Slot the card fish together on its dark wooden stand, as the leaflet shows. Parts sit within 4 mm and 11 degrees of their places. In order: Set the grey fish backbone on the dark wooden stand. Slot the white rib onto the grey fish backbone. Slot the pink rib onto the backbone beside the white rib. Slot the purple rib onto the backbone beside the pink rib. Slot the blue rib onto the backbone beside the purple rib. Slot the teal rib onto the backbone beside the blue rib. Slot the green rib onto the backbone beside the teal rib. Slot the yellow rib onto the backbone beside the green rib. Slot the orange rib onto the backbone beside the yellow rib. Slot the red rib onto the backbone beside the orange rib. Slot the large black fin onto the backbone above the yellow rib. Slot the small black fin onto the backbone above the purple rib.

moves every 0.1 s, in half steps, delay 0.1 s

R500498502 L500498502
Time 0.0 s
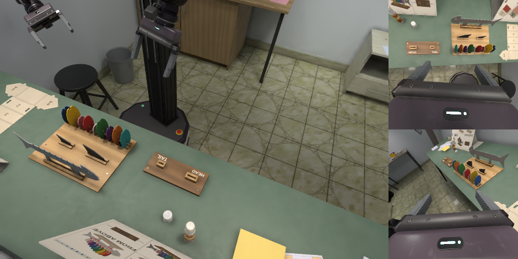C550 R372637472563546438423528443110e334590589 L470617406467588467416488552110e544529477

B500502502
B502508508
R502500502 B504517517
B505526526
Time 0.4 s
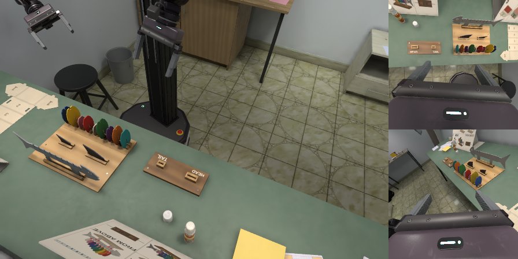C550 R374637469565546439425528441110e335590583 L474617405468588466414489550110e547529476

B506533533
B507540540
B508546546
B508550551
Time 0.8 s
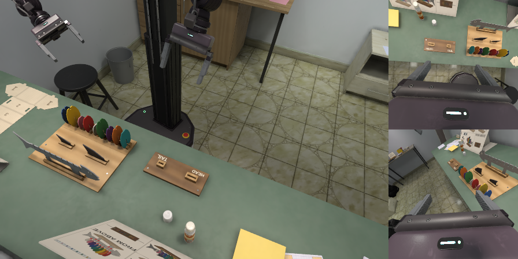C550 R395637447572546448432528432110e341590557 L502617396472589463409488539110e565529477

B508554554
B509557557
B509558558
B509558559
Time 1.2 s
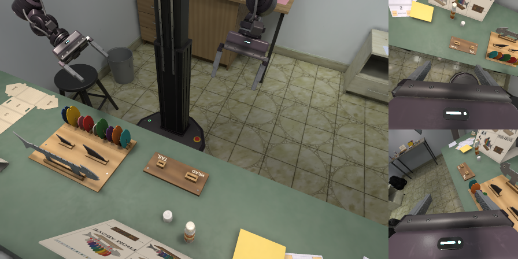C550 R428637422580546461445528421110e356590521 L542617390479588458403488523110e590529481

B509558558
B509556556
B509552553
L497498505 B508548549
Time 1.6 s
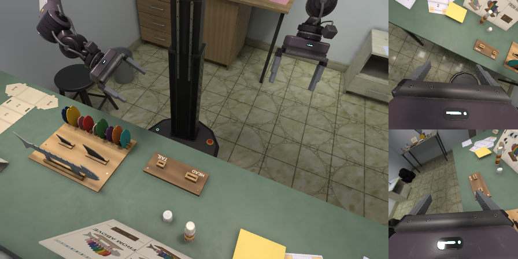C550 R466637403585547475460528413110e376590488 L584618391486588455401488506110e614529490

B507542543
B506536536
B506529529
B504521522
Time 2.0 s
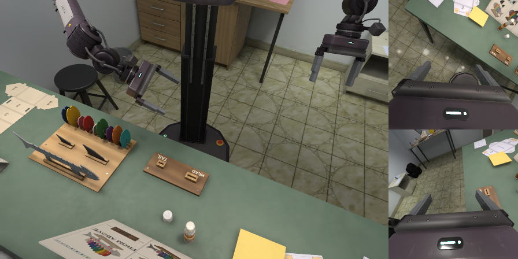C550 R492637394587547485470528409110e393590468 L610617397492588454401488494110e629529498

B503513513
B501505505
hold
hold
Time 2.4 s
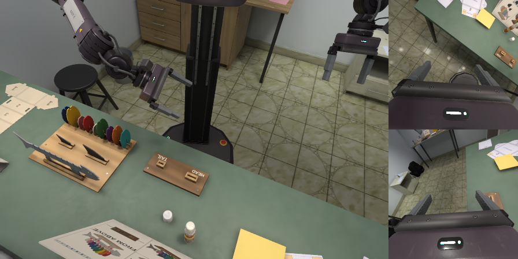C550 R497637393588546488472528408110e397590465 L615617398493588454401488492110e632529499

hold
hold
hold
R491502498499500502460
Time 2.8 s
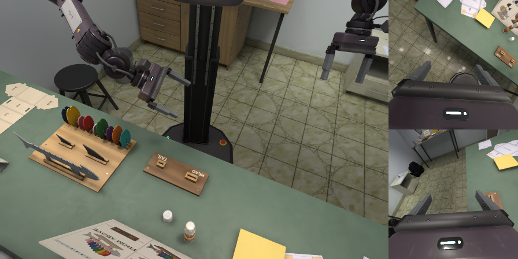C550 R497637393588546488472528408110e397590464 L615617398493588454401488492110e632529499

R474506495500500503460
R453510490501500506460
R433514483498502509500
R413520476498502513500
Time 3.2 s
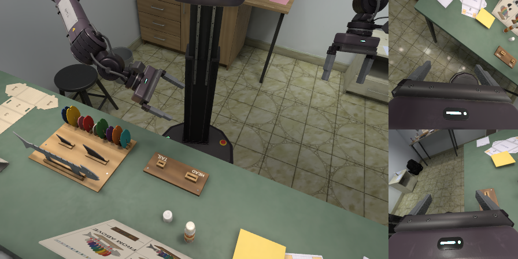C550 R487640390586550487471526408110e394586464 L615617398493588454401488492110e632529499

R403524470500502517500
R398526470500502520500
R395528470497500520460
R395528470499500522460
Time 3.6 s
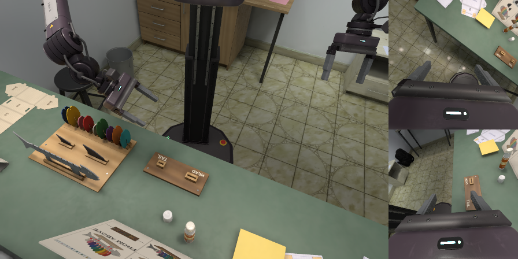C550 R465646383577562486466521408070e391580462 L615617398493588454401488492110e632529499

R397528471499502522460
R397528471499502522460
R397530471501502523472
R397528468499502524500
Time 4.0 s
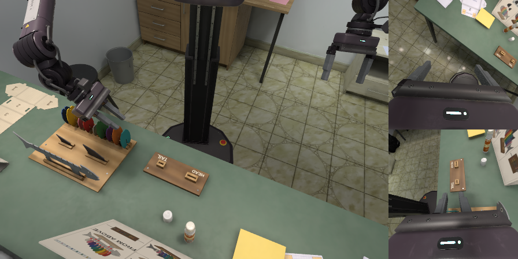C550 R442652376566573484462515409013e390576457 L615617398493588454401488492110e632529499

R397530471499500524500
R397532471499500524500
R399532472499502524500
R399534472500502527500e508486456
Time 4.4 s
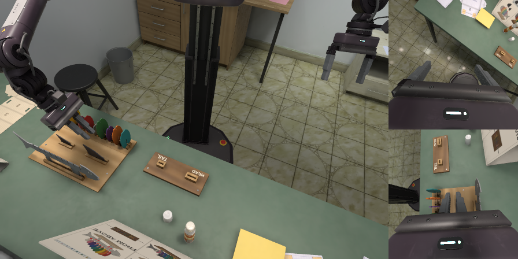C550 R419659369552584484460507409013e391575449 L615617398493588454401488492110e632529499

R401536472500502527500e510482450
R412534475499502522500e516490452
R434534481499500514500e520498453
R460528487500500510500e519498461
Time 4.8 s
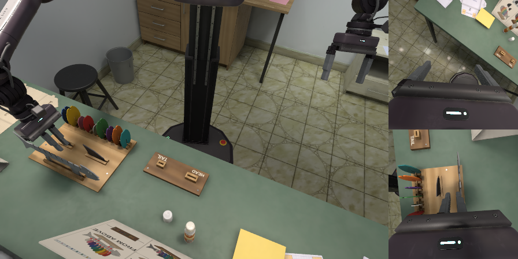C550 R399668363538591483458501409013e394573439 L615617398493588454401488492110e632529499

R479518495e512496474
R493508500
hold
R502498504
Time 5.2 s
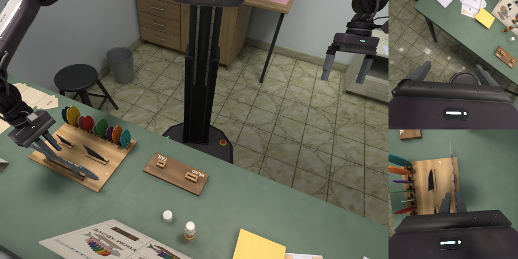C550 R397670362536592484458500409013e396572436 L615617398493588454401488492110e632530500

hold
hold
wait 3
R501496506
hold
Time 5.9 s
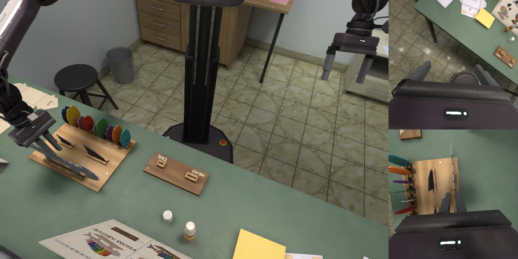C550 R397670362536592484458500409013e395572436 L615617398493588454401488492110e632530499

hold
hold
R500510500
R500520497
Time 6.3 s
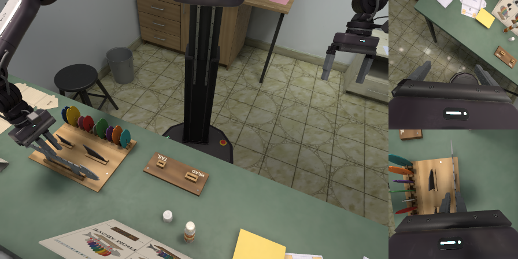C550 R396671363536592484458500409013e396573436 L615617398493588454401488492110e632530499

R500532497
R500540500
R502534501
R500524500
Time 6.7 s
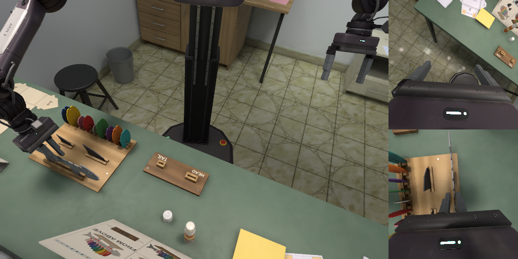C550 R396679362536592484458500409013e400575431 L615617398493588454401488492110e632530499

hold
R500502503
hold
R502498504500500500487
hold
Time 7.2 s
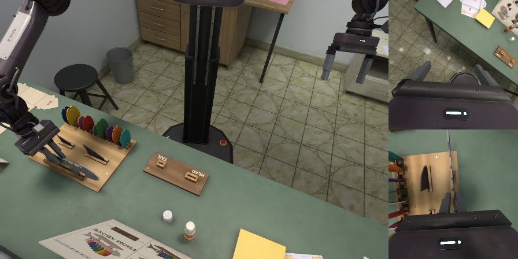C550 R396681362536592484458500409013e402576429 L615617398493588454401488492110e632530500

hold
hold
hold
hold
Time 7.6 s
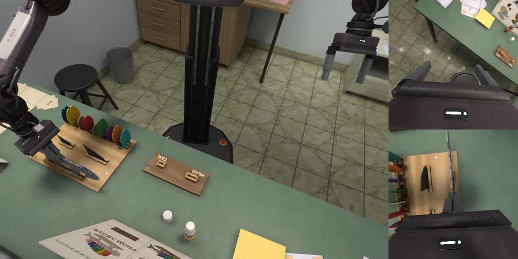C550 R396681361536592483458500409003e402576429 L615617398493588454401488492110e632530499

R502496504
R502484504e492486501
R502468504e480472510
R504444505e466458522
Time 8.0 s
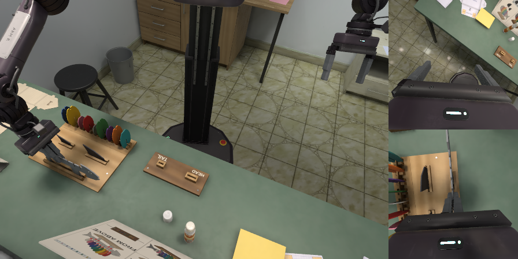C550 R396678361536592483458500409002e399573431 L615617398493588454401488492110e632529499

R512426504e461454529
R538424503e466460532
R569432501
R590448502
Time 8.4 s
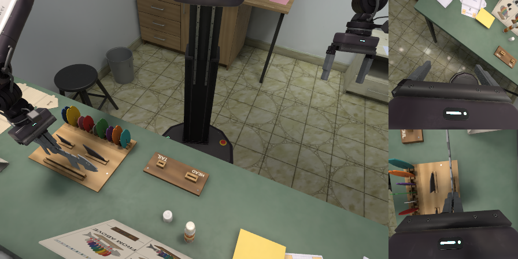C550 R402664362535592484458500409002e391564439 L615617398493588454401488492110e632529499

R603462499
R607474500
R609480501
R610484502
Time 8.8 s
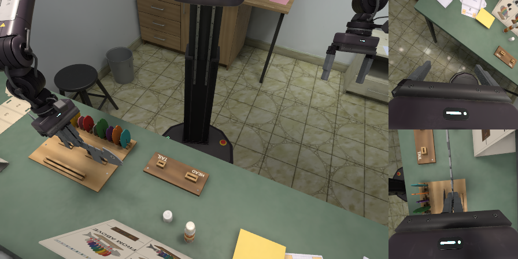C550 R425656362535592484458500409002e390563441 L615617398493588454401488492110e632529499

R610488502
R609492501498498499500
R609494501
R609496501
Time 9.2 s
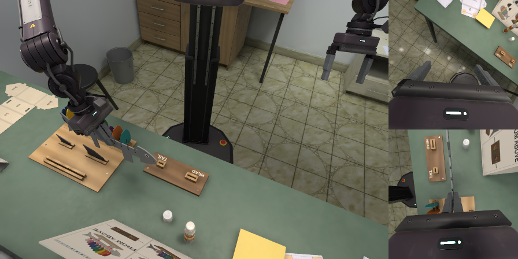C550 R449654361536592483459500409002e394567435 L615617398493588454401488492110e632529499

R609496501
R608500502
R608506502
R600514502
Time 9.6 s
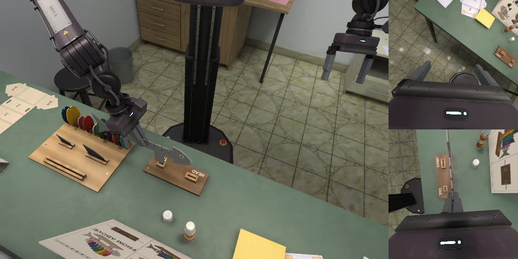C550 R474654361536592484459500409002e403573426 L615617398493588454401488492110e632529499

R586522501
R566534502
R548544503
R526540502
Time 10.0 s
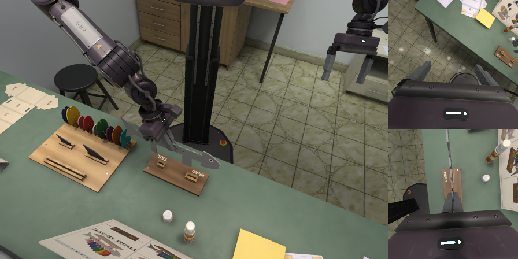C550 R492661361536592484459500409002e413579420 L615617398493588454401488492110e632529499

R508530503
R498516503
hold
L498498503
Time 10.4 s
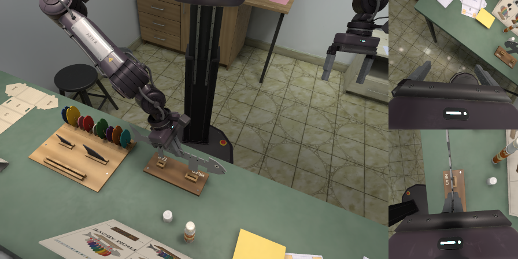C550 R494666361536592483459500409002e414581420 L615617398493588454401488492110e632529499

R499498502
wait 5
R496498502
R494498501
hold
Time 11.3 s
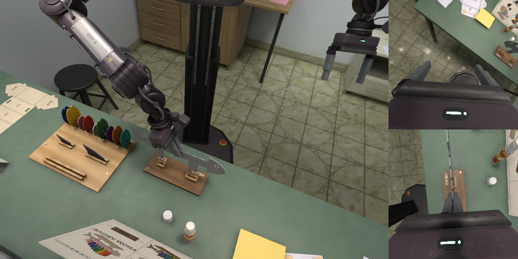C550 R494666361536592483459500409002e414581420 L615617398493588454401488492110e632529499

hold
hold
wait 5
R499516502
R499532502503502500500
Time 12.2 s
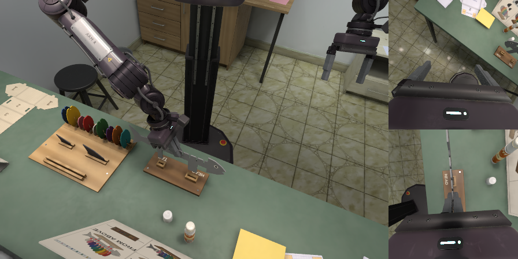C550 R494667361536592483459500409002e415581420 L615617398493588454401488492110e632529499

R499532502
R499526502
R498520503
R499514504
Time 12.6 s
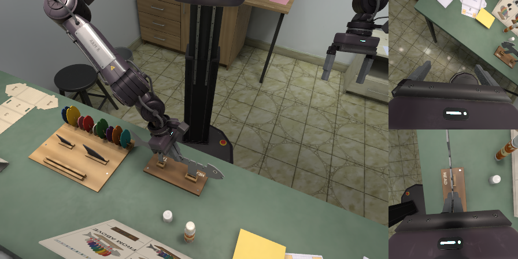C550 R494674361536592485458501409002e417584419 L615617398493588454401488492110e632529499

R499510502
R499512502
R498516503
R499520504
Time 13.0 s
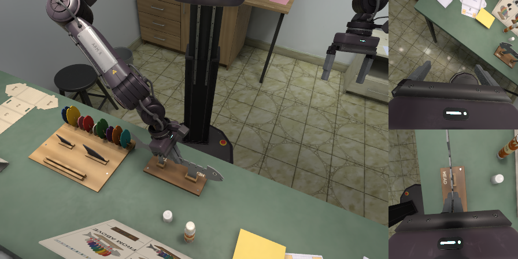C550 R493677361536592484458501409002e418585420 L615617398493588454401488492110e632529499

R499516502
R500512503
hold
hold
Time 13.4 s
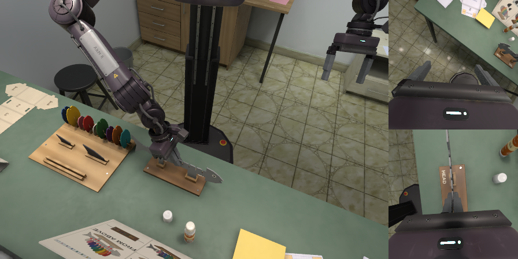C550 R494680361536592484458501409002e419585420 L615617398493588454401488492110e632529499

R498500503
hold
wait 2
R498498503500500500510
hold
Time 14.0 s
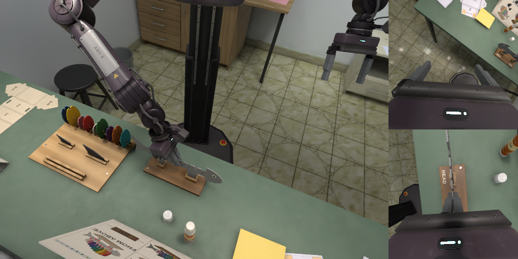C550 R493680361536592484458501409002e419585420 L615617398493588454401488492110e632529499

hold
hold
R499496502
R500486500
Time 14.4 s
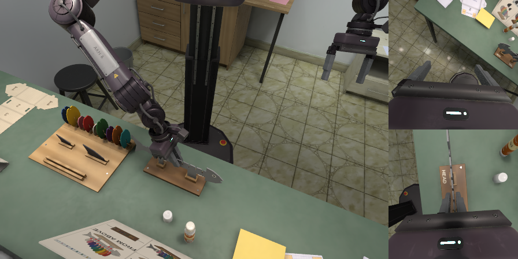C550 R493679361536592484458501409012e419585420 L615617398493588454401488492110e632529499

R500470500
R499450502
R495436504
R483442510500508500500
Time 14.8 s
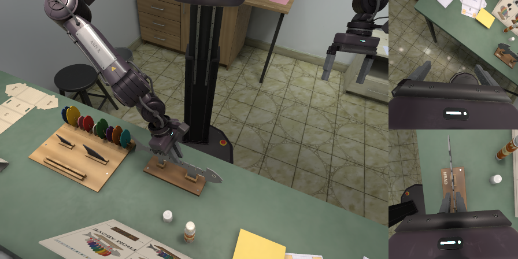C550 R493669361536592484458501409012e415582419 L615617398493588454401488492110e632529499

R469458519500518500500
R453470527500526500500
R439480535500534500500
R434486538500538500500
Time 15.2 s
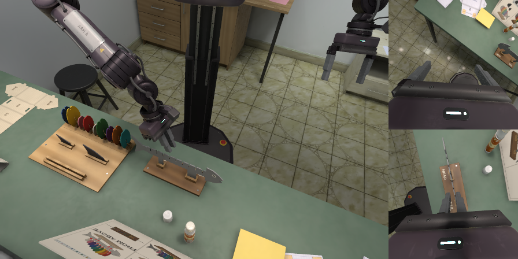C550 R484662366532592477441500419012e405579428 L615617398493588454401488492110e632529499

R433490540500536500500
R434494538500536500500
R434498538500538500500
R433500537500538500500
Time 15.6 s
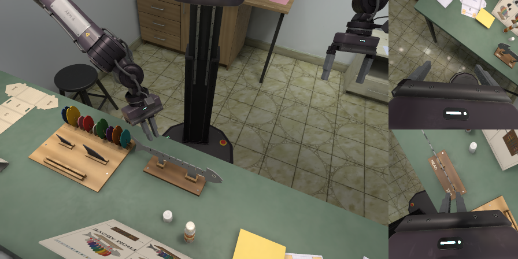C550 R469661375524592469421500439012e395575440 L615617398493588454401488492110e632529499

R431500539500538500500
R433498540500538500500
R434498538500536500500
R433500540500536500500
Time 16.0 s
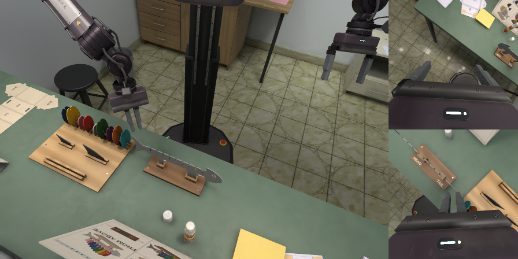C550 R454661383514592464406501465012e388569452 L615617398493588454401488492110e632529499

R433500540500538500500
R433500540499538502500
R433500540499536502500
R433500540500536500500
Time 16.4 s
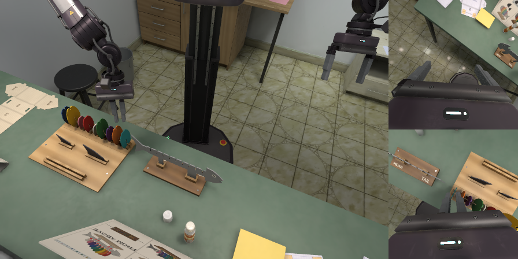C550 R439661391503592461400500493012e384561462 L615617398493588454401488492110e632529499

R432500542500538500500
R434504543500538500500
R435512541500536500500
R436528540500534500500
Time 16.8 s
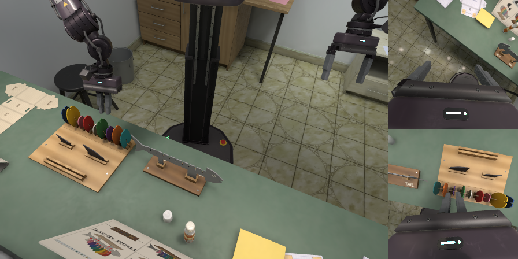C550 R425662400492592462402500522012e382553469 L615617398493588454401488492110e632529499

R440544538500534500500
R456560530500526500500
R473570520499516502500
R487558510
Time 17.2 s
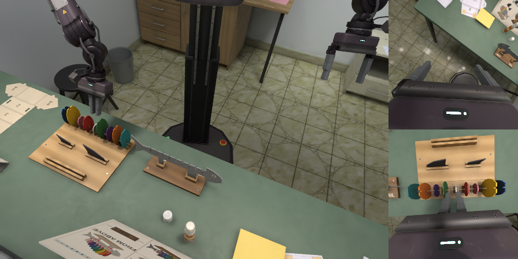C550 R414675406484592464409500541012e382557469 L615617398493588454401488492110e632529499

R496536505
R500516503500500500500
hold
hold
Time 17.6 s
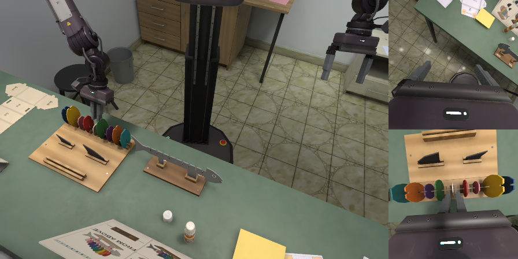C550 R414680407484592464409500541012e383560468 L615617398493588454401488492110e632529499

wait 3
R500498500
hold
R502500501
R502500501
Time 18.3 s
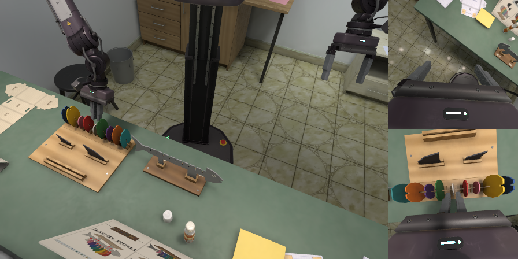C550 R414680407484592464409500541012e383560468 L615617398493588454401488492110e632529499

hold
hold
R499506502
R500516500
R502526501
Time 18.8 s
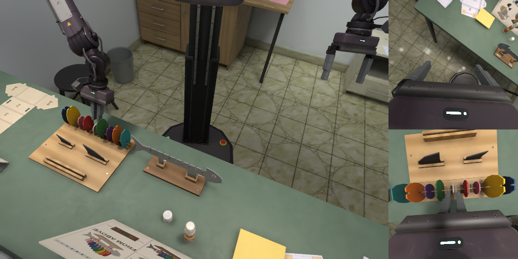C550 R414681407484592464409500541012e383561467 L615617398493588454401488492110e632529499

R502534501
R500530503
R500518500500500500500
R500508500
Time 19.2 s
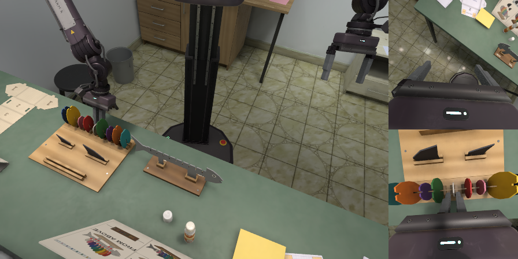C550 R414688406484592464409500541012e385566466 L615617398493588454401488492110e632529499

hold
hold
R499498502500500500487
hold
hold
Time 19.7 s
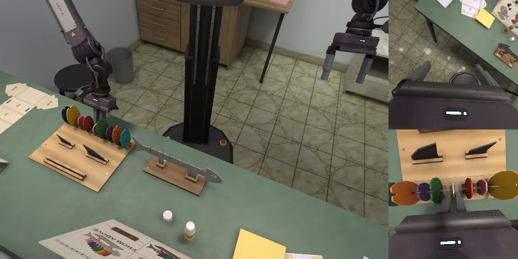C550 R414688406484592464409500541012e385566466 L615617398493588454401488492110e632529499

hold
R502498501
R502486501
R502470501
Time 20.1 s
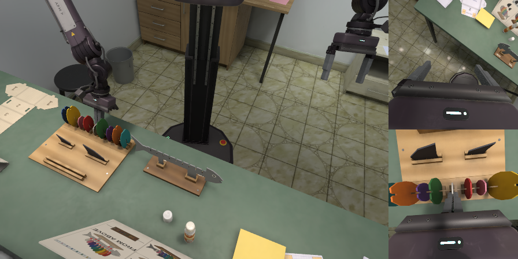C550 R414688406484592465409500542002e384566466 L615617398493588454401488492110e632529499

R502444501
R503422500
R508406499
R518400493
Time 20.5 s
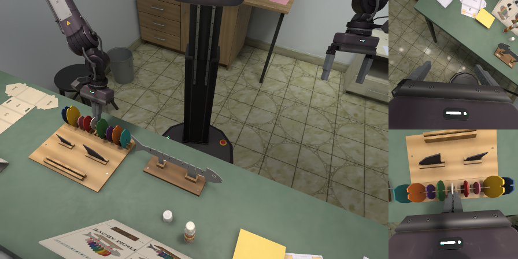C550 R415674406484592464409500541002e382555470 L615617398493588454401488492110e632529499

R536408482
R554422470
R571446461
R584468453
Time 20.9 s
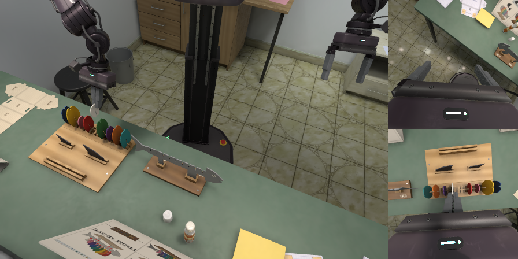C550 R424655401484592464409500541002e382555467 L615617398493588454401488492110e632529499

R590484449e533588408
R590496449e546586397
R591502451e560582398
R592504453e569564397
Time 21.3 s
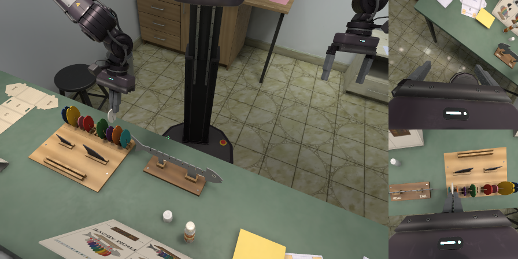C550 R444652389484592464409500541002e392574446 L615617398493589454401488492110e632530499

R586506457e569532397
R579510461e565506402
R567514467e559492417
R553518472e552490436
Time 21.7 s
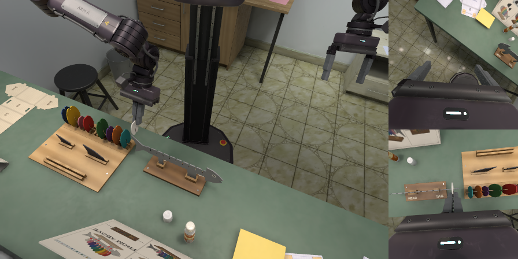C550 R463654379484592464409500541002e406577425 L615617398493588454401488492110e632529499

R535522483e533496465
R515522493
R503512500
hold
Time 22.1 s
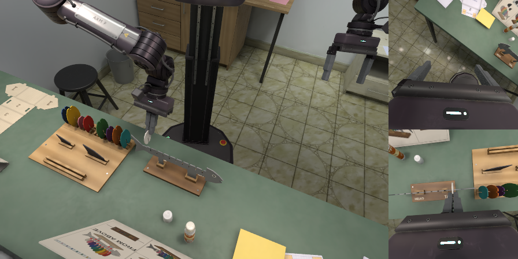C550 R470659375483592465409500542002e411577420 L615617398493588454401488492110e632529499

hold
hold
hold
hold
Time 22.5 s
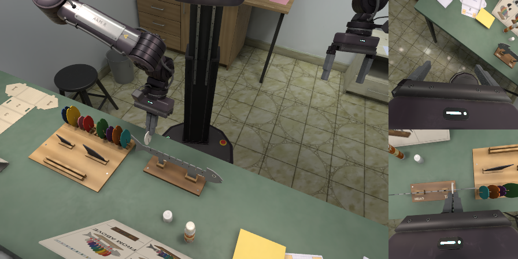C550 R470659375484592464409500541002e411577420 L615617398493588454401488492110e632529499

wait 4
R498500503
hold
hold
hold
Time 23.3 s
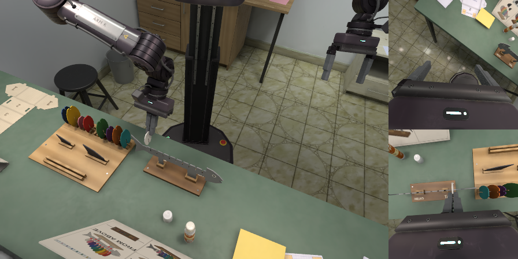C550 R470659376484592464409500541002e411577420 L615617398493588454401488492110e632529499

R495514504
R495528504
R498526503
R499516502
R499514502
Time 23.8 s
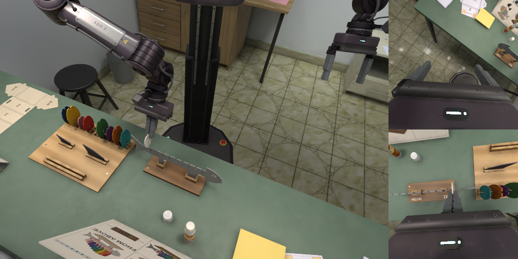C550 R469664376484592465409500541002e411579421 L615617398493588454401488492110e632529499

R499514502
R503516500
R506518499
R506520499
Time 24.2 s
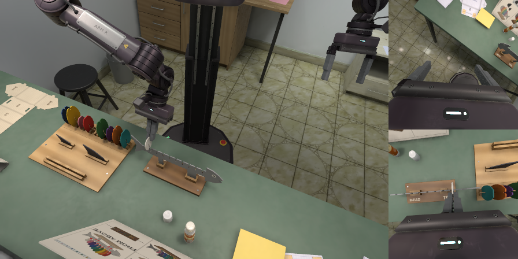C550 R470668375483592464409500542002e412580421 L615617398493588454401488492110e632529499

R504520501
R502520501
R499520502
R499522502
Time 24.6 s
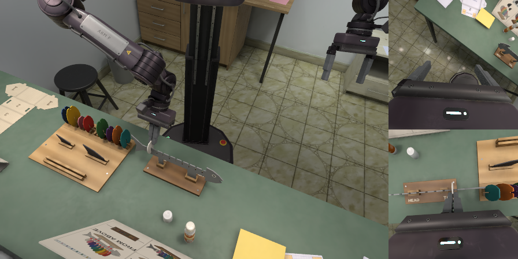C550 R471672375483592464409500541002e413581421 L615617398493588454401488492110e632529499

R500522503
R500518503
R500512503
hold
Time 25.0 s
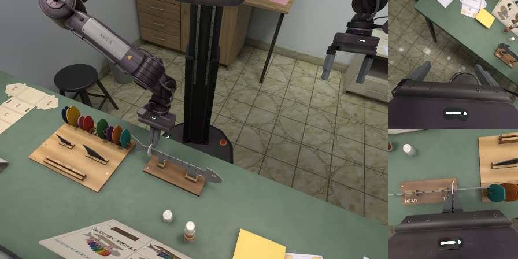C550 R471676375483592464409500541002e414582421 L615617398493588454401488492110e632529499

hold
hold
R499500502
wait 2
R499500502500500497511
hold
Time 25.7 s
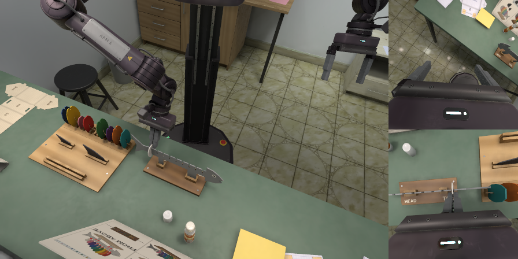C550 R471676375484592464409500541002e413582422 L615617398493588454401488492110e632529499

R499500502500500500500
hold
hold
hold
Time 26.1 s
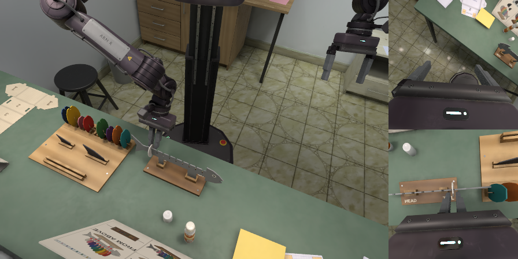C550 R471677375484592464409500541013e414582421 L615617398493588454401488492110e632529499

R496490502
R496478502
R499468502
R500460503
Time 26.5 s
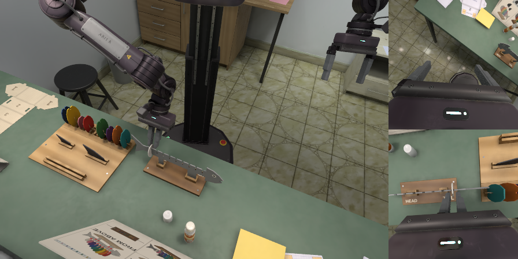C550 R471673375484592464409500542013e413581422 L615617398493588454401488492110e632529499

R491462506
R476476512
R455488524
R431494539
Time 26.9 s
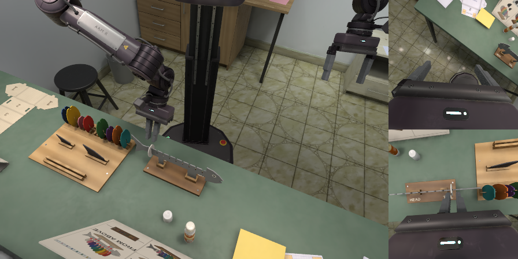C550 R468667377484592464409500541013e407578425 L615617398493588454401488492110e632529499

R414498549
R408498551
R405500551
R405502551
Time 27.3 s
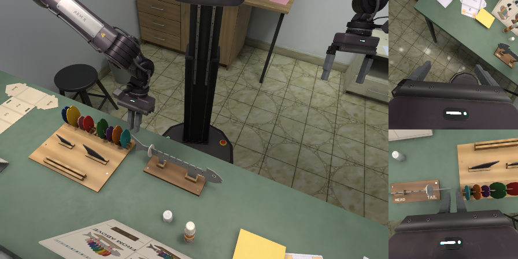C550 R449666387484592464409500542013e392569441 L615617398493588454401488492110e632529499

R405502551
R405502551
R406506553
R406508553
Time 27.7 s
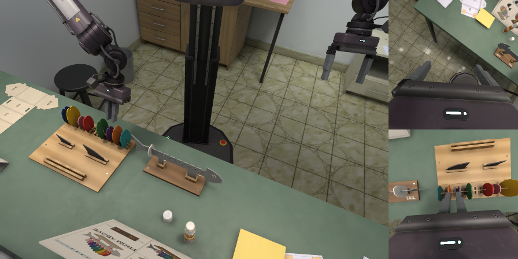C550 R428667398484592464409500542013e383557461 L615617398493588454401488492110e632529499

R409510549
R414514546
R424522543
R433530537
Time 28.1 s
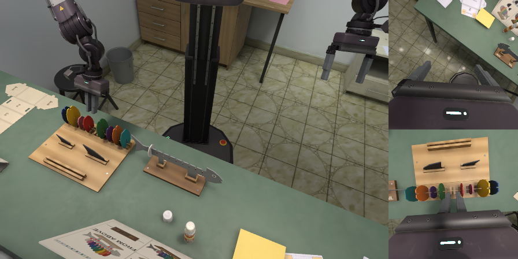C550 R408670409484592464409500542013e381549473 L615617398493588454401488492110e632529499

R450532528
R474530515
R492522507
R500508503
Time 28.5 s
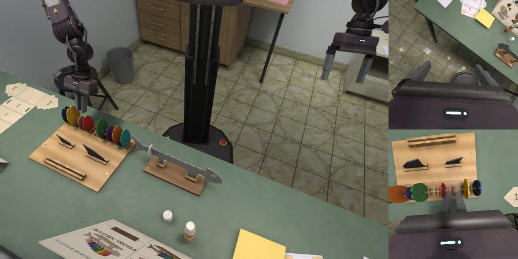C550 R399677413484592464409500541013e382550472 L615617398493588454401488492110e632529499

hold
hold
hold
hold
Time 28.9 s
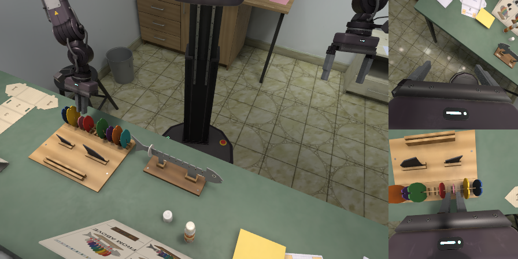C550 R399677414484592464409500541013e382550472 L615617398493588454401488492110e632529499

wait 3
R502498501
hold
R502500501
hold
hold
R499506502
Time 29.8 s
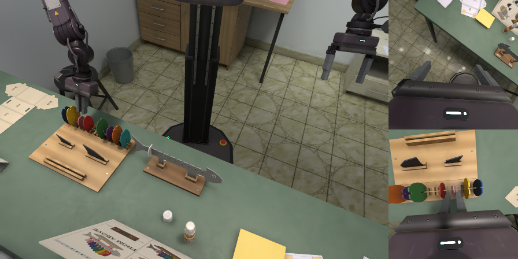C550 R399678413484592464409500542013e382550472 L615617398493588454401488492110e632529499

R499514502
R500526503
R500534503499500502500
R499528502
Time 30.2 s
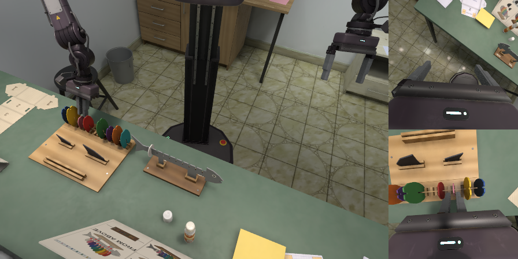C550 R399683413483592464409500542013e382554469 L615617398493588454401488492110e632529499

R499518502
R500510503
hold
hold
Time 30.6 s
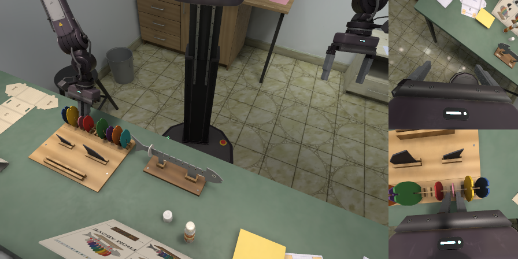C550 R399686413483592464409500542013e382556467 L615617398493588454401488492110e632529499

R502498501500500500487
hold
hold
hold
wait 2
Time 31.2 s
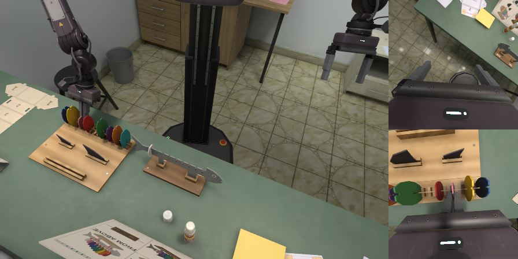C550 R399686413483592464409499542002e382556467 L615617398493588454401488492110e632529499

R502496501
R502486501
R502472501
R502448501
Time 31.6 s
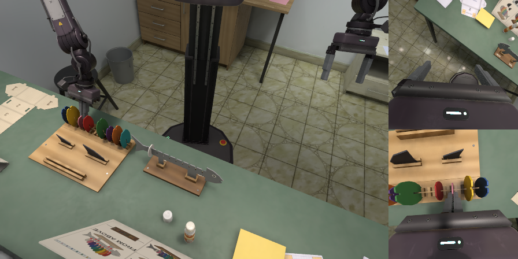C550 R399684413483592464409499542002e382554469 L615617398493588454401488492110e632529499

R503424500
R511410496
R526408489e502458548
R548420476e503484527
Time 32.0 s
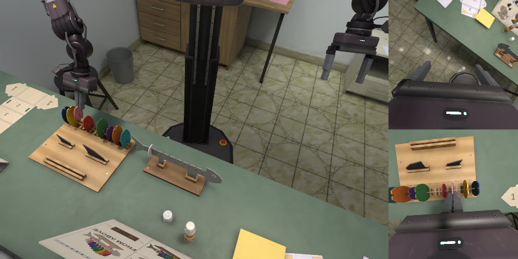C550 R401667412483592464409500542002e382543479 L615617398493588454401488492110e632529499

R568434466
R580452459
R585466456
R587476453
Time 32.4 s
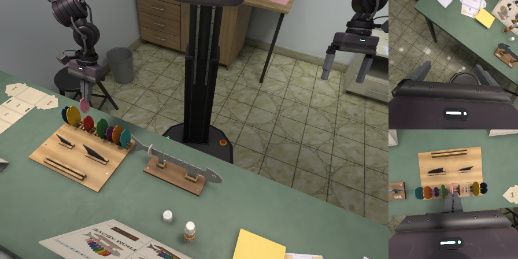C550 R416654404483592464409500542002e381547473 L615617398493588454401488492110e632530499

R589482454
R590488455e521550384
R590492455
R590494455
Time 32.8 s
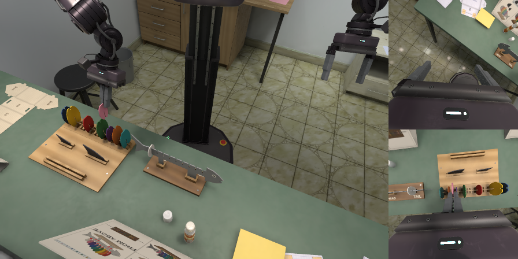C550 R436650393483592463409500541002e386558448 L615617398493588454401488492110e632529499

R592498456
R592500456e570536388
R592502456501500498500e581512391
R586506457e583486397
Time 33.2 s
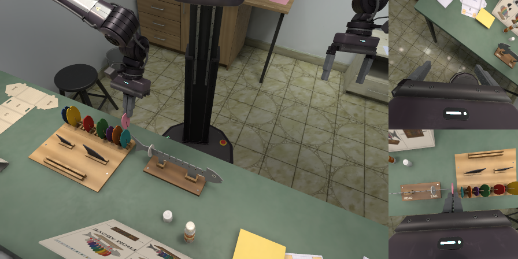C550 R457650383483592464409500541002e401566424 L615617398493588454401488492110e632529499

R580510462e585472409
R568514468e580474429
R555518473e564490453
R532522484e539504477
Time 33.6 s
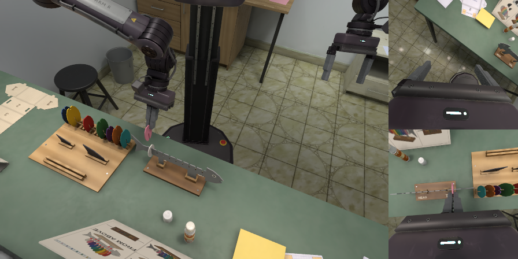C550 R474653374483592464409500542002e418561408 L615617398493588454401488492110e632529499

R512522494498500499500
R502514501
hold
hold
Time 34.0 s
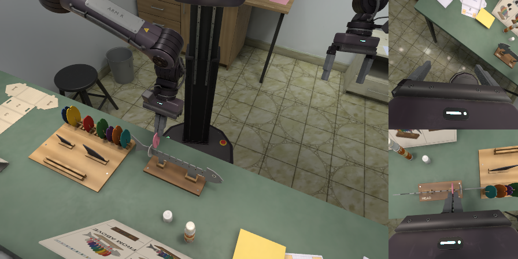C550 R477657372484592464409500542002e421563407 L615617398493588454401488492110e632529500

hold
hold
hold
hold
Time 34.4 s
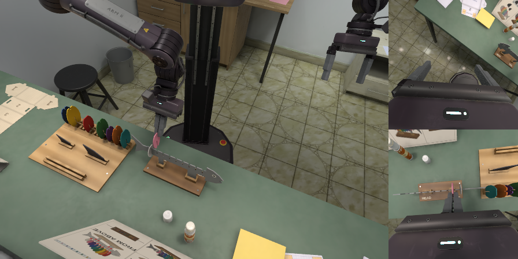C550 R477657372484592464409500542002e421563407 L615617398493588454401488492110e632529499

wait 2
R498498503
hold
R496498502
hold
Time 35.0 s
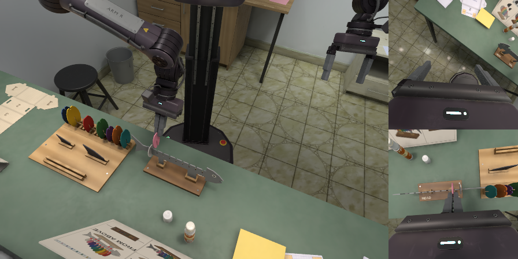C550 R477657373484592464409500542002e420563407 L615617398493588454401488492110e632529499

hold
hold
R499516504
R499530504
R498528503
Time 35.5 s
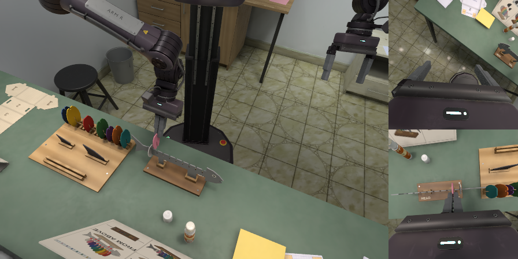C550 R477660373484592464409500542002e421564407 L615617398493588454401488492110e632529499

R499516502
R498512503
R498514503
R497522500
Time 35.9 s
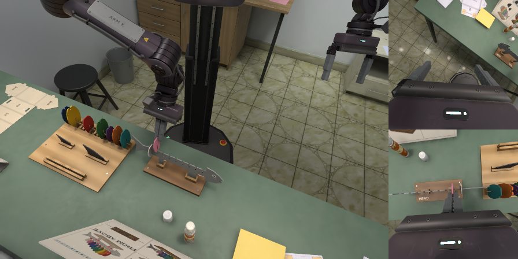C550 R476664373484592464409500542002e421566407 L615617398493588454401488492110e632529499

R499528502
R498530503
R498532503
R499532502
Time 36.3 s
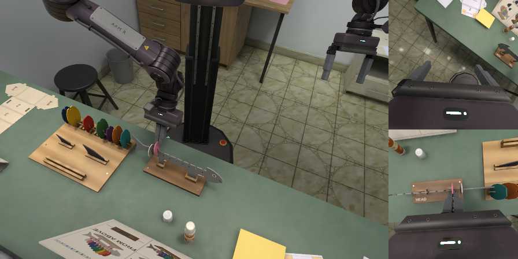C550 R476670373483592464409500542002e422569408 L615617398493588454401488492110e632529499

R499530502
R499524502
R499514502
hold
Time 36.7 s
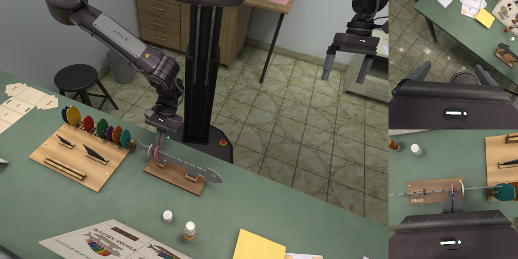C550 R476675373483592464409500542002e423571408 L615617398493588454401488492110e632529499

hold
R499502502
R499500502
hold
hold
R499500502500500500511
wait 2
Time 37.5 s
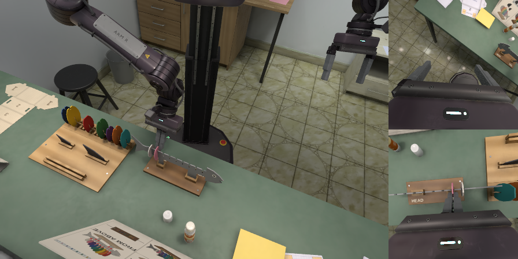C550 R476675373483592464409500542002e424571408 L615617398493588454401488492110e632529499

hold
hold
hold
R499492502
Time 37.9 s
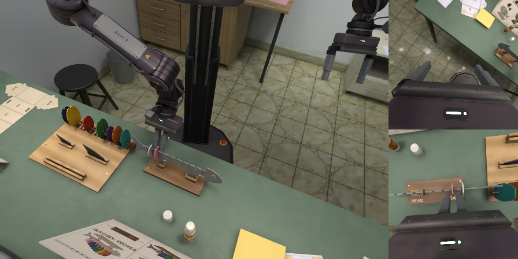C550 R476675373483592464409500542013e424571408 L615617398493588454401488492110e632529499

R498480503
R498468503
R499458502
R492460504
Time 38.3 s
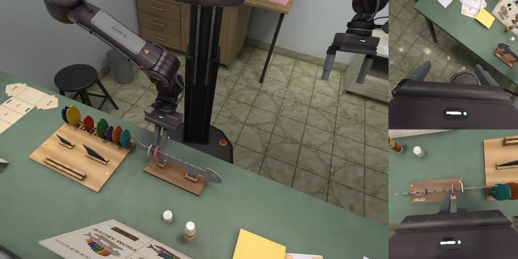C550 R476669373483592464409500542013e422569408 L615617398493588454401488492110e632529500

R483474510
R465488521e469482512
R442494534
R424496546
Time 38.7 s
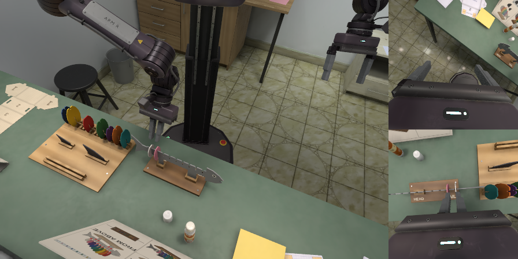C550 R469665377483592464409500542013e414565411 L615617398493588454401488492110e632529499

R413498550
R410500551
R411504553
R412506552
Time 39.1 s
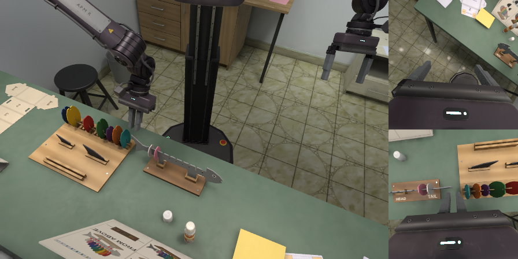C550 R450666388483592464409500542013e397560427 L615617398493588454401488492110e632529499

R416510550
R424520546e451490593
R434530538e463504587
R451532529
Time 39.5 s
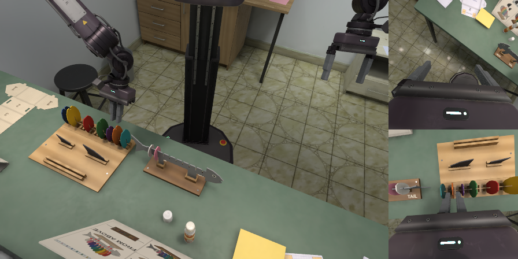C550 R433670398483592464409500542013e386557446 L615617398493588454401488492110e632529499

R475528514
R492520504
hold
hold
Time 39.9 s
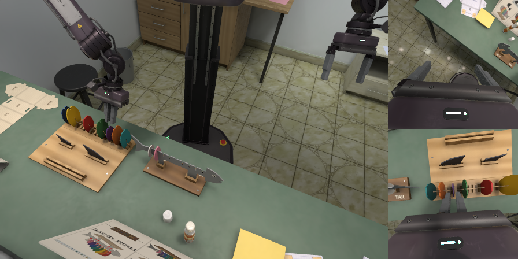C550 R430674399483592464409500542013e386558448 L615617398493588454401488492110e632530499

hold
hold
hold
hold
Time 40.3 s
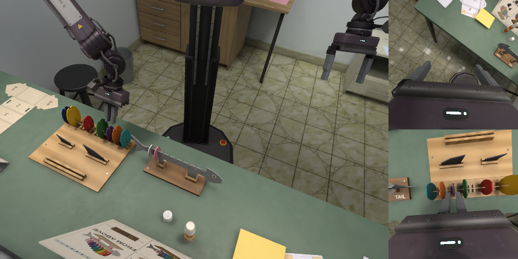C550 R430674400483592464409500542013e386558448 L615617398493588454401488492110e632529499

hold
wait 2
R502500501
hold
hold
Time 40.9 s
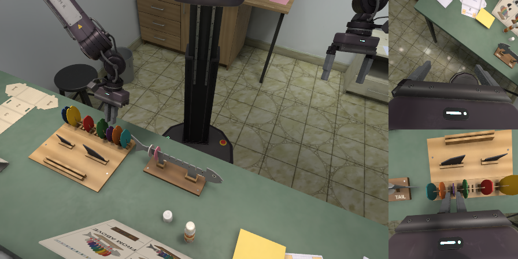C550 R430674399483592464409500542013e386558448 L615617398493588454401488492110e632529499

hold
R500506503
R500516503
R499528502e505520496
R499532502
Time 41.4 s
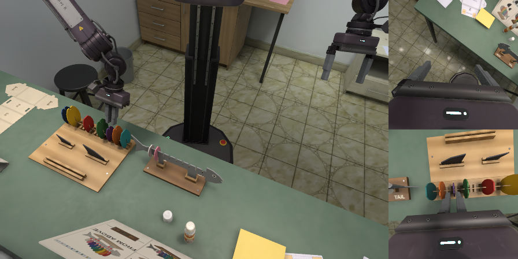C550 R430677399483592464409500542013e387561447 L615617398493588454401488492110e632529499

R500528503
R499520502
R500510503
hold
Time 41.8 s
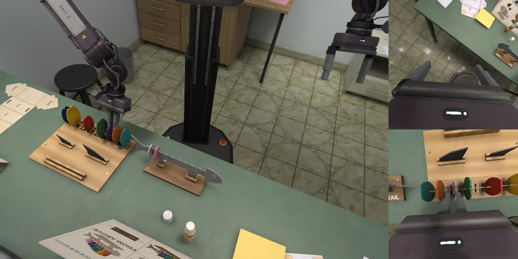C550 R430683399483592464409500542013e388563445 L615617398493588454401488492110e632529499

hold
R499498502500500500487
hold
hold
hold
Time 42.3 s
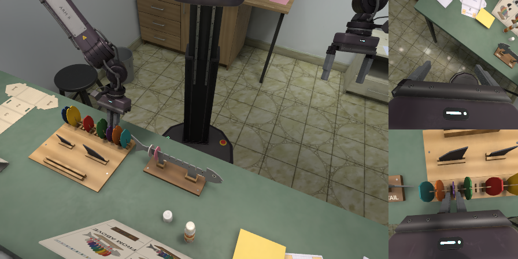C550 R430683399483592464409500542013e388563445 L615617398493588454401488492110e632529499

hold
hold
R502498501
R502488501
R502474501
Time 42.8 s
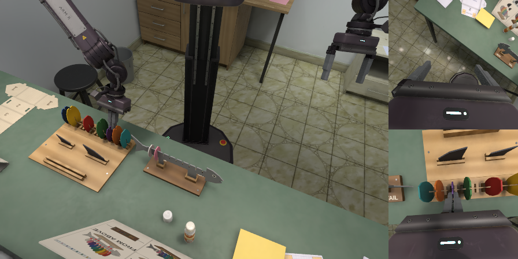C550 R430683399483592464409499542002e388563446 L615617398493588454401488492110e632529499

R502450501
R502426501
R504412501
R514408495
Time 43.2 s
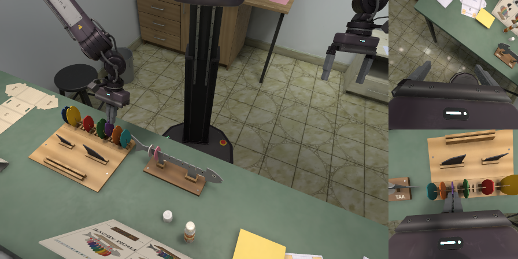C550 R430670399484592464409500542002e384556453 L615617398493588454401488492110e632529499

R533414482
R551426471e516496437
R567444460
R577460453
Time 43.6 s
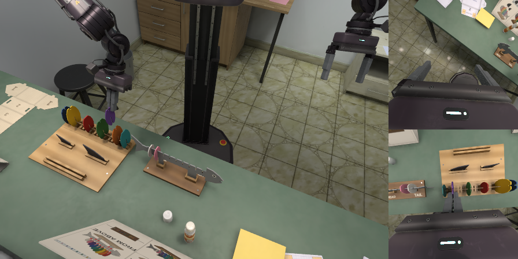C550 R439652394484592463409500541002e387555443 L615617398493588454401488492110e632530499

R586476454
R588484455e575514389
R588492455e585490391
R588496455500500500500e596470397
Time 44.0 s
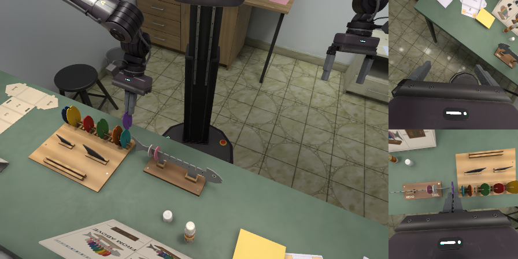C550 R458647383483592464409500542002e403556418 L615617398493589454401488492110e632529499

R585502456e600466412
R579508457e588484435
R567516463e570508460
R552524474e556518474
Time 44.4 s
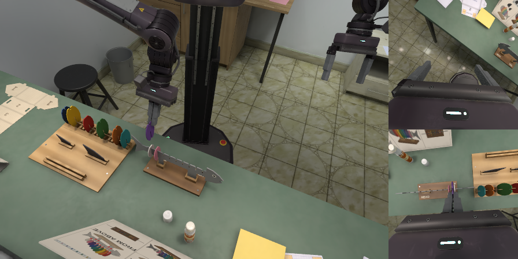C550 R477648373483592464409499542002e423553403 L615617398493588454401488492110e632529499

R528524486
R508522496
R499514502
hold
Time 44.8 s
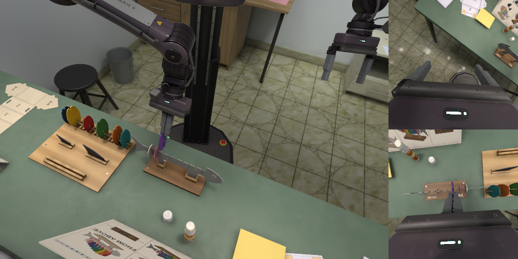C550 R482654370483592464409500542002e428556402 L615617398493588454401488492110e632529500

hold
hold
hold
R499498502
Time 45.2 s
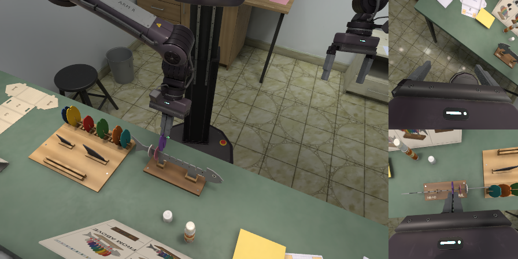C550 R482654370483592464409500542002e428556402 L615617398493588454401488492110e632529499

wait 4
R498498503
hold
hold
R496516502
R495530504
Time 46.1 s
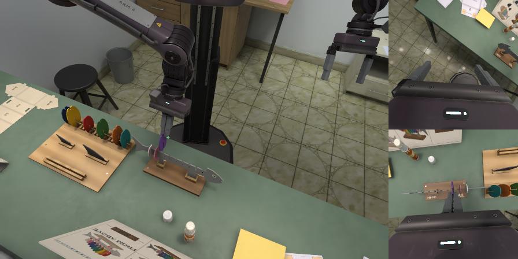C550 R482654370483592464409500542002e428557402 L615617398493588454401488492110e632529499

R498528503
R499518502
R499512502
R498514503
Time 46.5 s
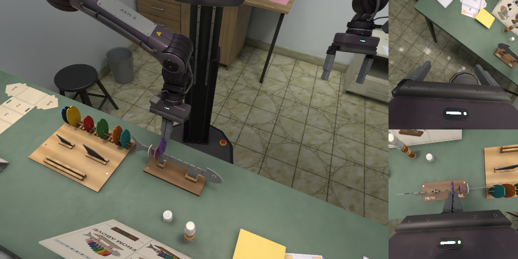C550 R482660370483592464409500542002e429559402 L615617398493588454401488492110e632529499

R498522503
R498530503498500499500
R498536503
R498538503
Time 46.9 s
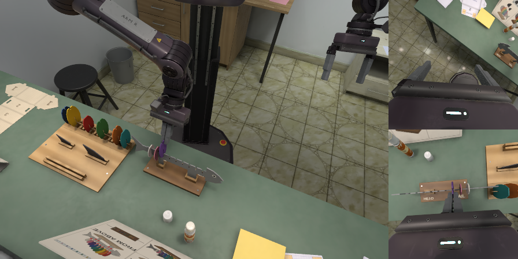C550 R482665370483592463409500542002e429563402 L615617398493588454401488492110e632529499

R499538502
R499536502
R498526503
R498514503
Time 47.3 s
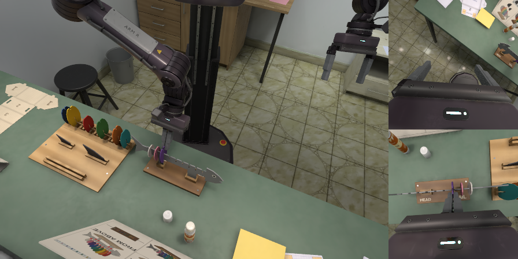C550 R482673370483592463409500542002e431566403 L615617398493588454401488492110e632529499

hold
hold
hold
R499500502
hold
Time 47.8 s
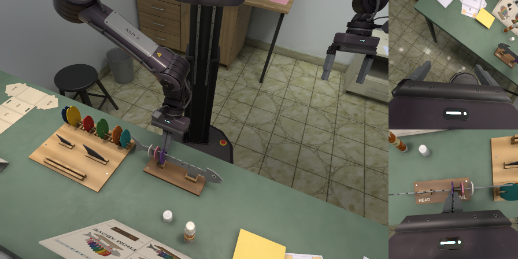C550 R482674370483591463409500541002e431567403 L615617398493588454401488492110e632529499

hold
R499500502500500500511
hold
hold
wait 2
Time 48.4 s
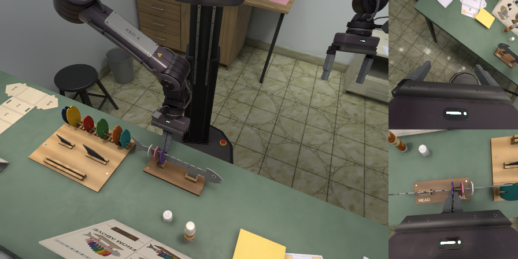C550 R482674370483592463409500542012e431567403 L615617398493588454401488492110e632529499

R498498503
R498490503
R499478502
R499464502e496480495
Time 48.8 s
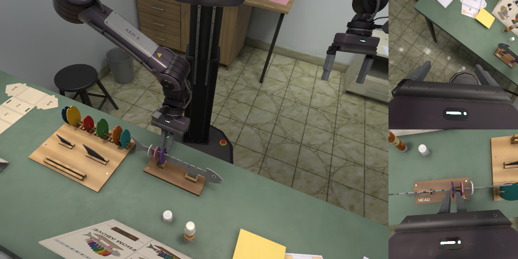C550 R482672370483592463409500541013e430566403 L615617398493588454401488492110e632529499

R499454502e495472494
R490458507
R471474516
R447488528
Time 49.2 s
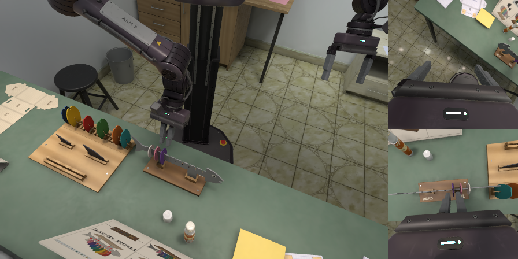C550 R480664371484592463409500541013e426561403 L615617398493588454401488492110e632529499

R423496540
R407498548
R402500552
R402500552
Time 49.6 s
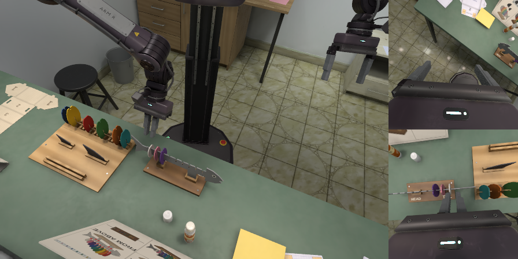C550 R463663380483592463409500542013e409557413 L615617398493588454401488492110e632529499

R403500550e408486591
R403500550e406496617
R401500554e419496634
R401500554e434492643
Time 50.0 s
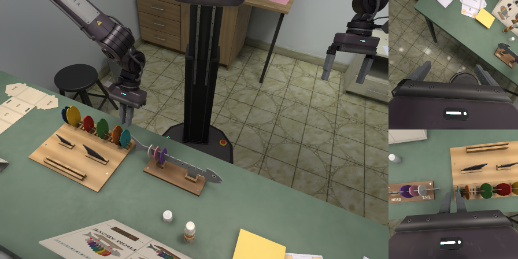C550 R442663391484592463409500542013e389554438 L615617398493588454401488492110e632529499

R399500552e453484642
R400500551e469478633
R403502550e485474618
R402504552e496470604
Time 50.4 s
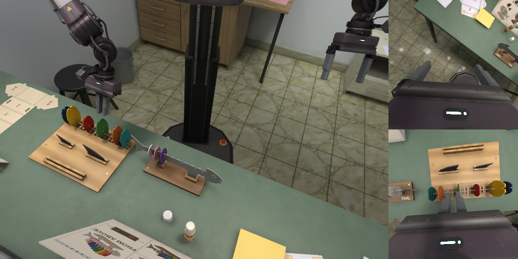C550 R420663402484592463409500542013e382550468 L615617398493588454401488492110e632530499

R402506552e503470590
R406508550e506474569
R410510545e508476553
R416516543e507484535
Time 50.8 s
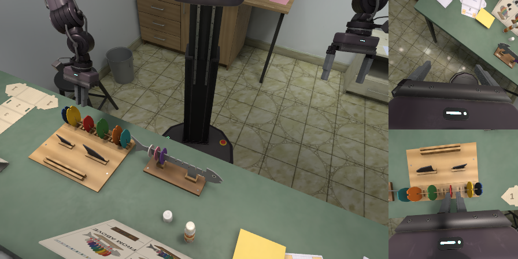C550 R398665413484592463409500542013e383544484 L615617398493588454401488492110e632530499

R426524540e503490520
R445528531e500498500
R470526517e499502482
R490520507
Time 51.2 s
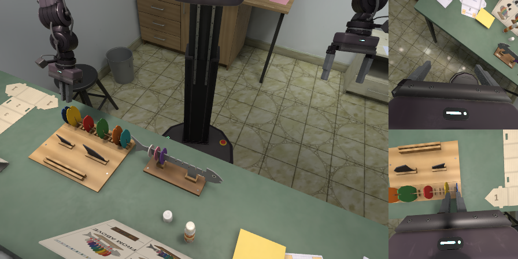C550 R384670420484592463409500541013e383543485 L615617398493588454401488492110e632529499

R499508502
R502500501
hold
hold
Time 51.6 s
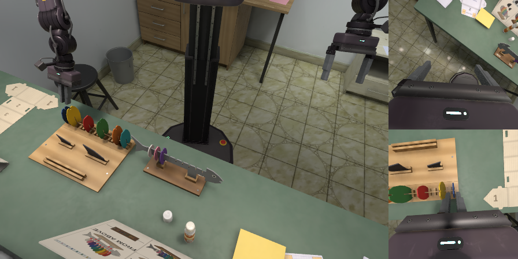C550 R383672420484592463409500541013e383543484 L615617398493588454401488492110e632529499

hold
hold
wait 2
R502500501
R504500501
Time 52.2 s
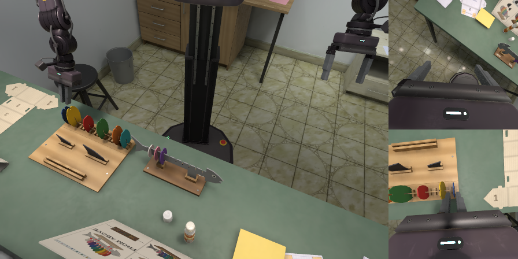C550 R383673420484592463409500541013e382543483 L615617398493588454401488492110e632529499

hold
hold
hold
R499506502
R499514502
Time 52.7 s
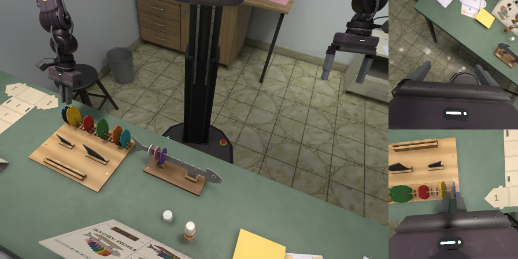C550 R384673420483592463409500542013e382544483 L615617398493588454401488492110e632529499

R500526503499500502500
R500532503
R499528502
R500520503
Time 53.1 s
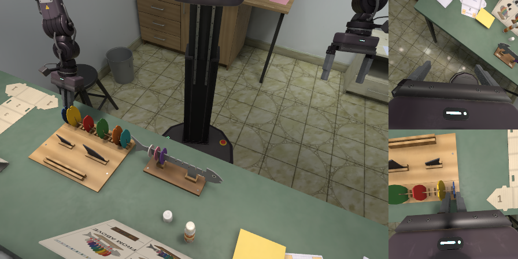C550 R383680420483591463409500542013e382547477 L615617398493588454401488492110e632529499

hold
R500500503
hold
R499498502500500500487
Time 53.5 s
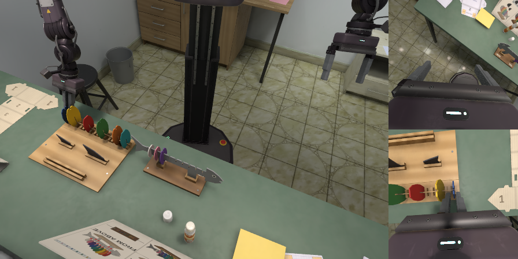C550 R384681421483591463409500541013e382548476 L615617398493588454401488492110e632529499

hold
R500500500
R502500501
hold
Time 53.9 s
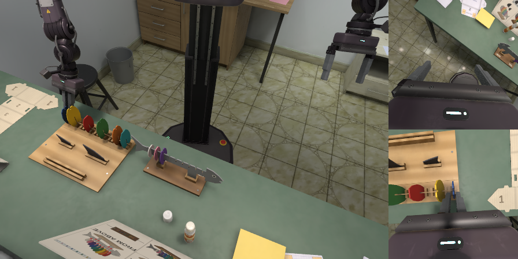C550 R383681420483591463409500542003e382548475 L615617398493588454401488492110e632529499

hold
R503496502
R503486502
R503472502
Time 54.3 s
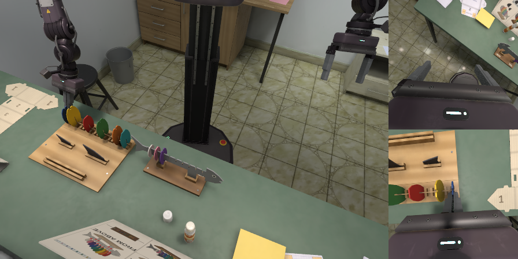C550 R383680420483591463409499542002e382547476 L614617398493588454401488492110e632529499

R502446501
R502424501
R507408500e517454565
R516402495e521456563
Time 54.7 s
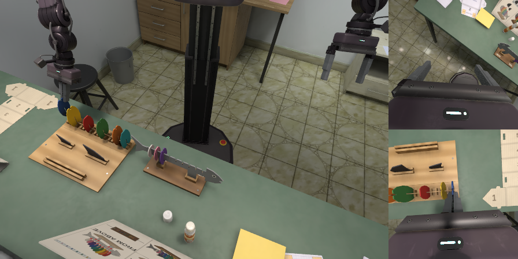C550 R384664420483591463409500541002e384539489 L615617398493588454401488492110e632530499

R535412483
R557426470
R576446461
R585464456
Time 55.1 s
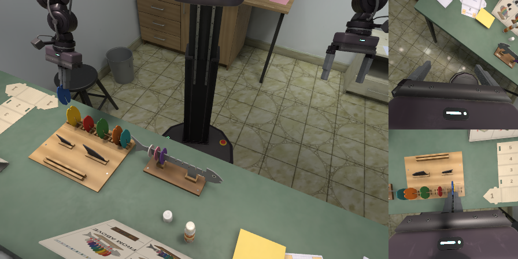C550 R396648415483591463409500541002e386535495 L615617398493588454401488492110e632530499

R589480454
R590488455
R592494453
R592498453
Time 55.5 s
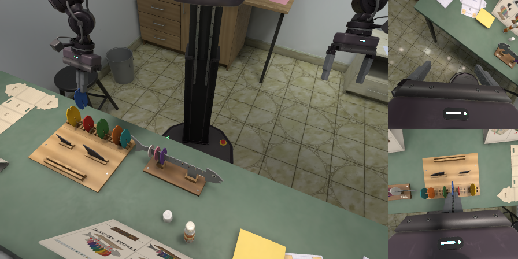C550 R416645404483591463409500541002e382544479 L615617398493588454401488492110e632530499

R593500455
R592500456e512550370
R592498456e527544363
R592498456e542540362
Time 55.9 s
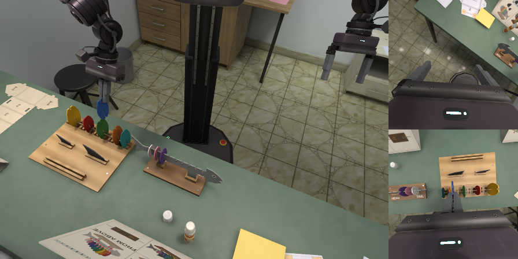C550 R436645393483591463409500541002e384555451 L615617398493588454401488492110e632529499

R592500456
R592500456e570526375
R594502457e582504379
R594504457e591478383
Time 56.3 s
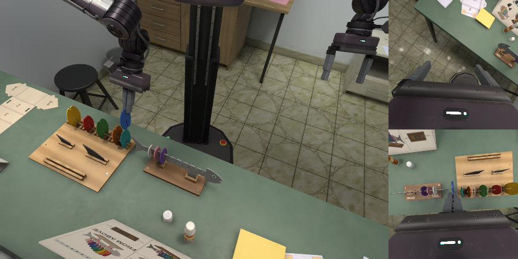C550 R457645383483591463409500541002e400560423 L615617398493588454401488492110e632529499

R591504458e596464397
R587504460e597460415
R576506464e590462435
R564508470e577472453
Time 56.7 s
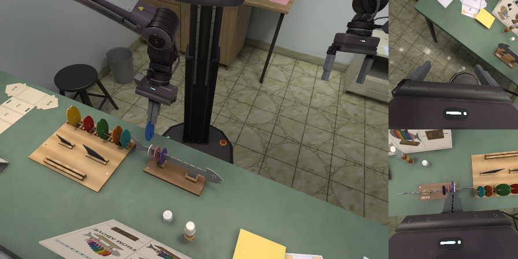C550 R476647373482591463409499542002e422552404 L615617398493588454401488492110e632529499

R556512474e567488467
R549514477
R533518485
R516520495
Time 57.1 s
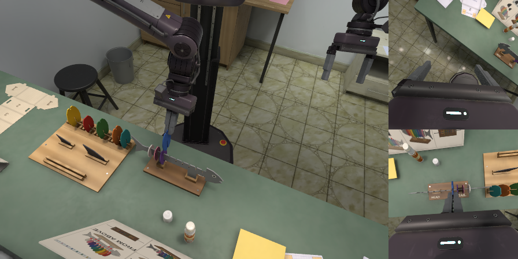C550 R487650368483591463409499542002e434552399 L615617398493588454401488492110e632529499

R503512500
R499502502
hold
hold
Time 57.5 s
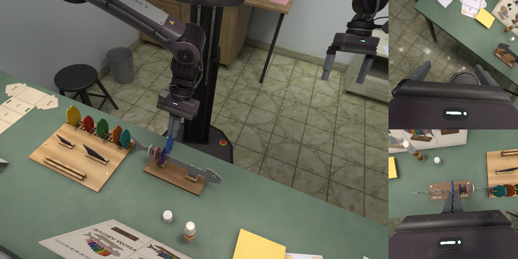C550 R488652367483591463409500541002e435553399 L615617398493588454401488492110e632529499

hold
hold
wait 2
R495498504
hold
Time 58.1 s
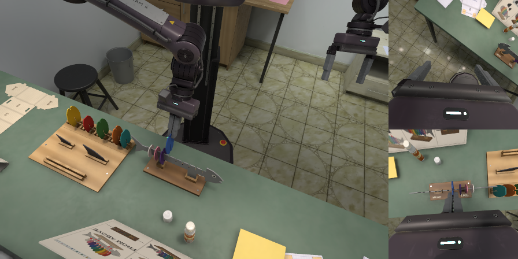C550 R488652368483591463409500541002e435553399 L615617398493588454401488492110e632529499

hold
hold
R497516500497500500500
R497532498494500501500
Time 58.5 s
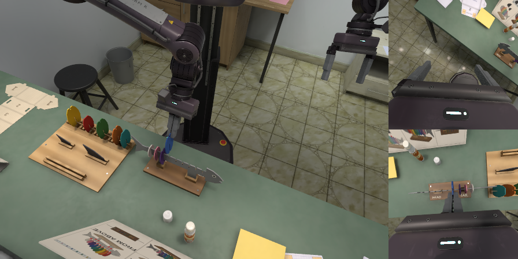C550 R487653367483591462409500542002e435553399 L615617398493588454401488492110e632529499

R497530500494500501500
R497518500
R498512503
R498514503
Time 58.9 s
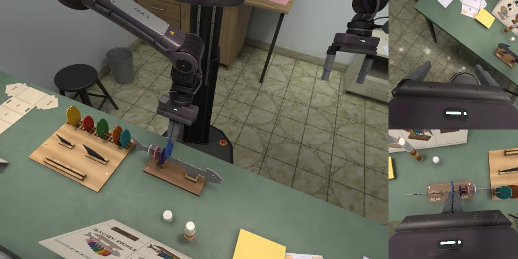C550 R487658367482590460409500542002e436557399 L615617398493588454401488492110e632529499

R498520503
R499526502
R499530502
R499530502
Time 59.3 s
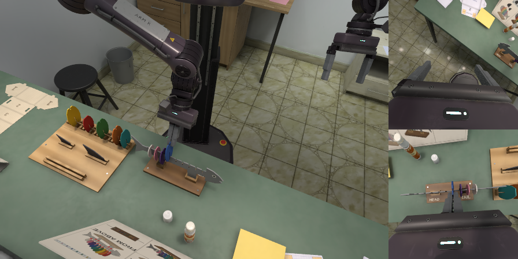C550 R487663367481589459409500542002e437559399 L615617398493588454401488492110e632529499

R499538504
R498550503
R495550496
R495544494
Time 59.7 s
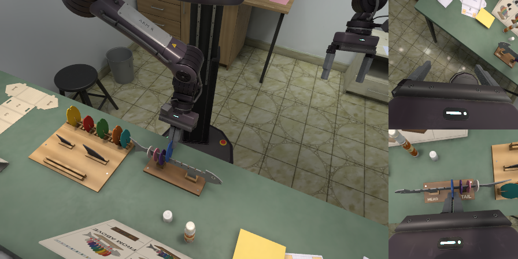C550 R488668368481589459409500542003e439563399 L615617399493588454401488492110e632529499

R495540496
R496528495
hold
R495518494
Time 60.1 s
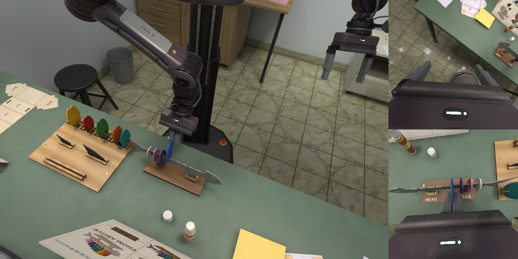C550 R488671368481589459409500542002e440565400 L615617399493588454401488492110e632529499

R493516492
R493514492
hold
hold
hold
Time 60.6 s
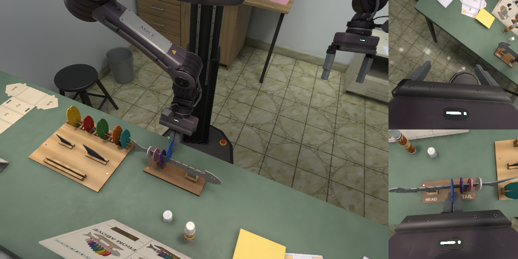C550 R488671368482590460409500542002e439564400 L615617399493588454401488492110e632529499

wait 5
R496508495
R495504496
R496500499
R497494500
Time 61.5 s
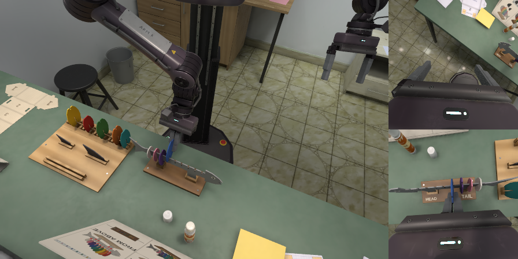C550 R488671369482590461409500542002e439564400 L615617398493588454401488492110e632529499

R496490499
R496486499
R499488502
hold
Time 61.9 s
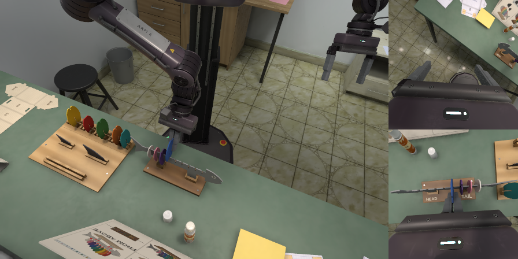C550 R488669368482590461409500542002e438563400 L615617398493588454401488492110e632529499

hold
hold
hold
hold
hold
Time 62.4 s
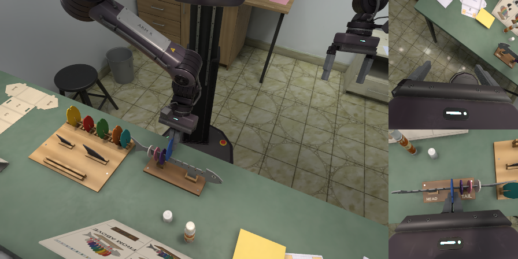C550 R488669368482590460409500542002e438563400 L615617398493588454401488492110e632529499

R498488503e502490497
R496480502e501484496
R496474502501500498500
R496474502504500498500
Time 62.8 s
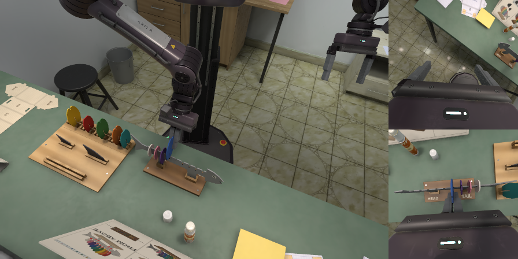C550 R488666368483590461409501541002e437560399 L615617398493588454401488492110e632529500

R498480503510500497500
R498490503514500495500
R497494500515500493500
R497496500515500493500
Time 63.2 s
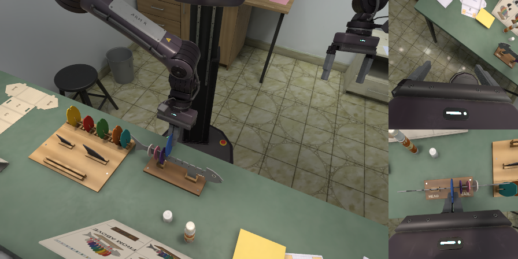C550 R487663368486594469409500541002e434558400 L615617398493588454401488492110e632529500

R499496502515500493500
R500494503516500492500
R499494502516500492500
R499494502516500492500
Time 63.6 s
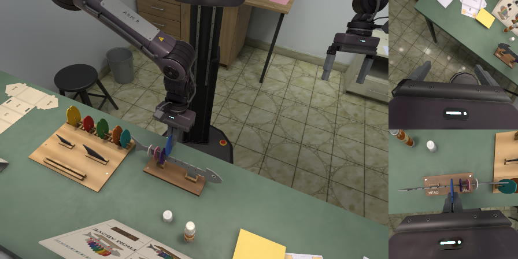C550 R488662368492598481409500541002e432557400 L615617398493588454401488492110e632529500

R498494503516500492500
R499494502515500493500
R499496502512500494500
R499496502508500496500
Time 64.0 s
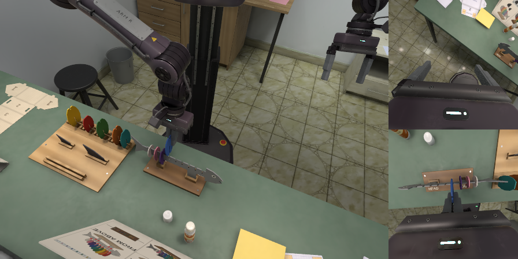C550 R488661368497600492409501541002e430557401 L615617398493588454401488492110e632529500

R499498504504500498500
hold
hold
hold
hold
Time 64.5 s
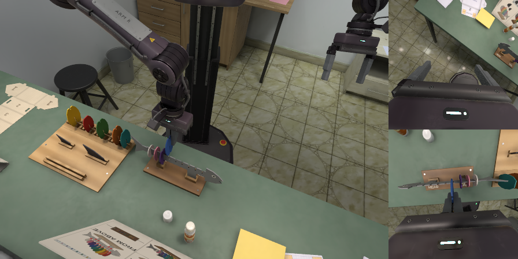C550 R488661368498600493409500542002e430557401 L615617398493588454401488492110e632529500

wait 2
R497506500
R496514499
R494516501
R496514502
R499512502500500500500
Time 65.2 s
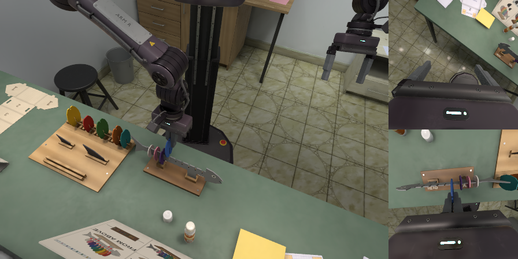C550 R487664368498600494409500542002e431559401 L615617398493588454401488492110e632529500

R499514502
R498520503
R498526503
R498528503
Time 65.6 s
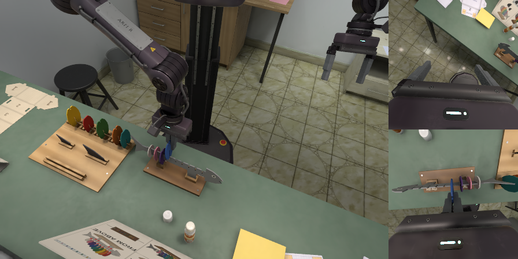C550 R487668368497600494409500542002e432561401 L615617398493588454401488492110e632529500

R498530503
R498530503
R498530503
R499530502
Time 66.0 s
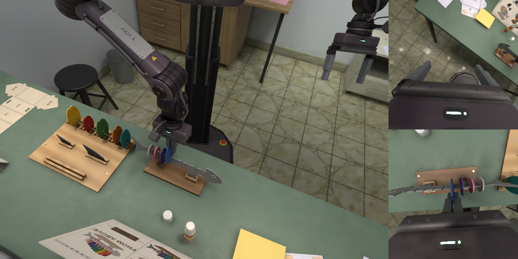C550 R487674368497600494409500541002e434565401 L615617398493588454401488492110e632529499

R499530504
R498522503
R499512502
R499506502
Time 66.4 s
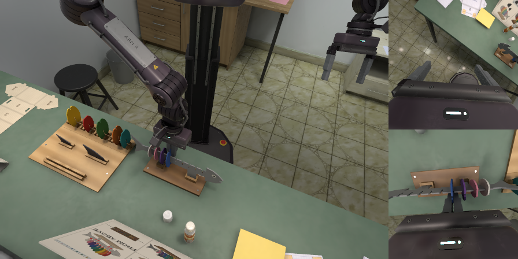C550 R487680368497600494409500542002e435568402 L615617398493588454401488492110e632529499

hold
R498502503
R498500503
hold
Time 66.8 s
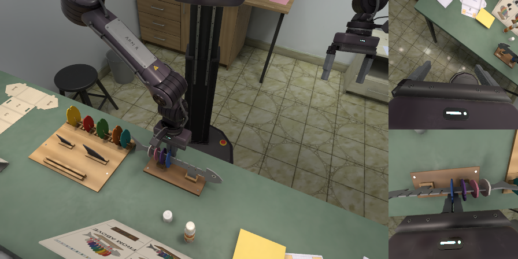C550 R487680368497600493409500542002e435568402 L615617398493588454401488492110e632530499

hold
hold
R498498503
hold
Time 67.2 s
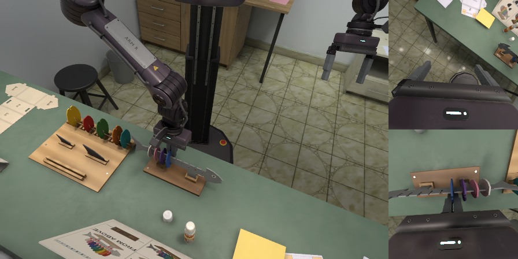C550 R487680368497600494409500541002e435568402 L615617398493588454401488492110e632529500

hold
hold
R499498502500500500511
hold
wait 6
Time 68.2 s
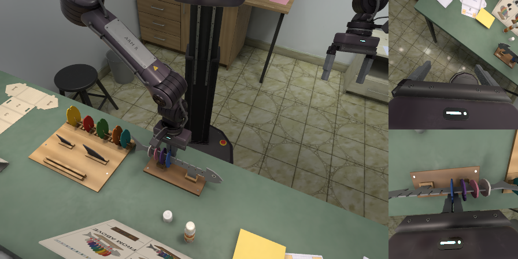C550 R487680368497600494409500541007e435568402 L615617398493588454401488492110e632529500

hold
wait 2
R499496502
R500490500
R499480502
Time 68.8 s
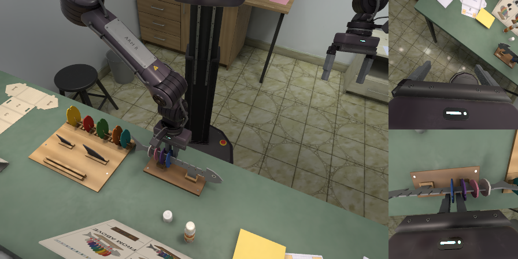C550 R488679368497600494409500541013e435567402 L615617398493588454401488492110e632529500

R499464502
R499444502
R498436503
R496446505
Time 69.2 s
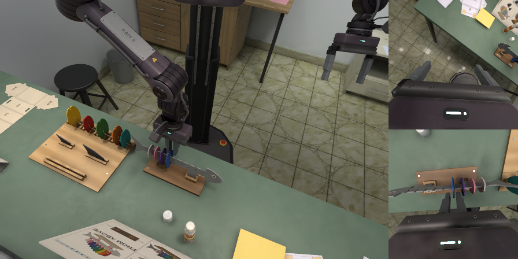C550 R488670368497600494409500542013e432561401 L615617398493588454401488492110e632529500

R490464507499500502500
R474480515496500502500
R451488529490500503500
R427494541485500507500
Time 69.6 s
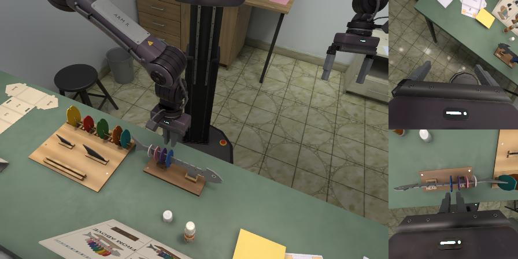C550 R484663370496600491409500541013e424558403 L615617398493588454401488492110e632529500

R413498550481500509500e431484536
R408500554480500510500
R408502554481500509500
R411506553481500509500
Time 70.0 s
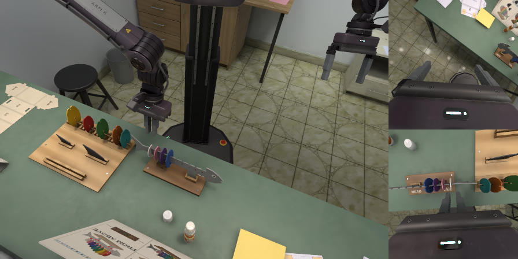C550 R465662381490597477409500541013e408555414 L615617398493588454401488492110e632529500

R416514550481500509500
R426524543484500508500e443516570
R443530533488500506500e456526567
R467530521e475524544
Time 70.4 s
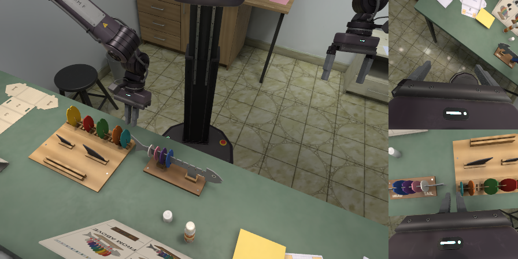C550 R448666391484592465409500542013e395558429 L615617398493588454401488492110e632530499

R488524509497500500500
R499512502
R500502500
hold
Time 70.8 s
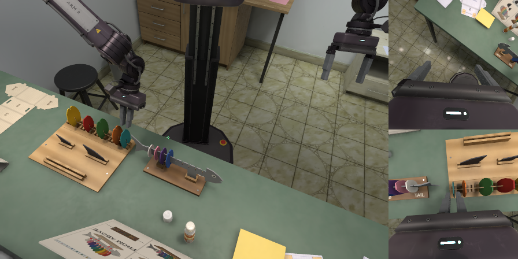C550 R445671392483591463409500541013e394560431 L615617398493588454401488492110e632530499

hold
hold
hold
hold
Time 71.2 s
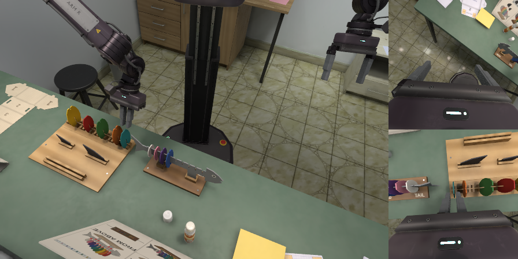C550 R445670392483592463409500542013e394560431 L615617398493588454401488492110e632530499

hold
hold
hold
R502500501
hold
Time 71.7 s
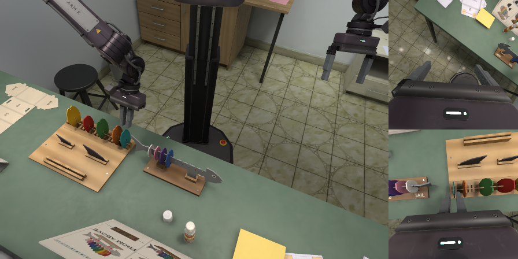C550 R445671392484592463409500542013e394560431 L615617398493588454401488492110e632530499

hold
R499506502
R499516502
R498526503
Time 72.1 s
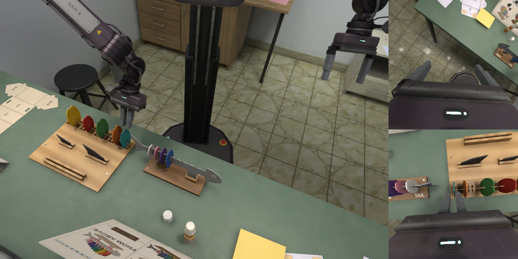C550 R445672392483592463409500542013e395561430 L615617398493588454401488492110e632530499

R499532502
R500528500
R499520502e504514501
Re502510504
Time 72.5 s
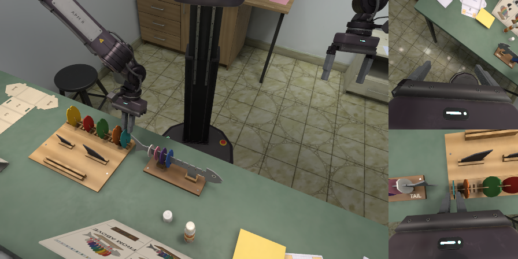C550 R445679392483592463409500542013e397564429 L615617398493588454401488492110e632530499

R498502503
hold
R499498502500500500487
hold
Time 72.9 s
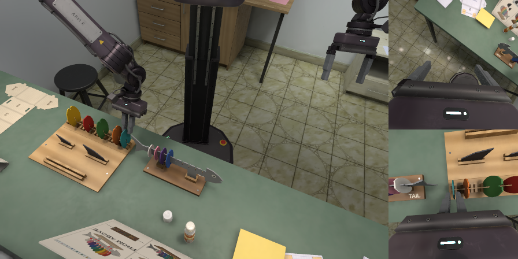C550 R445679392483592463409500542013e396564429 L615617398493588454401488492110e632530499

hold
hold
hold
hold
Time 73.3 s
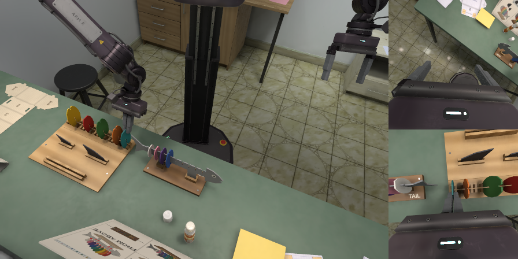C550 R445679392483592463409500542002e396564429 L615617398493588454401488492110e632530499

hold
R502488501
R502472501
R500446500
R499424502
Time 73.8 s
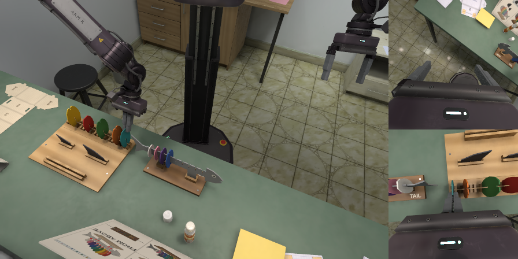C550 R445675392483592464409500542002e394562431 L615617398493588454401488492110e632530499

R500410503
R506402499
R517404490e507470480
R531412481e524472453
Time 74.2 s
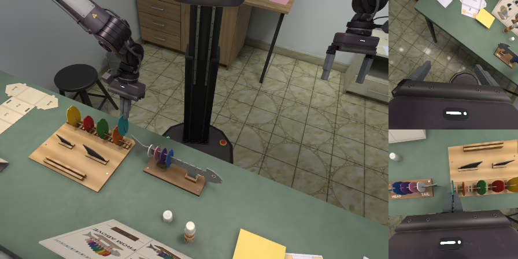C550 R447654392484592463409501541002e392555433 L615617398493588454401488492110e632530499

R554432468e551478424
R575454459e578470398
R587476453e597460393
R588494451e610450405
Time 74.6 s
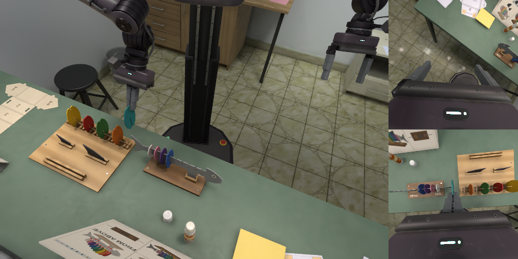C550 R460641384484592463409500541002e407548414 L615617398493588454401488492110e632530499

R587502453e611456420
R586504454e602478443
R581508458
R570514462
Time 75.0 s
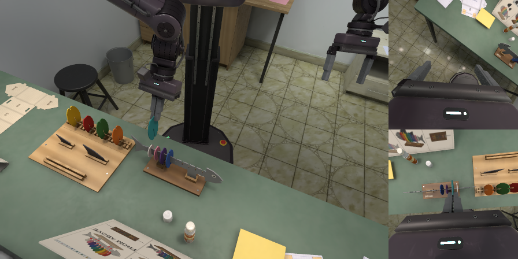C550 R480642372483592464409500542002e429543400 L615617398493588454401488492110e632529500

R558520468
R546526474
R528528486
R511524496
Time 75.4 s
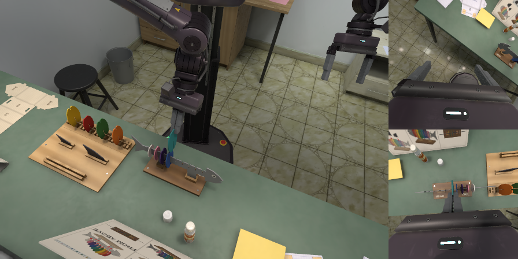C550 R492647365483592464409500542002e440548397 L615617398493588454401488492110e632529500

R500514500
hold
hold
hold
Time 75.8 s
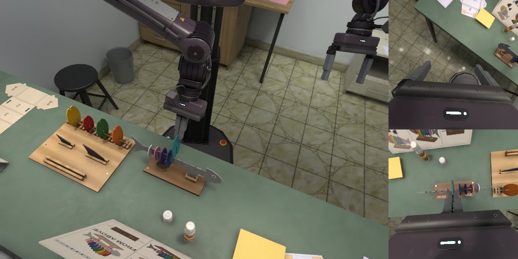C550 R493650365483592463409500542002e441549397 L615617398493588454401488492110e632529500

hold
R499514502
R499528502
R496526502
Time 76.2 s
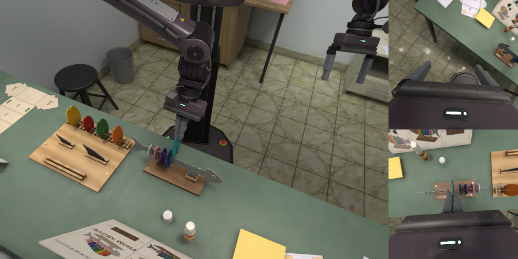C550 R493652365483592464409500542002e442551397 L615617398493588454401488492110e632529500

R496516502
R498512503
R499514502
R499520502
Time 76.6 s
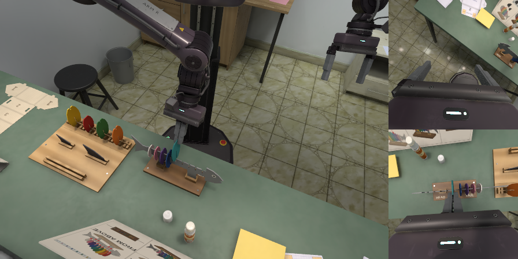C550 R493656365483592463409500542002e442553397 L615617398493588454401488492110e632529500

R499526504
R499532504
R498534503
R496532502e512516501
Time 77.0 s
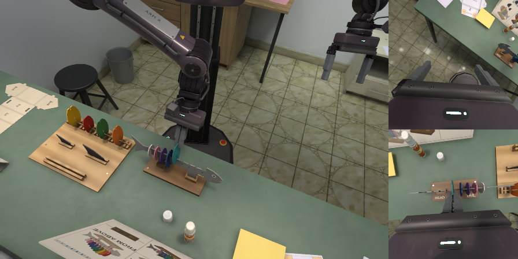C550 R493662365483591463409500542002e443557397 L615617398493588454401488492110e632529499

R498532503e513512500
R499532502
R499530502
R499528502
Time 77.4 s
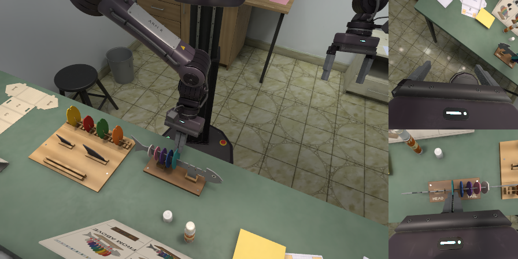C550 R493668365483591463409500542002e446559397 L615617398493588454401488492110e632530499

R499530502
R498512499
hold
R500500503
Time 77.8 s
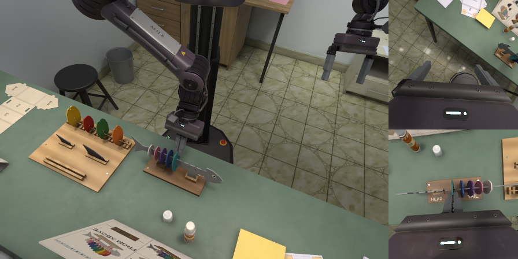C550 R493672365483591463409500542002e446561397 L615617398493589454401488492110e632530499

hold
hold
hold
R499498502501500498511
hold
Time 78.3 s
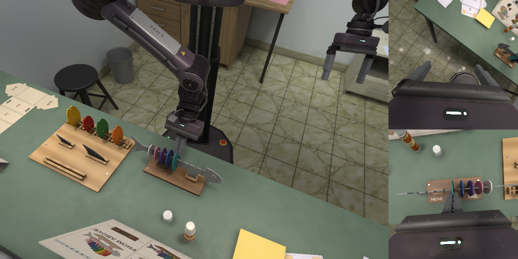C550 R493672365483592463409500542002e446561397 L615617398493588454401488492110e632530499

hold
hold
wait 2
R499492502
R499480502
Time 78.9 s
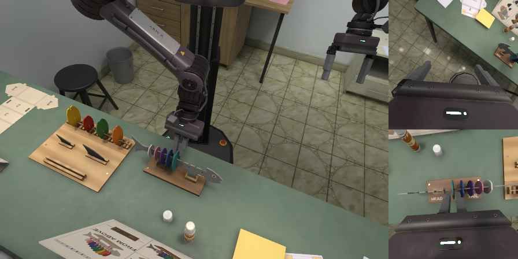C550 R493671365483592464409500542013e446561397 L615617398493588454401488492110e632530500

R499468502
R498458503
R491460506
R480474510
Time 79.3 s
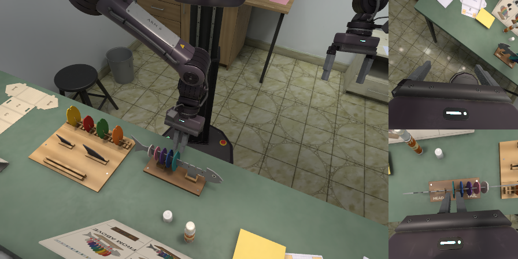C550 R493664365484592464409500542013e443556397 L615617398493588454401488492110e632530500

R462488521
R437494535
R418496544e430478518
R409498549
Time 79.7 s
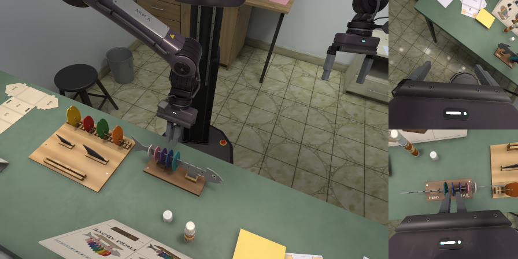C550 R482661371483592464409500542013e431553400 L615617398493588454401488492110e632529500

R408500551e410496541
R406500553e400508558
R406502553e393514575
R408502551e394516593
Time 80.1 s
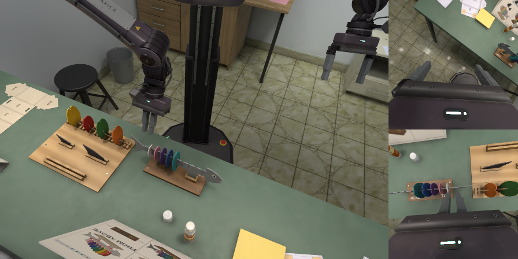C550 R462661382484592464409500542013e409553413 L615617398493588454401488492110e632530500

R408504551e403510605
R406504550e406506624
R409506549e424502630
R413510547e443494624
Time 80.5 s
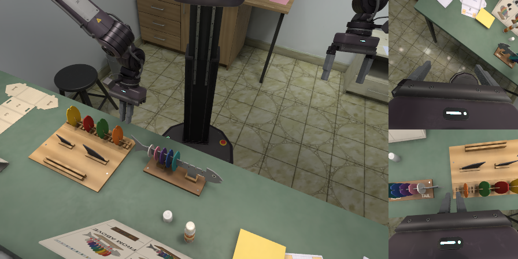C550 R442662393484592464409500542013e389554439 L615617398493588454401488492110e632529499

R421514543e461494613
R429518539e474492595
R446522530
R468522516499498502500
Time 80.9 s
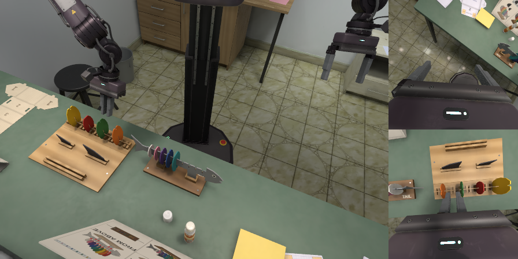C550 R425666402483592464409500542013e383553459 L615617398493588454401488492110e632529499

R488518506
hold
hold
hold
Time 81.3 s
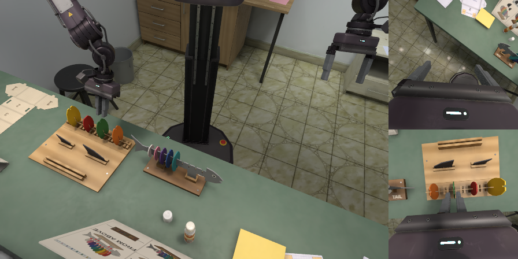C550 R422669403483592463409500541013e383553459 L615617398493589454401488492110e632529499

hold
hold
hold
hold
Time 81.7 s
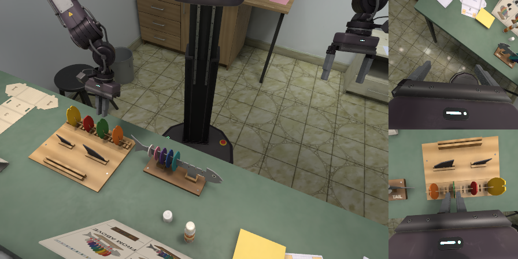C550 R422669403483591463409500541013e383553460 L615617398493588454401488492110e632529499

R499508502
R498516503
R496526505500502500500e503516492
R498534503
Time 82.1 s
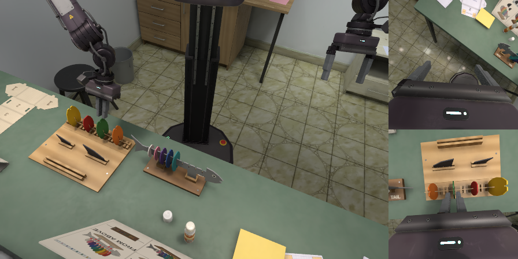C550 R422672403483591463409500542013e383555458 L615617398493588454401488492110e632529499

R498530503
R499518502
R500508503
hold
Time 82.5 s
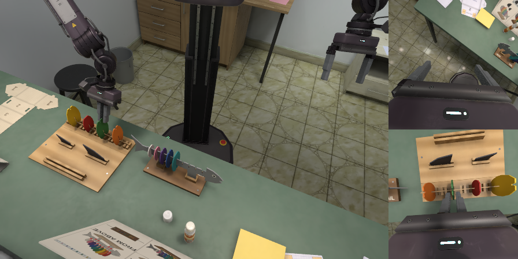C550 R422677403483592463409500542013e384558456 L615617398493588454401488492110e632529499

hold
R499500502498500499487
hold
hold
hold
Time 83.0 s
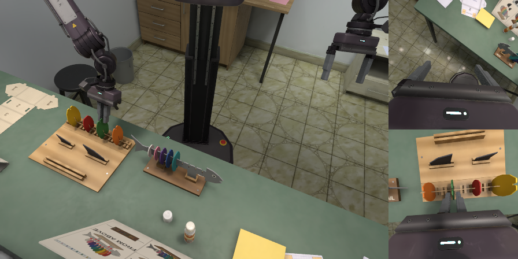C550 R422677403483591463409500542013e384558456 L615617398493588454401488492110e632529499

hold
hold
R500496503
R500486503
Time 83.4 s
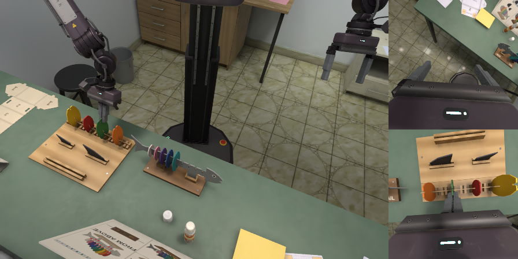C550 R422677403483591463409500542002e384557456 L615617398493588454401488492110e632529499

R502472501
R502446501
R502420501
R506406499
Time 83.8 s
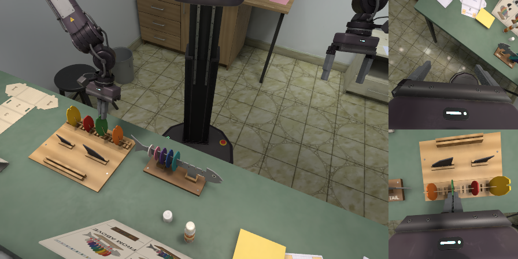C550 R422668403484591463409501542002e382552463 L615617398493588454401488492110e632529499

R515404493
R539416481
R561432468502500501500
R576448457e520514378
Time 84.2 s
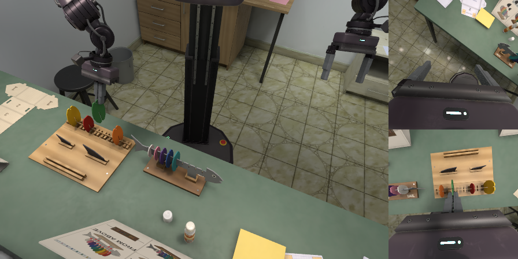C550 R428649400484591463409501542002e382550461 L615617398493588454401488492110e632529499

R587462453
R590474452
R594480453e571504356
R595484456e588482364
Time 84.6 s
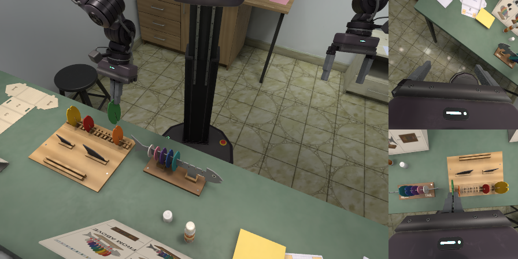C550 R447641389483592463409500542002e393552430 L615617398493589454401488492110e632530499

R595488456e597464375
R593494455e608452394
R592496453e615444411
R592498453e613458432
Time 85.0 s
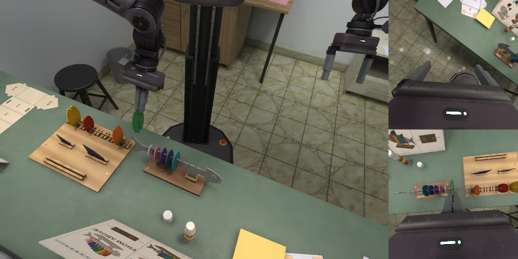C550 R468639378483591463409500542002e417542406 L615617398493588454401488492110e632530499

R592498453e610466449
R590502455e603484462
R586510457
R571522465
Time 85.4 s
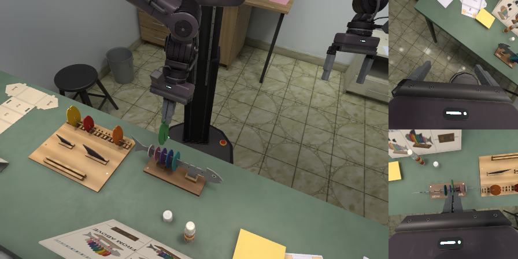C550 R489640368483591464409499542002e440539397 L615617398493588454401488492110e632529499

R551534475
R526534489
R507528498
R499514502
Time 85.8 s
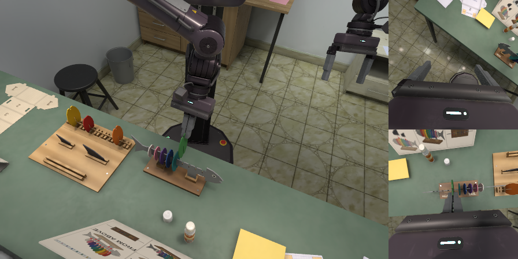C550 R499647362483591463409500542002e448545395 L615617398493588454401488492110e632529500

hold
hold
hold
hold
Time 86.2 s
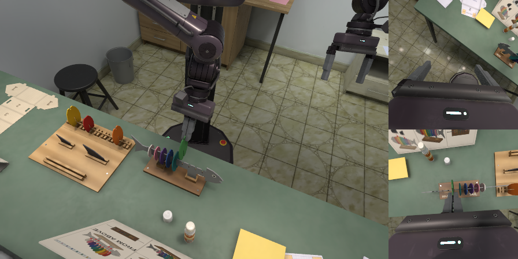C550 R499648363483591463409500542002e448545395 L615617398493588454401488492110e632529500

hold
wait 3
R496498502
hold
hold
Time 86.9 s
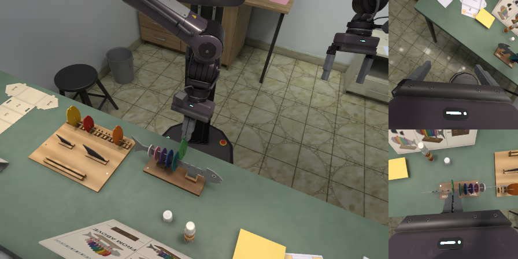C550 R498648362483591463409500542002e448545395 L615617398493588454401488492110e632529500

hold
R495516504
R495532504
R498528503
R499516502
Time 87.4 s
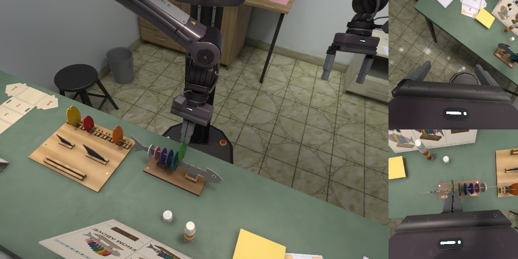C550 R498653363483592463409500542002e448548395 L615617398493588454401488492110e632529500

R499512502
R498514503
R499522504
R498528503
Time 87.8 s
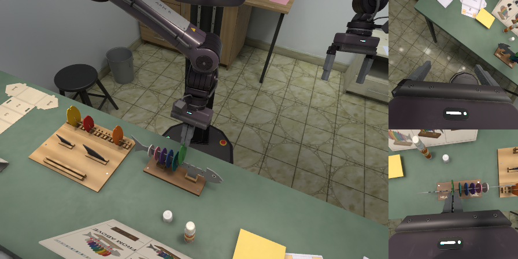C550 R498657363483591463409500542002e449551395 L615617398493588454401488492110e632529500

R498532503
R498534503
R498536503
R498536503
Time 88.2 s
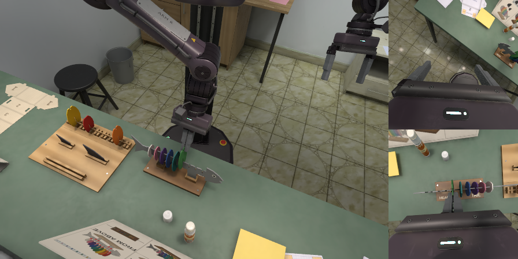C550 R498664363483591463409500542002e451555396 L615617398493588454401488492110e632529499

R498534503
R498532503e513518502
R498524503e512510501
R498514503
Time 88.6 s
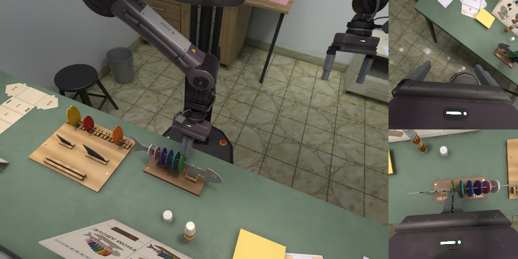C550 R498670363483591463409500542002e453559396 L615617398493588454401488492110e632530499

hold
hold
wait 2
R498498503
hold
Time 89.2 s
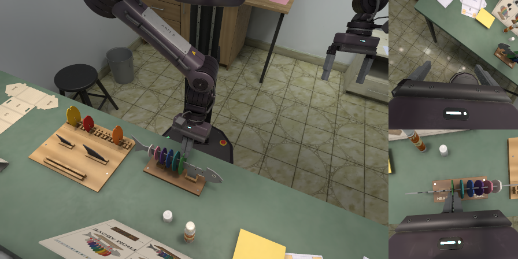C550 R498671363483591463409500542002e453559396 L615617398493588454401488492110e632530499

hold
R497498500500500500511
hold
hold
hold
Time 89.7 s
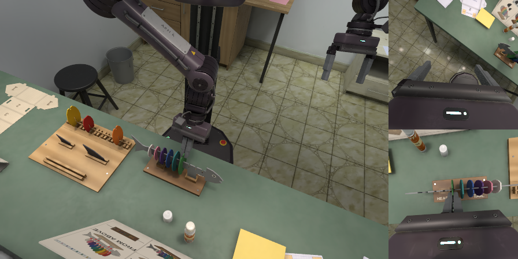C550 R498671363483591463409500542007e453559396 L615617398493588454401488492110e632530500

hold
hold
R499496502
R498486503
R498472503
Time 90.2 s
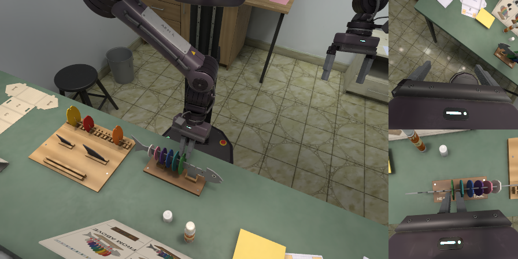C550 R498670363483591463409500542013e452558396 L615617398493588454401488492110e632530500

R499460502
R496456502
R484466511
R467480518
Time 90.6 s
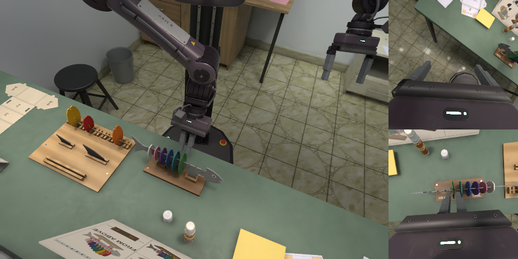C550 R498662363483591463409500542013e449553396 L615617398493588454401488492110e632529500

R440492530
R419496542
R407498548
R400498551e405494531
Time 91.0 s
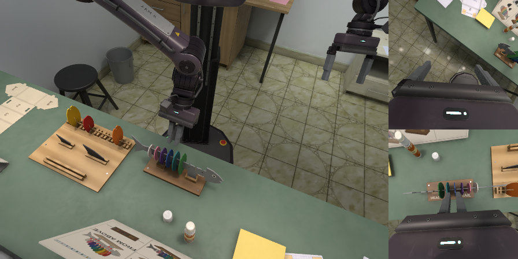C550 R484660370483591463409500542013e434550399 L615617398493588454401488492110e632529500

R402498552e391508546
R401500554e388512561
R402500552e386518580
R402502552e385522602
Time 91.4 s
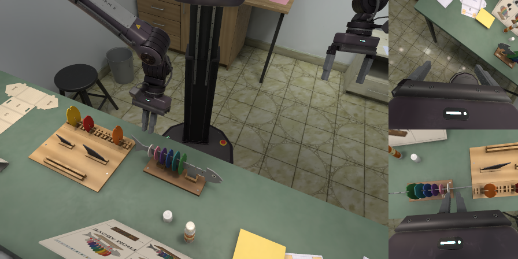C550 R462660381483591463409500542013e409552413 L615617398493588454401488492110e632530500

R400502551e392514619
R399502552e403502632
R401502554e420498645
R401502554e439490649
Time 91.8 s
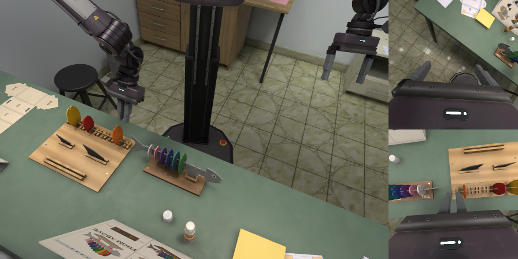C550 R440661392483592463409500542013e387554442 L615617398493588454401488492110e632530499

R399502550e457484650
R400504551e476476634
R403506550499498502500
R408506547
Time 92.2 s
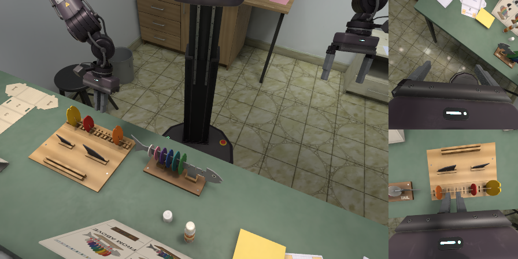C550 R418661404483591463409500542013e381549471 L615617398493588454401488492110e632530499

R414508546
R419510542
R426514540
R433518537e505490536
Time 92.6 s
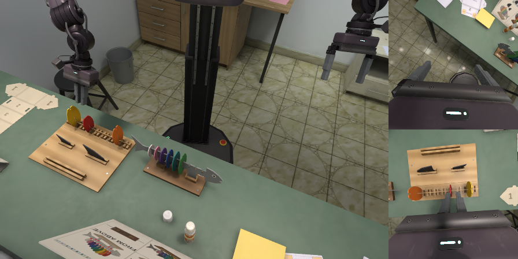C550 R399664413483591463409500541013e383543485 L615617398493588454401488492110e632530499

R454520526e503498512
R477520511
R494512505
hold
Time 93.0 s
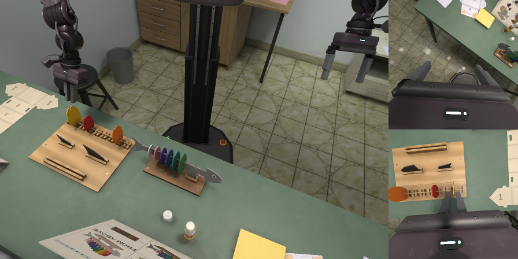C550 R390668417483591463409500541013e383543486 L615617398493588454401488492110e632530499

hold
hold
hold
R499500502
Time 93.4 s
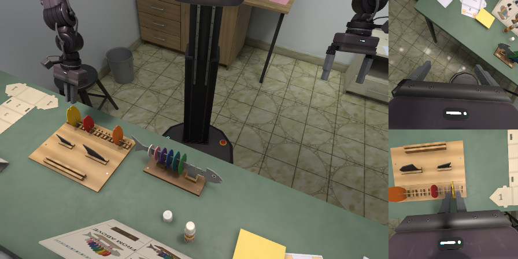C550 R391668417483591463409500541013e383543486 L615617398493588454401488492110e632530499

hold
R502506501
R502516501
R500528500
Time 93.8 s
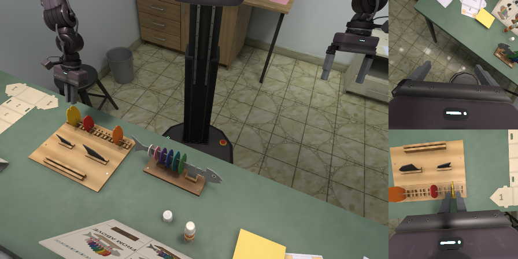C550 R391670417483591463409500541013e383544484 L615617398493588454401488492110e632530499

R502534501
R500528503497502500500
R500518503
R502508501500500500500
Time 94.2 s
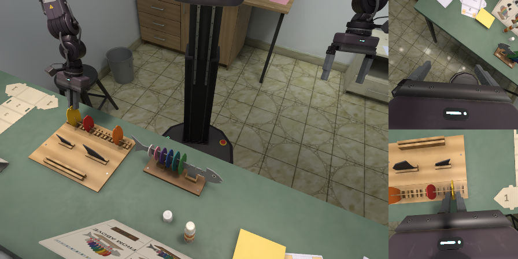C550 R391676417483591462409500542013e382547477 L615617398493588454401488492110e632530499

hold
hold
R499498502500500500487
hold
hold
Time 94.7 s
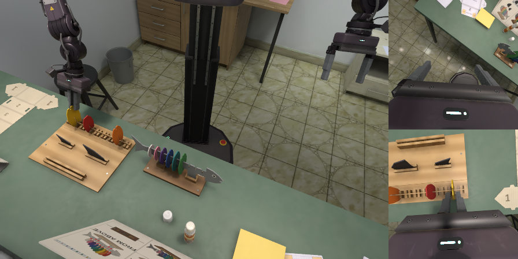C550 R391677417483591462409500542013e382547477 L615617398493588454401488492110e632530499

hold
hold
hold
R500498503
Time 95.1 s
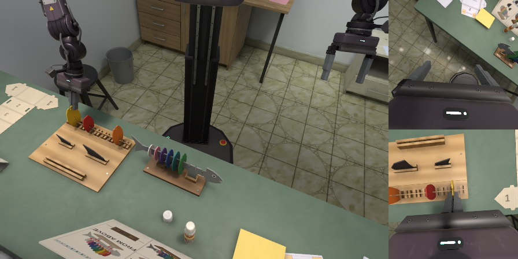C550 R391677417483591462409500542002e382547477 L615617398493588454401488492110e632530499

R500486503
R500468503
R500442503e507468545 Le500502500
R502418501e512460561
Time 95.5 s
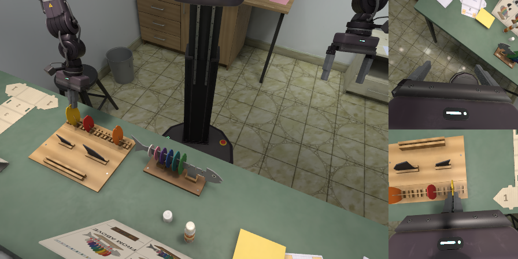C550 R391672417483591462409500542002e382543483 L615617398493588454401488492110e632530499

R510404497
R523400489
R545414479
R568432466
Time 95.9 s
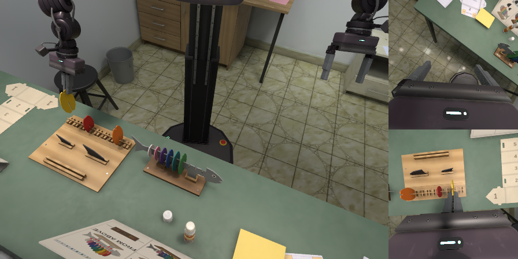C550 R394651416483591462409500542002e386537496 L615617398493588454401488492110e632529499

R584452457
R593466452
R596476451
R596482451
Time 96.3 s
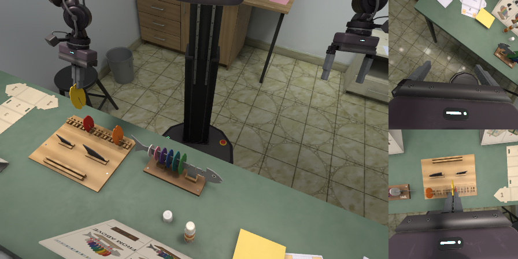C550 R413641406483591462409500542002e382542482 L615617398493588454401488492110e632529499

R597488453
R599492454
R597494453
R599498454e552534339
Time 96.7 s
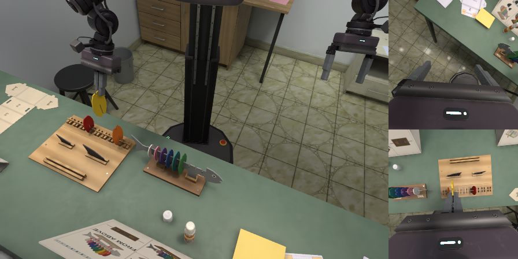C550 R435639395483591462409500541002e384553450 L615617398493588454401488492110e632529499

R599500454e569512342
R599498454e587490353
R599498456e597470368
R598498455e606456387
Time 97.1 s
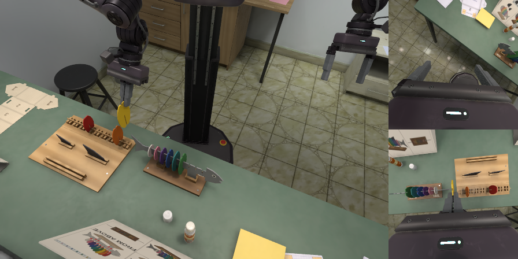C550 R457639384483591462409500542002e403552418 L615617398493588454401488492110e632530499

R598498455e611450403
R598498455e617448425
R598498455e621450440
R596500454e619456456
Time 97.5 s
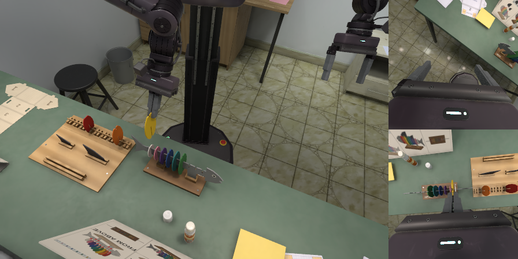C550 R478639373482591463409500542002e429540400 L615617398493588454401488492110e632530500

R594500453e606478471
R589502457
R570520469
R545536479
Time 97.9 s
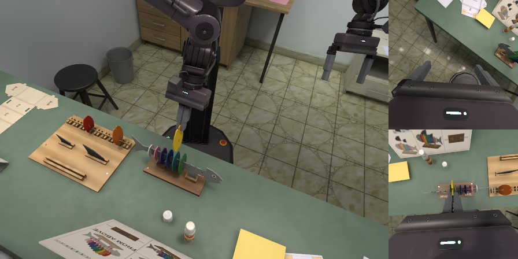C550 R499640362482591463409500542002e450540395 L615617398493588454401488492110e632530500

R522538491
R506530499
R499516502
R498504503
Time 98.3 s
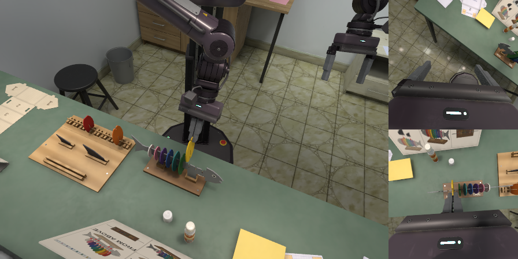C550 R504647360483591463409500542002e454545395 L615617398493588454401488492110e632530500

hold
hold
hold
hold
R496514502
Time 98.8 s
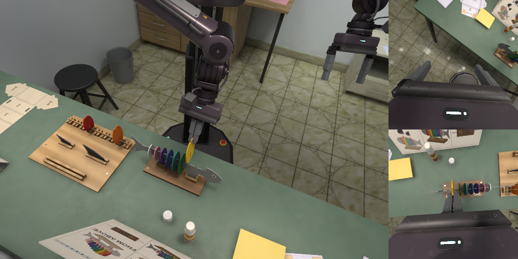C550 R504648360483591462409500542002e454545395 L615617398493588454401488492110e632530500

R496530502
R496526502
R499516502
R499512502
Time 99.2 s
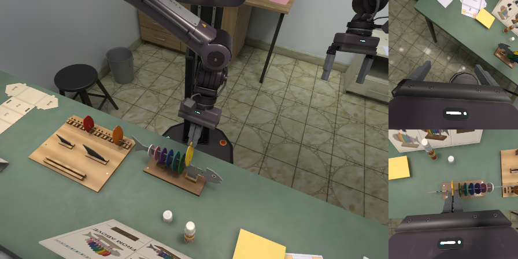C550 R503653360483591463409500542002e455548395 L615617398493588454401488492110e632530500

R498514503
R498522503
R498530503
R498532503
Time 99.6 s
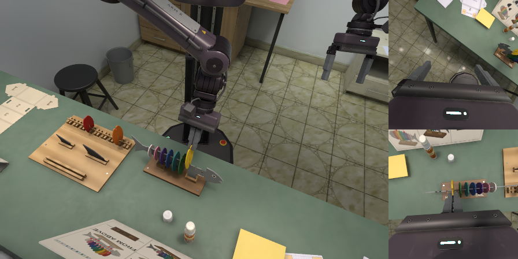C550 R503658360483591462409500542002e456551395 L615617398493588454401488492110e632530500

R499534502
R499534502
R498534503
R498532503
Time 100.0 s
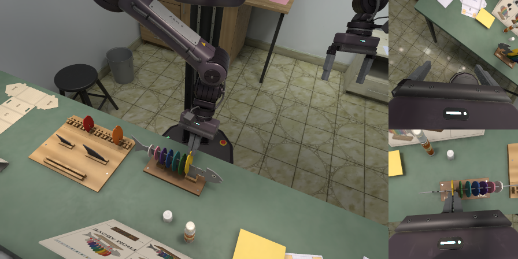C550 R503666360483591462409500542002e457556396 L615617398493588454401488492110e632530500

R498530503e510514503
R498524503
R499514502501500498500
hold
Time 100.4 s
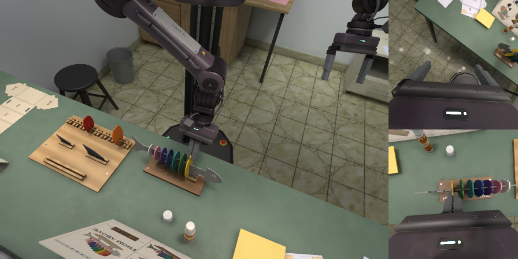C550 R503671360483591462409500542002e459559396 L615617398493588454401488492110e632530500

hold
R498500503
hold
hold
hold
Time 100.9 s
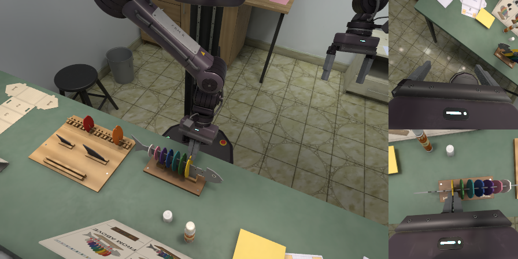C550 R503670360483591462409501542002e459559396 L615617398493588454401488492110e632530500

R498498503500500500511
hold
hold
hold
R499496502
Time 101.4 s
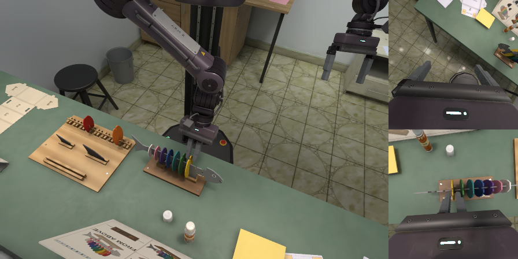C550 R503671360483591462409500542013e459559396 L615617398493588454401488492110e632530500

R499486502
R497472500
R496454502
R492444504
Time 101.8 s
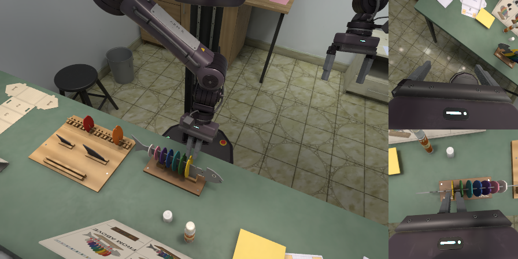C550 R503665360483591462409500542013e457555396 L615617398493588454401488492110e632530500

R473454517
R449472529
R423488540e435476504
R406496550e424474509
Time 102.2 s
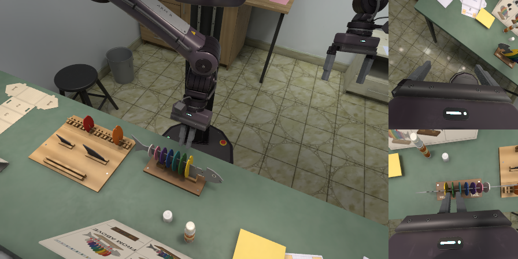C550 R493658366483591462409500542013e445549396 L615617398493588454401488492110e632530500

R402500555e418482517
R404502556e406504530
R404504556e391520544
R404506553e388522557
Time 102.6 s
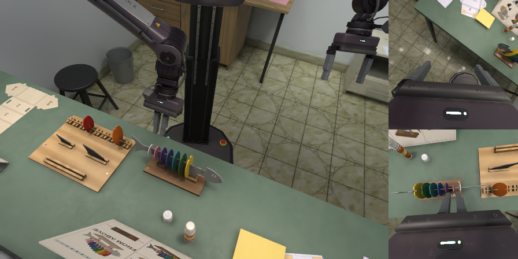C550 R472658378483591462409501542013e424548403 L615617398493588454401488492110e632530500

R404508553e388524574
R405510554e388528594
R410514551e396528607
R414520546e413522615
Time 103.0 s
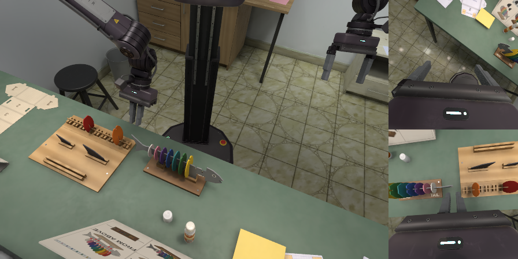C550 R451661389483591463409500542013e399554423 L615617398493588454401488492110e632530500

R423528540e434512603
R437534535e457510585
R462534521e478516553
R484528508e493516522
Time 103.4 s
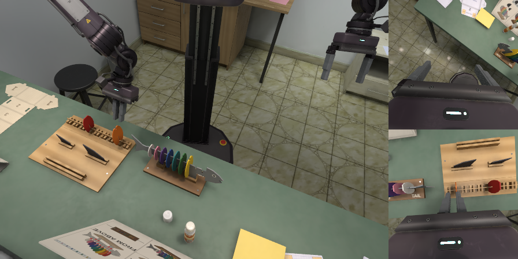C550 R438668396483591463409500542013e388557441 L615617398493588454401488492110e632530499

R496516502e498512509
hold
R500500503500500500500
hold
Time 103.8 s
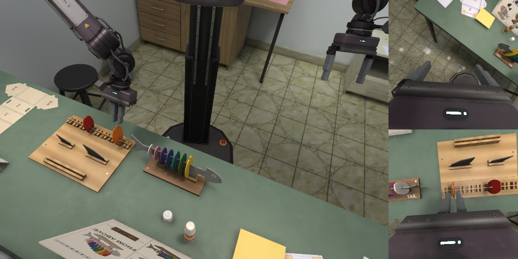C550 R437670396483591463409500542013e388559442 L615617398493589454401488492110e632530499

R499498502
R499498502
hold
hold
hold
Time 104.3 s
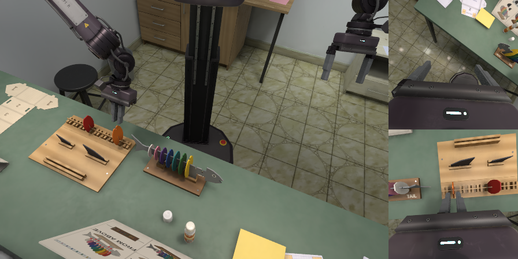C550 R437670396483591463409500542013e388559442 L615617398493588454401488492110e632530499

hold
R502500501
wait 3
R499506502
R499516502
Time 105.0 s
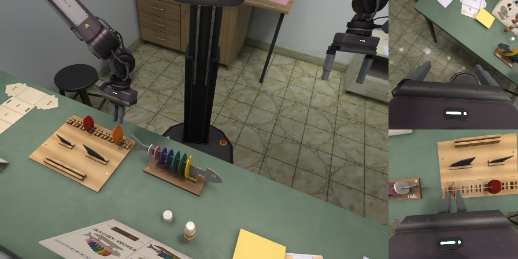C550 R437670396483591463409500542013e388559442 L615617398493588454401488492110e632530499

R500528503
R500534503
R500528500
R499518502
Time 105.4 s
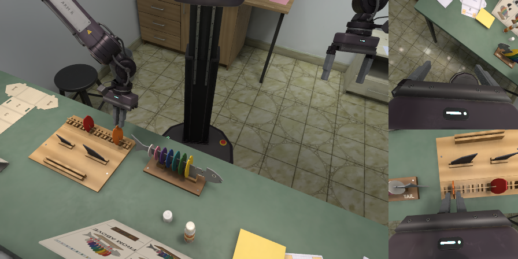C550 R438676396483591463409500542013e390562439 L615617398493588454401488492110e632530499

R500510503
hold
hold
R499498502500500500487
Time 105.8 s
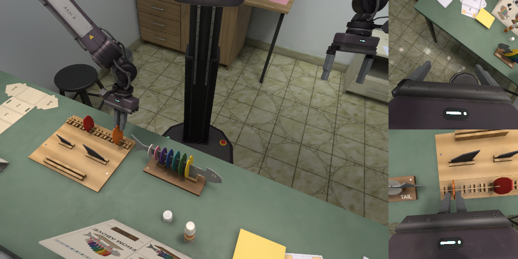C550 R438678396483591463409500542013e391563438 L615617398493588454401488492110e632530499

hold
hold
hold
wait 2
R499498502
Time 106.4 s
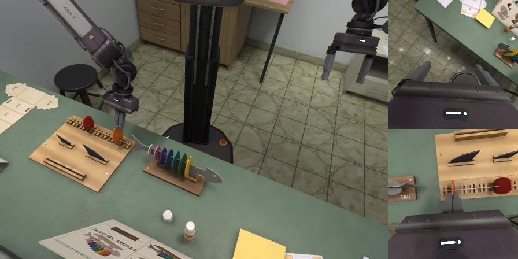C550 R438678396483591463409500542002e391563438 L615617398493588454401488492110e632530499

R500488500
R502472501
R502446501
R502424501
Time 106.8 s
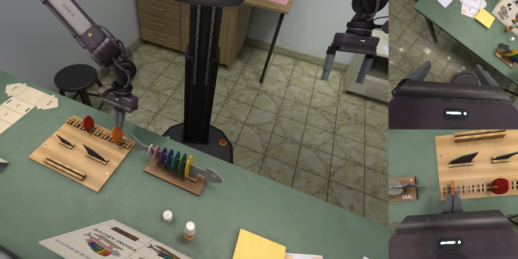C550 R438674396483591463409500541002e389560441 L615617398493588454401488492110e632530499

R503408500
R512404494
R535412483e514480458
R556424472
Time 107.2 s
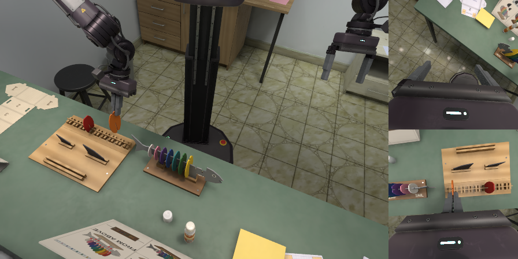C550 R440654395484591462409501542002e387554442 L615617398493588454401488492110e632530499

R571440461
R582456456e574488383
R589468457e592466379
R589476457e602452392
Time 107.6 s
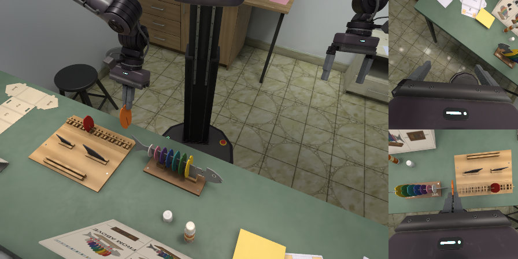C550 R456642385483591463409500542002e403550418 L615617398493589454401488492110e632530499

R589482457e609444406
R589488457e613442427
R590492455e610452445
R589494454e607462460
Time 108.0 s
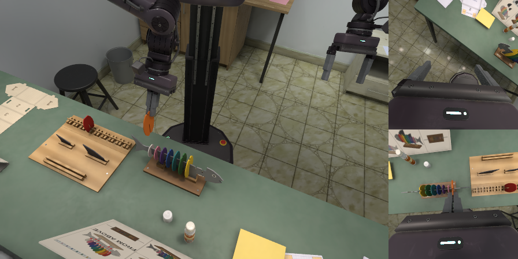C550 R477639375483591463409500542002e428538401 L615617398493588454401488492110e632530500

R589496454e603484469
R589500454e591506478
R586508457
R579518461
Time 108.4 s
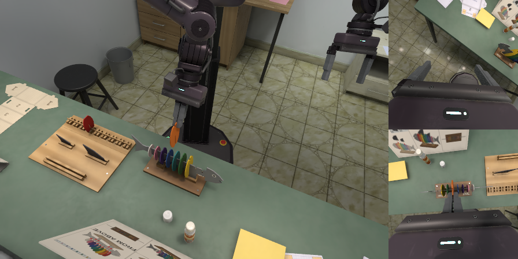C550 R497639364483591463409500542002e449538396 L615617398493588454401488492110e632530500

R559530471
R539540481
R519538491
R504528498
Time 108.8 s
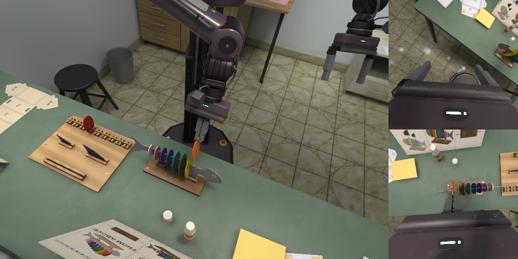C550 R509646358483591463409500542002e459545395 L615617398493588454401488492110e632530500

R496514502
R498504503
hold
hold
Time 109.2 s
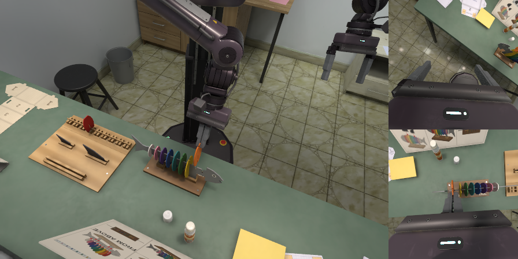C550 R509649357483591463409500542002e460546395 L615617398493588454401488492110e632530500

hold
hold
hold
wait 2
R496498502
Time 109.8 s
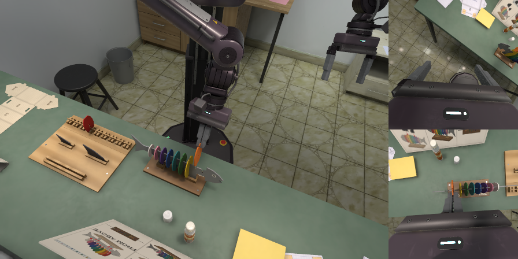C550 R509649358483591463409500542002e460546395 L615617398493588454401488492110e632530500

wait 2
R498498503
hold
R498500503
R498514503
R496528505
R496526505
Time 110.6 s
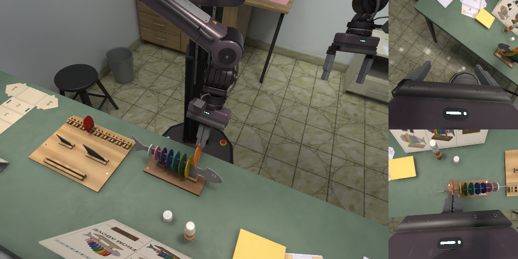C550 R509652358483591463409500542002e460548395 L615617398493588454401488492110e632530500

R498516503
R499512502
R499514502
R498520503
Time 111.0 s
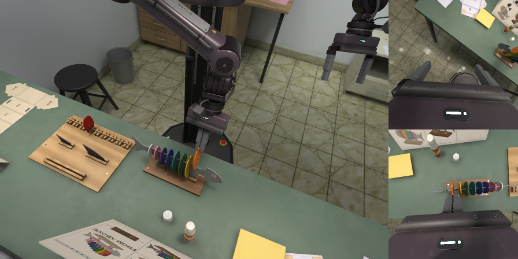C550 R509656358483591463409500542002e461551395 L615617398493588454401488492110e632530500

R496526502
R496532502
R499534502
R498534503
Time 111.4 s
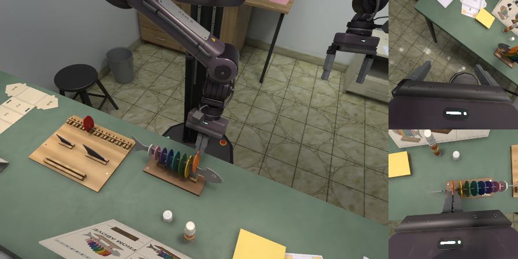C550 R509662358483591462409500542002e462555396 L615617398493588454401488492110e632530500

R498532503
R499532502
R499532502e502532507
R498524503e498528506
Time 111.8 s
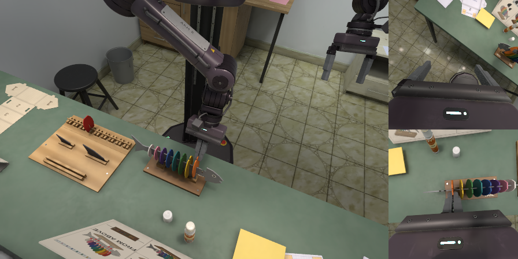C550 R509669358483591463409500542002e464560397 L615617398493588454401488492110e632530500

R498514503
hold
hold
R498500503
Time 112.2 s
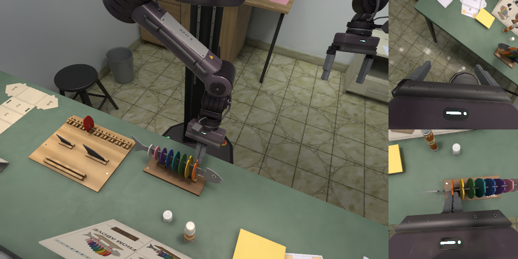C550 R509671358483591462409500542002e463562397 L615617398493588454401488492110e632530500

R498498503
hold
hold
R499498502500500500511
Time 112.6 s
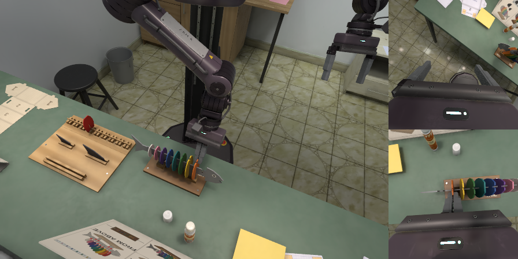C550 R509671358483591463409500542002e463562397 L615617398493588454401488492110e632530500

hold
hold
hold
hold
hold
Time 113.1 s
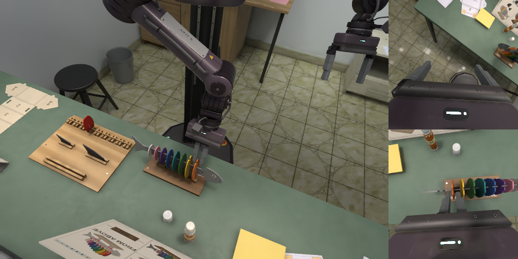C550 R509671358483591463409500542013e463562397 L615617398493588454401488492110e632530500

R496492502
R496478502
R499464502
R500454503
R491458506
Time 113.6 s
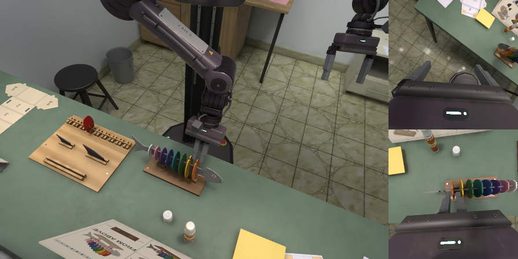C550 R509666358483591463409500542013e461558396 L615617398493588454401488492110e632530500

R480472510
R460484520
R438492534
R418496544
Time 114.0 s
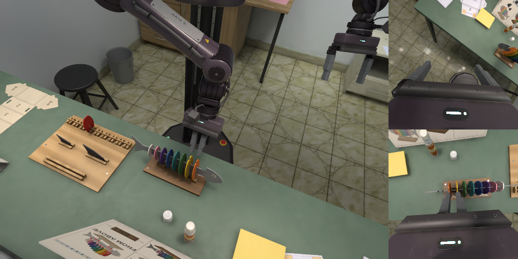C550 R503660361483591463409500542013e452554396 L615617398493588454401488492110e632530500

R407498548e420482508
R403500550e419478512
R402500552e419480519
R403500550e406492530
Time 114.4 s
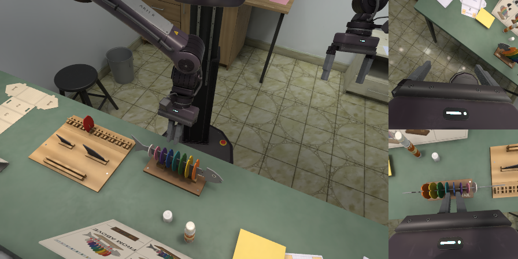C550 R483660371483591463409500542013e433549399 L615617398493588454401488492110e632530500

R403500550e396508547
R402502552e387520566
R402504552e383524585
R402504552e388520601
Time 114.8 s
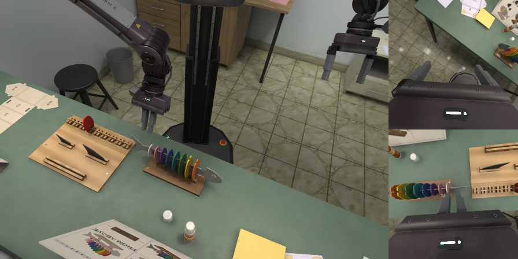C550 R461660382483591463409500542013e408553413 L615617398493588454401488492110e632530500

R403504550e397512616
R403506550e408506631
R403508550e424502643
R404510549e443494642
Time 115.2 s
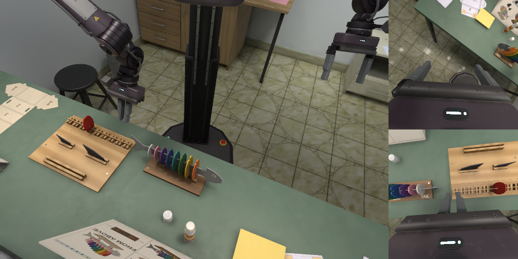C550 R440662393483591463409500542013e387554442 L615617398493588454401488492110e632530500

R408510547e461486630
R412512545
R419514542
R427522538
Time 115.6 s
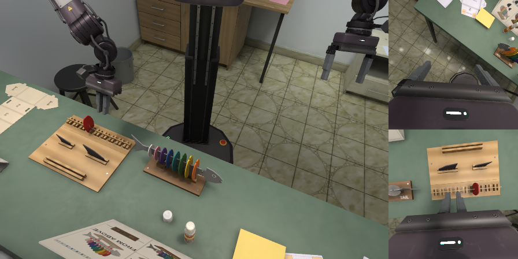C550 R420664403483591463409500542013e382550467 L615617398493588454401488492110e632530499

R434530536
R447532528
R471530516
R491520506
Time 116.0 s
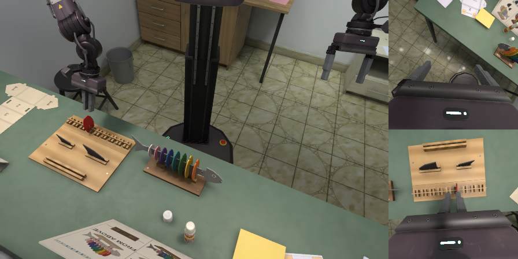C550 R407671410483591463409500542013e381549472 L615617398493588454401488492110e632530499

R499508504
hold
hold
hold
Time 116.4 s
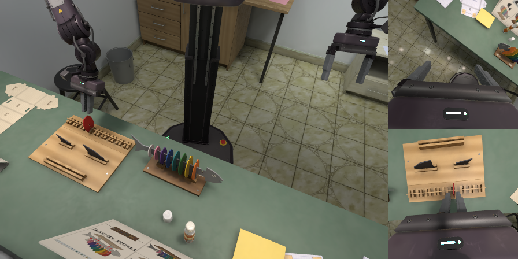C550 R406673410483591463409500542013e381550471 L615617398493588454401488492110e632530499

hold
R500500500
hold
hold
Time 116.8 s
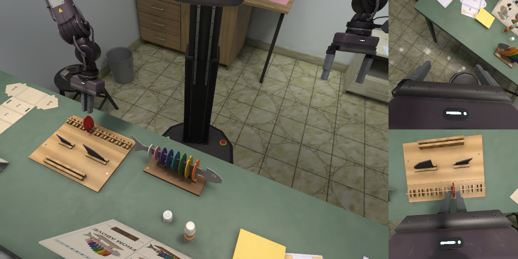C550 R406673410483591463409500542013e381550471 L615617398493588454401488492110e632530499

hold
hold
R503500502
hold
hold
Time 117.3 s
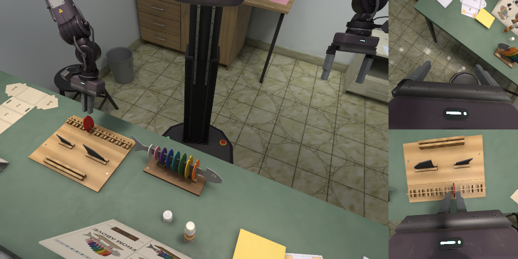C550 R407673410483591463409500542013e381550471 L615617398493588454401488492110e632530499

hold
R500506503
R500514503
R500526503
R499534502
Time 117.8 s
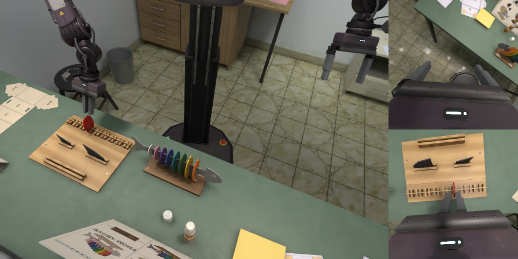C550 R407676410483591463409500542013e382552468 L615617398493588454401488492110e632530499

R499528502e503518482
R499518502e503516492
R500510503
hold
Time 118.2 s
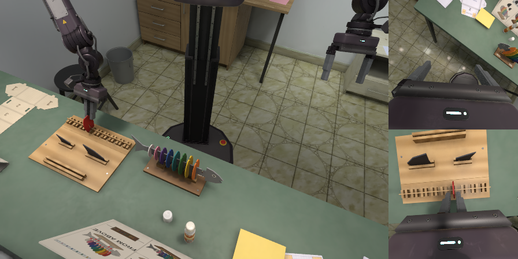C550 R407681410483591463409500542013e382555465 L615617398493588454401488492110e632530499

hold
R500498503499500502487
hold
hold
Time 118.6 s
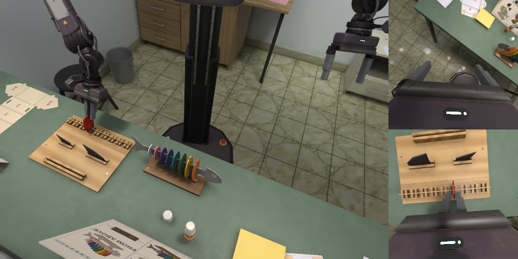C550 R407681410482591462409500542013e382555465 L615617398493588454401488492110e632530499

hold
hold
hold
R502496501
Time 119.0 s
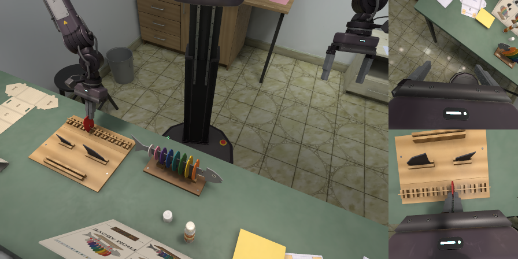C550 R407681410482591462409499542002e382555465 L615617398493588454401488492110e632530499

R502486501
R502468501
R502442501
R503420500
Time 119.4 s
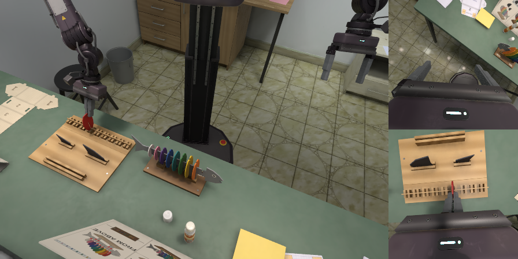C550 R407674410482591462409500542002e382551470 L615617398493588454401488492110e632530499

R514412495
R530414487
R552428474500500500500
R575446463
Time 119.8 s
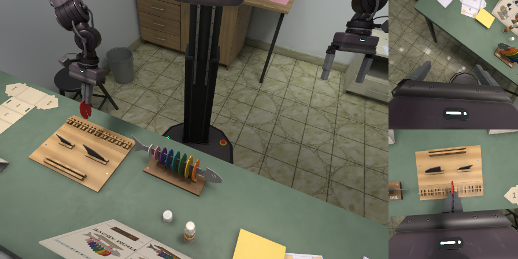C550 R414656407483591462409500541002e382545478 L615617398493588454401488492110e632530499

R588460455
R593468452
R594476453e520538365
R596482454e535534352
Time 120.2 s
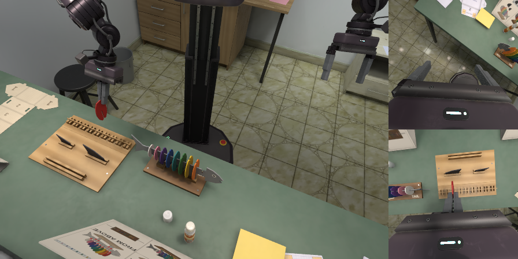C550 R434649396483591462409500541002e383553455 L615617398493588454401488492110e632530499

R593484455
R595486456
R598490455e583516370
R599492454e598490374
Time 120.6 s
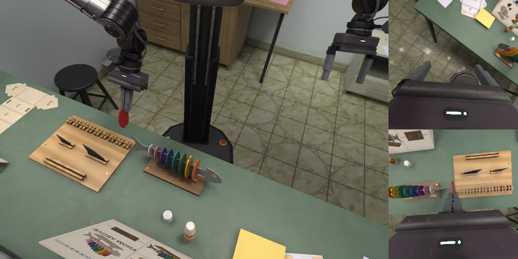C550 R455646385483591462409500541002e398559425 L615617398493588454401488492110e632530499

R597494452e603470387
R596494454e610458405
R596496457501500498500e617450422
R598496455e618450438
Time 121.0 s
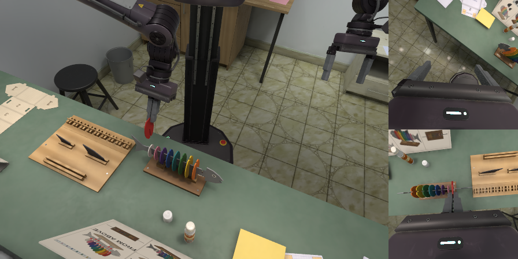C550 R477645374482591463409500542002e423550403 L615617398493588454401488492110e632530500

R596496454e614466457
R595498456e608478468
R595500456e607486477
R593498455e600500486
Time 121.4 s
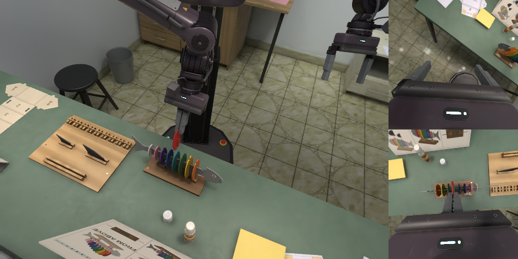C550 R499645363482591463409500542002e448544395 L615617398493589454401488492110e632530500

R589498457e591510495
R576504464
R551514475
R524526488
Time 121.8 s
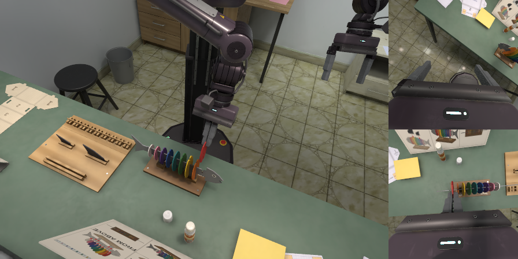C550 R516646355483591463409500542002e464547395 L615617398493588454401488492110e632530500

R506530499
R499526502
R496516502e503520502
Re499514502
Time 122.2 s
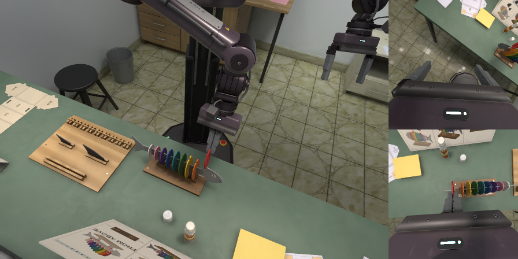C550 R517652354483591463409500542002e466552396 L615617398493588454401488492110e632530500

R498500503
hold
hold
hold
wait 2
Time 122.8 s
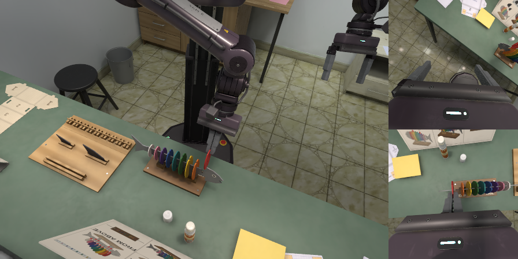C550 R517652354483591463409500542002e466552396 L615617398493588454401488492110e632530500

R496498502
hold
R496498502
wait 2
R496514505
R496528505
R496526505
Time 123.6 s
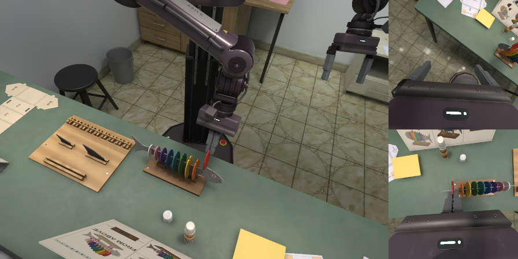C550 R516655355483591463409500542002e466554396 L615617398493588454401488492110e632530500

R498516503
R498512503
R498514503
R495522504
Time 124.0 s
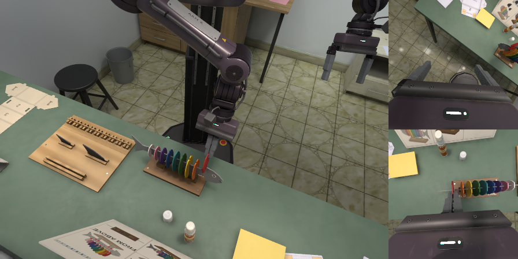C550 R516659355483591463409500542002e467557397 L615617398493588454401488492110e632530500

R492530504
R491536506
R491536506500500500500
R494530505
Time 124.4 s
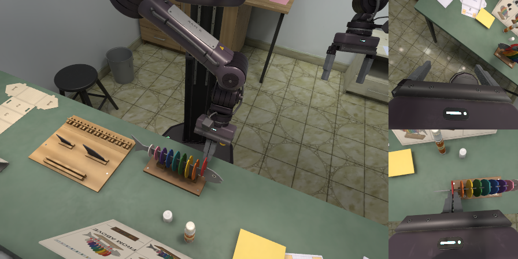C550 R515665355483591462409500542002e467561397 L615617398493588454401488492110e632530500

R496524505500500500500
R498520503e502524507
R498520503e500528507
R496516502
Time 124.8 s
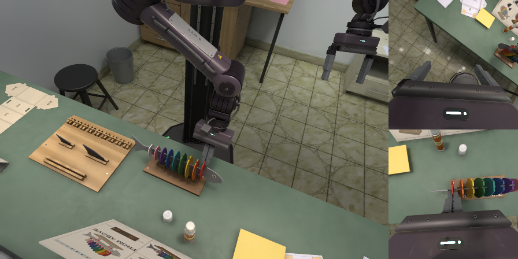C550 R515671355483591462409500542002e467565399 L615617398493588454401488492110e632530500

R497512500
hold
hold
R498498503
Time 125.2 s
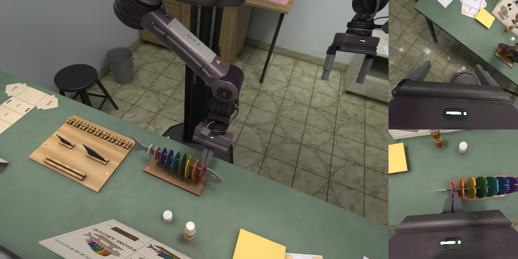C550 R514673355483591462409500542002e468567399 L615617398493588454401488492110e632530500

hold
hold
R499498502500500500511
hold
hold
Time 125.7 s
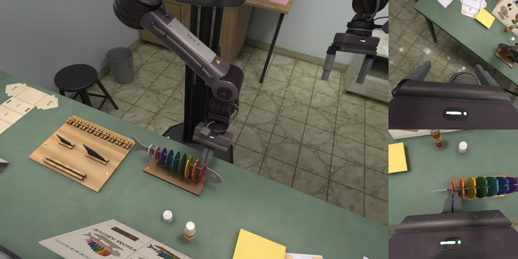C550 R514673355483591462409500542002e468566399 L615617398493588454401488492110e632530500

hold
hold
R498498503
R498496503
R496484502
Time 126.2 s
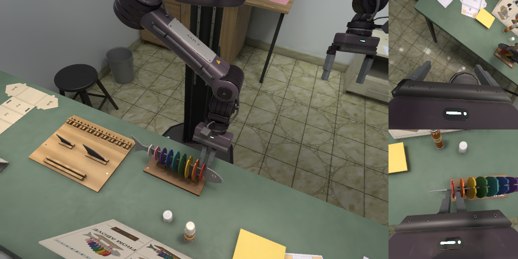C550 R514673355483591462409500542013e468566399 L615617398493588454401488492110e632530500

R499470502
R499452502
R495444504
R479452505500492500500
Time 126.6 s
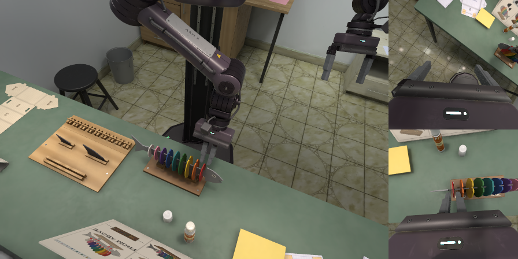C550 R515665355483591462409500542013e464561397 L615617398493588454401488492110e632530500

R461468509500482500500
R440482510500474500500
R425492514502468501500
R419498515503464500500
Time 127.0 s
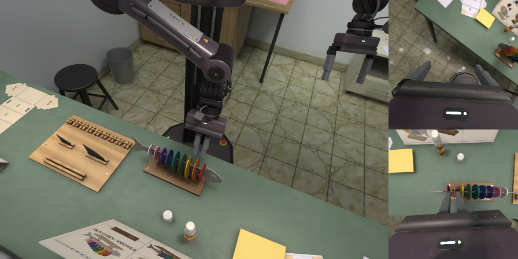C550 R505659357489591460404500527013e448554396 L615617398493588454401488492110e632530500

R421498516501462498500e407462515
R420498518500462500500
R420500518500462500500e397482536
R420500518502462501500e386508553
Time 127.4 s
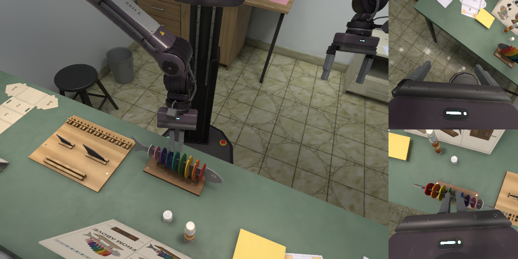C550 R487659360500591459400500498013e426547401 L615617398493588454401488492110e632530500

R419500519502462501500e391518566
R420500518501462498500e397510573
R418500517501462498500e408514581
R418502517500460500500e423512580
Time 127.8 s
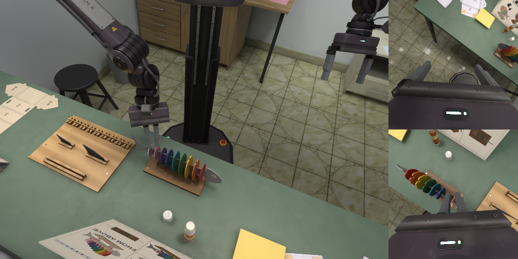C550 R469659364512592462405500470013e403550418 L615617398493588454401488492110e632530500

R420502518500460500500e440506575
R420504521502462501500e452504569
R419506519502462501500
R419510519500462500500e471502553
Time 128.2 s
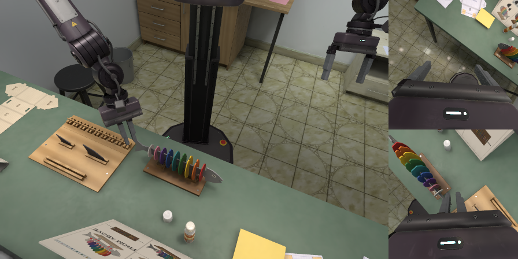C550 R452660368522592468418500443013e391551433 L615617398493588454401488492110e632530500

R420512518500462500500e478500543
R420518518500462500500
R423522517500464500500
R430530518502466501500
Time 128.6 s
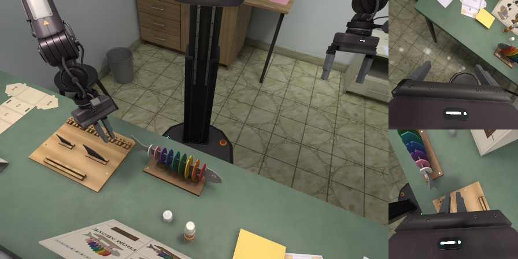C550 R434663371531592476437500422013e387551441 L615617398493588454401488492110e632530500

R435538517500470503500e504516495
R445552514499474502500e508528489
R458562513500480500500
R478552506500490500500
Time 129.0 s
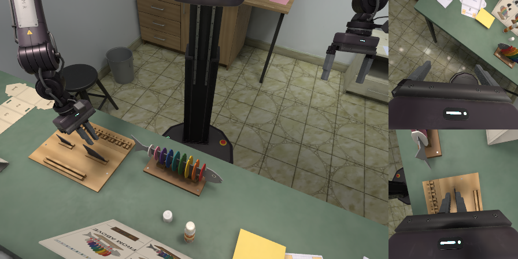C550 R420674374535592483456500410013e389556438 L615617398493588454401488492110e632530499

R493534502
R500516503
hold
R499498502500500500500
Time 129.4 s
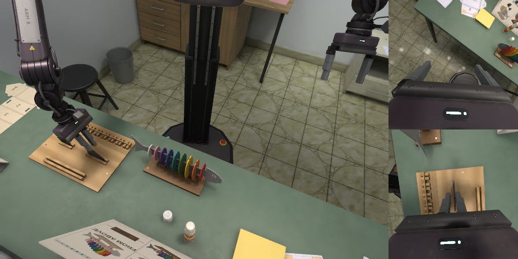C550 R419680375535592484458500409013e391558436 L615617398493588454401488492110e632530500

R499498502
hold
hold
hold
hold
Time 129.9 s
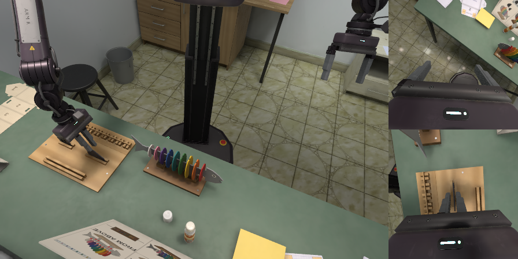C550 R418680375535592484458500409013e391558436 L615617398493588454401488492110e632530500

R503498502
hold
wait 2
R500508500
R499516502
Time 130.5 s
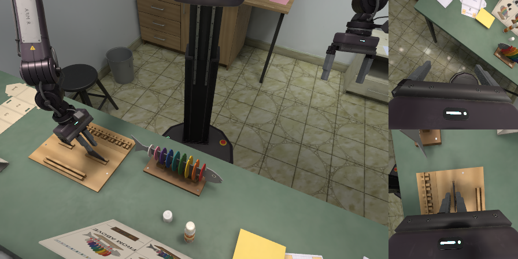C550 R419680375535592484458500409013e391559436 L615617398493588454401488492110e632530500

R500528503
R500534500
R500530503
R500518503
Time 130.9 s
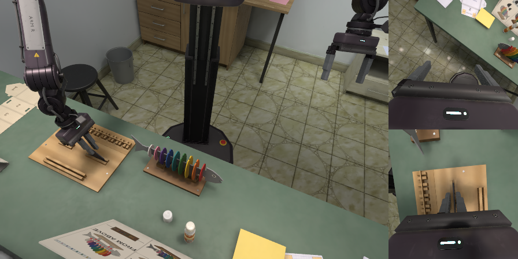C550 R419687375535592484458501409013e394563433 L615617398493588454401488492110e632530500

R500508503
hold
hold
R499498502500500500487
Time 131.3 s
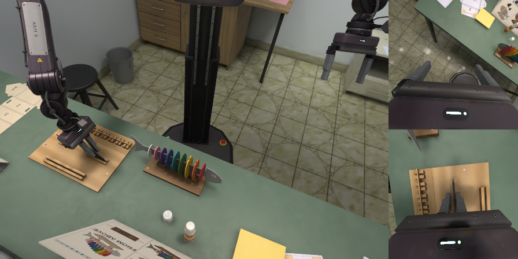C550 R419689375535592484458501409013e394564433 L615617398493588454401488492110e632530500

hold
hold
R502500501
hold
hold
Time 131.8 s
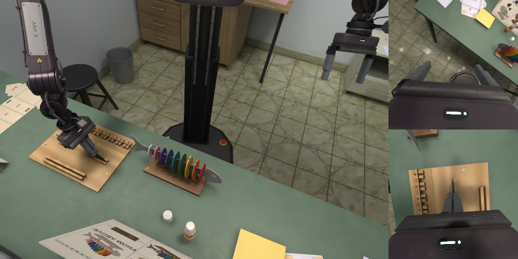C550 R419689374535592484458500409003e394564433 L615617398493588454401488492110e632530500

R500496503
R500486503
R500470503
R502440504
R507416500
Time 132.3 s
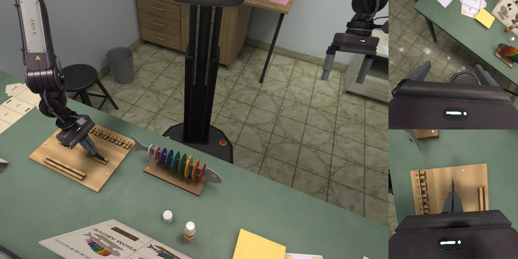C550 R419684375535592484458501409002e391559436 L615617398493588454401488492110e632530500

R522404497
R540404493
R561414488
R578428485
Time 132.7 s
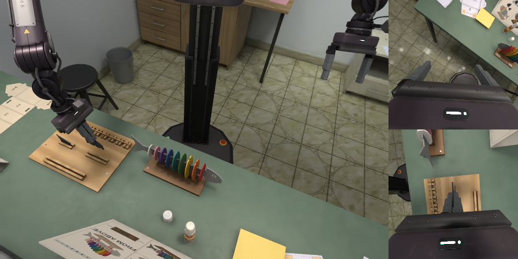C550 R425664373535592484458500409002e387550442 L615617398493588454401488492110e632530500

R590444482e510484473
R599456481e518486459
R601468480
R604476480
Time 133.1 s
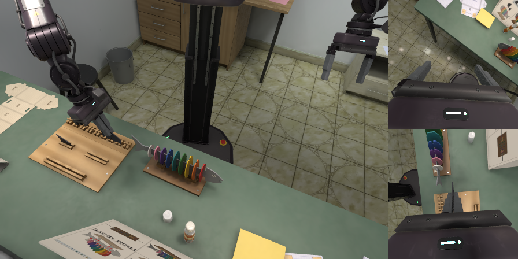C550 R446652369535592484458500409002e391548434 L615617398493588454401488492110e632530499

R606484481
R606490481
R607494480
R605496478
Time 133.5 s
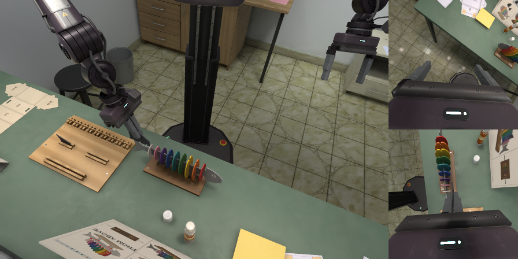C550 R469649364535592485458501409002e400550420 L615617398493588454401488492110e632530500

R605498478e568508436
R604498480e572506439
R592502483
R574506487
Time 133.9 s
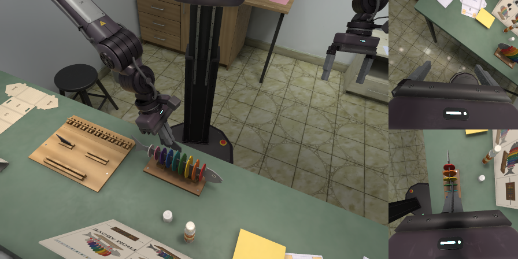C550 R493649359535592485458501409002e415552407 L615617398493588454401488492110e632530500

R545510493
R518512499
R504508501
hold
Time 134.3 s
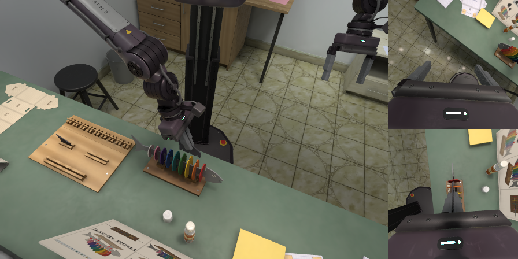C550 R502652357535592484458501409002e421554404 L615617398493588454401488492110e632530500

hold
hold
hold
hold
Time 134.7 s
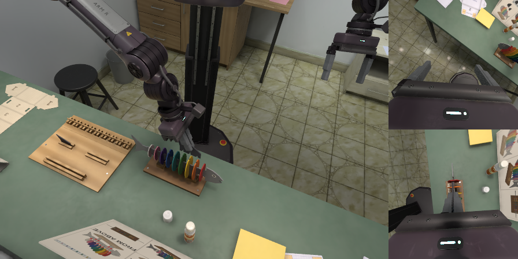C550 R502652357535592484458501409002e421554404 L615617398493588454401488492110e632530500

hold
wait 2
R496498502
R495498504
hold
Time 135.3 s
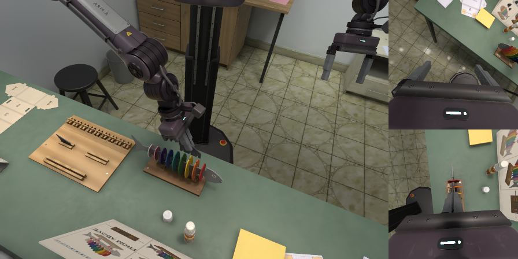C550 R502652357535592484458501409002e421554405 L615617398493588454401488492110e632530500

hold
hold
R497516500
R498530499
R500528500
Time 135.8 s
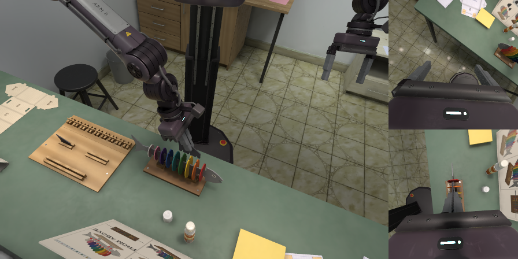C550 R502654357535592484458501409002e422556404 L615617398493588454401488492110e632530500

R499516502497500500500
R498514503
R498514503
R498520503
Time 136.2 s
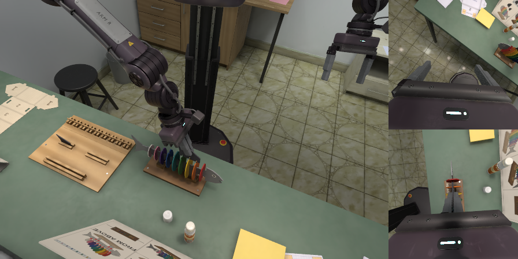C550 R502659357535592483458500409002e423558404 L615617398493588454401488492110e632530500

R497524500
R499520502
R498512503
hold
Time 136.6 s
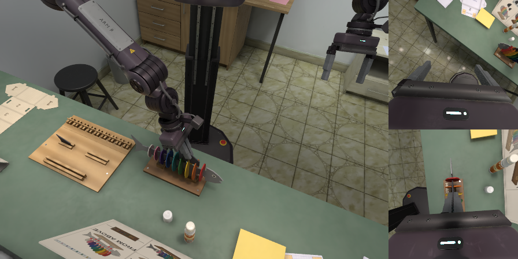C550 R502663357535592483458500409002e424560404 L615617398493588454401488492110e632530500

hold
hold
R498500503
hold
hold
R498500503500500500510
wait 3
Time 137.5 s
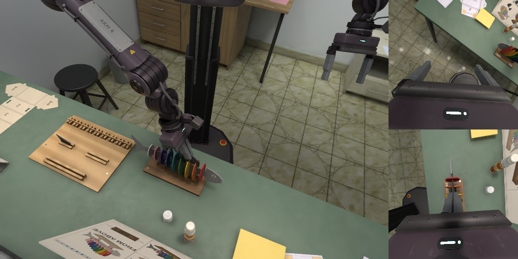C550 R502663357535592483458500409002e424560404 L615617398493588454401488492110e632530500

hold
hold
R499490502
R499478502
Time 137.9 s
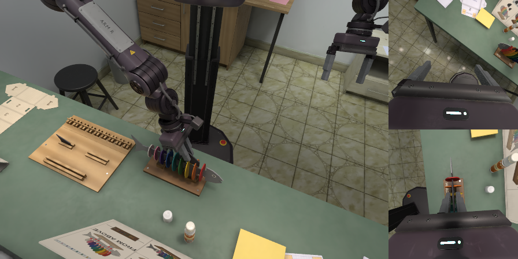C550 R502663357535592484458500409012e423560404 L615617398493588454401488492110e632530500

R497462500
R499450502
R495452504
R488466506
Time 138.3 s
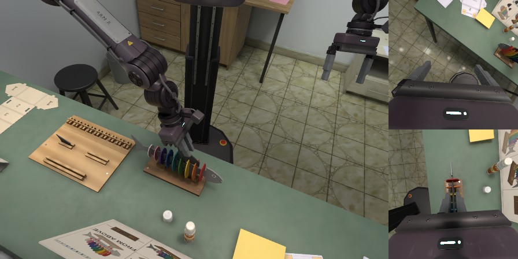C550 R502654357535592483458499409012e421555405 L615617398493588454401488492110e632530500

R468480509
R444490518
R421494523
R404496529
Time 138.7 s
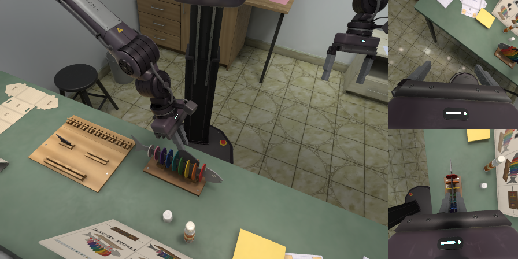C550 R493651359535592483458500409012e411553411 L615617398493588454401488492110e632530500

R397500531
R396500533e442480554
R399500530e448482556 Le503496492
R399500530502500501500
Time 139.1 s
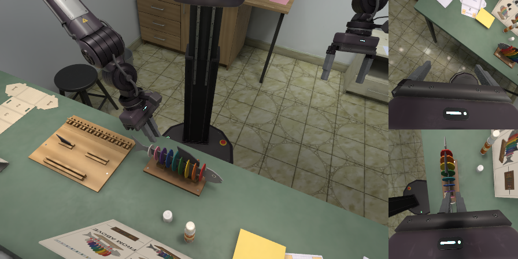C550 R470651366535592483458499409012e397549424 L615617398493588454401488492110e632530500

R397504531
R397506531
R397506531
R397508531
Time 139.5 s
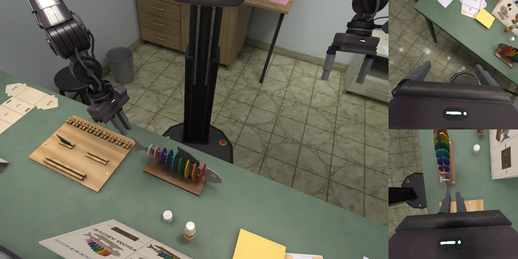C550 R448651372535592484458500409012e388548439 L615617398493588454401488492110e632529499

R399510530
R399512530
R400516531
R401520529
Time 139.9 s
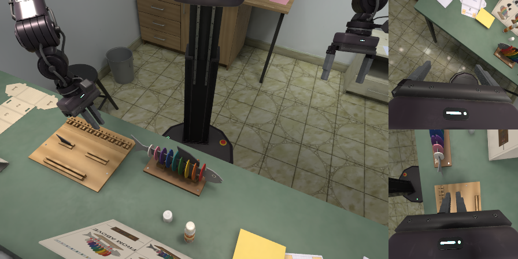C550 R425654378535592484458500409012e384548451 L615617398493588454401488492110e632529499

R404524529e495498521
R413528527
R418532524
R425538524
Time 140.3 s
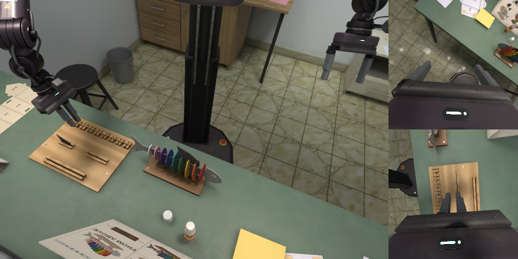C550 R405660384535592484458500409012e383548455 L615617398493588454401488492110e632529499

R433544520
R440554518
R451562516
R466570512
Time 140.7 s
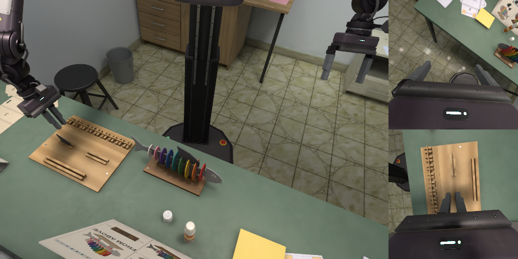C550 R390671388535592484458500409012e385553450 L615617398493588454401488492110e632529499

R482562507
R495544504
R499522502
R500506503
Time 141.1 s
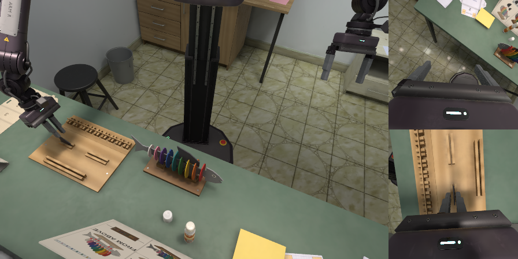C550 R386684389535592484458500409012e387559445 L615617398493588454401488492110e632529499

hold
hold
hold
hold
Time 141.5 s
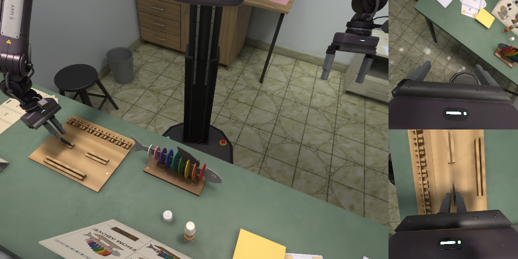C550 R386684389535592484458500409012e387559445 L615617398493588454401488492110e632529499

hold
hold
R504498501
hold
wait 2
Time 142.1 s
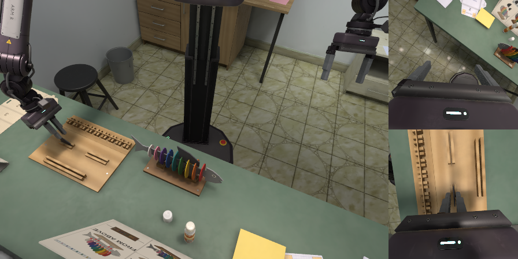C550 R387684389535592484458500409012e387559445 L615617398493588454401488492110e632529499

R500512500
R500524500
R502528501
R500526503
R500516503
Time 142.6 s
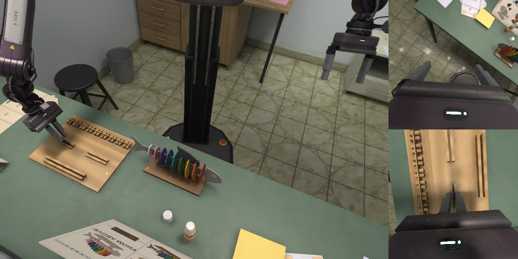C550 R387689389535592484458500409012e389564442 L615617398493588454401488492110e632529499

hold
hold
R500498503500498500487
hold
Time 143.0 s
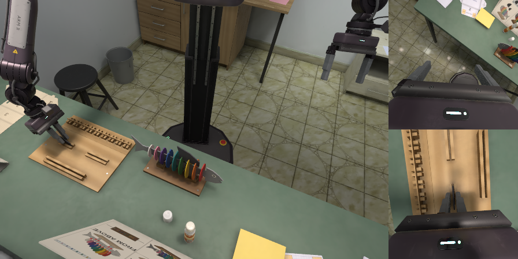C550 R387690389535592484458500409012e390565442 L615617398493588454401488492110e632529499

hold
hold
hold
R500498503
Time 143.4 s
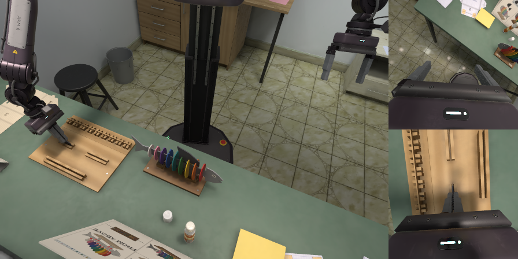C550 R387691389535592484459500409002e390565442 L615617398493588454401488492110e632529499

R500496503
R500486503
R502470501
R504444501
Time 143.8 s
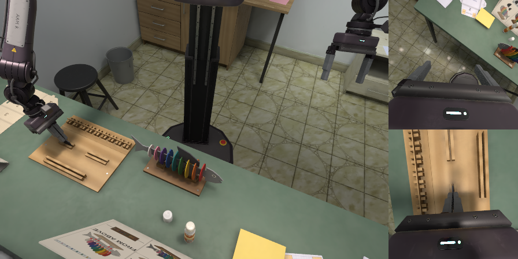C550 R386687389535592484459500409002e389562443 L615617398493588454401488492110e632529499

R510420500
R531412495
R554414490
R575426483
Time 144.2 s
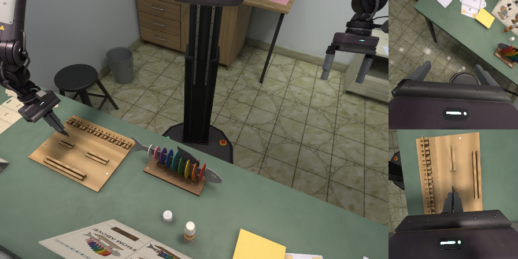C550 R393669388535592484459500409002e384551452 L615617398493588454401488492110e632529499

R585442479
R594454477
R598462478
R601472478
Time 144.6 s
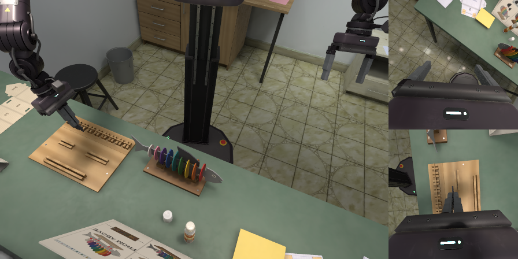C550 R413659383535593485459500409002e383549454 L615617398493588454401488492110e632529499

R602476476
R602480476
R603484479
R603488479
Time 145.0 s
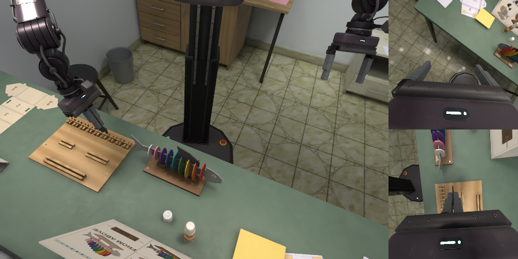C550 R436654377535593485459500409002e386549445 L615617398493588454401488492110e632529499

R604490477e527502433
R604492477
R602492476
R604496477500502500500
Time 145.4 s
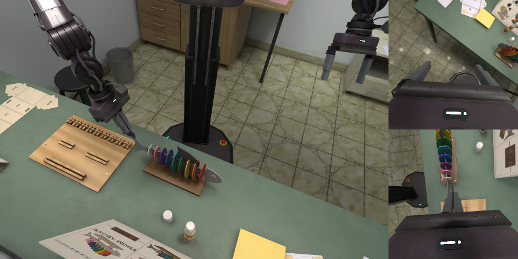C550 R459653371535593485459500409002e392550431 L615617398493588454401488492110e632530499

R601496478
R591500481
R576504484
R547510490
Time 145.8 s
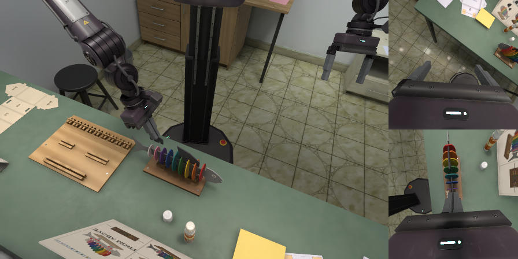C550 R480653366534593485458500409002e403554418 L615617398493588454401488492110e632530500

R520516497
R504510501
R498502503
hold
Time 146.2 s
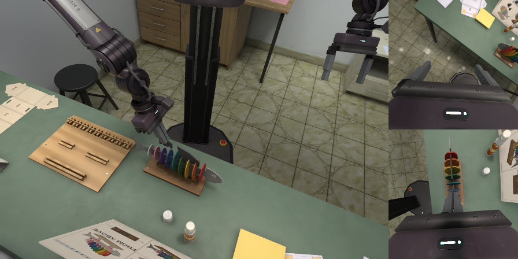C550 R483655366535593484458500409002e405555416 L615617398493588454401488492110e632530500

hold
hold
hold
hold
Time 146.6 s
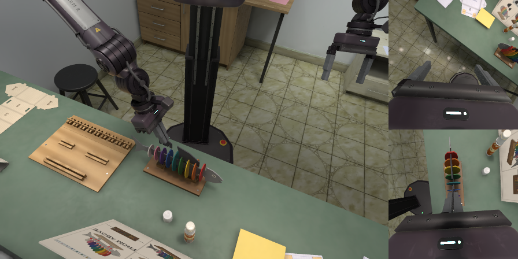C550 R483655366535593484458500409002e405555416 L615617398493588454401488492110e632530500

R495500504
hold
hold
hold
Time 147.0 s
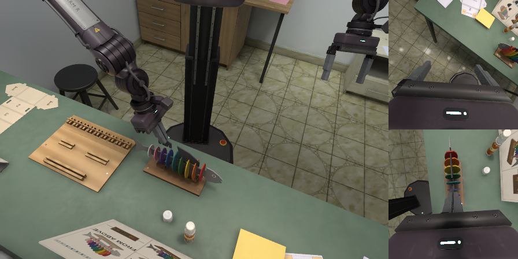C550 R482656366535593484458500409002e405555416 L615617398493588454401488492110e632530500

R500514500
R501530498
R500528500
R499516502
R498512503
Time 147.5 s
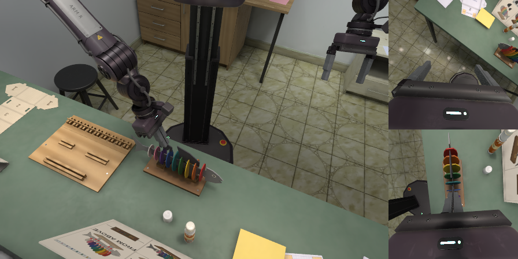C550 R483661366535593485458500409002e407558415 L615617398493588454401488492110e632530500

R499514502
R499520502
R497524500
R496522502
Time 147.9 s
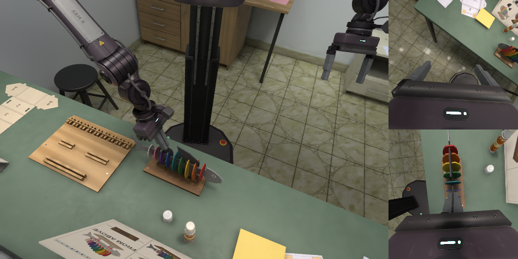C550 R483665366535593484458500409002e408560415 L615617398493588454401488492110e632530500

R499514502
hold
hold
R498500503
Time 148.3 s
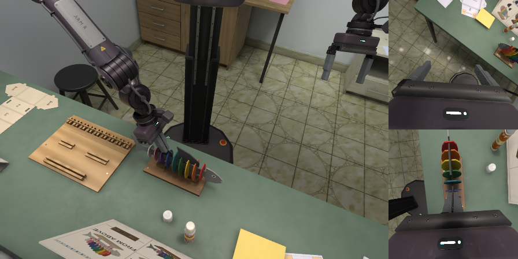C550 R483667365535592484458500409002e409561415 L615617398493588454401488492110e632530499

R498498503
hold
hold
R499498502500498500511
hold
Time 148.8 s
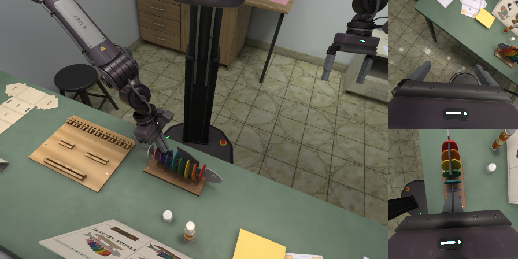C550 R483667365535593484458500409002e408561415 L615617398493588454401488492110e632530500

hold
hold
hold
hold
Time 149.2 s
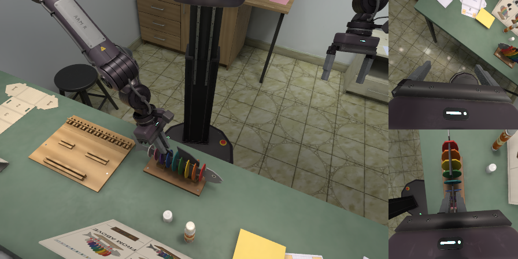C550 R483667365535593485459500409013e409561414 L615617398493588454401488492110e632530500

R498494503
R498482503
R498464503
R498442503e486466505
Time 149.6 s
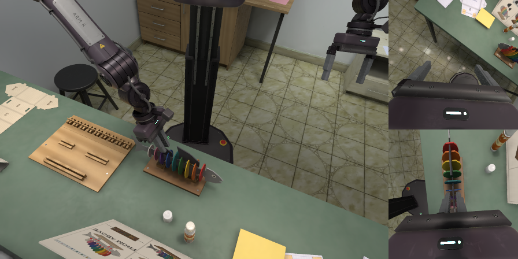C550 R483663366535593485459500409013e407559415 L615617398493588454401488492110e632530500

R490430517e478462513
R480430537e463464530
R469440559500500500540e449468549
R460454575500500500540e448478561
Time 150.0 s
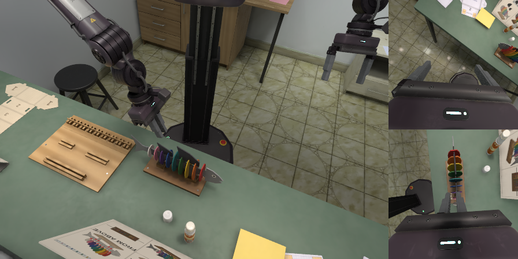C550 R479648373535593484459500409013e399551422 L615617398493588454401488492110e632529500

R458468581500500500540e451482566
R461478573500500500540
R470484557500500500540
R481490539500500500534
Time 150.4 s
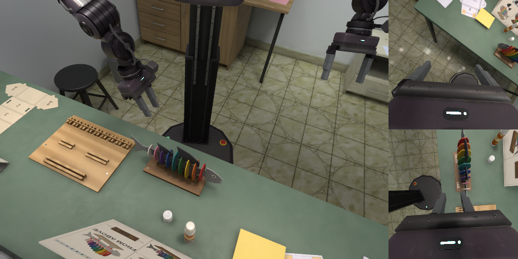C550 R471643388534592484459499409050e389548437 L615617398493588454401488492110e632529499

R490494520
R497498508
hold
hold
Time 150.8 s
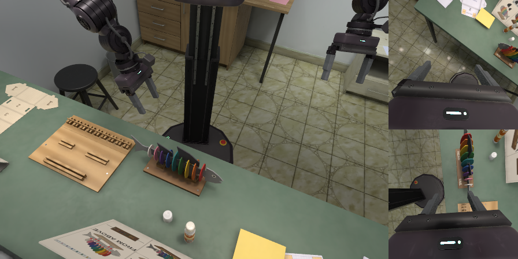C550 R470642391534592484459500409070e388548439 L615617398493588454401488492110e632529499

hold
hold
hold
hold
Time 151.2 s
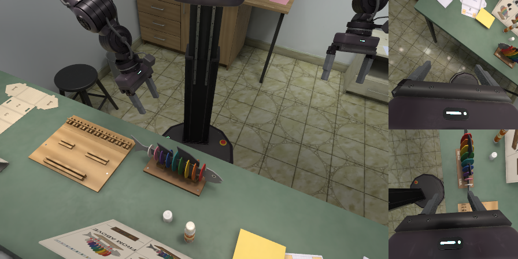C550 R470642391534593484459500409070e388548439 L615617398493588454401488492110e632529499

hold
hold
hold
hold
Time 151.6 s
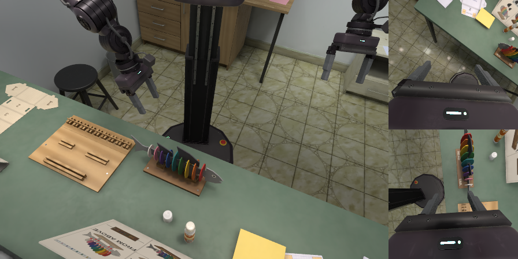C550 R470642391534593484459500409070e388548439 L615617398493588454401488492110e632529499

done
